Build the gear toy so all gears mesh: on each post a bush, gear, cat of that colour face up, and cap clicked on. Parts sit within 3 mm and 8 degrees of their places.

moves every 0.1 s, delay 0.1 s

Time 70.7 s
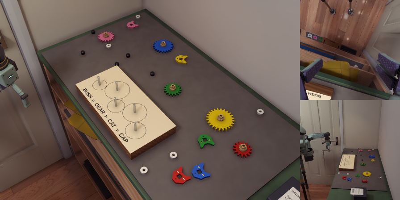C547 R385689427500600500416500555120e306651391

hold
R500497500
R500491500e500491500
R500484500e500483500
R500481500e499480500
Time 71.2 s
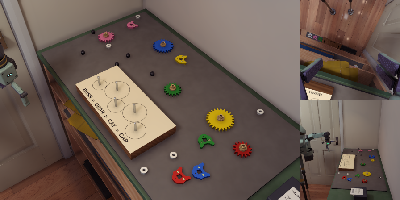C547 R385686427500600500416500555120e306650391

R500486500e500485500
R500494500
hold
hold
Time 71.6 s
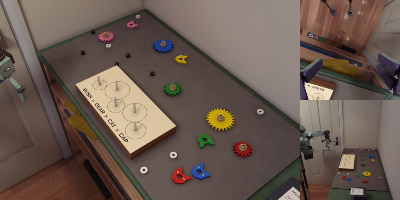C547 R385682427500600500416500555120e306643391

hold
hold
R500494504
R501488510
R502484523500499500500e510500517
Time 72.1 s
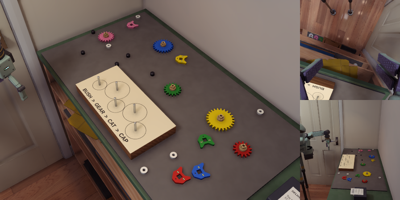C547 R385680428500600500416500555120e306643391

R503486537e515500523
R504489548500499500500e520500528
R505492553500498500500e522501528
R505494554e524497525
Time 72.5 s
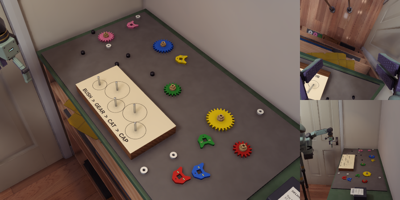C547 R387675444500600499415501553120e312643400

R505497555501498500500e526495523
R505498554e527496523
R505499555502498500500e529500525
R504500555e531501525
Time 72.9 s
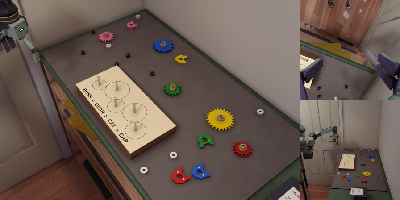C547 R388673464500600499414501551120e323642410

R504501555501498500500e534502525
R504503552
R505505547502498501500
R503508534502499501500
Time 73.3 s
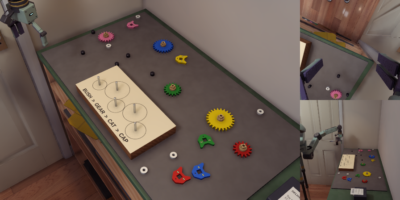C547 R390674488501600498413501549120e337643421

R502508522
R500506510
hold
hold
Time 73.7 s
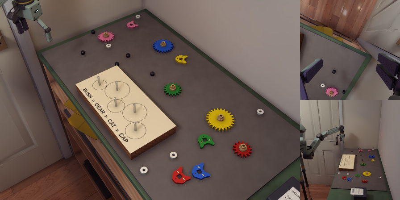C547 R391677496500600499413500549120e344646426

hold
B502501499
B508505494
B517511488
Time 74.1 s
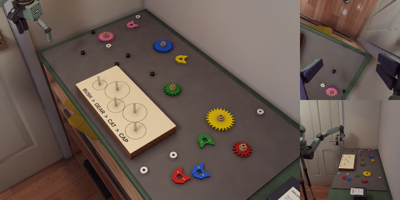C547 R391677496500600500413500549120e344646426

B528518480
B537523475
B544527470
B549530466
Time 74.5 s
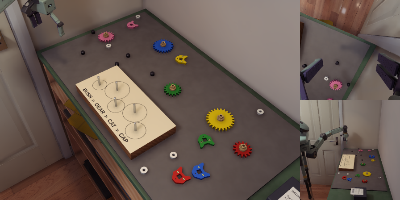C547 R403677508500600500416500554120e350646438

B554533461
B558536458
B560536458
B561537458
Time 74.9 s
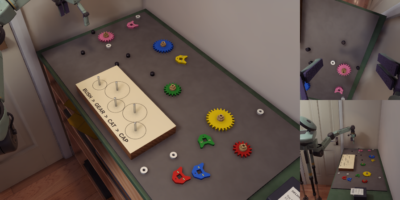C547 R427677527500600500422500563120e366646462

B559535459
B555533462
B551531464
B544527469
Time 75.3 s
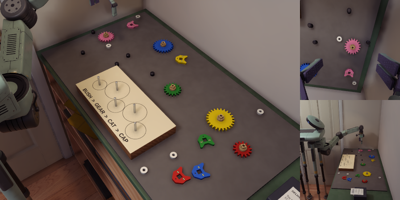C547 R452676542500600500429500571120e387646487

B537523473
B529518479
B520513486
B510507493
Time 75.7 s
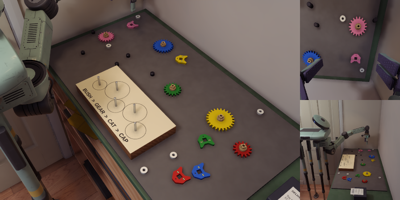C547 R473677553499600500436500577120e402646502

hold
hold
hold
hold
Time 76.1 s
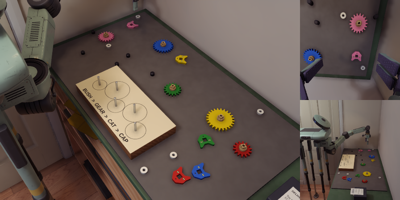C547 R474676553500600500436500577120e405646504

hold
hold
R502499506500500500460
R505499513500499499460
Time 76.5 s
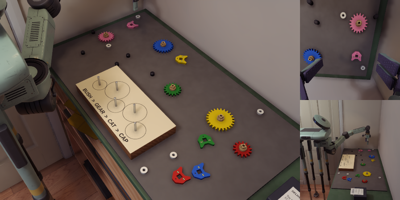C547 R474677553500600500436500577120e405646504

R509501524501497499460
R511503534502495498460
R513507539502495498460
R514512541502495498460
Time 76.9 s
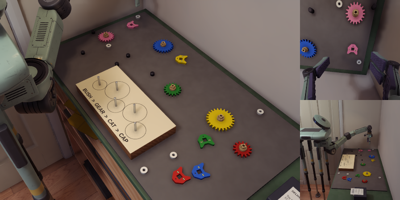C547 R478677565502600501433501574092e414647505

R513520535503495498460
R510529530504494498460
R507536525504494498500
R506539520503494499500
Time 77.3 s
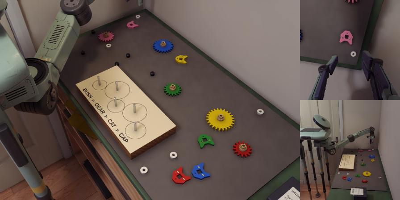C547 R482687578505600504427501568055e433652503

R505533514502496499500
R504523508
R501511503
R500504501
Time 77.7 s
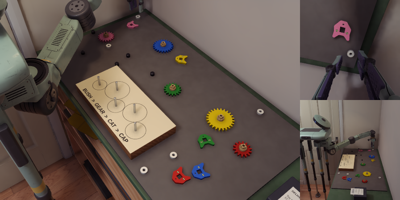C547 R484699583505600506424500565038e435659504

hold
hold
R501506502
R502513504501499500500
R502520503
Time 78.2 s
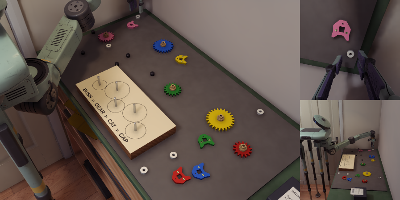C547 R484700583506600506424500565038e434660505

R501521502500500500489e492507504
R500517501
R500511501
hold
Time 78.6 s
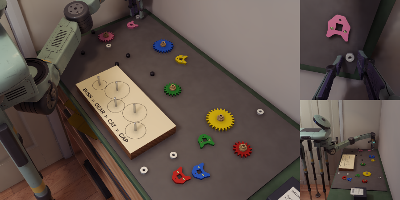C547 R485708584505600507424500565034e432663506

hold
R501500499500500500483
hold
R500500500
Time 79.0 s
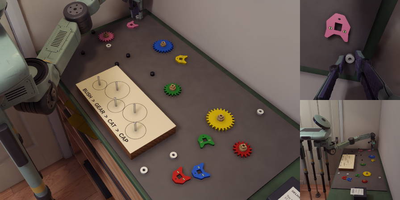C547 R485709584505600507424500565024e432664507

hold
hold
hold
hold
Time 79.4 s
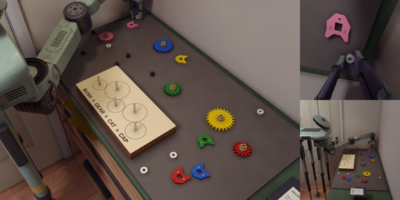C547 R485709584505600507424500565021e432664507

hold
R500492498
R500483494
R498473481
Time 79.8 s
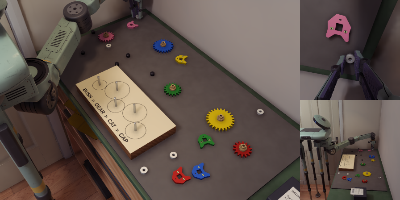C547 R485708584505600507424500565021e431663507

R496469468
R495471457e449482502
R494476449e451482499
R494482445e457485497
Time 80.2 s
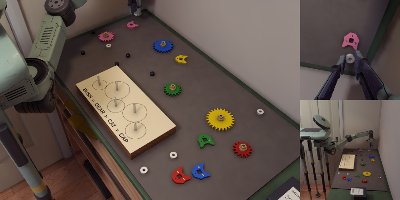C547 R484696570505600508424499565021e416657508

R494485443e462488496
R495488442e467490495
R495490443e472490494
R494492443e475491493
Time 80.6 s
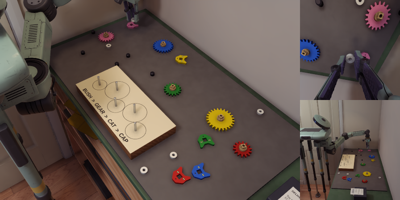C547 R481690547506600508424499565021e399651506

R494493442e478491493
R495493442e482492493
R495494443e485491493
R494496442e487491493
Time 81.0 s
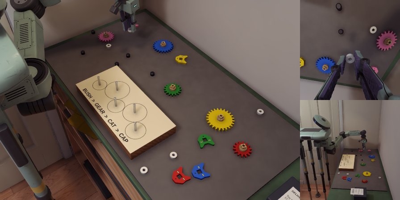C547 R479687526506600508424499565021e390647503

R494496442e490491494
R495497441e493491494
R495497441e496490494
R495497443e501499500
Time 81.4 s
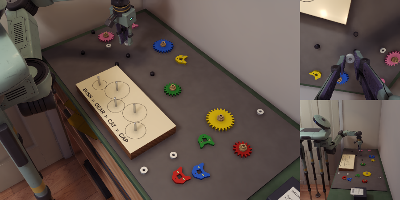C547 R477686502506600508424499565021e385643500

R495497442e507504504
R495499442
R495499443
R495499441e520498504
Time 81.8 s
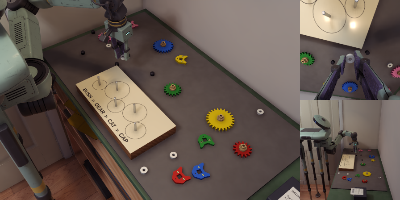C547 R474685476506600508424499565021e387642500

R495499441e525498504
R495500441e531498504
R495500442e538497503
R495501443e546501504
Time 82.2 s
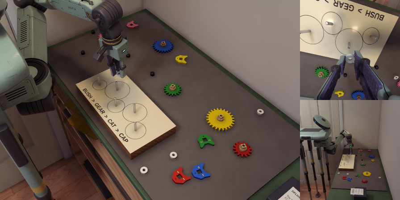C547 R472684452506600508424499565021e396640501

R495502448e544496499
R497503460e536498498
R498504473e530504500
R499503487e518507502
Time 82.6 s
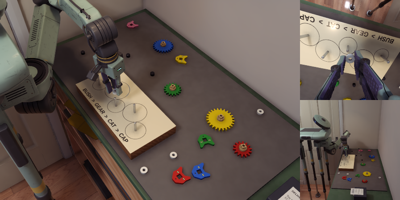C547 R470685434506600508424499565021e413638501

R500501495
hold
hold
R499501500
R498501500
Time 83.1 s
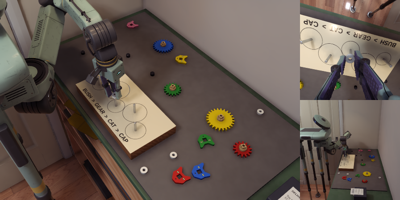C547 R470686431506600507424500565021e417640501

R498503500
R500504500
R500506500
R500507500
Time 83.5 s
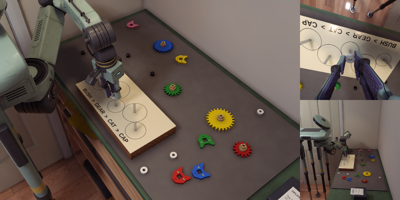C547 R469687431506600507424500565021e417640501

R500511500
R500514500
R500516500
R500516500
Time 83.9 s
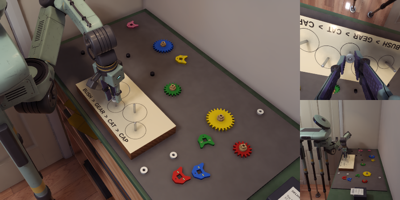C547 R469691431505600507424500565021e417641502

R500515500
R500512500
R500509500
R500506500
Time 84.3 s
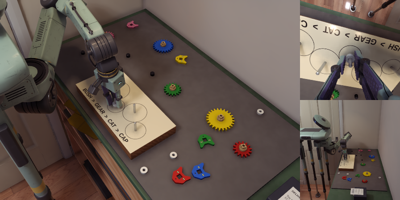C547 R469698431505600507424500565021e418643503

R500503500
hold
hold
R500502499500500500510
R500502499500500500509
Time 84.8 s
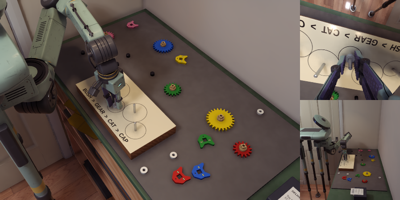C547 R469699431506600507424500565021e418644503

hold
hold
R499497501
R499489501
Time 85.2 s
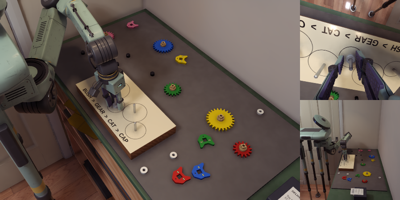C547 R469699431506600507424500565030e418644503

R501477499500500500507
R502464496
R507464484499500501500e520487491
R514475468498500501500e545490485
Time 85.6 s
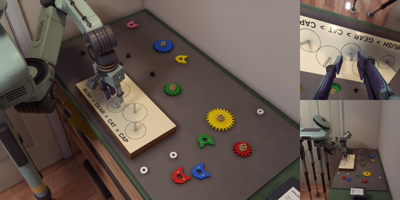C547 R470688429506600507424500565037e418641502

R519487456e564495479
R522495449499500501500e570498473
R522500448499500501500e568502468
R522503449498500501500e564507465
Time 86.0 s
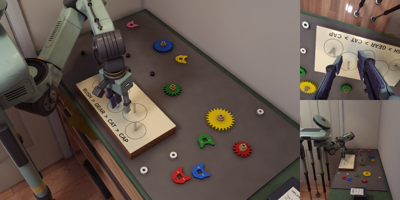C547 R478683411504600505424500565037e441638493

R521505450498500501500e555507464
R522507450498500501500e553512461
R522511450498500501500e546511460
R521517451498500501500
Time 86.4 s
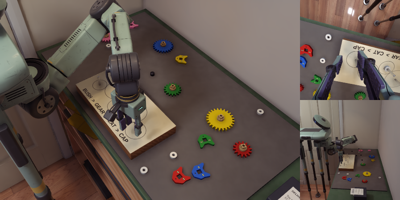C547 R485685393502600504424499564037e465640478

R518524457498500500500
R515530465498500500500
R511532476498500500500
R506527489
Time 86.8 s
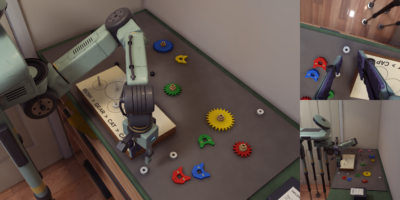C547 R494695374500600502424499564037e479644462

R502517496
hold
R500502501499500500500
hold
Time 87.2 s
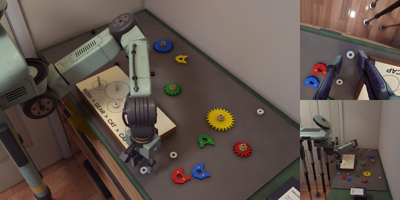C547 R495701372500600501424500565037e481647460

hold
R500504500
R500510500
R500515501
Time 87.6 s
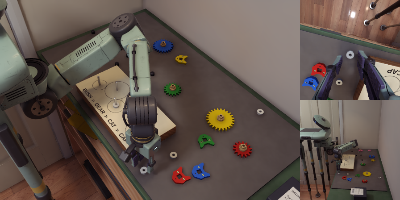C547 R495703372500600500424500565037e481648461

R500517501500500500490
R500513500
R500509500
hold
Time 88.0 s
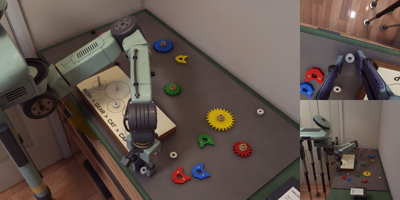C547 R495709372500600500424500565027e482651462

R500501500
hold
R500500500500500500482
hold
R500500500
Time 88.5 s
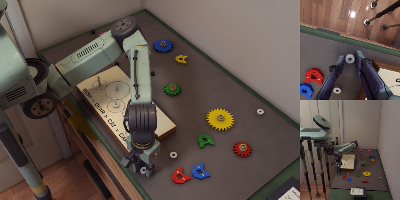C547 R495709372500600500424500565027e482651462

hold
hold
hold
hold
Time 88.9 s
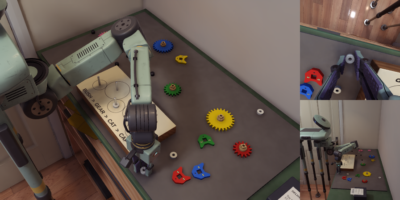C547 R495709372500600500424500565021e482651462

hold
R500493500
R500485501e496490501
R499472505
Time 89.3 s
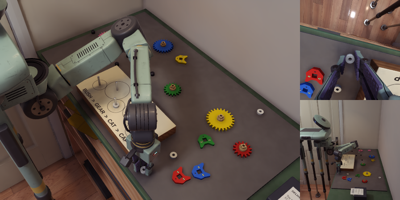C547 R495707372500600500424500565021e482651462

R497463511
R495459521
R494461531
R492470540
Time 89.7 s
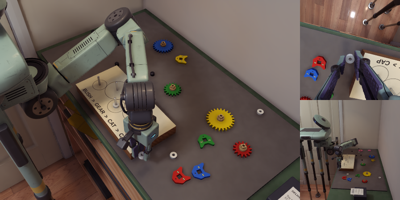C547 R493692378500600500424500565021e478645465

R490479546
R490490547
R490497544
R493503533e477508526
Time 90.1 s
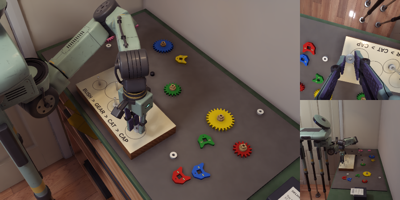C547 R489685397500600500424501565021e467646479

R496506519e486506515
R498505509
hold
hold
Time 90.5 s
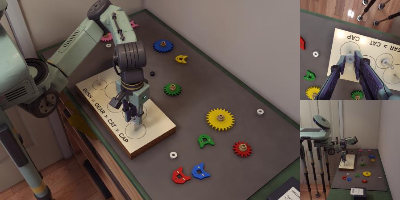C547 R488686404500600500424500565021e460649487

hold
R501504500
R501506501
R500507501
R500507500
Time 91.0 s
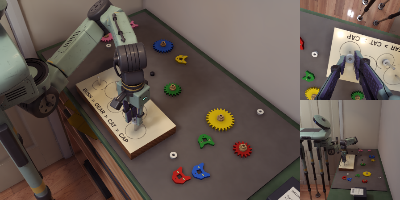C547 R488688404500600500424500565021e461649487

R500511500
R500515500
R500517500
R500516500
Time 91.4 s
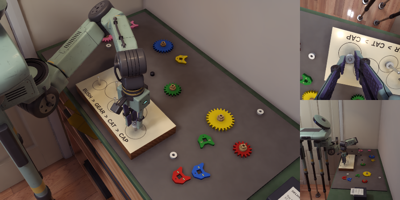C547 R488693404500600500424500565021e461652488

R500515500
R500512500
R500509500
R500506500
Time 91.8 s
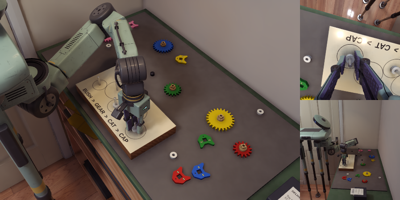C547 R488699404500600500424500565021e461654489

R500503500
R500503500
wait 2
R500503500500500500510
R500503500500500500508
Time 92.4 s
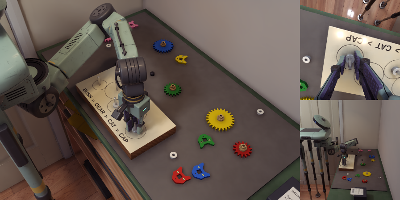C547 R488699404500600500424500565022e461655489

hold
hold
R500498501
R500492501
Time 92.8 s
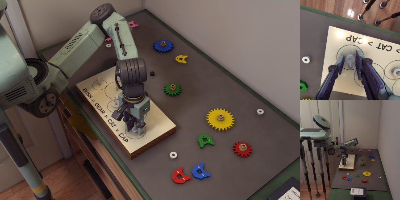C547 R488700404500600500424500565029e461655489

R500480500500500500508
R500467499
R509465494
R525476485
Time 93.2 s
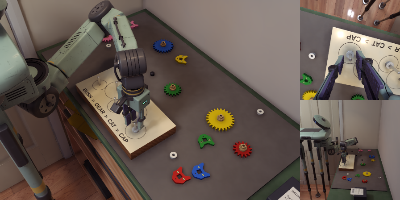C547 R488690404500600500424500564029e461652488

R537491477
R543501473
R543508473e526498470
R542515474e524502472
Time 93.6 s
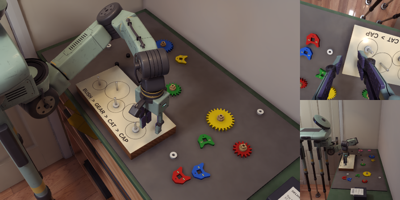C547 R503686395499600500424499565037e470648478

R537522478
R529531482
R518531488
R509525494
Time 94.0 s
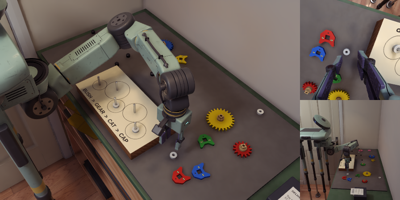C547 R516694387499600501424499565037e479651467

R503515498
R501507500
hold
hold
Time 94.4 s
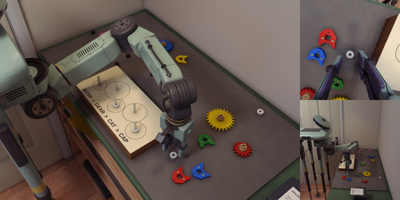C547 R518701386500600500424500565037e481654466

R500505500
R500511500
R500516500
R500517500500500499489e500505503
R500513500e499502503
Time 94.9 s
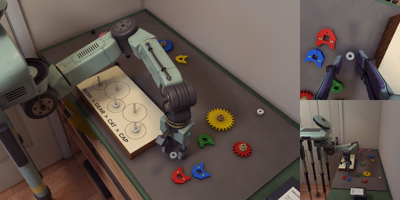C547 R518705385500600500424500565037e481656467

R500508500
R500504500
hold
R500500500
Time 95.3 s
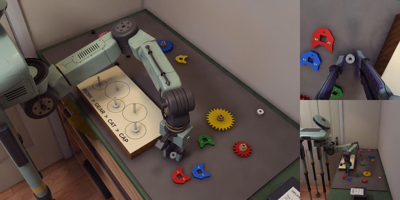C547 R518709386501600500424500565026e481657468

R500499500500500500483
hold
R500500500
hold
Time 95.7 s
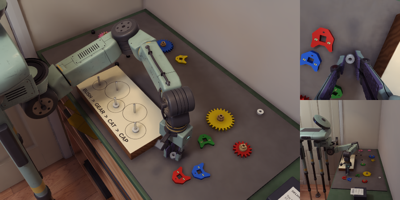C547 R518709386501600500424500565022e481657468

hold
hold
hold
hold
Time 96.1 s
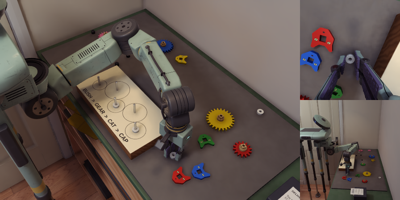C547 R518709386501600500424500565021e481657468

R500493500
R499484502
R494470507
R489462513
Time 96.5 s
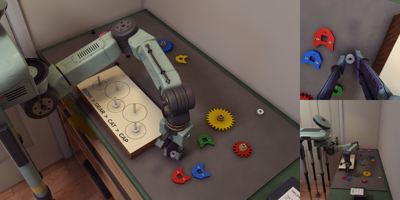C547 R518706386501600500424500565021e481656468

R481460522
R475466531500500501500e474485526
R469474537
R467482540
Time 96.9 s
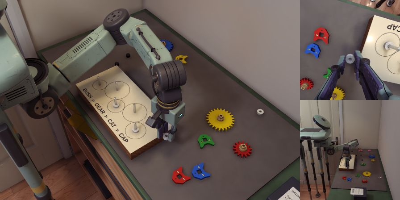C547 R511691394501600500424501565021e473650475

R466489541
R465494542
R466498541e455499532
R469501537e451493528
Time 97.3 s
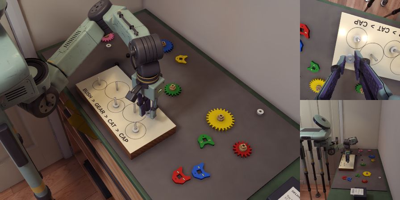C547 R497685411501600500424501565021e459651489

R476504527e463498520
R485507517e479505513
R495505507
R499502502
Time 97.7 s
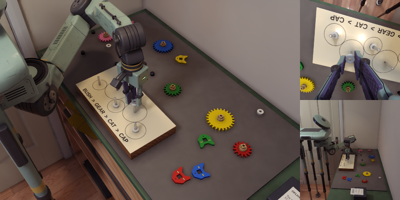C547 R487686423501600500424501565021e443650498

hold
hold
R500502500
R500504500
R500506500
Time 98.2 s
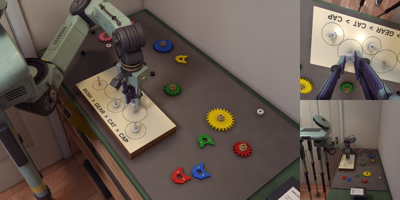C547 R486687423500600500424500565021e443651499

R500507500
R500510500
R500514500
R500516500
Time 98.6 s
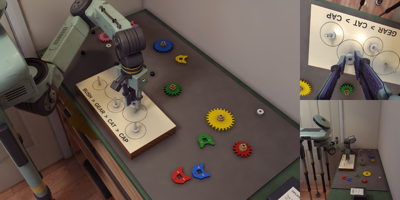C547 R486690423500600500424500565021e443652499

R500516500
R500515500
R500512500
R500509500
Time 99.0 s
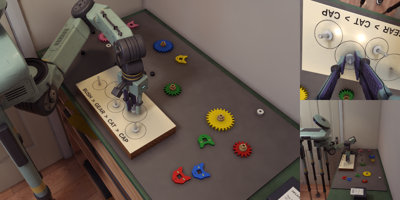C547 R486697423500600500424500565021e443656500

R500506500
R500504500
hold
hold
R500503500500500500510
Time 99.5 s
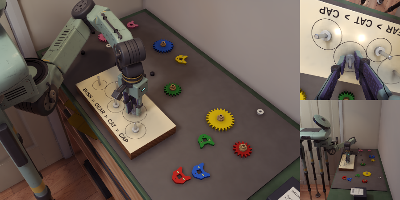C547 R486699423500600500424500565021e443657501

R500503500500500500509
hold
hold
R500497500
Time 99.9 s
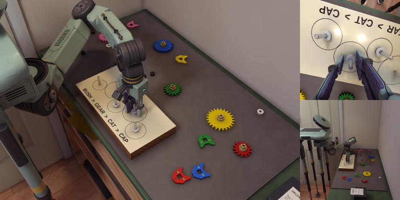C547 R486700423500600500424500564030e443657501

R500491500
R500480500
R500468500
R500466500
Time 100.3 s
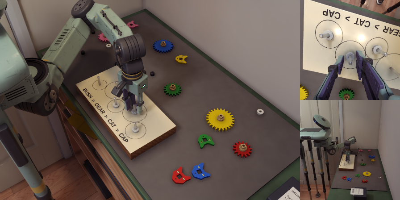C547 R486694423500600500424500564030e443655500

R500474500
R500485500
hold
hold
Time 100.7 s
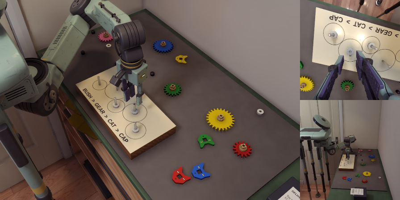C547 R486684423500600500424500565030e443650498

hold
B500497500
B500490500
B500481500
B500472500
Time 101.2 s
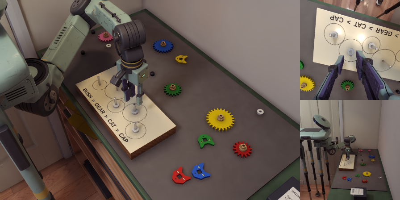C547 R487684423500600500424500565030e444650497

B500466500
B500465500
B500467500
B500473500
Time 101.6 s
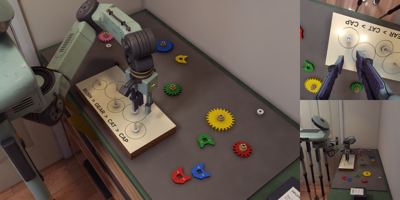C547 R495684412500600500424500565030e452650487

B500481500
hold
hold
hold
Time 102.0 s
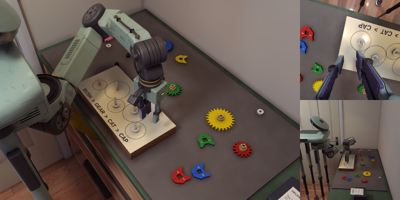C547 R500684405500600500424500565030e457650480

hold
hold
hold
hold
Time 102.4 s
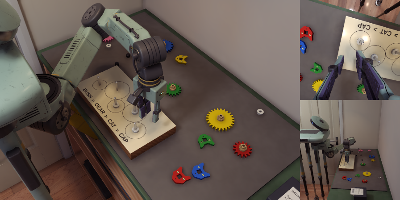C547 R499684405500600500424500565030e456650480

R507500502500500500507
R516499504500501500500
R530499507500502500500
R541500510501504500500e512493491
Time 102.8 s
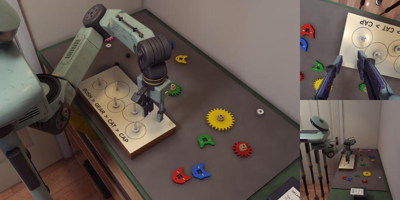C547 R504684406500600500424500565037e458650480

R548501512501505499500e511488489
R551500513501505498500e515492488
R554500514501505498500e521499487
R553501514502506498500e524502485
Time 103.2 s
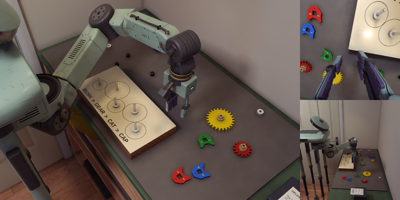C547 R521684411500600501428500569037e464648475

R554502514502506498500e525504484
R553502513501506498500e525504483
R554503513501505498500e525504481
R555504513501505497500e526504479
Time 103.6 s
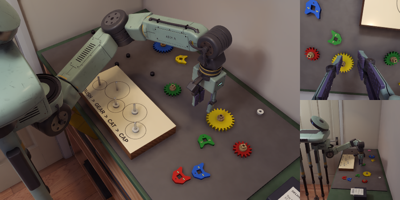C547 R546685417502600502435500576037e474649469

R554505513502506497500e525505477
R553505513502506497500e527505474
R552507513501506498500e526506471
R554509514501506498500e527506466
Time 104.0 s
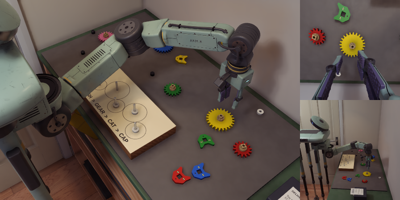C547 R565686422504600503440500580037e485651459

R553512513501505497500
R551514512502505497500
R545519511502505497500
R539523509501505498500
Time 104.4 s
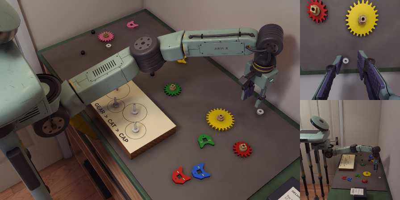C547 R588692428505600504447500585037e498655442

R527522506501503498500
R514519503
R506511502
R503505501
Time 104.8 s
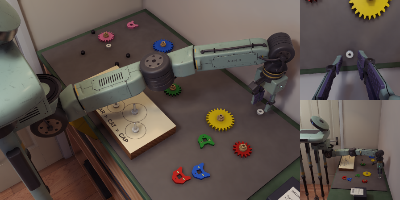C547 R597701430507600504450500587037e505660427

hold
hold
R501505500
R501510500
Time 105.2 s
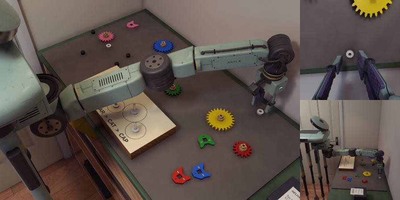C547 R598701430508600504450500587037e505660427

R501515500
R501516500500501500490
R501513500
R500509500500500500500
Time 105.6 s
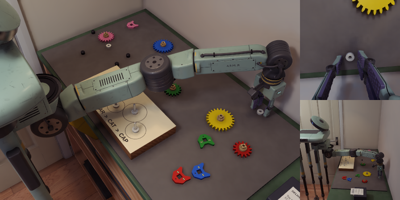C547 R599707430508600504451500587036e505663429

R500504500
hold
hold
R500500500500500500482
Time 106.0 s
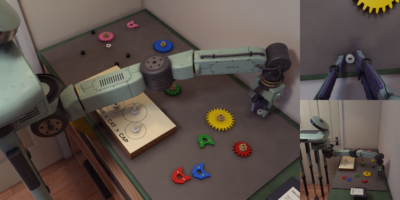C547 R599709430508600504450500587027e505664430

hold
hold
hold
hold
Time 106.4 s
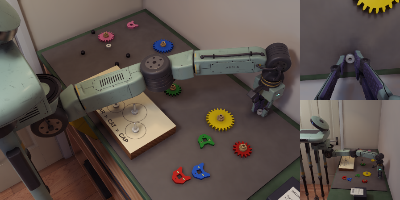C547 R599709430508600504450500587022e505664430

hold
hold
hold
R498491500
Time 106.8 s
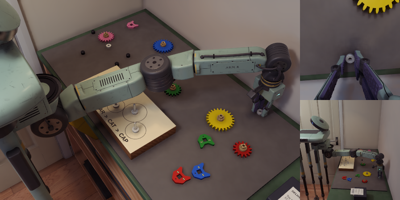C547 R599709430508600504450500587021e505664430

R494482501
R482472503e486483527
R469468505e476480545
R456470508e467482556
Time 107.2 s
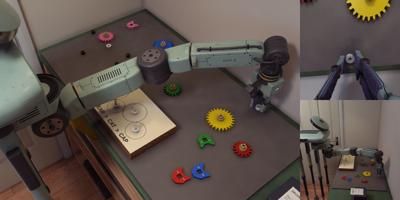C547 R594701431508600505450500587021e503661435

R449476508e462486555
R445482509
R444485509
R443488509
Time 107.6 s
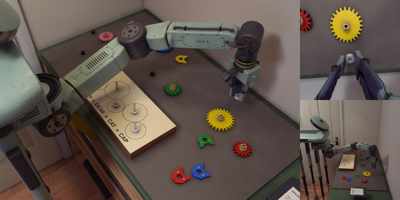C547 R573691434509599505450500587021e487654458

R442490509e457494536
R442492509e457495532
R443494509e457496528
R441495509
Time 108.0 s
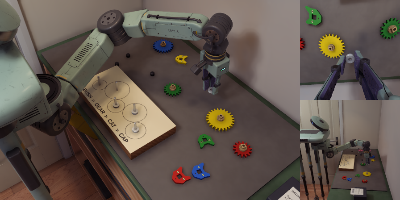C547 R549687438509599505451500587021e470652473

R442495509
R442496510
R441497510e448494516
R442498509e443487511
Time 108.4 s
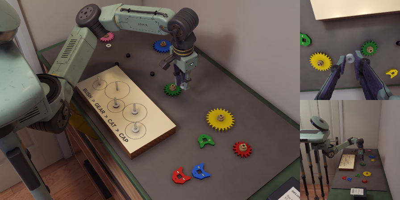C547 R525685441509599505451500587021e450653484

R443498508e443493509
R443498509
R442499510e441502504
R442499510e436497498
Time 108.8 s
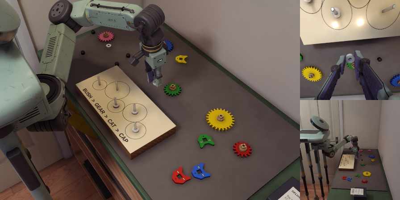C547 R502685445509600505451500587021e427651488

R442499509e436499493
R443500509e433499487
R447502508e438504485
R462504505e453502485
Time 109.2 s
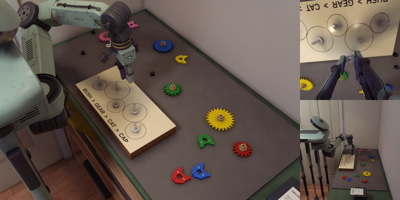C547 R481685449508600505450500587021e399651486

R475506504e465498485
R488505502e481494489
hold
hold
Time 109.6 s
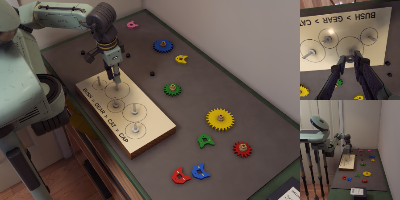C547 R469687450508600504450500587021e384650480

hold
R500501501
R501503501
R501505500
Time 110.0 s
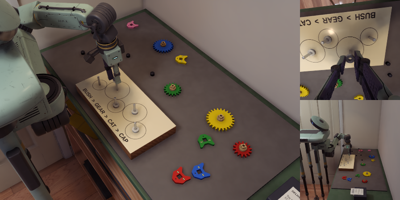C547 R469687450508600504450500587021e384650480

R500507499
R500510500
R500515500
R500517500
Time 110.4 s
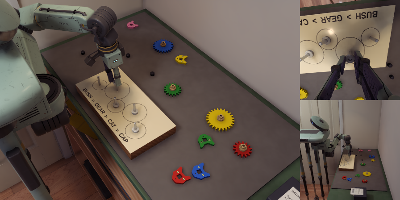C547 R469690450507600504451500587021e384652480

R500516500
R500514500
R500512500
R500509500
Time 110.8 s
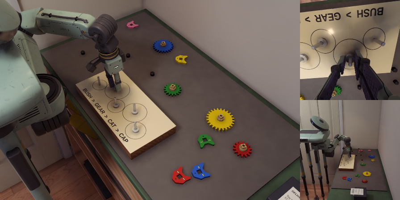C547 R469697450508600504450500587021e383655481

R500506500
hold
hold
R500501500500500500510
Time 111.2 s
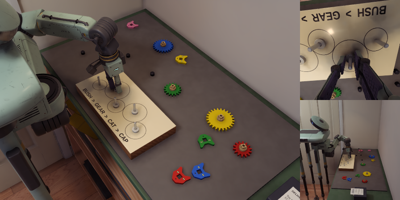C547 R469699450508600504450500587021e383656482

R500501500500500500509
hold
hold
R500499500
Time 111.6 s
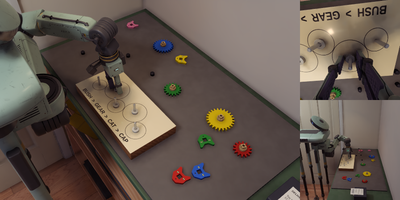C547 R469699450508600504450500587030e383657482

R500492500
R500483501500499500507e500489496
R499470505500496500500e499482493
R498462512500491501500
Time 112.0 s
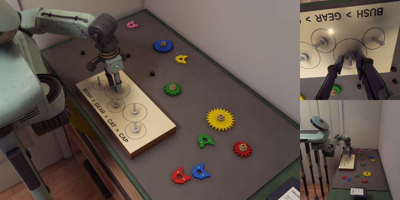C547 R469696450508600504450500587031e383655481

R495469527499486501500
R492482543499482501500
R489493553499480501500
R489499554499481502500e486502493
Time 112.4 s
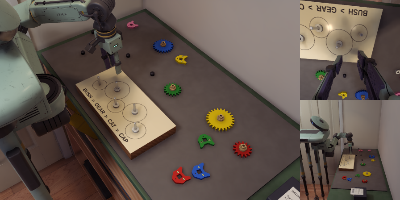C547 R467683463506600504433501574037e380650478

R489502555499481502500e489501494
R489503556499480501500e492500495
R489505556500480501500
R489506556500480501500
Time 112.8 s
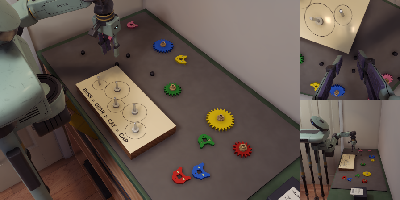C547 R462684486503600503415501553037e375651475

R489508556500480501500
R489510555499480501500e504502503
R489514553499480501500e506501504
R490518552500481500500e507505506
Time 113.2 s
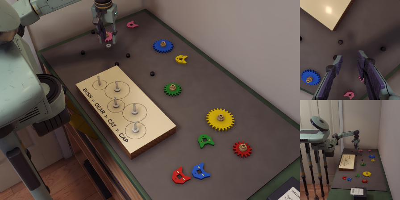C547 R458686506501600501405500530037e376652476

R492525546500482500500e507510508
R493530538500484500500
R496528523500489500500
R498522511501495500500
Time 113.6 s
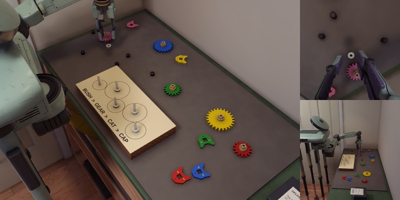C547 R454697526500600499400501503037e379655479

R500512503
hold
R500501500
hold
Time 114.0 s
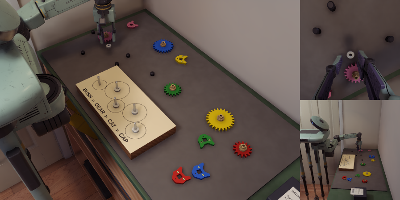C547 R454701527500600500400500501037e379659480

R500501500
R500505500
R500510501
R500515501
R500517500500500501490e498505500
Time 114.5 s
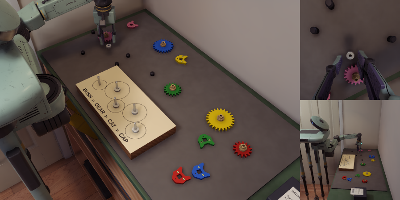C547 R454704527500600500400500501037e378660480

R500513500
R500508500500500500500
R500504500
hold
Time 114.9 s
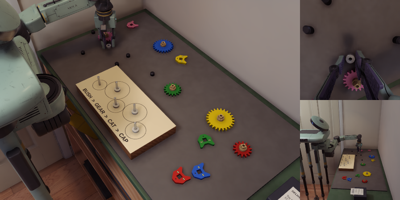C547 R454709527500600500400500501027e378662481

hold
R500500500500500500482
hold
hold
hold
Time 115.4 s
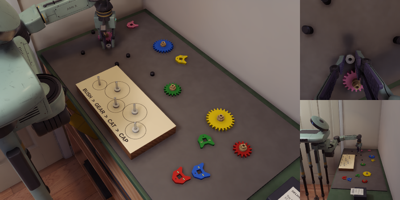C547 R454709527500600500400500501022e378662480

hold
hold
hold
hold
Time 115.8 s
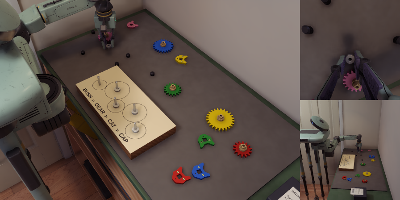C547 R454709527500600500400500501021e378662480

R500492500
R500483499
R500470496
R500462490e502479495
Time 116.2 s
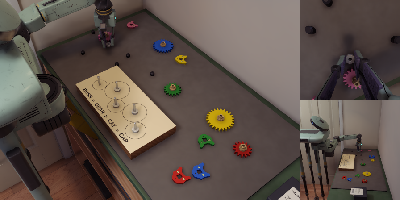C547 R454706527500600500400500501021e378661480

R500461475e495477490
R499469461e489481487
R498478452e485487486
R498484447e483490485
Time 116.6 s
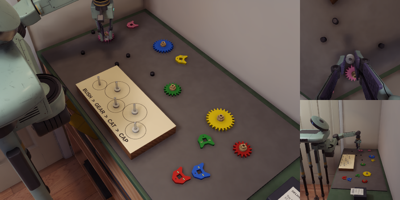C547 R454692518500600501400500501021e376653477

R499490446e485492486
R499493445e486492486
R499495445e487493487
R499496444e488493488
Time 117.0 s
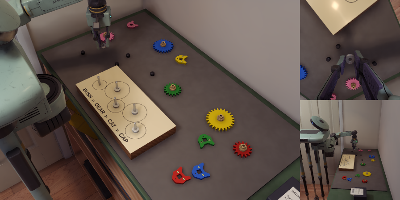C547 R453686496500600501400500501021e370649470

R499498445e490493489
R499499446e492493489
R499501447e494493490
R499502452e495494492
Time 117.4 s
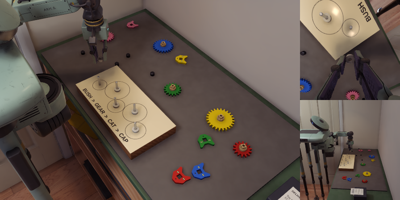C547 R453685473500600501400500501021e365645465

R499505464e497495495
R499507477
R500505490
hold
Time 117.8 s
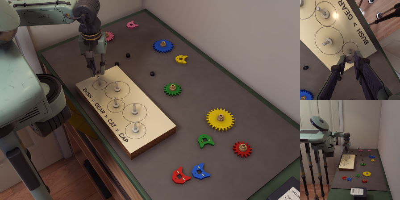C547 R452687458500600501400500501021e364643463

hold
hold
R500502501
R500503501
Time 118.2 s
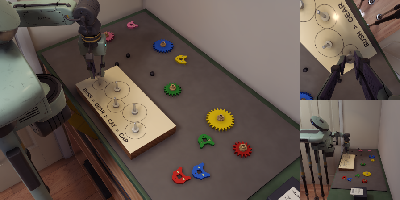C547 R452687457500600500400500501021e364643463

R500505500
R500507500
R500511500
R501515500
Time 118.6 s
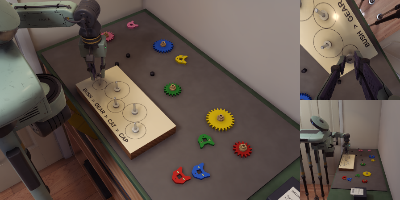C547 R452689458500600500400500501021e364644463

R501518500
R501516500
R500514500
R500512500
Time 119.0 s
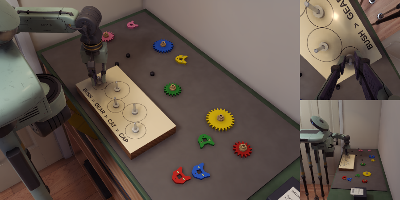C547 R452696458500600500400500501021e363646464

R500509500
R501506500
hold
hold
R500502500500500500510
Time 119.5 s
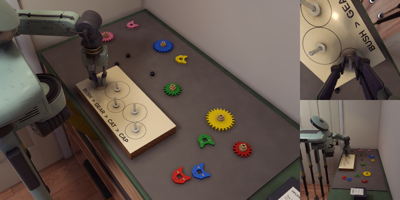C547 R452699458500600500400500501021e363648465

R500502500500500500509
hold
hold
R500499500
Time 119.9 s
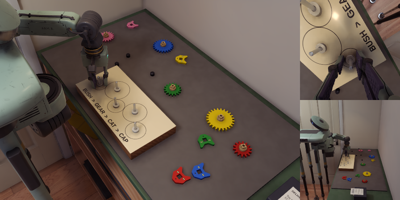C547 R453700457500600500400500501030e363648465

R500493500
R500484501500500500509
R500471502e501488494
R500463507
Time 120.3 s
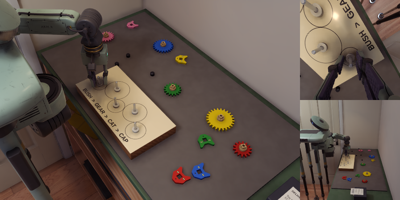C547 R453696458500600500400500501030e363647465

R499467523
R499480540
R498492551
R498498553e505507509
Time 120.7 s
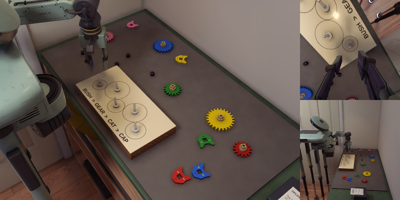C547 R452684466500600500400500501039e364645464

R498501555e506506509
R498502555e508506510
R498503555e511507512
R498503555e512507513
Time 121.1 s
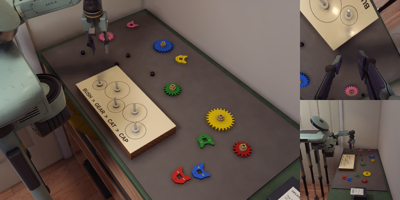C547 R451684488500600499400500501039e367648468

R499505555e514506513
R499506554e515506513
R498507554e517507514
R498509554e518507514
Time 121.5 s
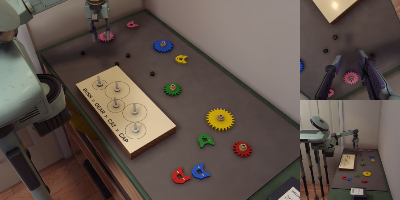C547 R451685511500600499400500501039e373650474

R498512553e520509515
R499515552e521508514
R499521547
R499525539
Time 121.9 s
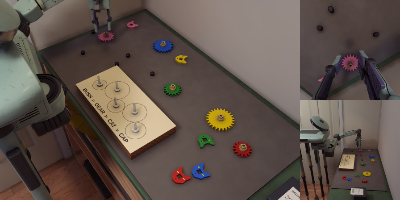C547 R450690533500600499400500501039e382654480

R499525526
R500520514
R501511504
hold
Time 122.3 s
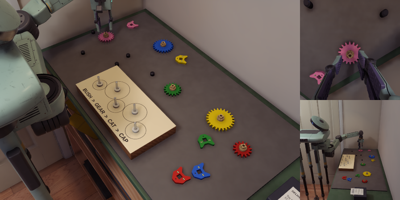C547 R449699544500600499400500501039e386659484

hold
hold
R499505500
R499510500
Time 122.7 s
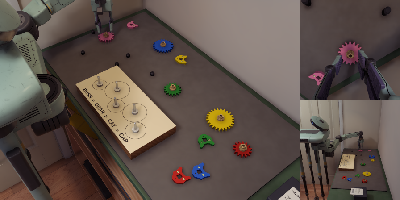C547 R450700544500600500400500501039e386659484

R500515500
R501516500500500500490e497505500
R500513500
R500508500
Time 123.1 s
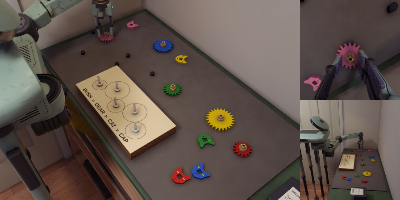C547 R450706544500600500400500501037e385662484

R500504500
R500502500
R500500500500500500482
hold
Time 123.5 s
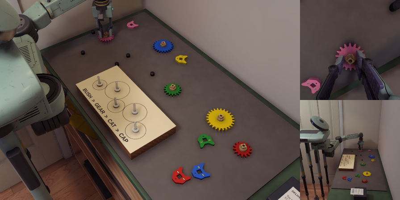C547 R450707544500600500400500501028e384663484

hold
R500500500
hold
hold
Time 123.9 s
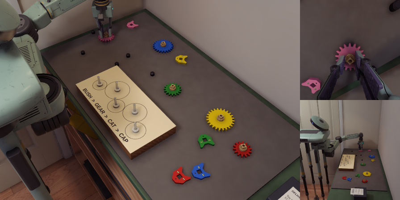C547 R450707544500600500400500501024e384663484

hold
hold
R500492498
R501483495
R504473485
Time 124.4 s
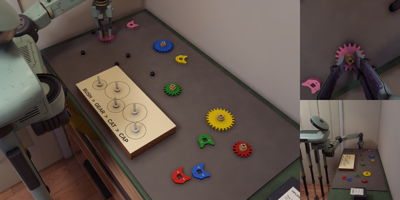C547 R450707544500600500400500501023e384662484

R507469474e495482493
R510470462e491481490
R512475455499501500500e490485490
R514480450e491488491
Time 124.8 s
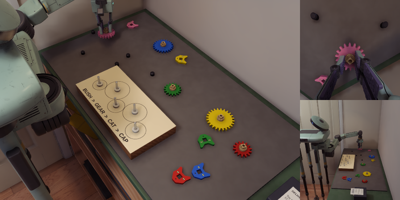C547 R452695534500600501400500501023e382656481

R514484449499501500500e492489492
R514487448499501500500e494490493
R514489448e496490494
R514491448499501500500e499490495
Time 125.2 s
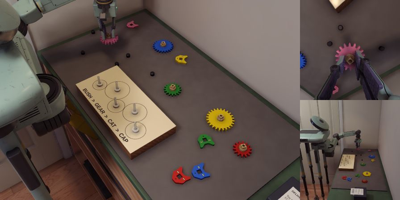C547 R458688513500600501400500502023e378651477

R514492447e499490495
R515493446499501500500e502489496
R515494446e504488497
R515495447498502499500e507488498
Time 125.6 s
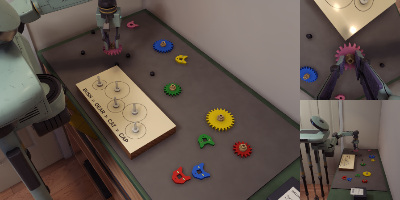C547 R464684492499600501400499503023e378646475

R515496447e512497505
R515497446499501500500e518502510
R515498446499501500500
R515498446
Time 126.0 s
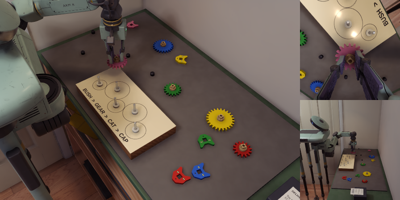C547 R470682470500600501400500505023e383644476

R515497445499501500500e529494510
R515498446499501500500e534494511
R516499447e539495511
R515499447499501500500e544495509
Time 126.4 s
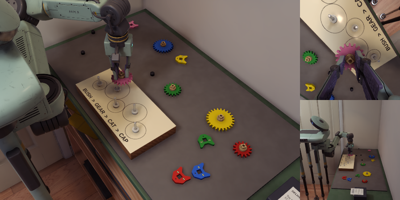C547 R476681447500600501400499507023e394640479

R515500446499502499500e552499509
R515500445e559501508
R515501445499501500500e568504506
R515503449499501500500e564501499
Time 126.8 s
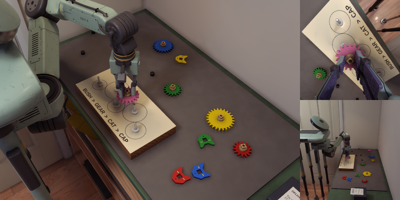C547 R482681425500600501400500508023e415638483

R514505453e558499493
R509507466e544504494
R506509478e529506497
R503506491
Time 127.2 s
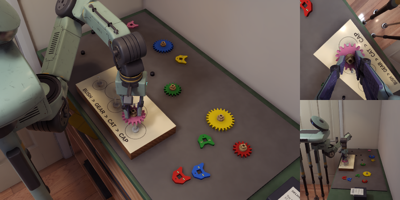C547 R487683407500600501400500509023e438638481

R501502497
hold
hold
R500502501500501500500
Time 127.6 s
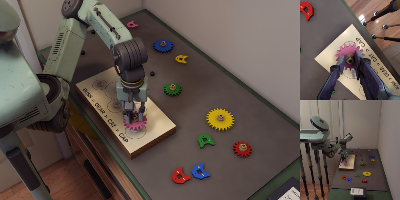C547 R487685404500600500400500509023e442639481

R500504501
R500506501
R500507500
R500509500
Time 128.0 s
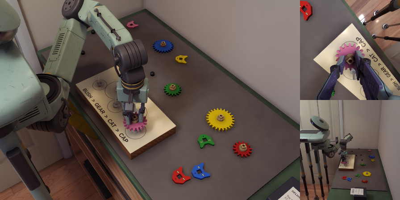C547 R487687404500600500401500510023e442640481

R500512500
R500513500
R500512500
R500510500
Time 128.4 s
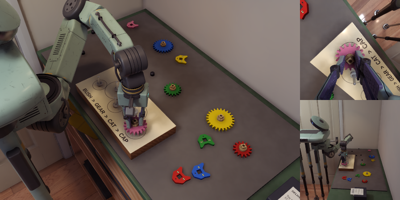C547 R487691404500600500400500510023e442641482

R500508500
R500506500
R500505500
R500504500
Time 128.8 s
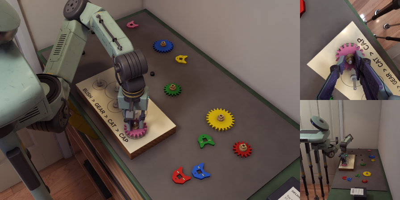C547 R488695404500600500401500510023e442643482

hold
hold
R500502500500500500510
R500502500500500500508
hold
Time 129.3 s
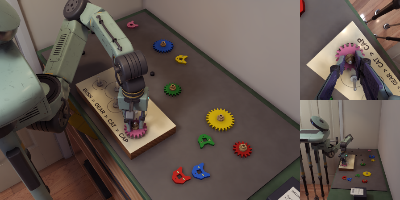C547 R487695404500600500401500510025e442643482

hold
hold
R500501500
R500497500
R500489500
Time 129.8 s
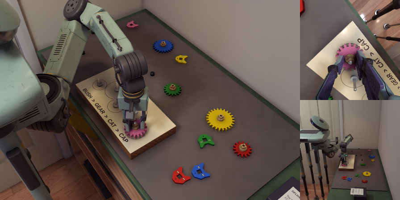C547 R488695404500600500401500510031e442643482

R507480499500500500508
R519474497
R534478494
R547489493e538499485
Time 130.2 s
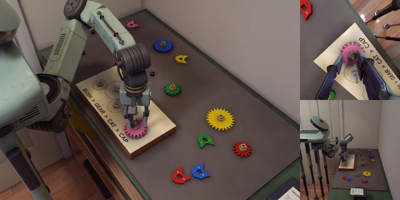C547 R491688404500600500401500510037e444640480

R554498492e547510485
R556502491e545510482
R557502491
R558502491
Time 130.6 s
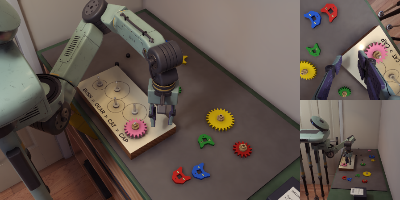C547 R512685401499600500401499510039e461641474

R558503491
R557504491
R557505492
R556506492e532505470
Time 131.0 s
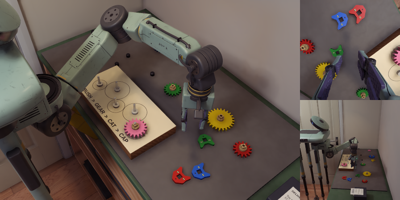C547 R532686397499600500401499510040e477643463

R557509491e531507468
R556511491e530510466
R553515492e528513466
R550521493
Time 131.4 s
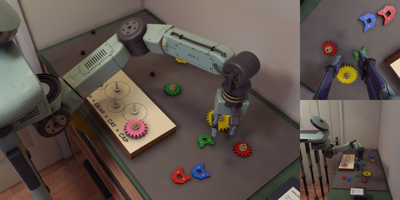C547 R558689393499600500401499510040e490646449

R538523495
R522521497
R510515499
R503508500
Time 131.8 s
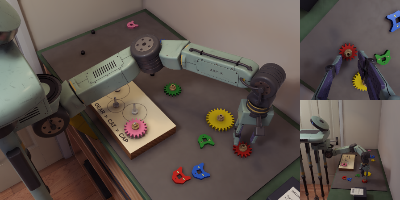C547 R574698391499600500401499510039e499652438

hold
R500500500
hold
R500503500
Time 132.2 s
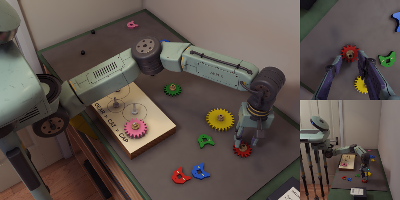C547 R575700391500600500401500510040e499654438

R500507500
R500512500
R500516500
R500516501500500500489
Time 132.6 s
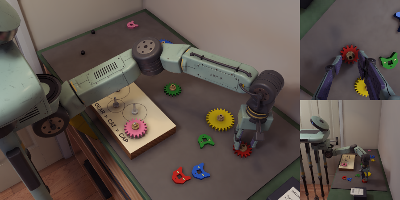C547 R575702391500600500401500510039e499655439

R500511501
R500505500
R500502499
hold
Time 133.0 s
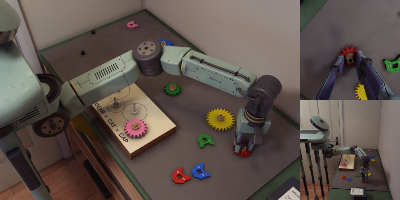C547 R575707391500600500400500510029e500657440

R500500500500500500483
R499500500e499496500
hold
hold
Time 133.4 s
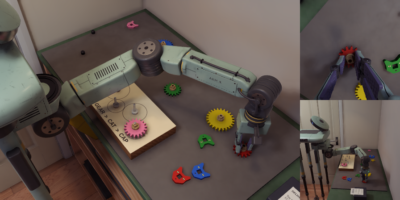C547 R575707391500600500400500510024e499657440

hold
hold
hold
hold
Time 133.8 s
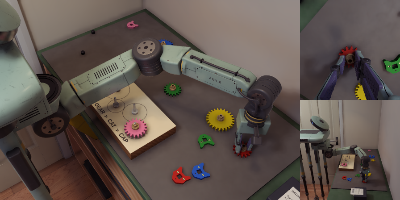C547 R575707391500600500400500510023e499657440

R499492501
R496483502
R486472508
R474467514
R464469520e474478530
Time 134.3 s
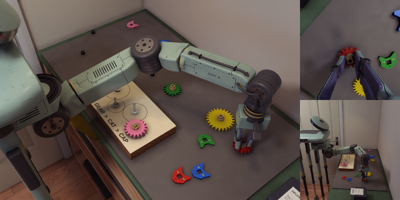C547 R572701392500600500401500510023e497654442

R457474524500501501500
R452479526
R451483527
R450487527e460491536
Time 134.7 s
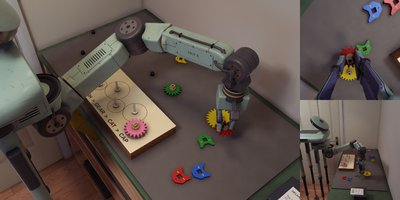C547 R558691400501600500401501511023e485646456

R450490527e458493534
R450491527e457495531
R449492528e455499530
R449494528e454501528
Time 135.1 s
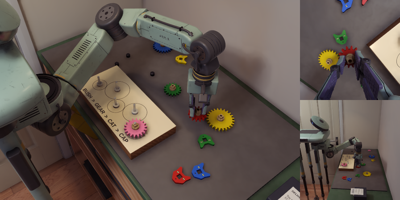C547 R535685412501600500401501511023e468643470

R450495527500501501500e453503525
R449496528
R449496528
R449497528
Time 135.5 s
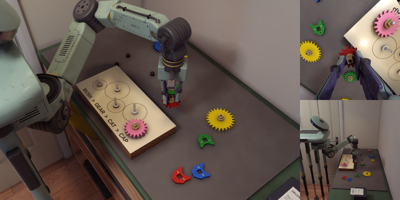C547 R514683424501600500401501512023e448645481

R450498527
R450498527e441506509
R450498528e432498501
R448499528e426495494
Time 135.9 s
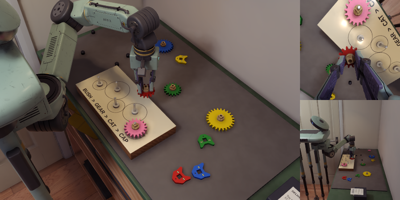C547 R494682435501600500401501512023e425649488

R449500528500501501500e429502491
R450500528e428500483
R449500528e426498474
R450502527e429499468
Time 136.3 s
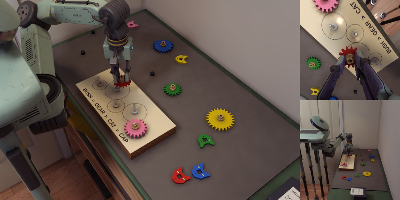C547 R473681447501600500401501513023e395649484

R456505524e443504469
R468508517e458503474
R480510511e472499479
R491507505e486496487
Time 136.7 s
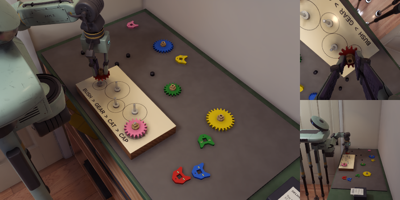C547 R455683456501600500401501513023e370650472

hold
hold
hold
R500501500500501500500
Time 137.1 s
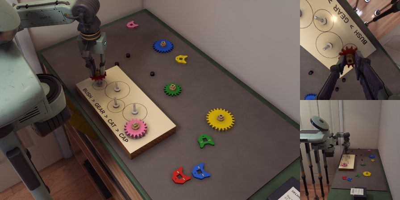C547 R452685457500600500401500513023e366649468

R500503501
R500505501
R500507501
R500510500
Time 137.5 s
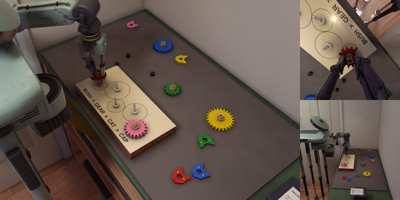C547 R452686458500600500401500514023e366650469

R500512500
R500512500
R500512500
R500510500
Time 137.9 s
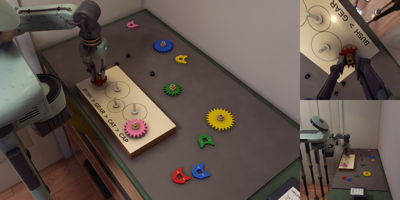C547 R452691458500600500401500514023e366653469

R500508500
R500507500
R500506500
hold
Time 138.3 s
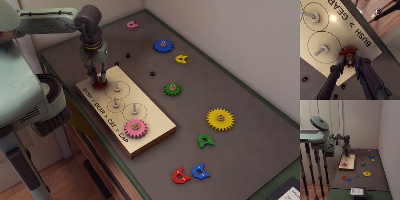C547 R452695458500600500401500514023e365654470

hold
R500501500500500500510
R500501500500500500508
hold
hold
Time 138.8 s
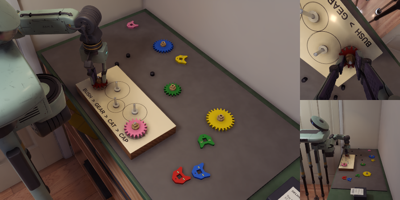C547 R452695458500600500401500514029e365655470

R500499500
R500493500
R501485501500500500508
R507477508
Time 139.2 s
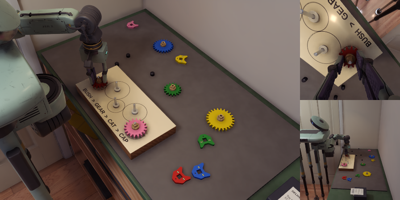C547 R452694458500600500401500514031e365654470

R515475517
R526483528e525485512
R532494535e530489515
R536500539e533493517
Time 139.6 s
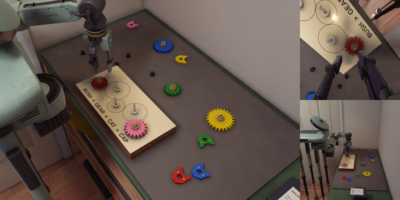C547 R458685464500600500401500514039e372649472

R536501540e534498518
R536501540e534498516
R537502541e536498515
R536503540e536500514
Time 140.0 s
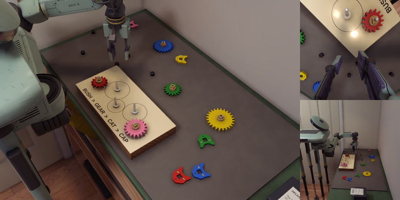C547 R471685479500600499401500514039e386647480

R536503540e537502513
R535504540e537503511
R536505540e539503510
R536507539e540503508
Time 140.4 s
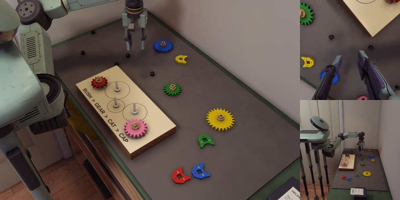C547 R488686497500600499401500514039e402648485

R537508540
R536511541
R535513540
R532518536e541510502
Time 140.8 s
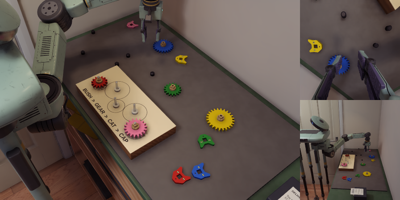C547 R503689514500600499401500514039e419650488

R528522530e534510500
R519522520
R509518511
R503511504
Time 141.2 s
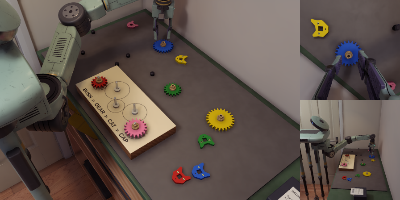C547 R513696525500600499401500514039e434655489

hold
hold
hold
R500505500
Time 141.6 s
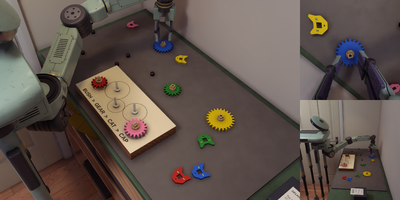C547 R515700527500600500401500514039e434656489

R500510500
R500515500
R500517500500500500489
R500513500
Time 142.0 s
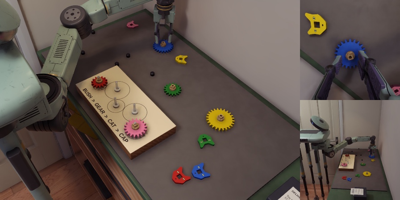C547 R515703527500600500401500514039e434658490

R500508500
hold
hold
R500500500500500500483
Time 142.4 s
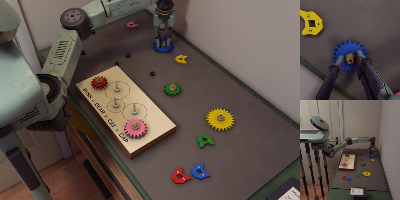C547 R515707527500600500401500514028e433660490

hold
hold
hold
hold
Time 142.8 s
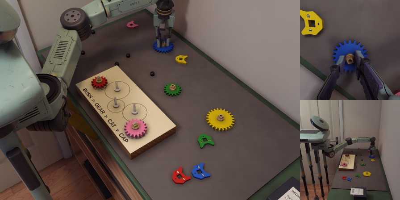C547 R515707527500600500401500514024e433660490

hold
hold
hold
R499493499
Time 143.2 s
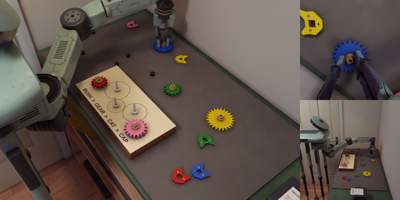C547 R515707527500600500401500514023e433660490

R499484496
R496473488e496484497
R494466478500501500500e491480496
R491465467500502500500e484480496
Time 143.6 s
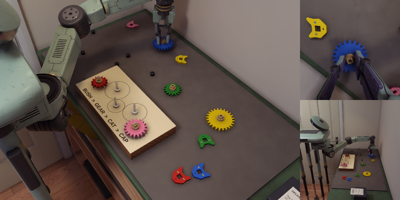C547 R514701525500600500401500514023e432657490

R489471459e480483496
R487478453499502501500e478485496
R486482449e478487496
R486486449499502500500e480489496
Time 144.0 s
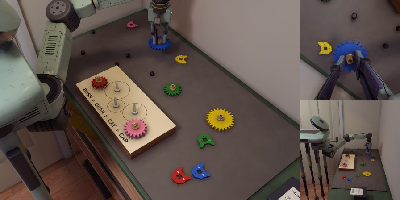C547 R510689508500600501401500516023e424649488

R486489449499502500500e482491496
R486491448499502501500e484492496
R486492447498502501500e487491496
R485494447498502500500e488491495
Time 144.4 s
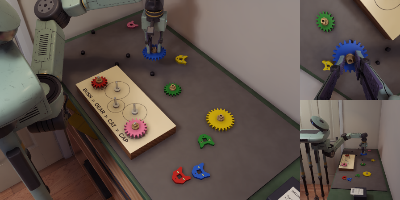C547 R503684485500600501402500519023e416645486

R485495448499502500500
R486496447499502500500
R487497447499502501500
R486498446499502501500e498489495
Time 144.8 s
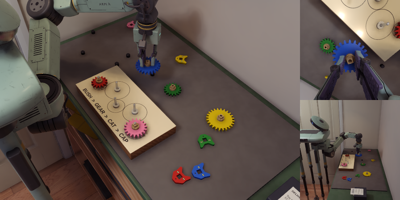C547 R497681463500600501402500522023e411641484

R485499447499502500500e504497499
R485499447499502500500e510504503
R486500448498502500500
R488502450499502500500e518501502
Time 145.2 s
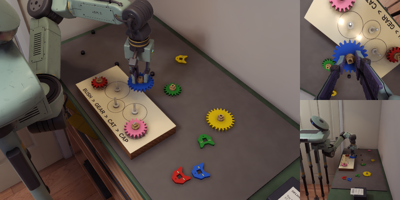C547 R491681441500600501403500525023e413640483

R488505454499502500500e523505503
R491509466e519506503
R495510481
R498506492
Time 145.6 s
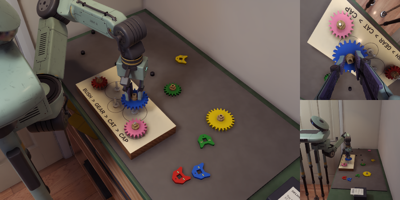C547 R486684425500600501404500527023e420640484

hold
hold
R500502500
R500504500
R500505500
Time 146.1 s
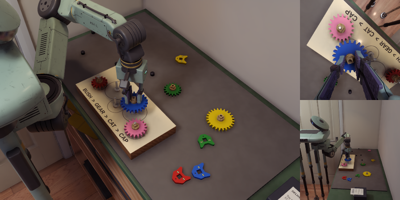C547 R486685424500600500404500527023e421641484

R500506500
R500510500
R500513500
R500513500
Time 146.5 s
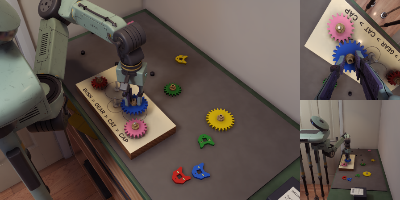C547 R486688424500600500404500527023e421642485

R500511500
R500509500
R500508500
R500507500
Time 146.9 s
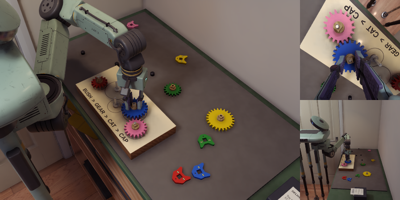C547 R486693424500600500404500527023e421643485

R500506500
hold
hold
R500502500500501501510
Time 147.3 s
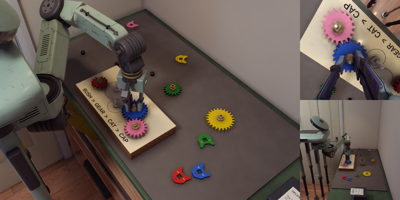C547 R486695424500600500404500527023e421644486

R500502500500501501508
R500501500500500500500
hold
R500499500
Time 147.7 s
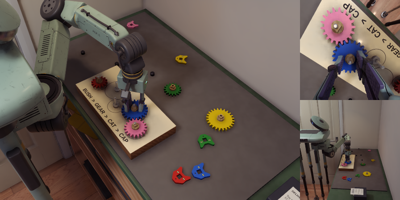C547 R486695424500600500404500527031e421644486

R500492500
R502484500500500500508
R513477500
R526476500e527494496
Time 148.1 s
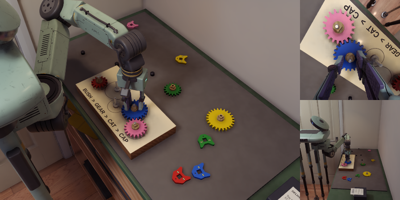C547 R486692424500600500404500527032e421643485

R541484499e543502497
R551495499
R556501499
R558502499
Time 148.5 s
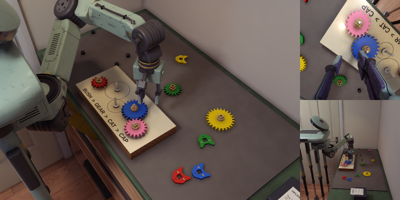C547 R502685423500600499404500527039e436642483

R557502499
R557504499
R557506499
R557507499e540503479
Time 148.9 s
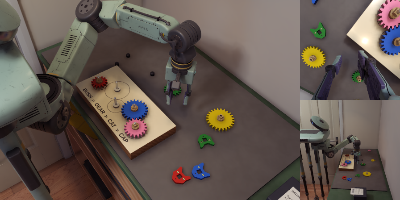C547 R525686423499600500404499527039e455642477

R557510499e539505478
R555513499e539509477
R551519499e535513479
R543523499
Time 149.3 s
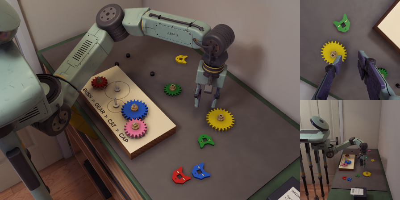C547 R548690423499600500404499527039e473645468

R529523499
R515520500
R505512501
hold
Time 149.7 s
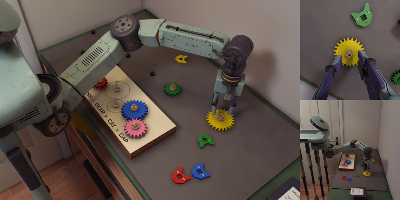C547 R561698422499600500404499527039e482651462

hold
R500500500
R500501500
R500505500
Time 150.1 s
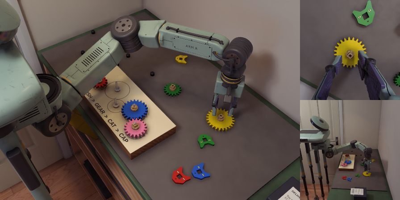C547 R561700422500600500404500527039e482651463

R500510500
R500514500
R500516500500500500489
R500513500
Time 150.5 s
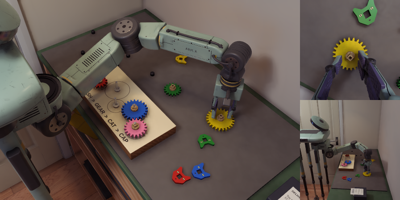C547 R561704422500600500404500527039e482653463

R500508500
R500504500e499498500
hold
hold
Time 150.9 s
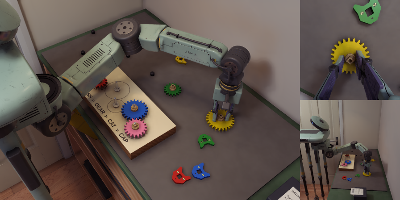C547 R562707422500600500404500527028e482655464

R500499499500500500483
hold
R500500500
hold
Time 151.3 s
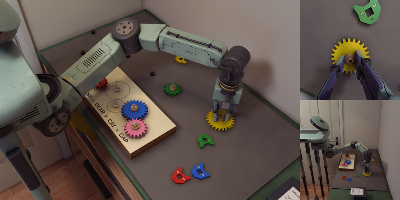C547 R561707422500600500404500527024e482654464

hold
hold
hold
hold
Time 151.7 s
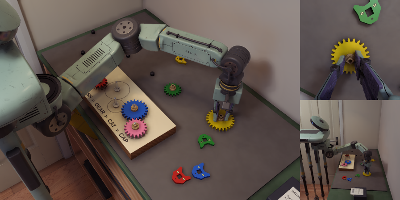C547 R562707422500600500404500527023e482654464

R499493500
R496484501
R488473504
R477466507
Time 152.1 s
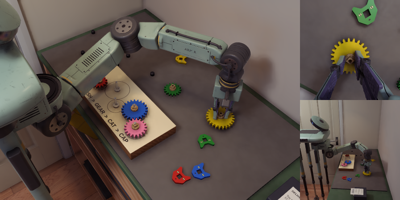C547 R560703423500600500404500527023e481653464

R466467511e471481516
R458473513e465482519
R453479515e460486522
R450483515e458491522
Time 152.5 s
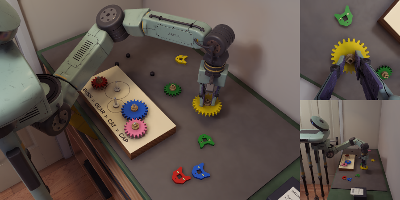C547 R546690427501600500404501527023e470646470

R450487516e456494521
R450491516e455496519
R449492516
R448493516
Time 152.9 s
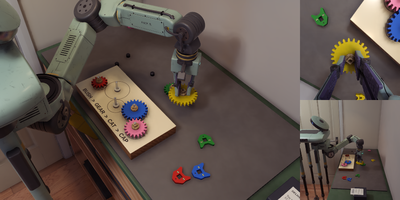C547 R525685434501600500404501527023e451643479

R448495516
R448497516
R447498517e448508509
R447498516
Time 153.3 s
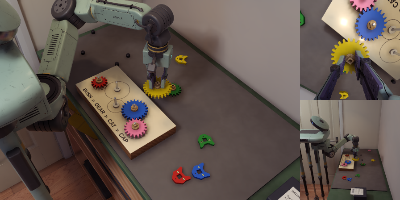C547 R503683440501600500404501527023e431645485

R448499516
R448499517e441507498
R450500516e440501491
R454501514500499501500e445504489
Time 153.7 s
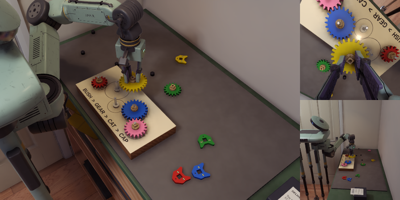C547 R482683447501600500404501527023e408649487

R467505510e459504489
R480507506e470496488
R490505503e483494491
Re494497496
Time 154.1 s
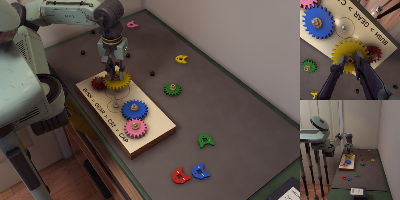C547 R470685451500600500403500526023e389649482

hold
hold
R501501500
R501504500
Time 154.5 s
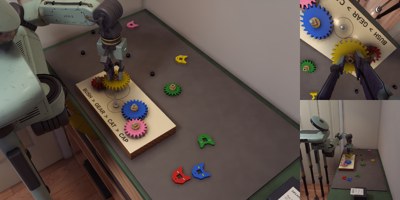C547 R469685451500600500403500526023e388648481

R500506500500501500500
R500507500
R500509500
R500512500
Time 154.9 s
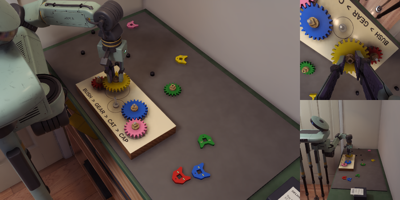C547 R469687451500600500404500527023e388649481

R500513500
R500512500
R500510500
R500508500
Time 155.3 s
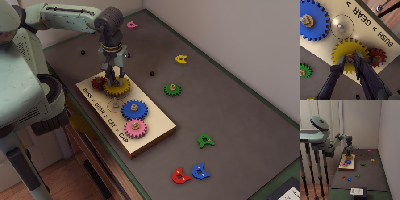C547 R469692451500600500404500527023e387652482

R500506501
R500505501
R500504500
hold
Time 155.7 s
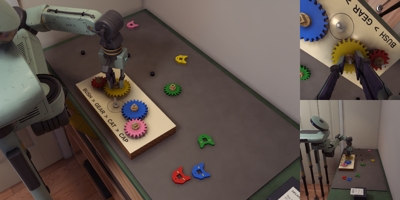C547 R469695451500600500404500527023e387653482

hold
R500502500500500500510
R500502500500500500509
hold
R500500500
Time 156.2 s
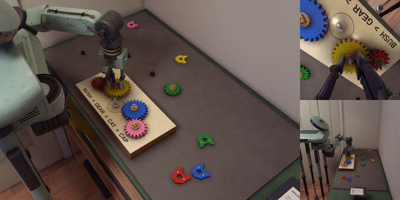C547 R469695451500600500404500527028e387654482

R500496500
R500488500
R508480501500500500507
R521475504
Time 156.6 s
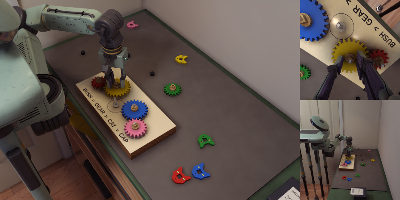C547 R469693451500600500404500527032e387653482

R536480506e535479504
R548490508e545481505
R556499509e551486506
R558504509e552492505
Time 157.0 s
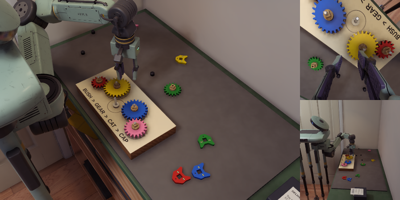C547 R483685453500600500404500527039e400645484

R557508510e551496503
R557511510e550500502
R554517509e547504501
R547524508e540508500
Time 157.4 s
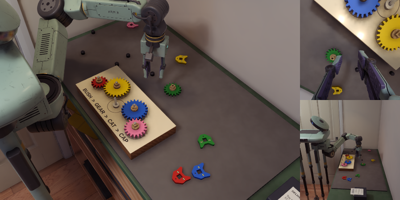C547 R506688457499600500404499527039e423643485

R535527506
R519524504
R507517501
R501508500
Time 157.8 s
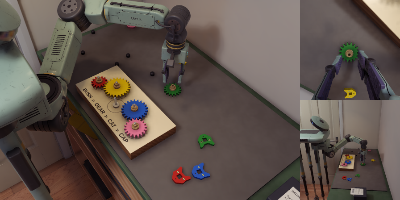C547 R521698459499600500404499527039e436647485

hold
hold
hold
R500505501
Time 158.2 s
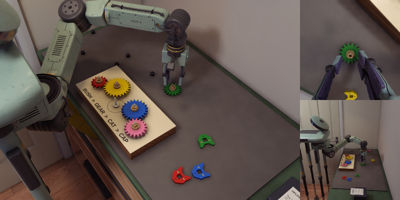C547 R521700459500600500404500527039e436648486

R500510501
R500515500
R500516500500500500490
R500513500
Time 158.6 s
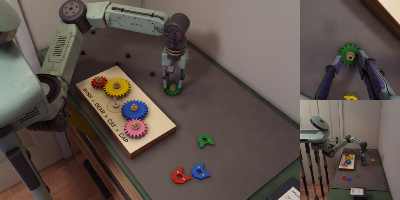C547 R521704460500600500404500527039e436650487

R500508500
R500504500
hold
hold
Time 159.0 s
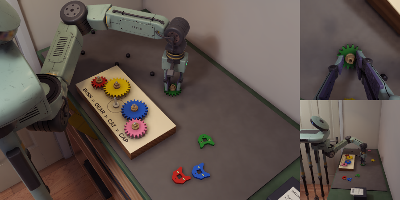C547 R521707460500600500404500527029e436652487

R500500500500500500482
hold
hold
hold
hold
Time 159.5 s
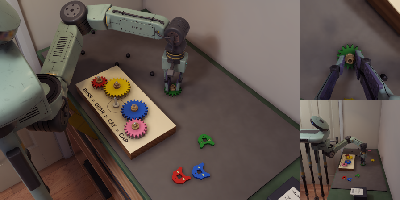C547 R521707460500600500404500527024e436652487

hold
hold
hold
R499493500
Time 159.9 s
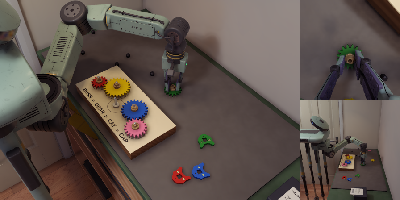C547 R521707460500600500404500527024e436652487

R498484499
R492471496500498500500e493484495
R485464492500497500500e487479494
R474463486500497500500e479478494
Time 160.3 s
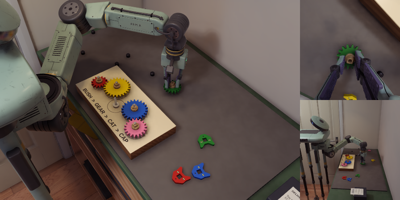C547 R520701459500600500403500526024e434649486

R466468481500496501500e474482495
R459476478499495501500e473495500
R456481476499495501500e473505504
R454487476499495501500
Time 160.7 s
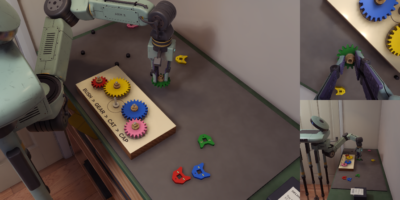C547 R507688452501600501402501520024e424642485

R452491474500495501500
R452495474499495501500
R453497475499496501500
R456499476499496501500
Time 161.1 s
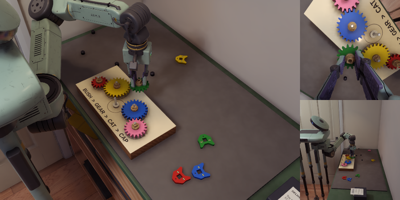C547 R488683441501600501401501513024e411643485

R460501478499496501500
R470505483499497501500
R481507490
R492505496
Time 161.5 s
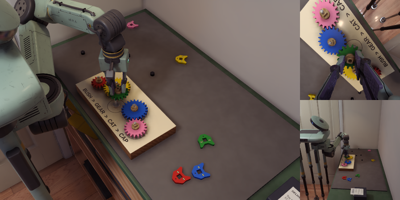C547 R473683433501600500400501509024e399644483

hold
hold
hold
R500502500
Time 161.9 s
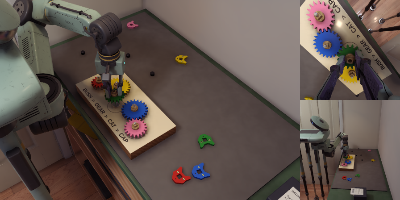C547 R469685432500600500400500508024e398644483

R500504500
R500505500
R500506500
R500510500
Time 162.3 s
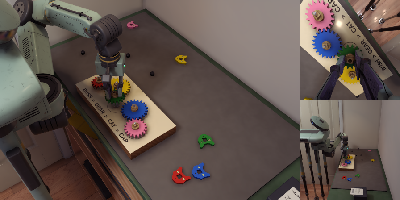C547 R469686432500600500400500508024e398645483

R500513500
R500513500e498503500
R500511500e497501499
R500509500
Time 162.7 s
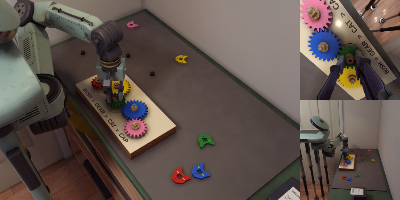C547 R469691431500600500400500508024e397646484

R500508500
R500507500
R500506500
hold
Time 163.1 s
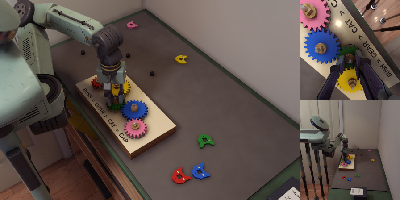C547 R469695432500600500400500508024e397647484

R500501500
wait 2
R500501500500500500510
R500501500500500500508
hold
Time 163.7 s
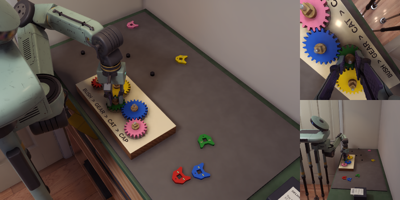C547 R469695431500600500400500508026e397648484

hold
R500496500
R500489500
R503479496500502500532
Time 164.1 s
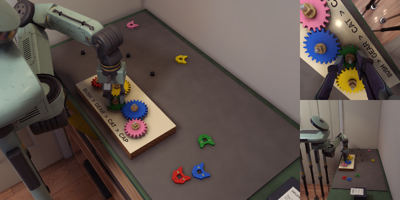C547 R469694432500600500400500508032e397647484

R510470488500506500500
R519473477500510500500
R529485466500514500500e563486502
R534497459500515500500e576493502
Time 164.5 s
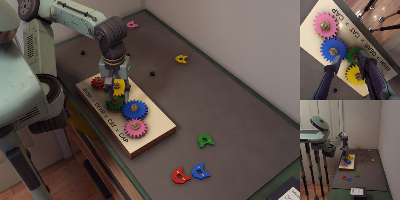C547 R475684425500600500402500518047e405641483

R536501457500516500500e582500498
R536502456500517500500e578500491
R536503456500517500500e579508486
R536504456499516499500e570506480
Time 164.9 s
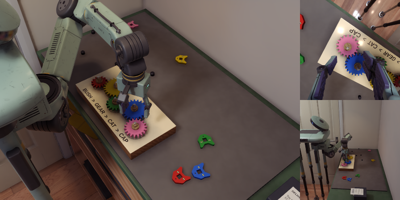C547 R490684407499600501409499541064e437639482

R536505456499516499500e561502474
R536506457500517499500e555500470
R536508457500517499500e559514469
R536512457499517499500e556519467
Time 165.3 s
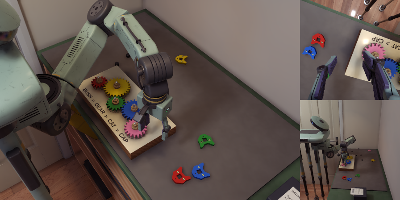C547 R504686389499600501421499561064e464640471

R535516459499516500500
R532520462499516499500
R528526467500515499500
R521528476500511499500
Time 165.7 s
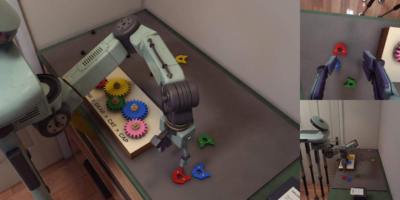C547 R518693372499600500437499578064e485647457

R513525487499506499500
R505516496499502499500
R501508500
hold
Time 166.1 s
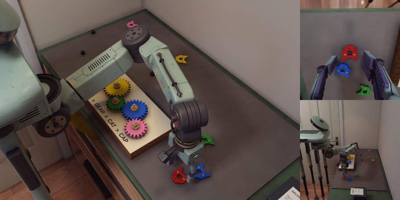C547 R523701367499600500443500582064e492652451

hold
hold
R500505500
R500510499
R500515499e501504501
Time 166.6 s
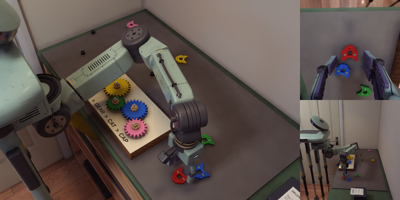C547 R523702367500600500443500582064e492653451

R500516500500501500488
R500513501
R500509500
hold
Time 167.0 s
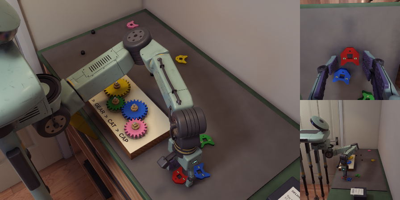C547 R523708367500600500444500583059e492655452

hold
hold
R500500500500500500482
hold
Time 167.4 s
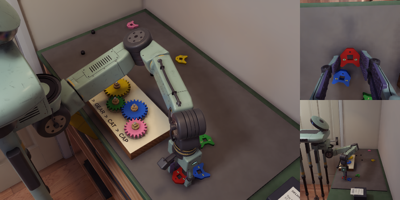C547 R523709367500600500444500583052e492656452

hold
hold
hold
hold
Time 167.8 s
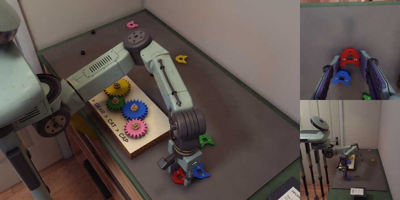C547 R523709367500600500444500583046e492656452

hold
hold
R499493501
R498484503500499500500
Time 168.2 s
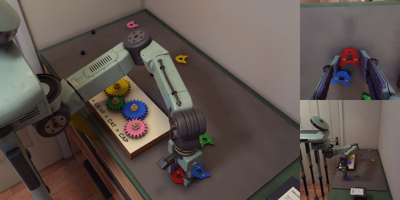C547 R523709367500600500444500583046e492656452

R493472509500497500500
R487465517500494500500
R480465527500489500500e474480522
R475470533500486500500e467481527
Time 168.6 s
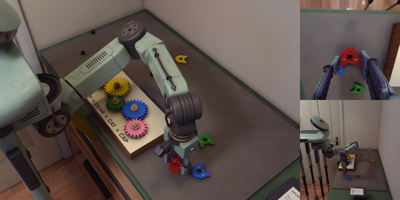C547 R519697372500600500439500579046e489651455

R471476537500485501500
R469480540500484501500
R468485541501484501500
R467487543501484501500
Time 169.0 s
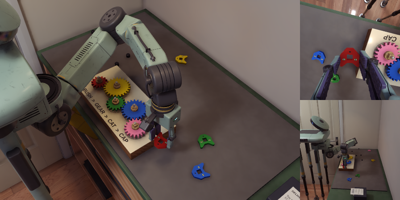C547 R507687388501600499423501564046e473646467

R467490543500484501500
R468492543500484501500
R467494543500484501500
R466494544501484501500
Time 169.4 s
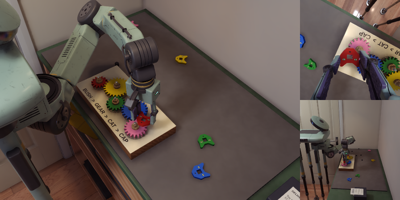C547 R493683405501600500411501545046e453647480

R467495543500484501500e434502516
R467496543500484501500e427499510
R467497544500484501500e422497503
R467498543501485501500e425500497
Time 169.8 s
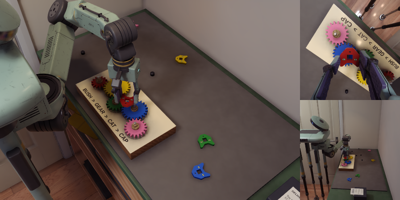C547 R479681423501600499403501523046e426649488

R467499543501484501500e425501490
R467500543500484501500e427502483
R467500543500485501500e429499476
R468501542501485500500e435496469
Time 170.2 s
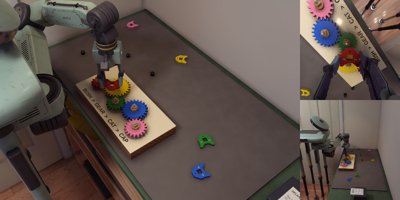C547 R467681439500600500400500503046e394650484

R469506540501485500500e441498467
R472512536501487500500e450497465
R482515524500493500500e469499476
R491515513
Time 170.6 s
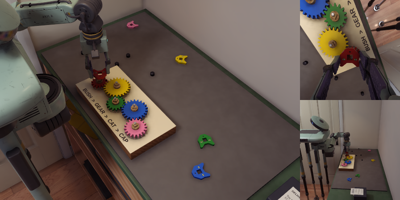C547 R453684457500600500402500481046e370650471

R498509504
hold
R500501500
hold
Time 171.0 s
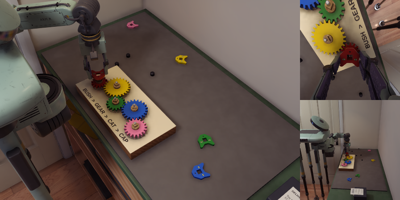C547 R452687459500600500402500481046e365651468

hold
R500503500
R499506500
R499507501
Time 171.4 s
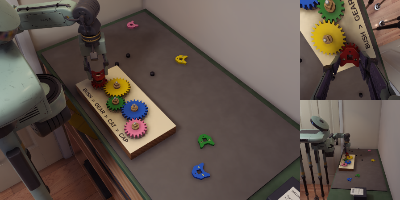C547 R452688459500600500402500481046e365651468

R500506501
R500505500
R500505500
hold
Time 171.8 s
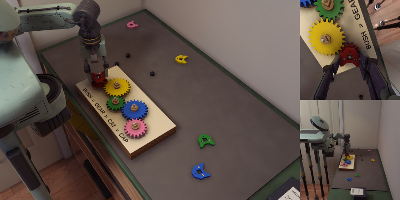C547 R452691459500600500402500481046e365653469

hold
hold
R500503499
R500505500500500500510
R500504500500500500508
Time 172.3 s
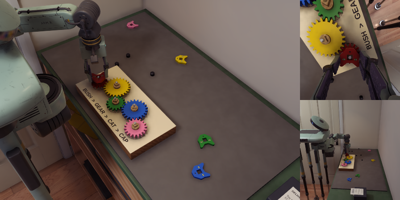C547 R452692459500600500402500481046e365653469

hold
hold
R501499500
R501492500
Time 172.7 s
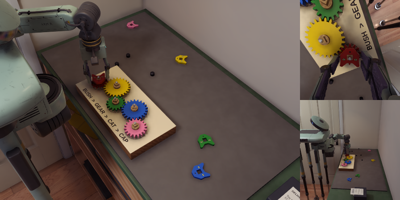C547 R452693459500600500402500481054e365654469

R501485503500501500510
R504482517500504500500e506492501
R508484533500507500500e507485499
R511491545500511500500e511490504
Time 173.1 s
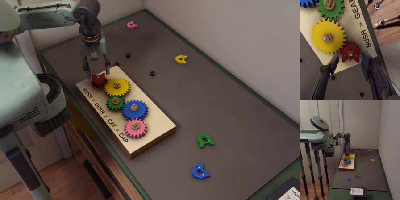C547 R453688462500600500401500483059e366652469

R512497551501515500500e515503513
R513500554501516500500e516503513
R514501554501516500500e518496510
R514501556501517500500e521499513
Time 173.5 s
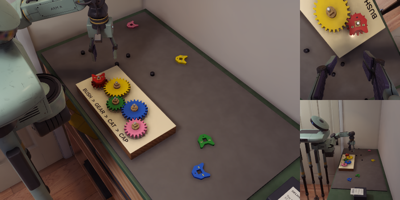C547 R457685479500600499400500499064e371650473

R514502555501517500500e523507517
R514503556501517500500e525509518
R514503555501517500500e526505515
R514503555501517500500e527494510
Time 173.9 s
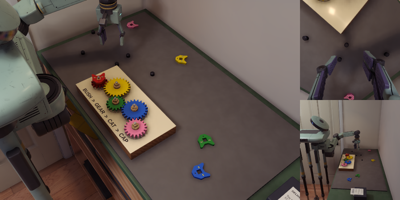C547 R462686502500600499403500523064e381652479

R513504554502517500500e527495509
R513504555502517500500e532501512
R514506556501517499500e536507514
R515508556501517499500e540508513
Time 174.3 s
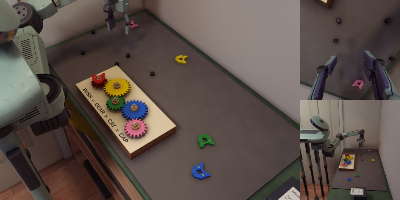C547 R468687524500600499411500546064e394651484

R514509554502517500500e543508511
R514511554502517500500e550508510
R513514553502516500500e555508508
R512517545502514500500
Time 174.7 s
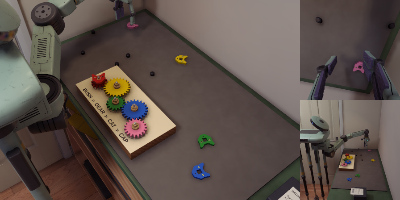C547 R474690549500600499427501568064e413654489

R510519537502512500500
R508520529502509500500
R505520518501505501500
R502516509501502501500
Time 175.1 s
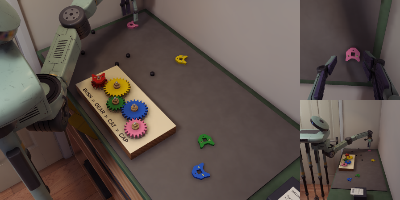C547 R478698565501600499439501580064e435658489

R501508504
hold
hold
hold
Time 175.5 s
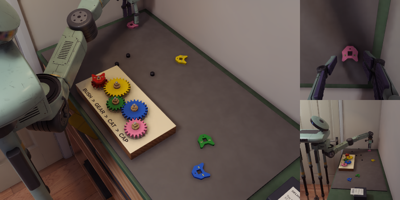C547 R479702567500600500441500581064e439660489

R500505500
R500510500
R500515500
R501517500500500500487
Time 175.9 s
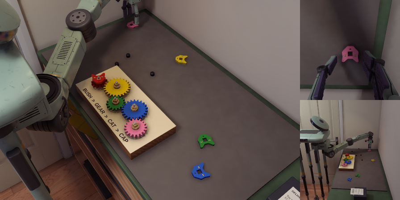C547 R479704567500600500441500581064e437661490

R500513500
R500509501
hold
hold
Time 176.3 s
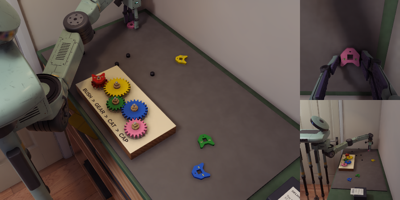C547 R479709568500600500441500581051e435664491

R500500500
R500500499500500499483
hold
R499500500500500500500
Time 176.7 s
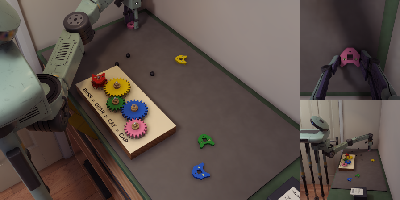C547 R479709568500600500441500581051e434665491

hold
hold
R500500500
hold
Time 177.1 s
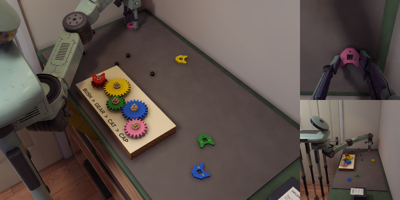C547 R479709568500600500441500581046e434665491

hold
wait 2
R500492498
R501483494
R501473482e478484499
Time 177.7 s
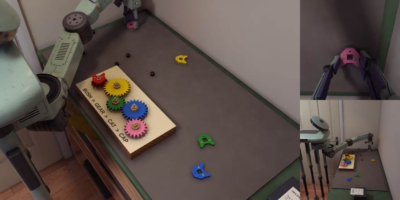C547 R479708567500600500441500581046e434664491

R501469470
R501470457
R503476450
R503482446e463490496
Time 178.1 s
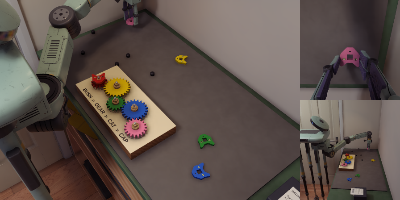C547 R479698559500600501441499581046e421658490

R503484444e467489494
R503487443e471490493
R504489443e477493494
R504491443e481494494
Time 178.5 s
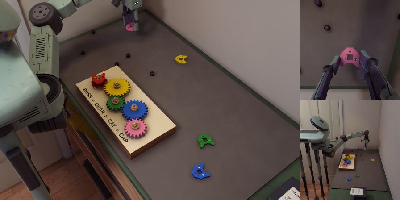C547 R481690534500600501441499581046e406653488

R504492442e483493494
R503493442499499500500e486493494
R503494442e489493495
R504495443e493493495
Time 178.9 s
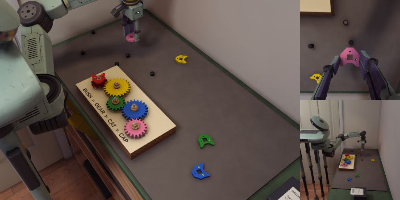C547 R482687510500600502441499580046e399650485

R504496443e496492496
R504496443e498491496
R504496443e501490496
R504497443e504489496
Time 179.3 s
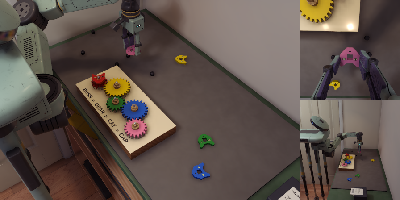C547 R484685486500600502440499580046e396647483

R504498442e507488496
R504498442e510487497
R504498442498499500500e514489498
R504498443e522499505
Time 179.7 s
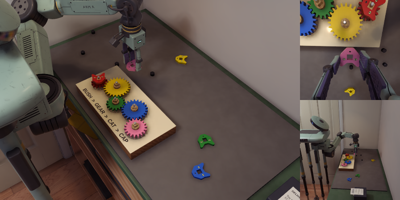C547 R485684463500600502440499580046e399641481

R504499442e528500506
R504499442e536502507
R504499442e539498504
R504500443e545500503
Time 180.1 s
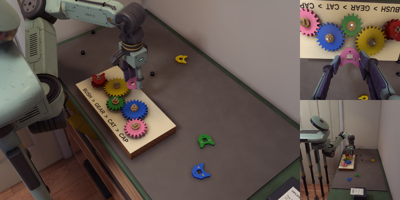C547 R486683442500600501439499580046e410640483

R504501443e552501500
R504504443e556503497
R503506449e555506495
R502509461e543505495
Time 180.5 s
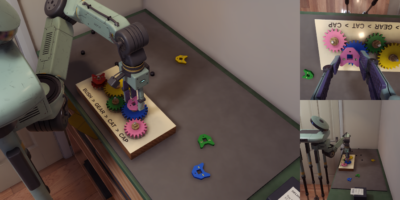C547 R488684416500600501439499580046e430639483

R502510478e523501495
R501507490e508500498
Re502500499
hold
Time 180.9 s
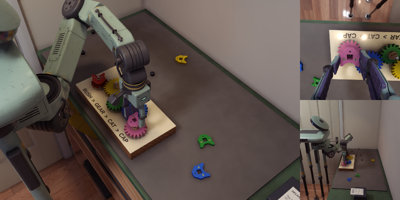C547 R488688405500600500439500580046e442640481

hold
R500503501500499500500
R501506501
R501507501e504507502
R501506500e508511503
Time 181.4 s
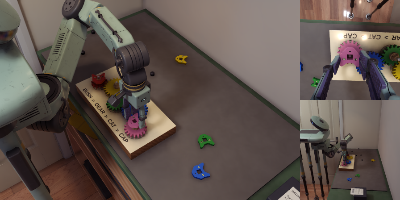C547 R489689405500600500439500579046e442640481

R500506500e509513503
R500505500e508512503
Re505508502
R500501500
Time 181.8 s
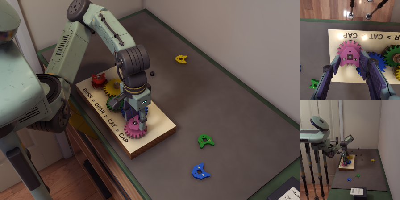C547 R489691405500600500439500579046e445645483

hold
hold
R500503500
R500505500500500500510
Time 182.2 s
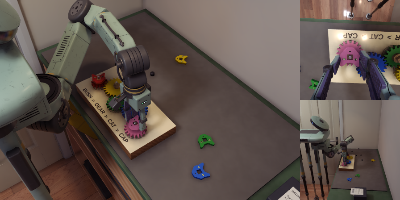C547 R489692405500600500439500579046e445646483

R500504500500500500508
hold
hold
R500499500
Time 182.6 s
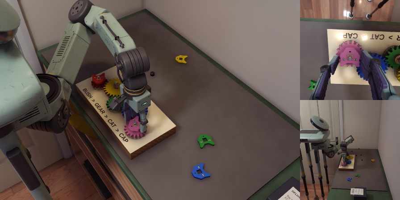C547 R489693405500600500439500579054e445647483

R500493500
R502486499
R512482491500501500500
R525483482500503500510
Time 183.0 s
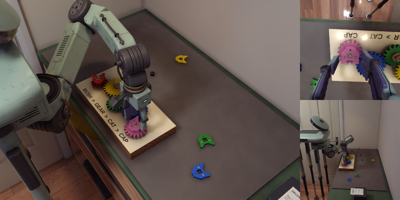C547 R489689405500600500439500579054e446646483

R536489475500505500500
R542497471500507500500
R545502469500507500500e553507472
R546504469500507499500e553513471
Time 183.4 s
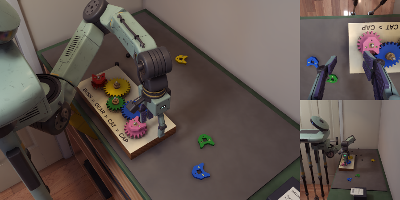C547 R504685394499600500445500584064e460641474

R546506469500507499500e546510469
R545508469500507499500e538504468
R543512470500507499500e534506468
R542517471500507499500e532509469
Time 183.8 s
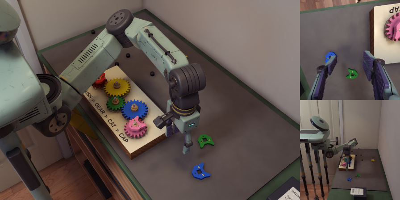C547 R521687383499600500453499588064e480644461

R537524474499507499500e528514473
R530528479499506499500e521515480
R519527488500504499500
R509521495
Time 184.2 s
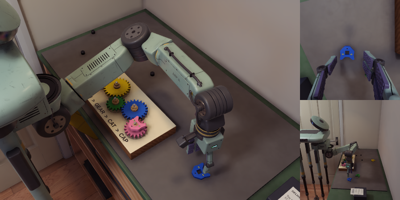C547 R537698372499600500462499593064e491649449

R502512499
hold
hold
hold
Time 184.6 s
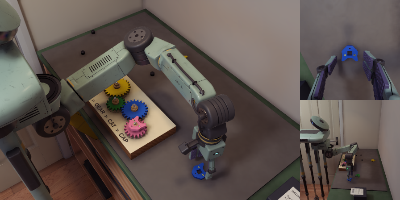C547 R538702371500600501463499593064e493652448

R500505500
R500510500
R500515500
R500517500500500499487
R500514500
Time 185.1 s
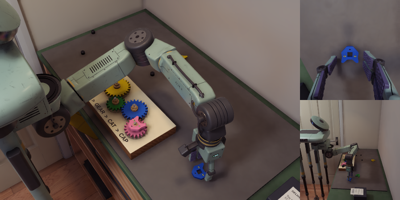C547 R538705371500600500463500593064e494654449

R500509500
hold
R500501500
hold
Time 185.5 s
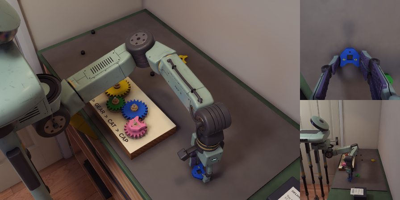C547 R538709371500600500463500593051e494656449

R500500500500500500483
hold
hold
hold
hold
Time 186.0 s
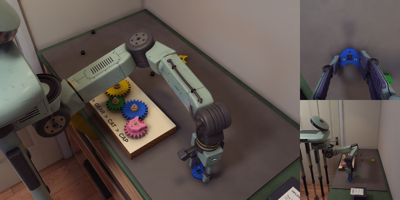C547 R538709371501600500463500593047e494656449

hold
hold
hold
R499492501
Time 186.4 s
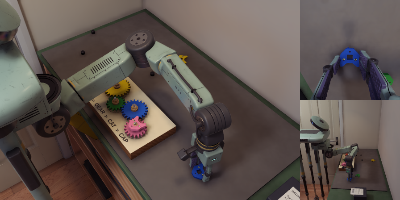C547 R538709371500600500463500593046e494656449

R498483502
R493472507500495500500e491484505
R487467514500489501500e485479510
R481468520500484500500e479479517
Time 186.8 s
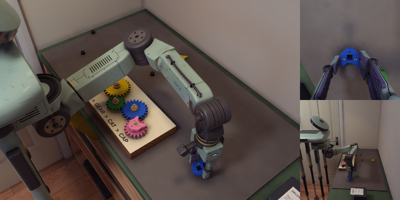C547 R537703372501600500461500592046e492653450

R477474524500481500500e475483521
R475480526500480501500e473485523
R473484528500480501500e470487524
R472488529500480501500e468489525
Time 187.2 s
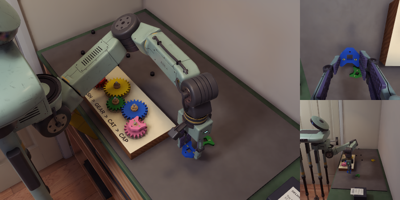C547 R528692381501600500439500579046e482645458

R472490529500481501500e468493524
R471492530500480501500e472504526
R471494530500480501500e473510525
R472496530500480501500
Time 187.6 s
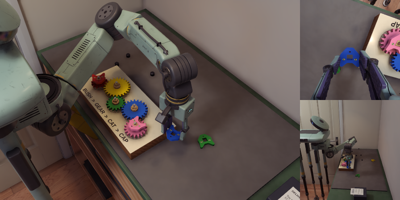C547 R516687393501600500419501559046e469643469

R471496530500480501500
R471497530500480501500
R471498530500480501500
R471499530500480501500
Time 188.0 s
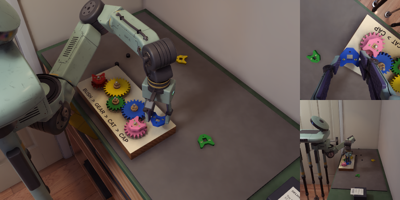C547 R504685406501600500406501533046e454644479

R471499530501480500500
R472500529501482501500e450497511
R473501528500483501500e449496506
R479505521500488501500e461501505
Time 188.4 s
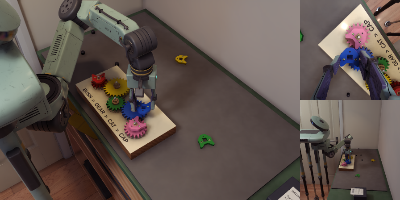C547 R493685418501600500400501506046e434644485

R487508513e478506505
R494507507500498500500
R499503503500499500500
R500500500
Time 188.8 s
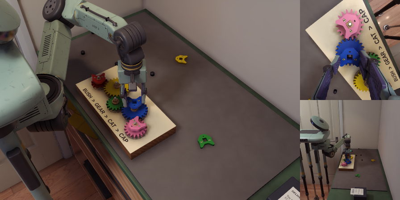C547 R486687425500600500400500494046e423646486

hold
R500500500
R500503501500501500500
R500506501500502500500
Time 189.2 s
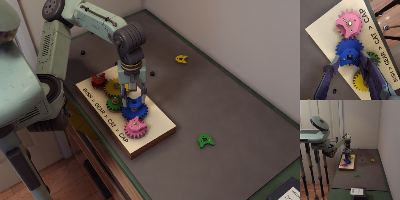C547 R486688425500600500400500494046e423645486

R499507500
R499506500
R500506500
R500505500
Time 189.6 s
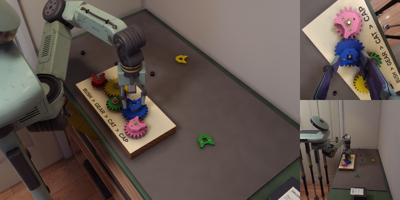C547 R486690425500600500400500496046e423647487

R500503500
R500501500
hold
hold
R500503500
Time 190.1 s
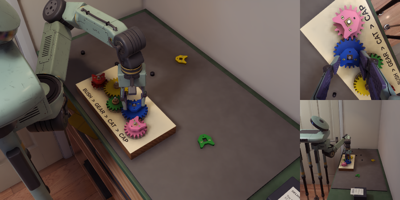C547 R486692425500600500400500496046e423648487

R500505500500500500510
R500504500500500500508
hold
hold
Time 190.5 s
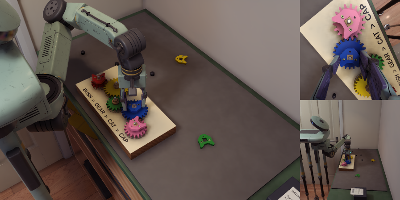C547 R486693425500600500400500496051e423648487

R500499500
R500492500
R502485499500501500500
R507482497500506500500
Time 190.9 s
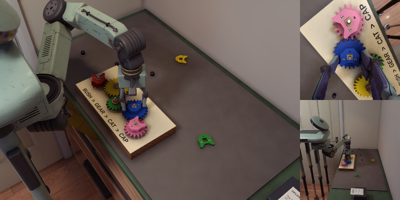C547 R486692425500600500400500496054e423648487

R513483494500511500500
R515490493500516500500
R515496494500518500510
R514500494500519500500
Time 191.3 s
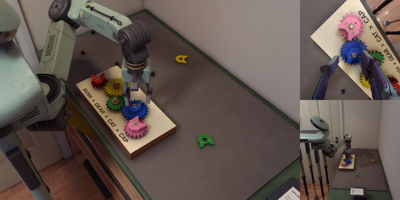C547 R490685423500600500400500510054e429646486

R514500494500519500500
R514500494501520500500
R514500494500519500500
R515501493500520500500
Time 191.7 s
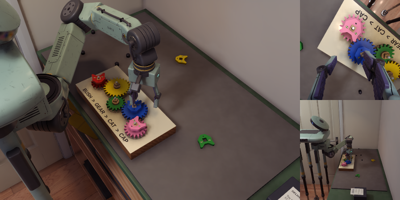C547 R496685420500600500407500537064e439649486

R514501494500520500500e514498495
R514500494500519499500e508490494
R514500494500518499500e510494495
R514500493500519499500e517502495
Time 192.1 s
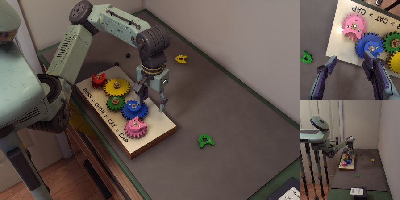C547 R501685418499600500419499559064e446649484

R514501494500520500500e519508496
R514501494500520500500e519508495
R514501494500519500500e513499494
R514501494500519500500e508491493
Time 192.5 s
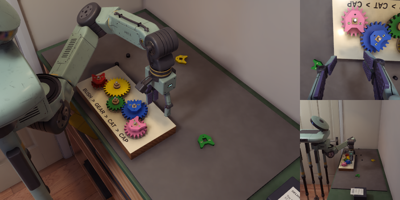C547 R508686415500600500441500581064e453651482

R514500494500519499500e510495494
R514501494500519499500e514503495
R514502494500519500500e517508495
R514502494500519500500e517508494
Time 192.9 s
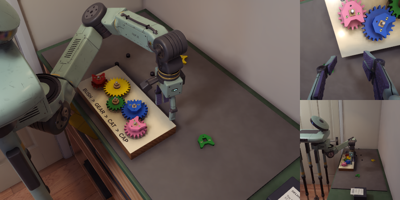C547 R514686413500600500466500594064e458650479

R514501493500519500500e512499493
R514501493500519500500e507491492
R514501494500519499500e508495493
R514502494500519499500e512503494
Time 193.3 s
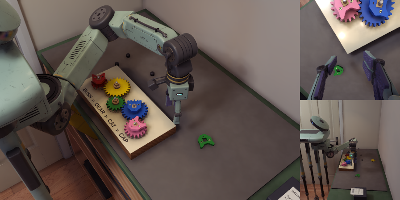C547 R520687410500600500493500600064e463649476

R514503494500520500500e515508494
R514503494500519500500e515509494
R514503494500519500500e515508493
R514503494500519500500e511502493
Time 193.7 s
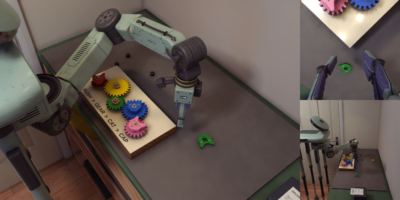C547 R525687408500600500517500598064e469652473

R514503494500520500500e507493492
R513503494500519499500e506494493
R513504494500519499500e509500493
R513505494500519500500
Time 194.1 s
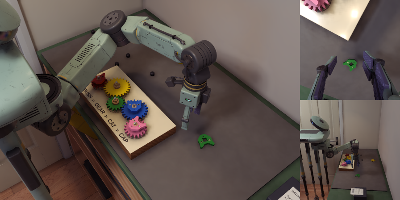C547 R531689406499600500544500590064e473651470

R514505494500519500500
R513505494500519499500
R512506494500519499500e510506493
R512507495500519500500e505495493
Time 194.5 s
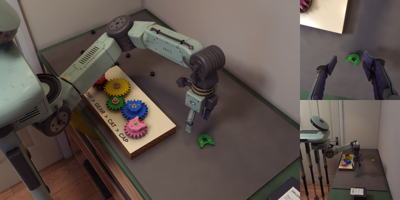C547 R537691403500600500570500572064e478654467

R512507495500519500500e504492493
R512508495500519500500e506499494
R511510495500519500500e508507495
R510512496500519500500
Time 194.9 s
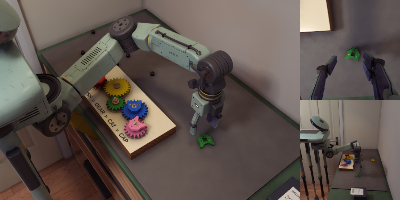C547 R542694400500600500587500550064e481653464

R508513497500517499500
R506514498500512499500
R503514498500507500500
R501509498500503500500
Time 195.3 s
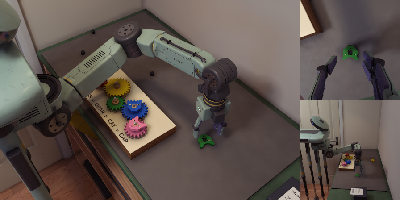C547 R545699399500600500596500528064e484658463

hold
R500500500
hold
R500501500
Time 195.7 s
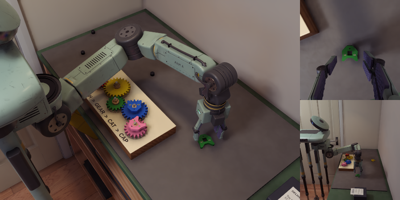C547 R546702399500600500597500526064e485659463

R500505500
R500510500
R500515500
R499516500500500500487e499505503
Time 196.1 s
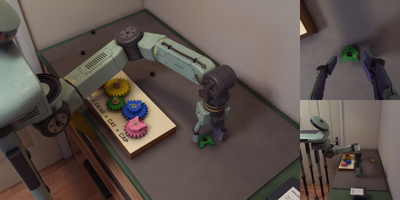C547 R546704399500600500597500526064e485660463

R499513500
R500508500
R500504500
R500502500
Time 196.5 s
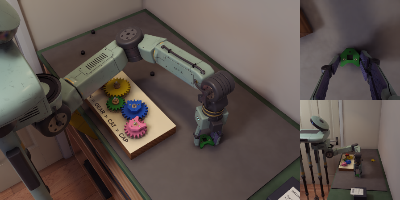C547 R545709399500600500597500526051e485662464

hold
R500500500500500500483
hold
hold
hold
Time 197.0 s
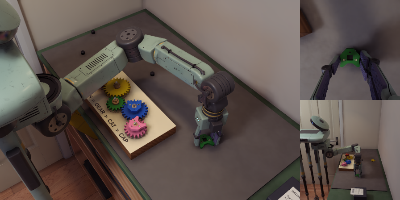C547 R545709399500600500597500526048e485663464

hold
hold
hold
hold
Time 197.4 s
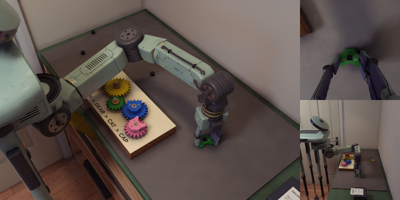C547 R545709399500600500597500526046e485663464

R499492501
R497483502500499500500
R490471505500495500500
R481464508500490500500e485479507
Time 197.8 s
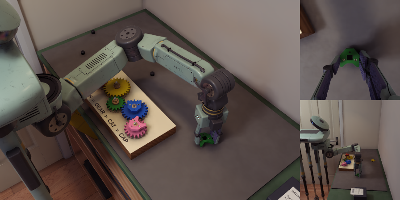C547 R545706399500600500596500526046e484661464

R471464513500486500500e476477514
R462469516500483501500e470479518
R457476518500481501500
R455482519500481501500
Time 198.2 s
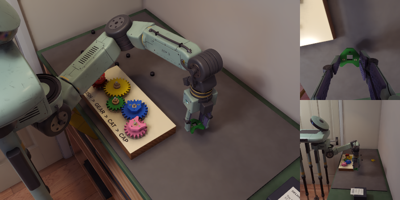C547 R534692404501600500590499544046e475653469

R454486520500481501500
R452490521500480501500e455490521
R451492521500480501500e452492520
R451494521499480501500e450495518
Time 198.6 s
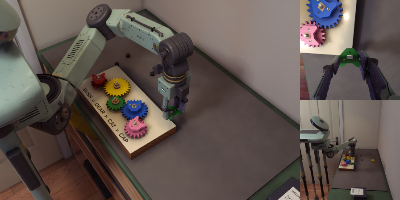C547 R515686412501600500574499567046e458648479

R451496522499481501500e448499516
R452497522500481501500e446500514
R451498521500480501500e444503511
R452499521500481502500e443505508
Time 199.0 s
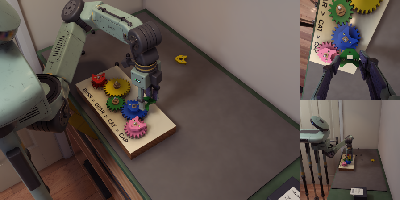C547 R495684421502600500553499585046e436647486

R453503520499482502500e443509505
R456506519499483501500e444512502
R469509514500489501500e454505498
R482512508500495501500e466497494
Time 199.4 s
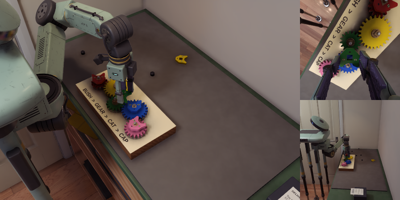C547 R475684429501600500529500596046e412651488

R493509503e482495495
hold
hold
hold
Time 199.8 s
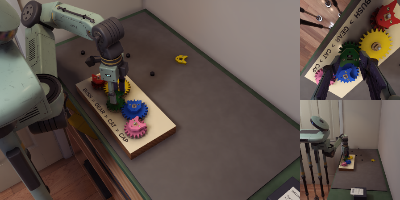C547 R471688431500600500525500597046e403650486

R501503500
R501506500
R500507500
R500506500
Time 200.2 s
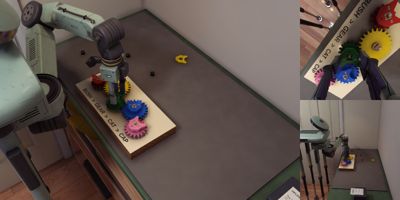C547 R471689431500600500525500597046e403651487

R500506500
R500505500
R500503500
hold
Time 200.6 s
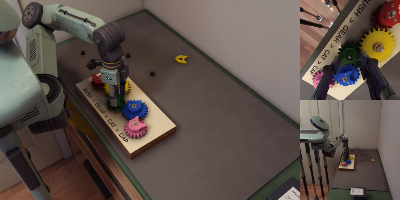C547 R471691431500600500525500597046e403652487

hold
R500503500
R500505500500501500510
R500504500500501500508
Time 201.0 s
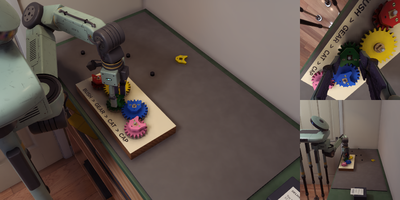C547 R471692431500600500525500597046e403652487

hold
hold
R500499500
R500493500
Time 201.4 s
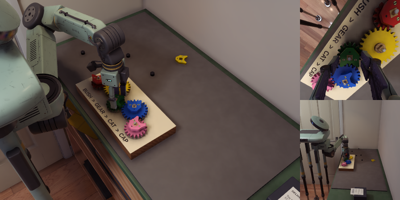C547 R471693431500600500526500597054e403653487

R502486502500500500510
R511482512
R521483524500499500500e507495499
R529489534e510498501
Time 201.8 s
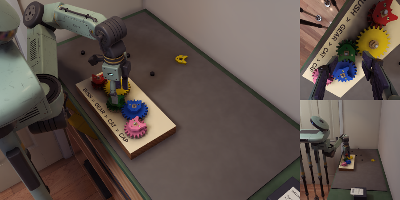C547 R474687434500600500526500597063e404651487

R534496539e508493499
R536500541501499500500e508488497
R536500542e513491498
R537500542501499499500e518499502
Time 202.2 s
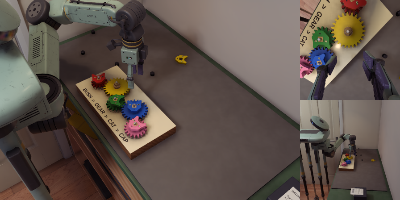C547 R487685450499600499524501597064e408649487

R537501543501499499500e522503503
R536503542501498499500e523504503
R536503541e525504502
R537504542501499499500e527504502
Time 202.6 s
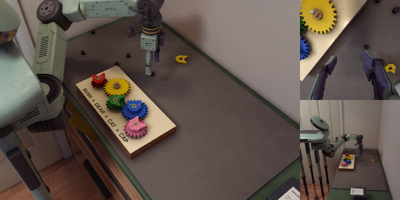C547 R502686467500600499522501597064e417649488

R536505542e528505501
R536507541501499499500e529505500
R536509541e531505498
R536512541501499499500e533506497
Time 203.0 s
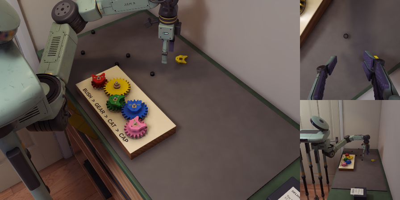C547 R517688484500600499521501598064e429651488

R535515539501499499500
R531521535501499499500
R526526530
R517525520
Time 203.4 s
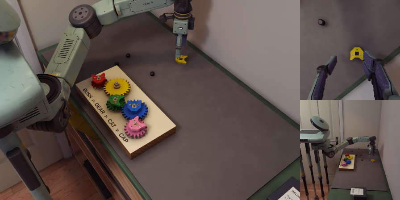C547 R530695500500600499520501598064e443655487

R509520510
R503512503
hold
R500501499501499500500
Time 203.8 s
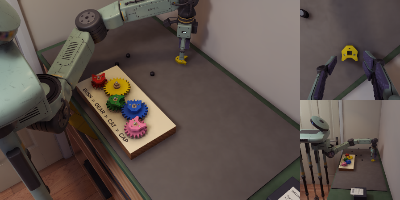C547 R534702504500600499520501598064e447660487

Re498495499
R500500500500500500500
hold
hold
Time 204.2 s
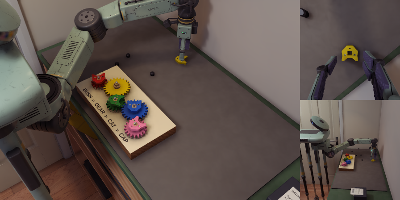C547 R534702504500600500520500598064e447659487

R500505500
R500510499
R500515500
R500517500500500500487
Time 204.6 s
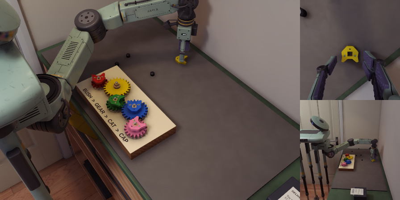C547 R534704503500600500520500598064e447660487

R500514500
R500508500
R500503500
hold
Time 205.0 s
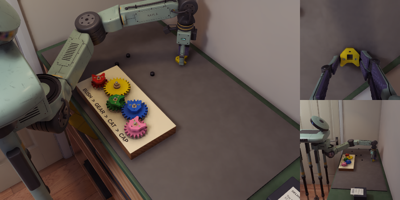C547 R534709503500600500520500598051e446663488

hold
R500500500500500500483
hold
hold
hold
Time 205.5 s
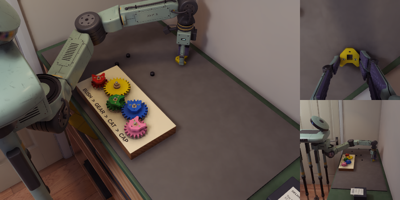C547 R534709503500600500520500598047e446663488

hold
hold
hold
hold
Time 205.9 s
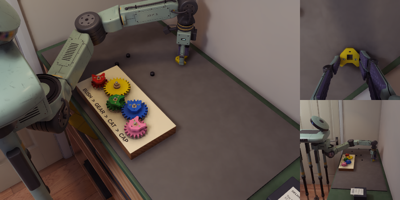C547 R534709503500600500520500598046e446663488

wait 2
R499493499
R497485498500499500500
R491473493500497500500
R484466487500494500500e486480499
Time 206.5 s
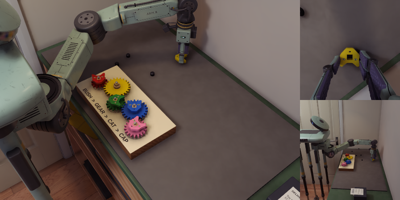C547 R533705503500600500519500598046e446662488

R476466480500490500500e476478500
R468471474500486500500e469482502
R463477470499485500500e464485502
R460482468499485501500e462486500
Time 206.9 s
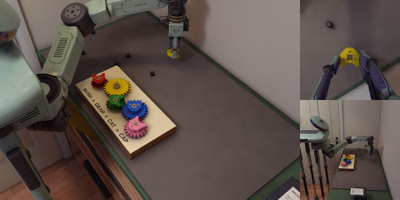C547 R522692494501600501503499600046e436654488

R459487467499485501500e462488499
R459490466499485501500e462490498
R460493466498485501500e463491496
R459494466498485501500e463491494
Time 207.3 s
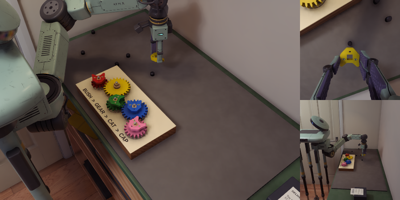C547 R505687480501600501482499598046e420649488

R458496466499484501500e462491492
R459497467499485501500e463492491
R459498466499485500500e463493489
R460499466499485500500e464493487
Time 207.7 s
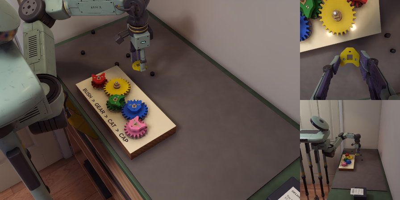C547 R490685468501600501463499593046e404645484

R461500467499486501500e465494486
R464502470499488501500e468496486
R474505479499492501500e477500491
R485508488e486502496
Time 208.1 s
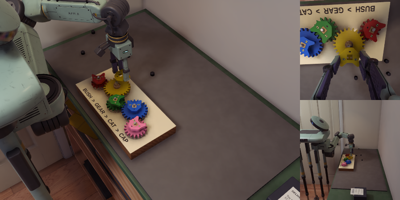C547 R475685455501600501446499584046e389642479

R494506495
R498503498499500500500
hold
hold
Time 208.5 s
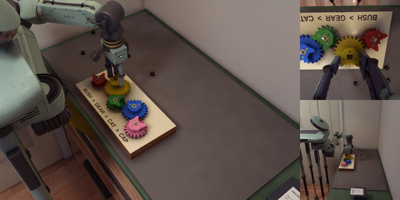C547 R470688451500600500443500582046e386643477

R501503501
R501506501500501500500
R500507500
R500506500
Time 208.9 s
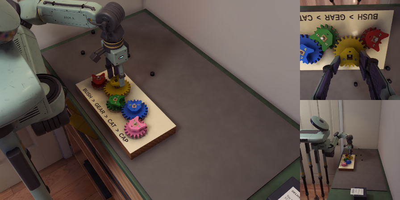C547 R471689452500600500444500583046e386644478

R500506500
R500505500
R500503500
hold
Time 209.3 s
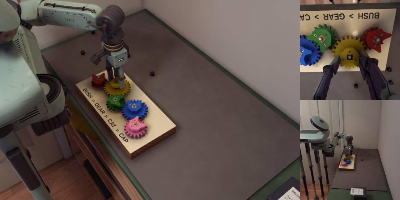C547 R471691451500600500444500583046e386645478

hold
hold
R500503500
R500505500500500500510
R500504500500500500508
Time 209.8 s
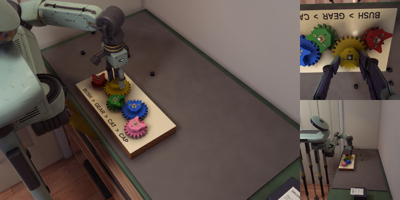C547 R471692451500600500444500583046e386645478

hold
hold
R500499500
R500493500
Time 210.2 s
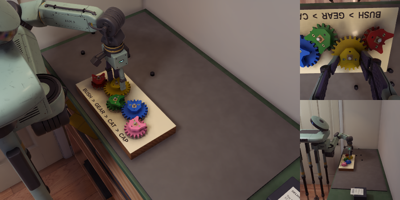C547 R471693451500600500444500583054e385646479

R500487502
R498483513
R496483527500500500477
R495489540e489507498
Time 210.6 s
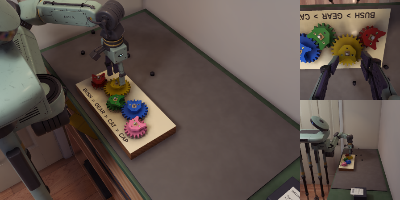C547 R470687455500600500444500583054e385645478

R495497548e490511500
R494504551e492514502
R494508551e494515503
R494512550e493505498
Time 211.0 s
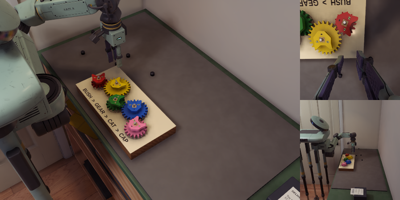C547 R468686475500600499444501583031e381650478

R495517549e494499496
R495524541e495505499
R496530531e497513503
R498528518e497513503
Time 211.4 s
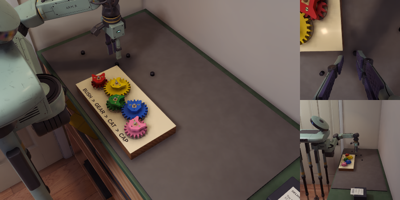C547 R466694493500600499444501583031e379652478

R500519508
R500510502
R500504500
hold
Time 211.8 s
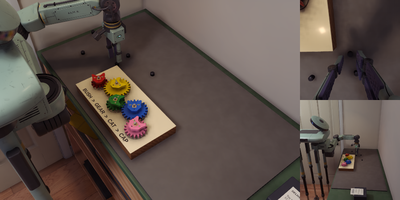C547 R465701496500600500444500583031e378656479

hold
R500505500
R500510500
R500515500
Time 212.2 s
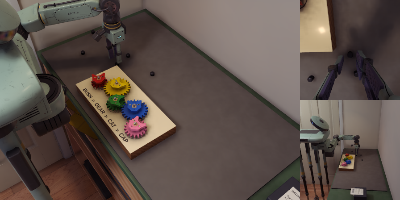C547 R465703496500600500444500583031e378657479

R500517500500500500490
R500514500
R500508500
hold
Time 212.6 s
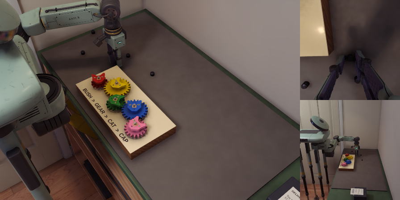C547 R465709496500600500444500583023e377660480

R500501500
R500500500500500500485
hold
hold
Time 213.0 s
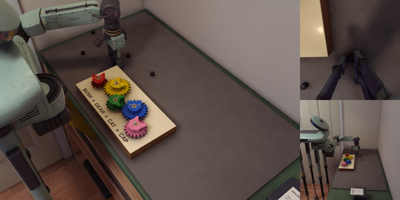C547 R465709496500600500444500583018e377661480

hold
hold
hold
hold
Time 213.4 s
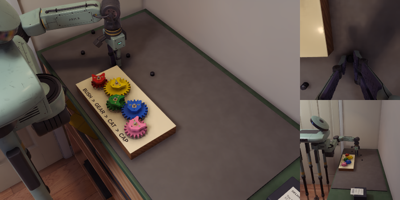C547 R465709496500600500444500583016e377661480

hold
R500493500
R500484499e502489498
R500470497e503482496
R501460492e504478495
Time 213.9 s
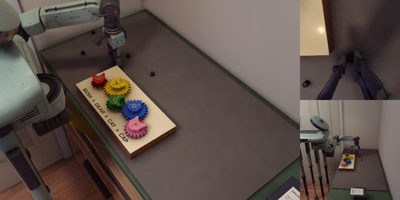C547 R465706496500600500444500583015e377659480

R502459479e504478494
R504465464e503479494
R504475454e503482494
R505482449e503482494
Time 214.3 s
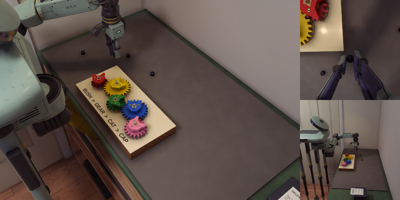C547 R466692491501600501444500583015e378650477

R505490446e504485495
R505494445e507488498
R505498447e513500507
R505501453e515502509
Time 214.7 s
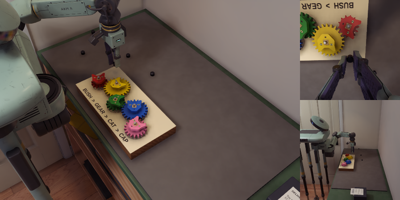C547 R468685466500600501444499583015e380643475

R503505466
R502507478
R501506489
hold
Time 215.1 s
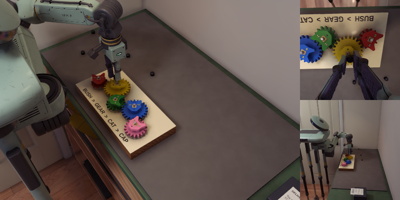C547 R469686452500600501444499583015e385643477

hold
hold
R500502500
R500504500
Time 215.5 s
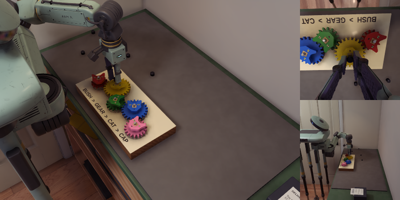C547 R469687451500600500444500583015e385643477

R500505500
R500505500
R500506500
R500507500
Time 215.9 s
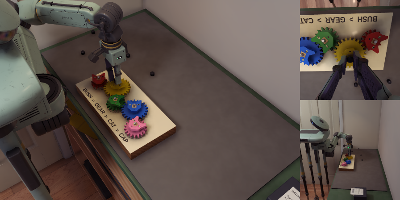C547 R469688451500600500444500583015e385644478

R500508500
R500509500
R500511500
R500512500
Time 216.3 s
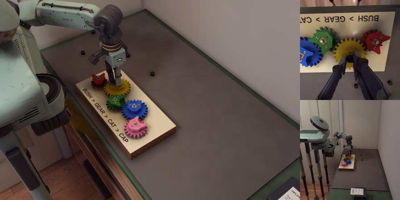C547 R469690450501600500444500583015e385645478

R500513500
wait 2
R500506500
R500501500
R500499500
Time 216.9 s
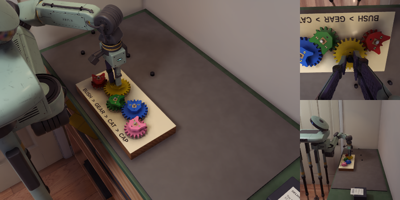C547 R469690450500600500444500583015e385645478

R500498500
hold
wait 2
R500498500500500500510
R500498500500500500508
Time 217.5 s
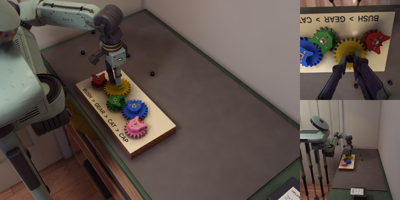C547 R469690450500600500444500583015e385645478

hold
hold
R500497501
R500490502
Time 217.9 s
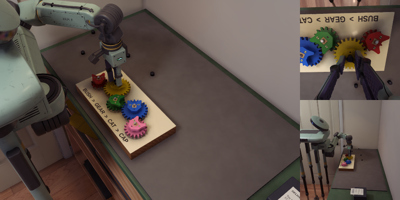C547 R470689451500600500444500583024e385645478

R496485511500501500508e495498496
R491486526e486504495
R486491540
R483496548
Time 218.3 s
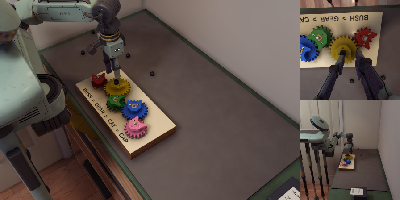C547 R467684458501600500445500583031e382645477

R482500551500501501500e480510493
R482501552e480500488
R482501551501502500500e484502491
R482502551e487501492
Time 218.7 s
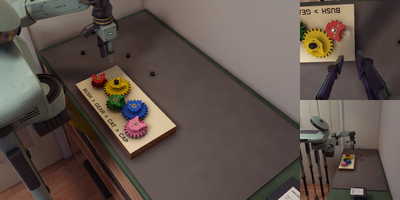C547 R460684479500600499446501584032e374649474

R482503552501501500500e491495491
R482502552501501500500e495497495
R482502552501502500500e498505501
R482504552e502508505
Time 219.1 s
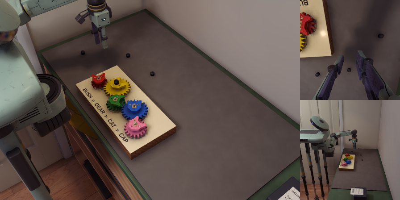C547 R452684500501600499448501585032e371649472

R483506552e504508506
R482506552501501501500e506499504
R482507552501502501500e508493502
R483508551e510495504
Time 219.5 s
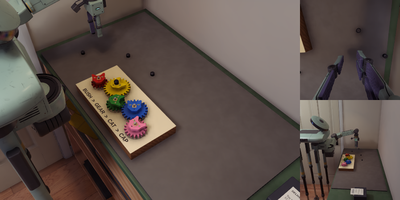C547 R445686521500600498449501586032e372652474

R483511552502501500500
R484514550502501500500
R484519548501502500500
R486523541e513513511
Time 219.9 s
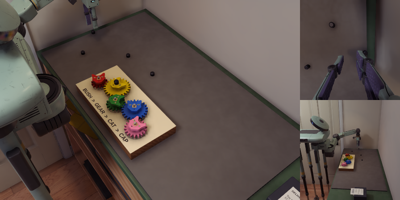C547 R438690540500600499450501587032e377653478

R490525531e509509507
R494522518e504509505
R499515508
hold
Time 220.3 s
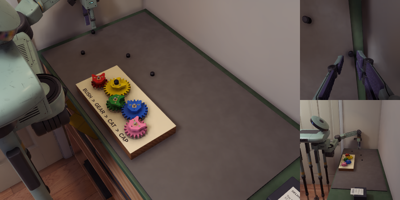C547 R433701553500600499452501588032e382658481

R501501501
R500500500
hold
R500503500
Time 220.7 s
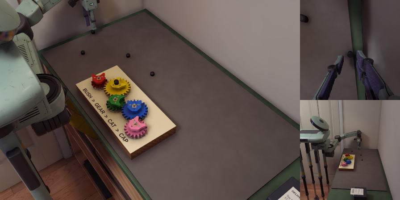C547 R433701553500600500452500588032e382659482

R500507500
R500513500
R500517500
R500516500500500500489
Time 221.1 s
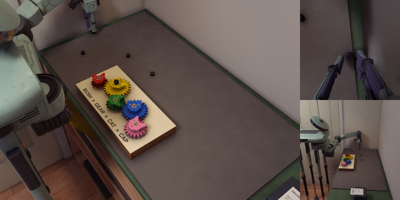C547 R433705553500600500452500588032e381660482

R500511500
R500506500
hold
hold
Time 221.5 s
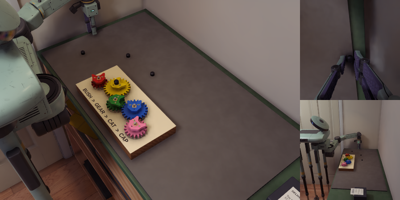C547 R433709553500600500452500588021e380663482

R500500500500500500486
hold
hold
hold
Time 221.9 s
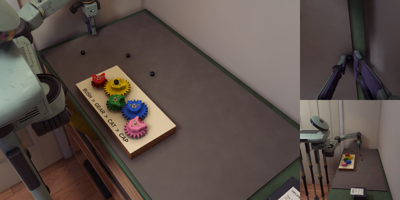C547 R433709553500600500452500588016e380663482

hold
hold
hold
hold
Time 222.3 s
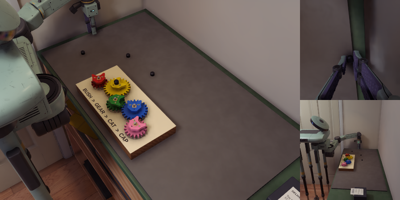C547 R433709553500600500452500587015e380663482

R501492499
R501484496e500489497
R503473487e496483493
R504467476e491482490
R507467465e486483487
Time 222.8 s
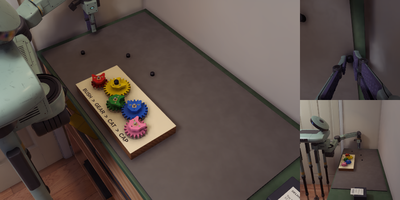C547 R434703551500600500452500587015e379659481

R508473456e483485485
R509480451e482487484
R510483448e482489484
R510487448e484491485
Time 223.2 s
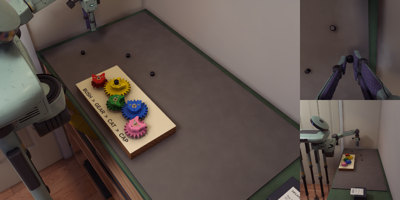C547 R437692534500600501452499587015e373653474

R510490447e485492485
R511493447e487493486
R511494446e489493487
R511495446e490493488
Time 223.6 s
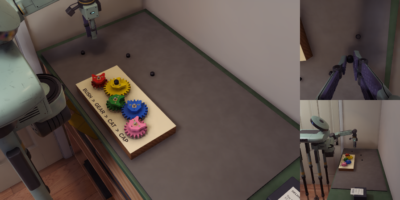C547 R442687512500600501452499588015e366649468

R510496446e492492489
R511497445e494492490
R511498446e496492491
R511499446e498494494
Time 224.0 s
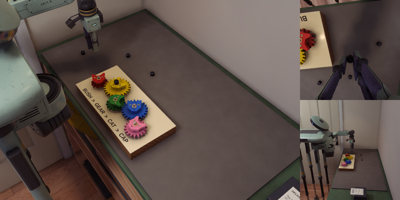C547 R446685490500600501452499588015e362645463

R511500446e502504504
R510500448e505505507
R509501454e506498504
R507504465e505494501
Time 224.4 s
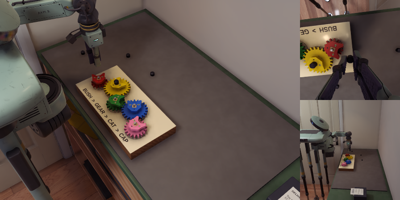C547 R450685468500600501452499587015e362645463

R505506477
R503505490
hold
R500500500
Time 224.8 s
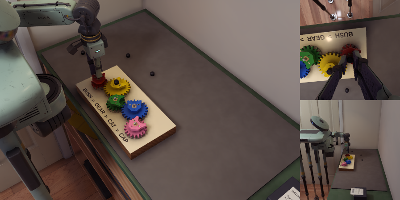C547 R452687457500600500452500588015e364643463

hold
R500500500
R501502500
R501504500
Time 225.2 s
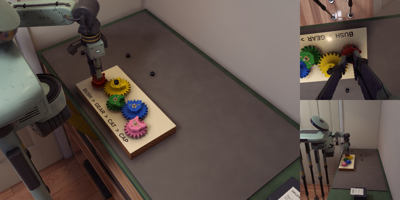C547 R452687457500600500452500587015e364644463

R500505500
R500505500
R500506500
R500507500
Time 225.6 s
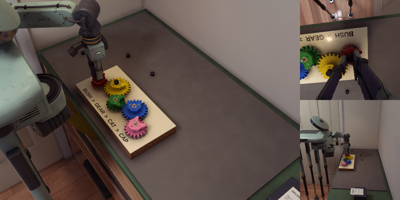C547 R452689457500600500452500587015e364644463

R500511500
R500509500
R500511500
R500513500
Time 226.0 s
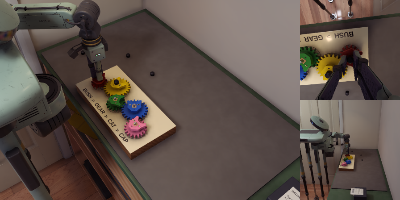C547 R452690457500600500452500587015e363645464

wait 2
R500507500
R500501500e500498498
R500499500
hold
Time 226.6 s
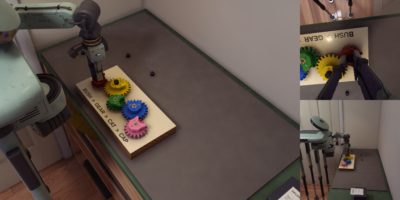C547 R452690457500600500452500588015e364645464

hold
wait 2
R500498500500500500510
R500498500500500500509
hold
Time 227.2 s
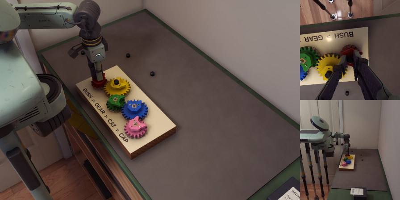C547 R452690457500600500452500587016e363644463

R500500500
R500497500
R500489501
R496485510500500500507
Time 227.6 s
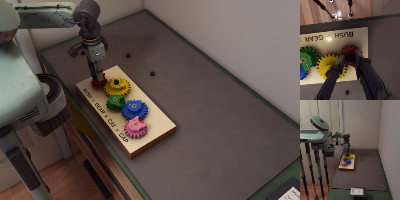C547 R452689457500600500452500587024e364644463

R489486526
R482491540e489512496
R479497548e489514496
R478501551e489513496
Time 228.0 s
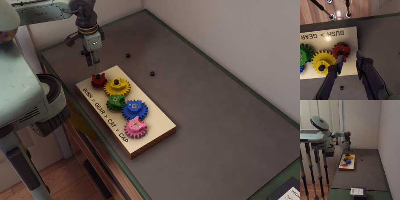C547 R449684464500600500452500587031e361647462

R478503552e491502491
R477505552e493498491
R476507552e495505497
R477511552e498513504
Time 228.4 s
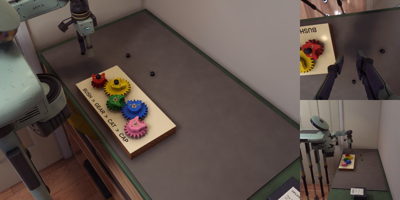C547 R439685488500600499451501587032e357649460

R478516551e499506502
R481522546e500498499
R483528539e499503501
R488529528
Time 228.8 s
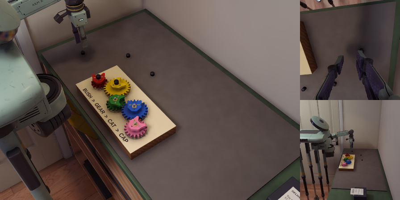C547 R430691508500600499452501587032e357652461

R494525515
R498517506
hold
hold
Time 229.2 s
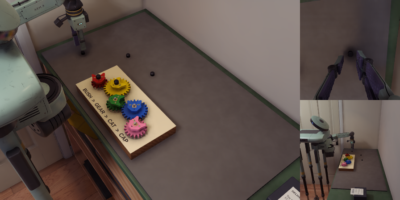C547 R427701516500600499452501587032e356657462

hold
R500505500
R500511500
R500515499
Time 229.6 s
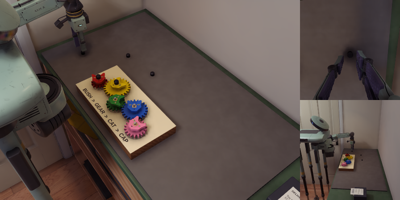C547 R427703516500600500452500587032e356657462

R500516499500501500490e498504499
R500514500e498504499
R500509501
R500504500
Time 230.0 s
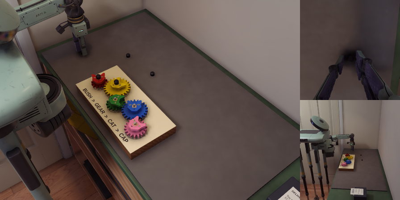C547 R427709516500600500452500588025e355659462

hold
hold
R500500500500500500485
hold
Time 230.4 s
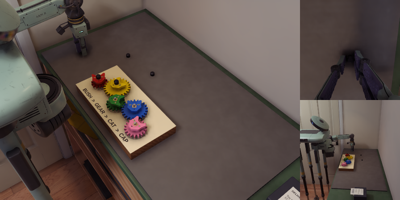C547 R427709516500600500452500588021e355660462

hold
hold
hold
hold
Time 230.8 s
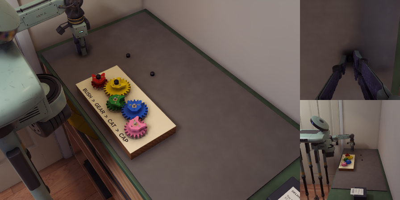C547 R427709516500600500452500588016e355660462

hold
hold
R500492499
R501483497
R505471490
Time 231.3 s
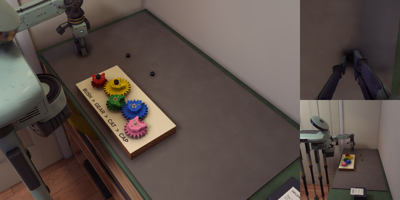C547 R427708516500600500452500588016e355660462

R509464482e503480495
R515464471e503476493
R519469463e503479493
R522475458e503482494
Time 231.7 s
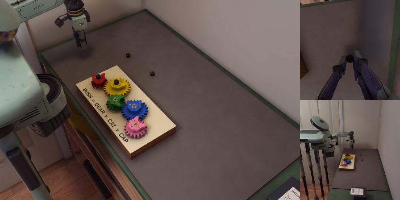C547 R430696510500600501452500588016e356652460

R523480455e504483495
R524485452e506486498
R525488451e507495505
R525491451e510499510
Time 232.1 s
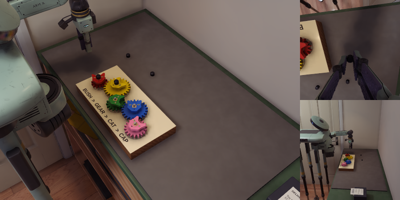C547 R440686490500600501452499588016e358645458

R525493451e513496511
R525495451e517499516
R526495450e522498519
R526497450e527501524
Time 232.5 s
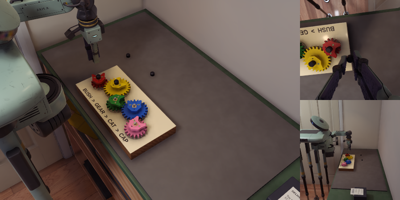C547 R450682470500600501452499588016e363643462

R526498451e534500527
R526499450e540498527
R525501451e545498526
R524505453e545493520
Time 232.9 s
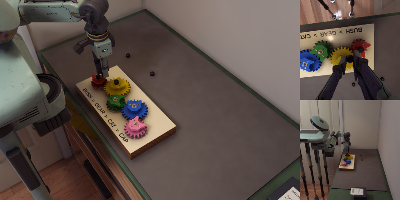C547 R461681449500600501452499588016e376642472

R522509457e547496519
R516512470e535500514
R509514484e519503508
R504509494e506502503
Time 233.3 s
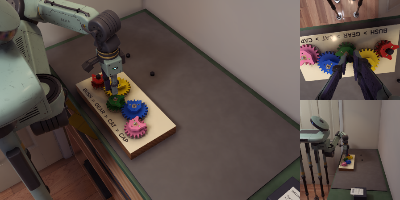C547 R468684434500600501452499588016e394640479

Re501501501
hold
R500500500
R500501500
R500502500
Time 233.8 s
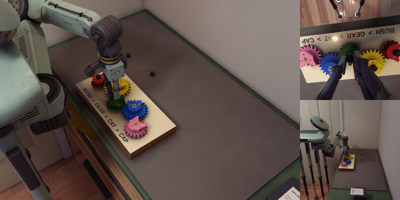C547 R470687431500600500452500588016e395640480

R500504500
R500505500
R500505500
R500506500
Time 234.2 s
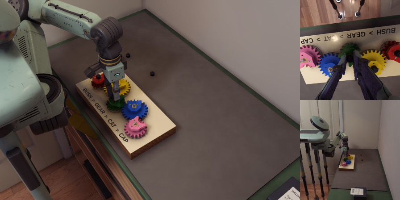C547 R470688431500600500452500588016e395641480

R500507500
R500511500
R500511500
R501511500
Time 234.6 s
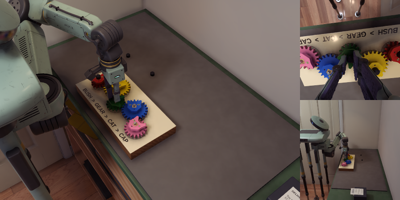C547 R470690431500600500452500588016e395642481

R501512500
R501513500
hold
hold
R501507500
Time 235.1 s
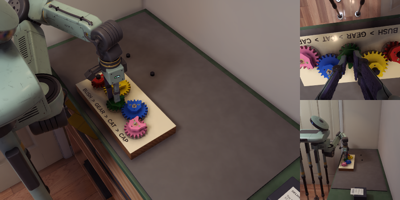C547 R470690431500600500452500588015e395642481

R501501500
R501499500
hold
hold
hold
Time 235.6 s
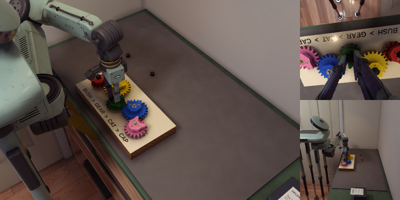C547 R470690431500600500452500588016e396642481

hold
R501498500500499500510
R501498500500499500508
hold
hold
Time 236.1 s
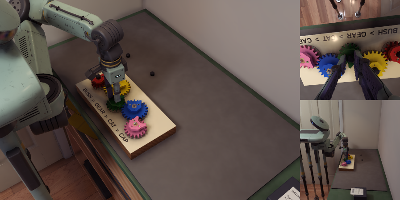C547 R470690431500600500451500587022e396641481

R499496501
R499488502
R501485512500500500508
R503486530
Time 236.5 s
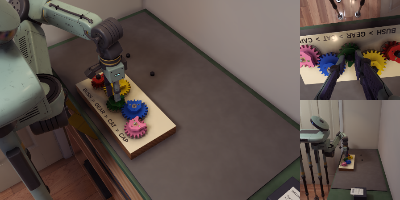C547 R470688431500600500452500588024e395641480

R504492547e486516503
R504497555e487519503
R505500557e490519504
R505501558e489508499
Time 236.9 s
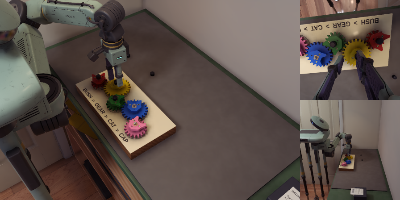C547 R471683448500600499452501587032e391647482

R505502559e489498495
R504503558e494499497
R505505558e500507503
R505507559e502503502
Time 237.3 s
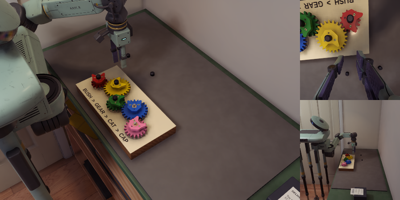C547 R473684472500600499452501587032e387649481

R505510558e503495499
R505514557e506499502
R505521552e508510507
R505529547e508517509
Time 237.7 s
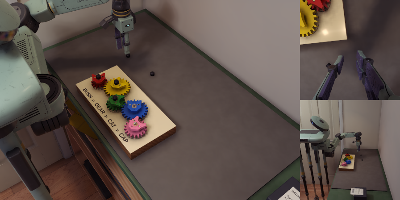C547 R475688495499600499451501587032e389650482

R503530533e505516507
R502526518e502514505
R502518506e499508502
hold
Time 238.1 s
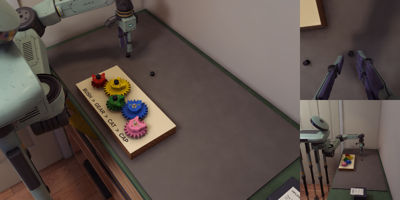C547 R476699510500600499452501587032e392656485

hold
hold
hold
R500505501
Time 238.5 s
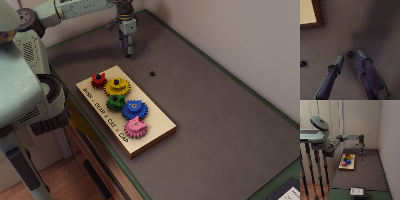C547 R476701510500600500452500587032e391657485

R500511501
R500516500
R500517500500500500489
R500513500
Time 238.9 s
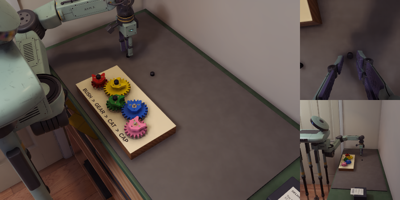C547 R476705510500600500452500587032e391659486

R500508500
R500504500
hold
hold
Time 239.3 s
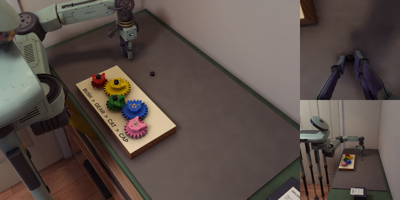C547 R476709510500600500452500588021e390662486

R500500500500500500486
hold
hold
hold
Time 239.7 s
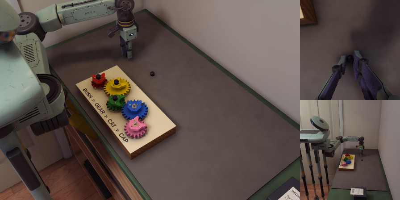C547 R476709510500600500452500587017e390662486

hold
hold
hold
hold
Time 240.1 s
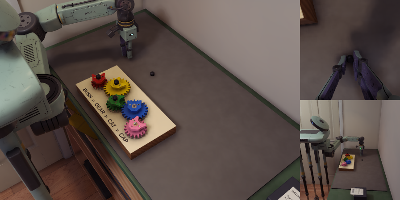C547 R476709510500600500452500587016e390662486

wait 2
R500492499
R500483496
R502472487e501483496
R503466476e501477494
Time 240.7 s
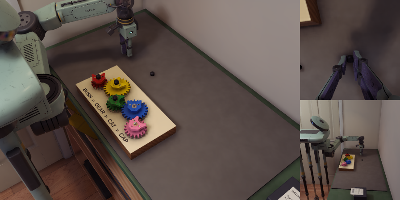C547 R476705509500600500452500587016e391660486

R504466464
R505471455
R506478450e501484495
R506484447e503484495
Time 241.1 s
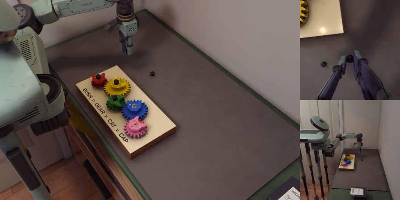C547 R478692494500600501452499587016e391652483

R506488445e504484495
R507490444e507485496
R507492444e510485497
R507494445e513485497
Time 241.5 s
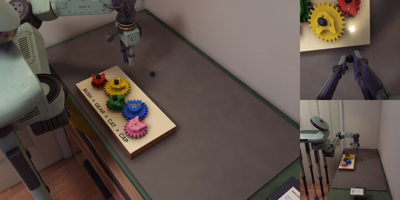C547 R481687471500600501452499587016e393645481

R507497445e519494503
R507498444e526500507
R507498444e529497506
R507499444e535499507
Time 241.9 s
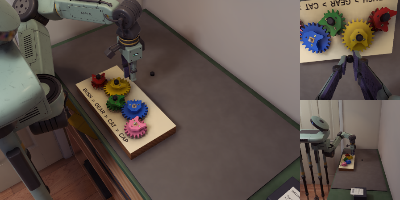C547 R483685451500600501452499587016e400641482

R506500447e542504508
R506502451e543505507
R504504465e530501502
R503506478e517498499
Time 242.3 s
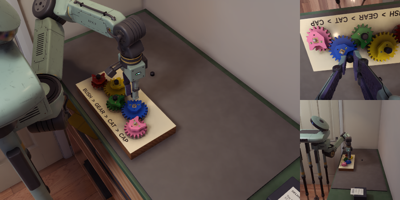C547 R486685427500600501452499588016e416641484

R502505490
hold
hold
hold
hold
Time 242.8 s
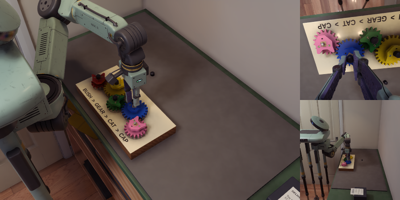C547 R486687423500600500452500588016e421640484

R500502500
R500504500
R500505500
R500505500
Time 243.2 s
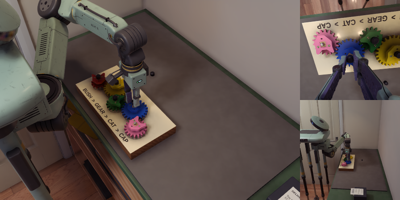C547 R486688423500600500452500587016e421640484

R500506500
R500508500
R500510500
R500509500
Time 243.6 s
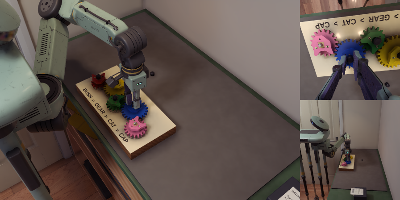C547 R486690423500600500452500588016e421641484

R500511500
R500513500
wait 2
R500507500
R500501500
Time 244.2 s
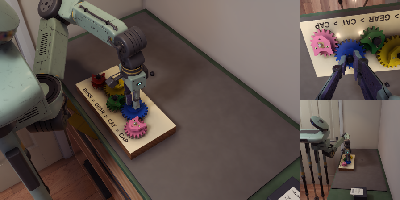C547 R486690423500600500451500587015e421641484

R500499500
hold
R500498500
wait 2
R500498500500501500510
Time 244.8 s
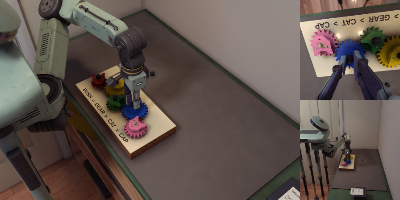C547 R486690423500600500452500587016e421642484

R500498500500501500508
R500498500500500500500
hold
R500497501
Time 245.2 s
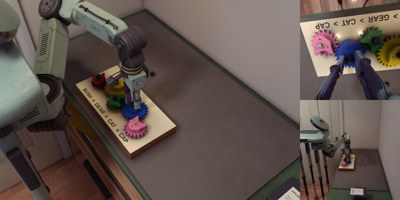C547 R486690423500600500452500588024e421642484

R500490502
R503486510
R507486524e491502501
R511490539500500500508e488508504
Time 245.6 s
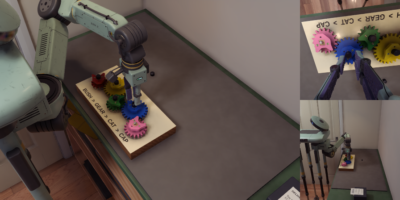C547 R487685426500600500452500588024e421641484

R513496547e487514507
R514501551e490516507
R514504552
R514506552
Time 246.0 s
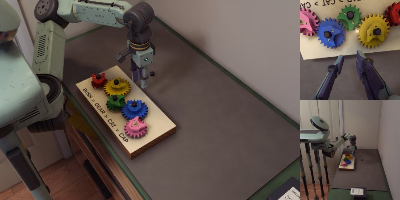C547 R493684446500600499452500588032e416646486

R514508553
R514512551e495504501
R514516549e494496498
R512521544e497501500
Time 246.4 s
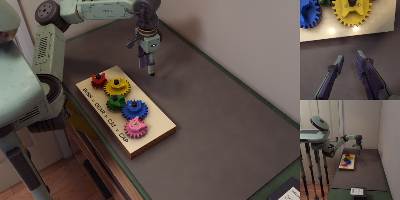C547 R498687465499600499452501588032e414652488

R510528537e500512504
R508530526
R505525514
R502515505
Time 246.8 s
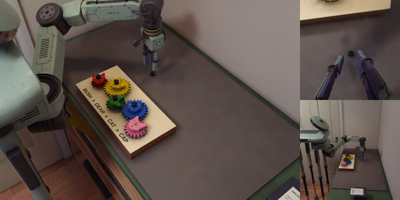C547 R502699481499600499452500588032e414655489

R500507500
hold
hold
hold
R500505500
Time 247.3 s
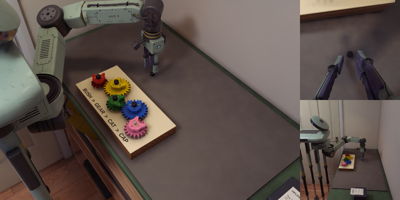C547 R502701481500600500452500588032e414657490

R500510500
R500515500
R500517500500500500489
R500514500
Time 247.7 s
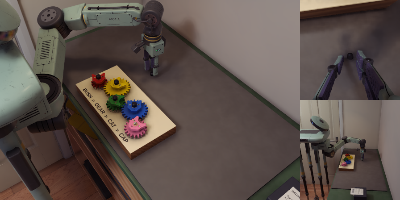C547 R502706481500600500452500588032e414659491

R500508500e498501500
R500504500
hold
hold
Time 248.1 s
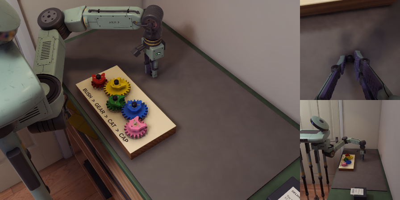C547 R502709481500600500452500588021e413661491

R500500500500500500486
hold
hold
hold
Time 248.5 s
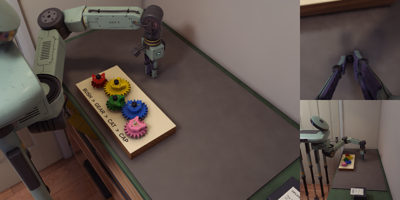C547 R502709481500600500452500588016e413661491

hold
hold
hold
hold
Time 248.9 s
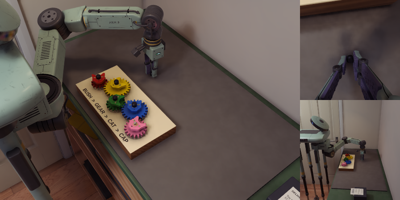C547 R502709481500600500452500588015e413661491

R500493499
R499484498
R498472492
R497464485e501480495
R495463473e502476493
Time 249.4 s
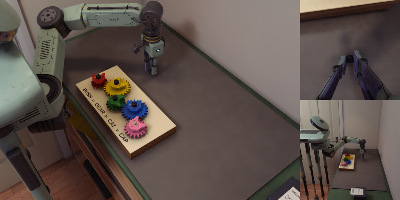C547 R502703480500600500452500588015e413658490

R494467464
R492474457
R491479452
R491486451e504484494
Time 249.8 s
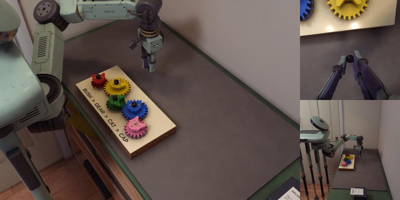C547 R500690469500600501452499588015e414649487

R491489450e506483493
R491492448e507484494
R490495447e513487495
R490497446e522498500
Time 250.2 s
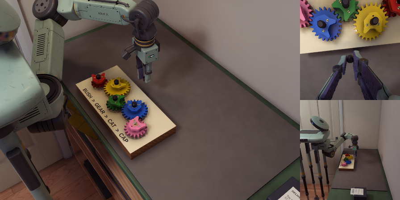C547 R495684446500600501452499588015e416642485

R490499446e526499499
R491500448e530499498
R491500448e534497496
R491502450e540502496
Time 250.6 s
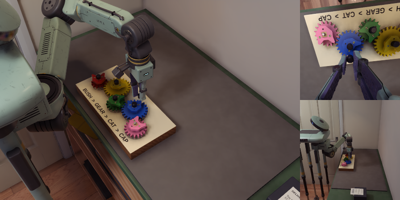C547 R491683424500600501452499588015e426640483

R492506456e538503495
R494509469e528504496
R496510482e519507499
R499507493e510508501
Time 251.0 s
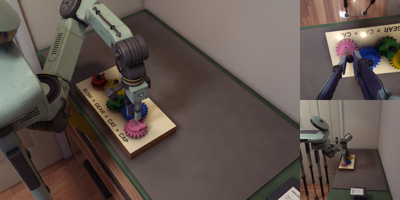C547 R488685406500600501452499588015e441640481

Re505505501
hold
hold
R500502500
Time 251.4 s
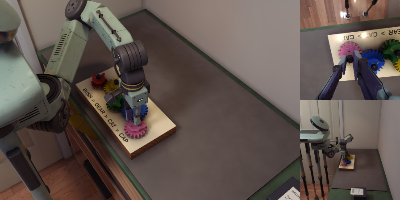C547 R488687404500600500452500588015e444642481

R500504500
R500505500
R500505500
R500506500
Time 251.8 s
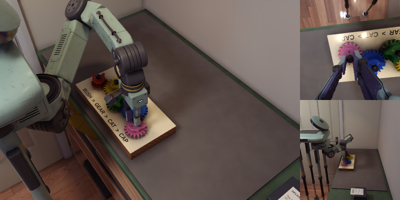C547 R487688404500600500452500588015e444642481

R500507500
R500509500
R500509500
R500510500
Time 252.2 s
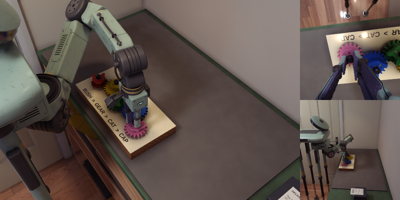C547 R488690404500600500452500588015e444643482

R500512500
R500513500
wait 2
R500506500
R500501500
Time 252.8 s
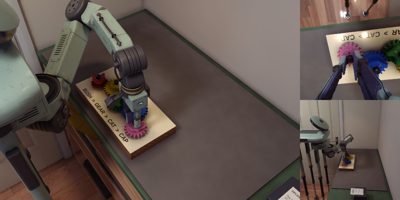C547 R488690404500600500452500588015e444643482

R500499500
R500498500
hold
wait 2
R500498500500500500510
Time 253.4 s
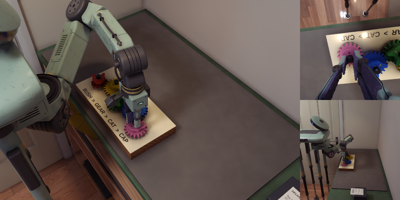C547 R488690404500600500452500588015e444643482

R500498500500500500508
hold
hold
R500498500500500500540
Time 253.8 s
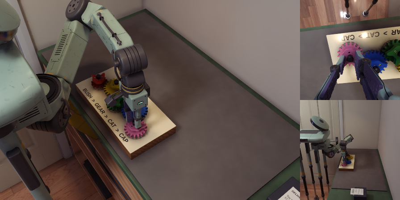C547 R488690404500600500452500588024e444643482

R500492500500500500540
R500482500500500500540
R500470500500500500540
R500462500500500500540
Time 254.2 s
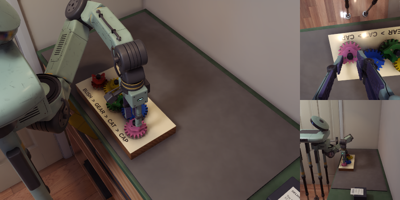C547 R488684404500600500452500588038e444642481

R500460500500500500540
R500466500500500500540
R500476500500500500540
R500487500500500500540
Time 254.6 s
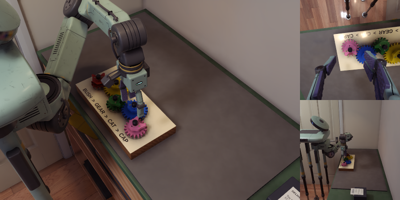C547 R488669404501600500452500588073e444637479

R500495500500500501540
R500499500500500501534
hold
R500501500
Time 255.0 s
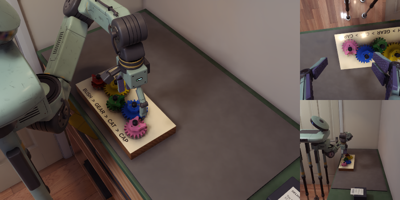C547 R488667404500600500452500588108e444635478

hold
hold
hold
hold
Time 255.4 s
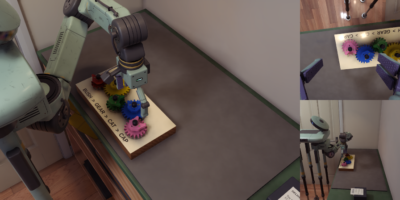C547 R488667404500600500452500588120e444635478

hold
hold
hold
hold
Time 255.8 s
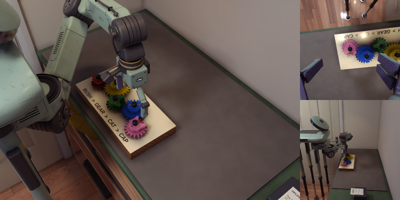C547 R488667404500600500452500588120e444635478

hold
hold
hold
hold
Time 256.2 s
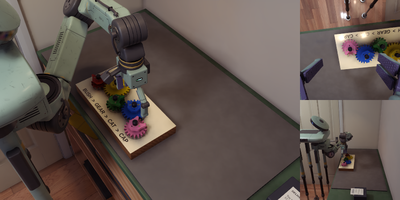C547 R488667404500600500452500588120e444635478

done
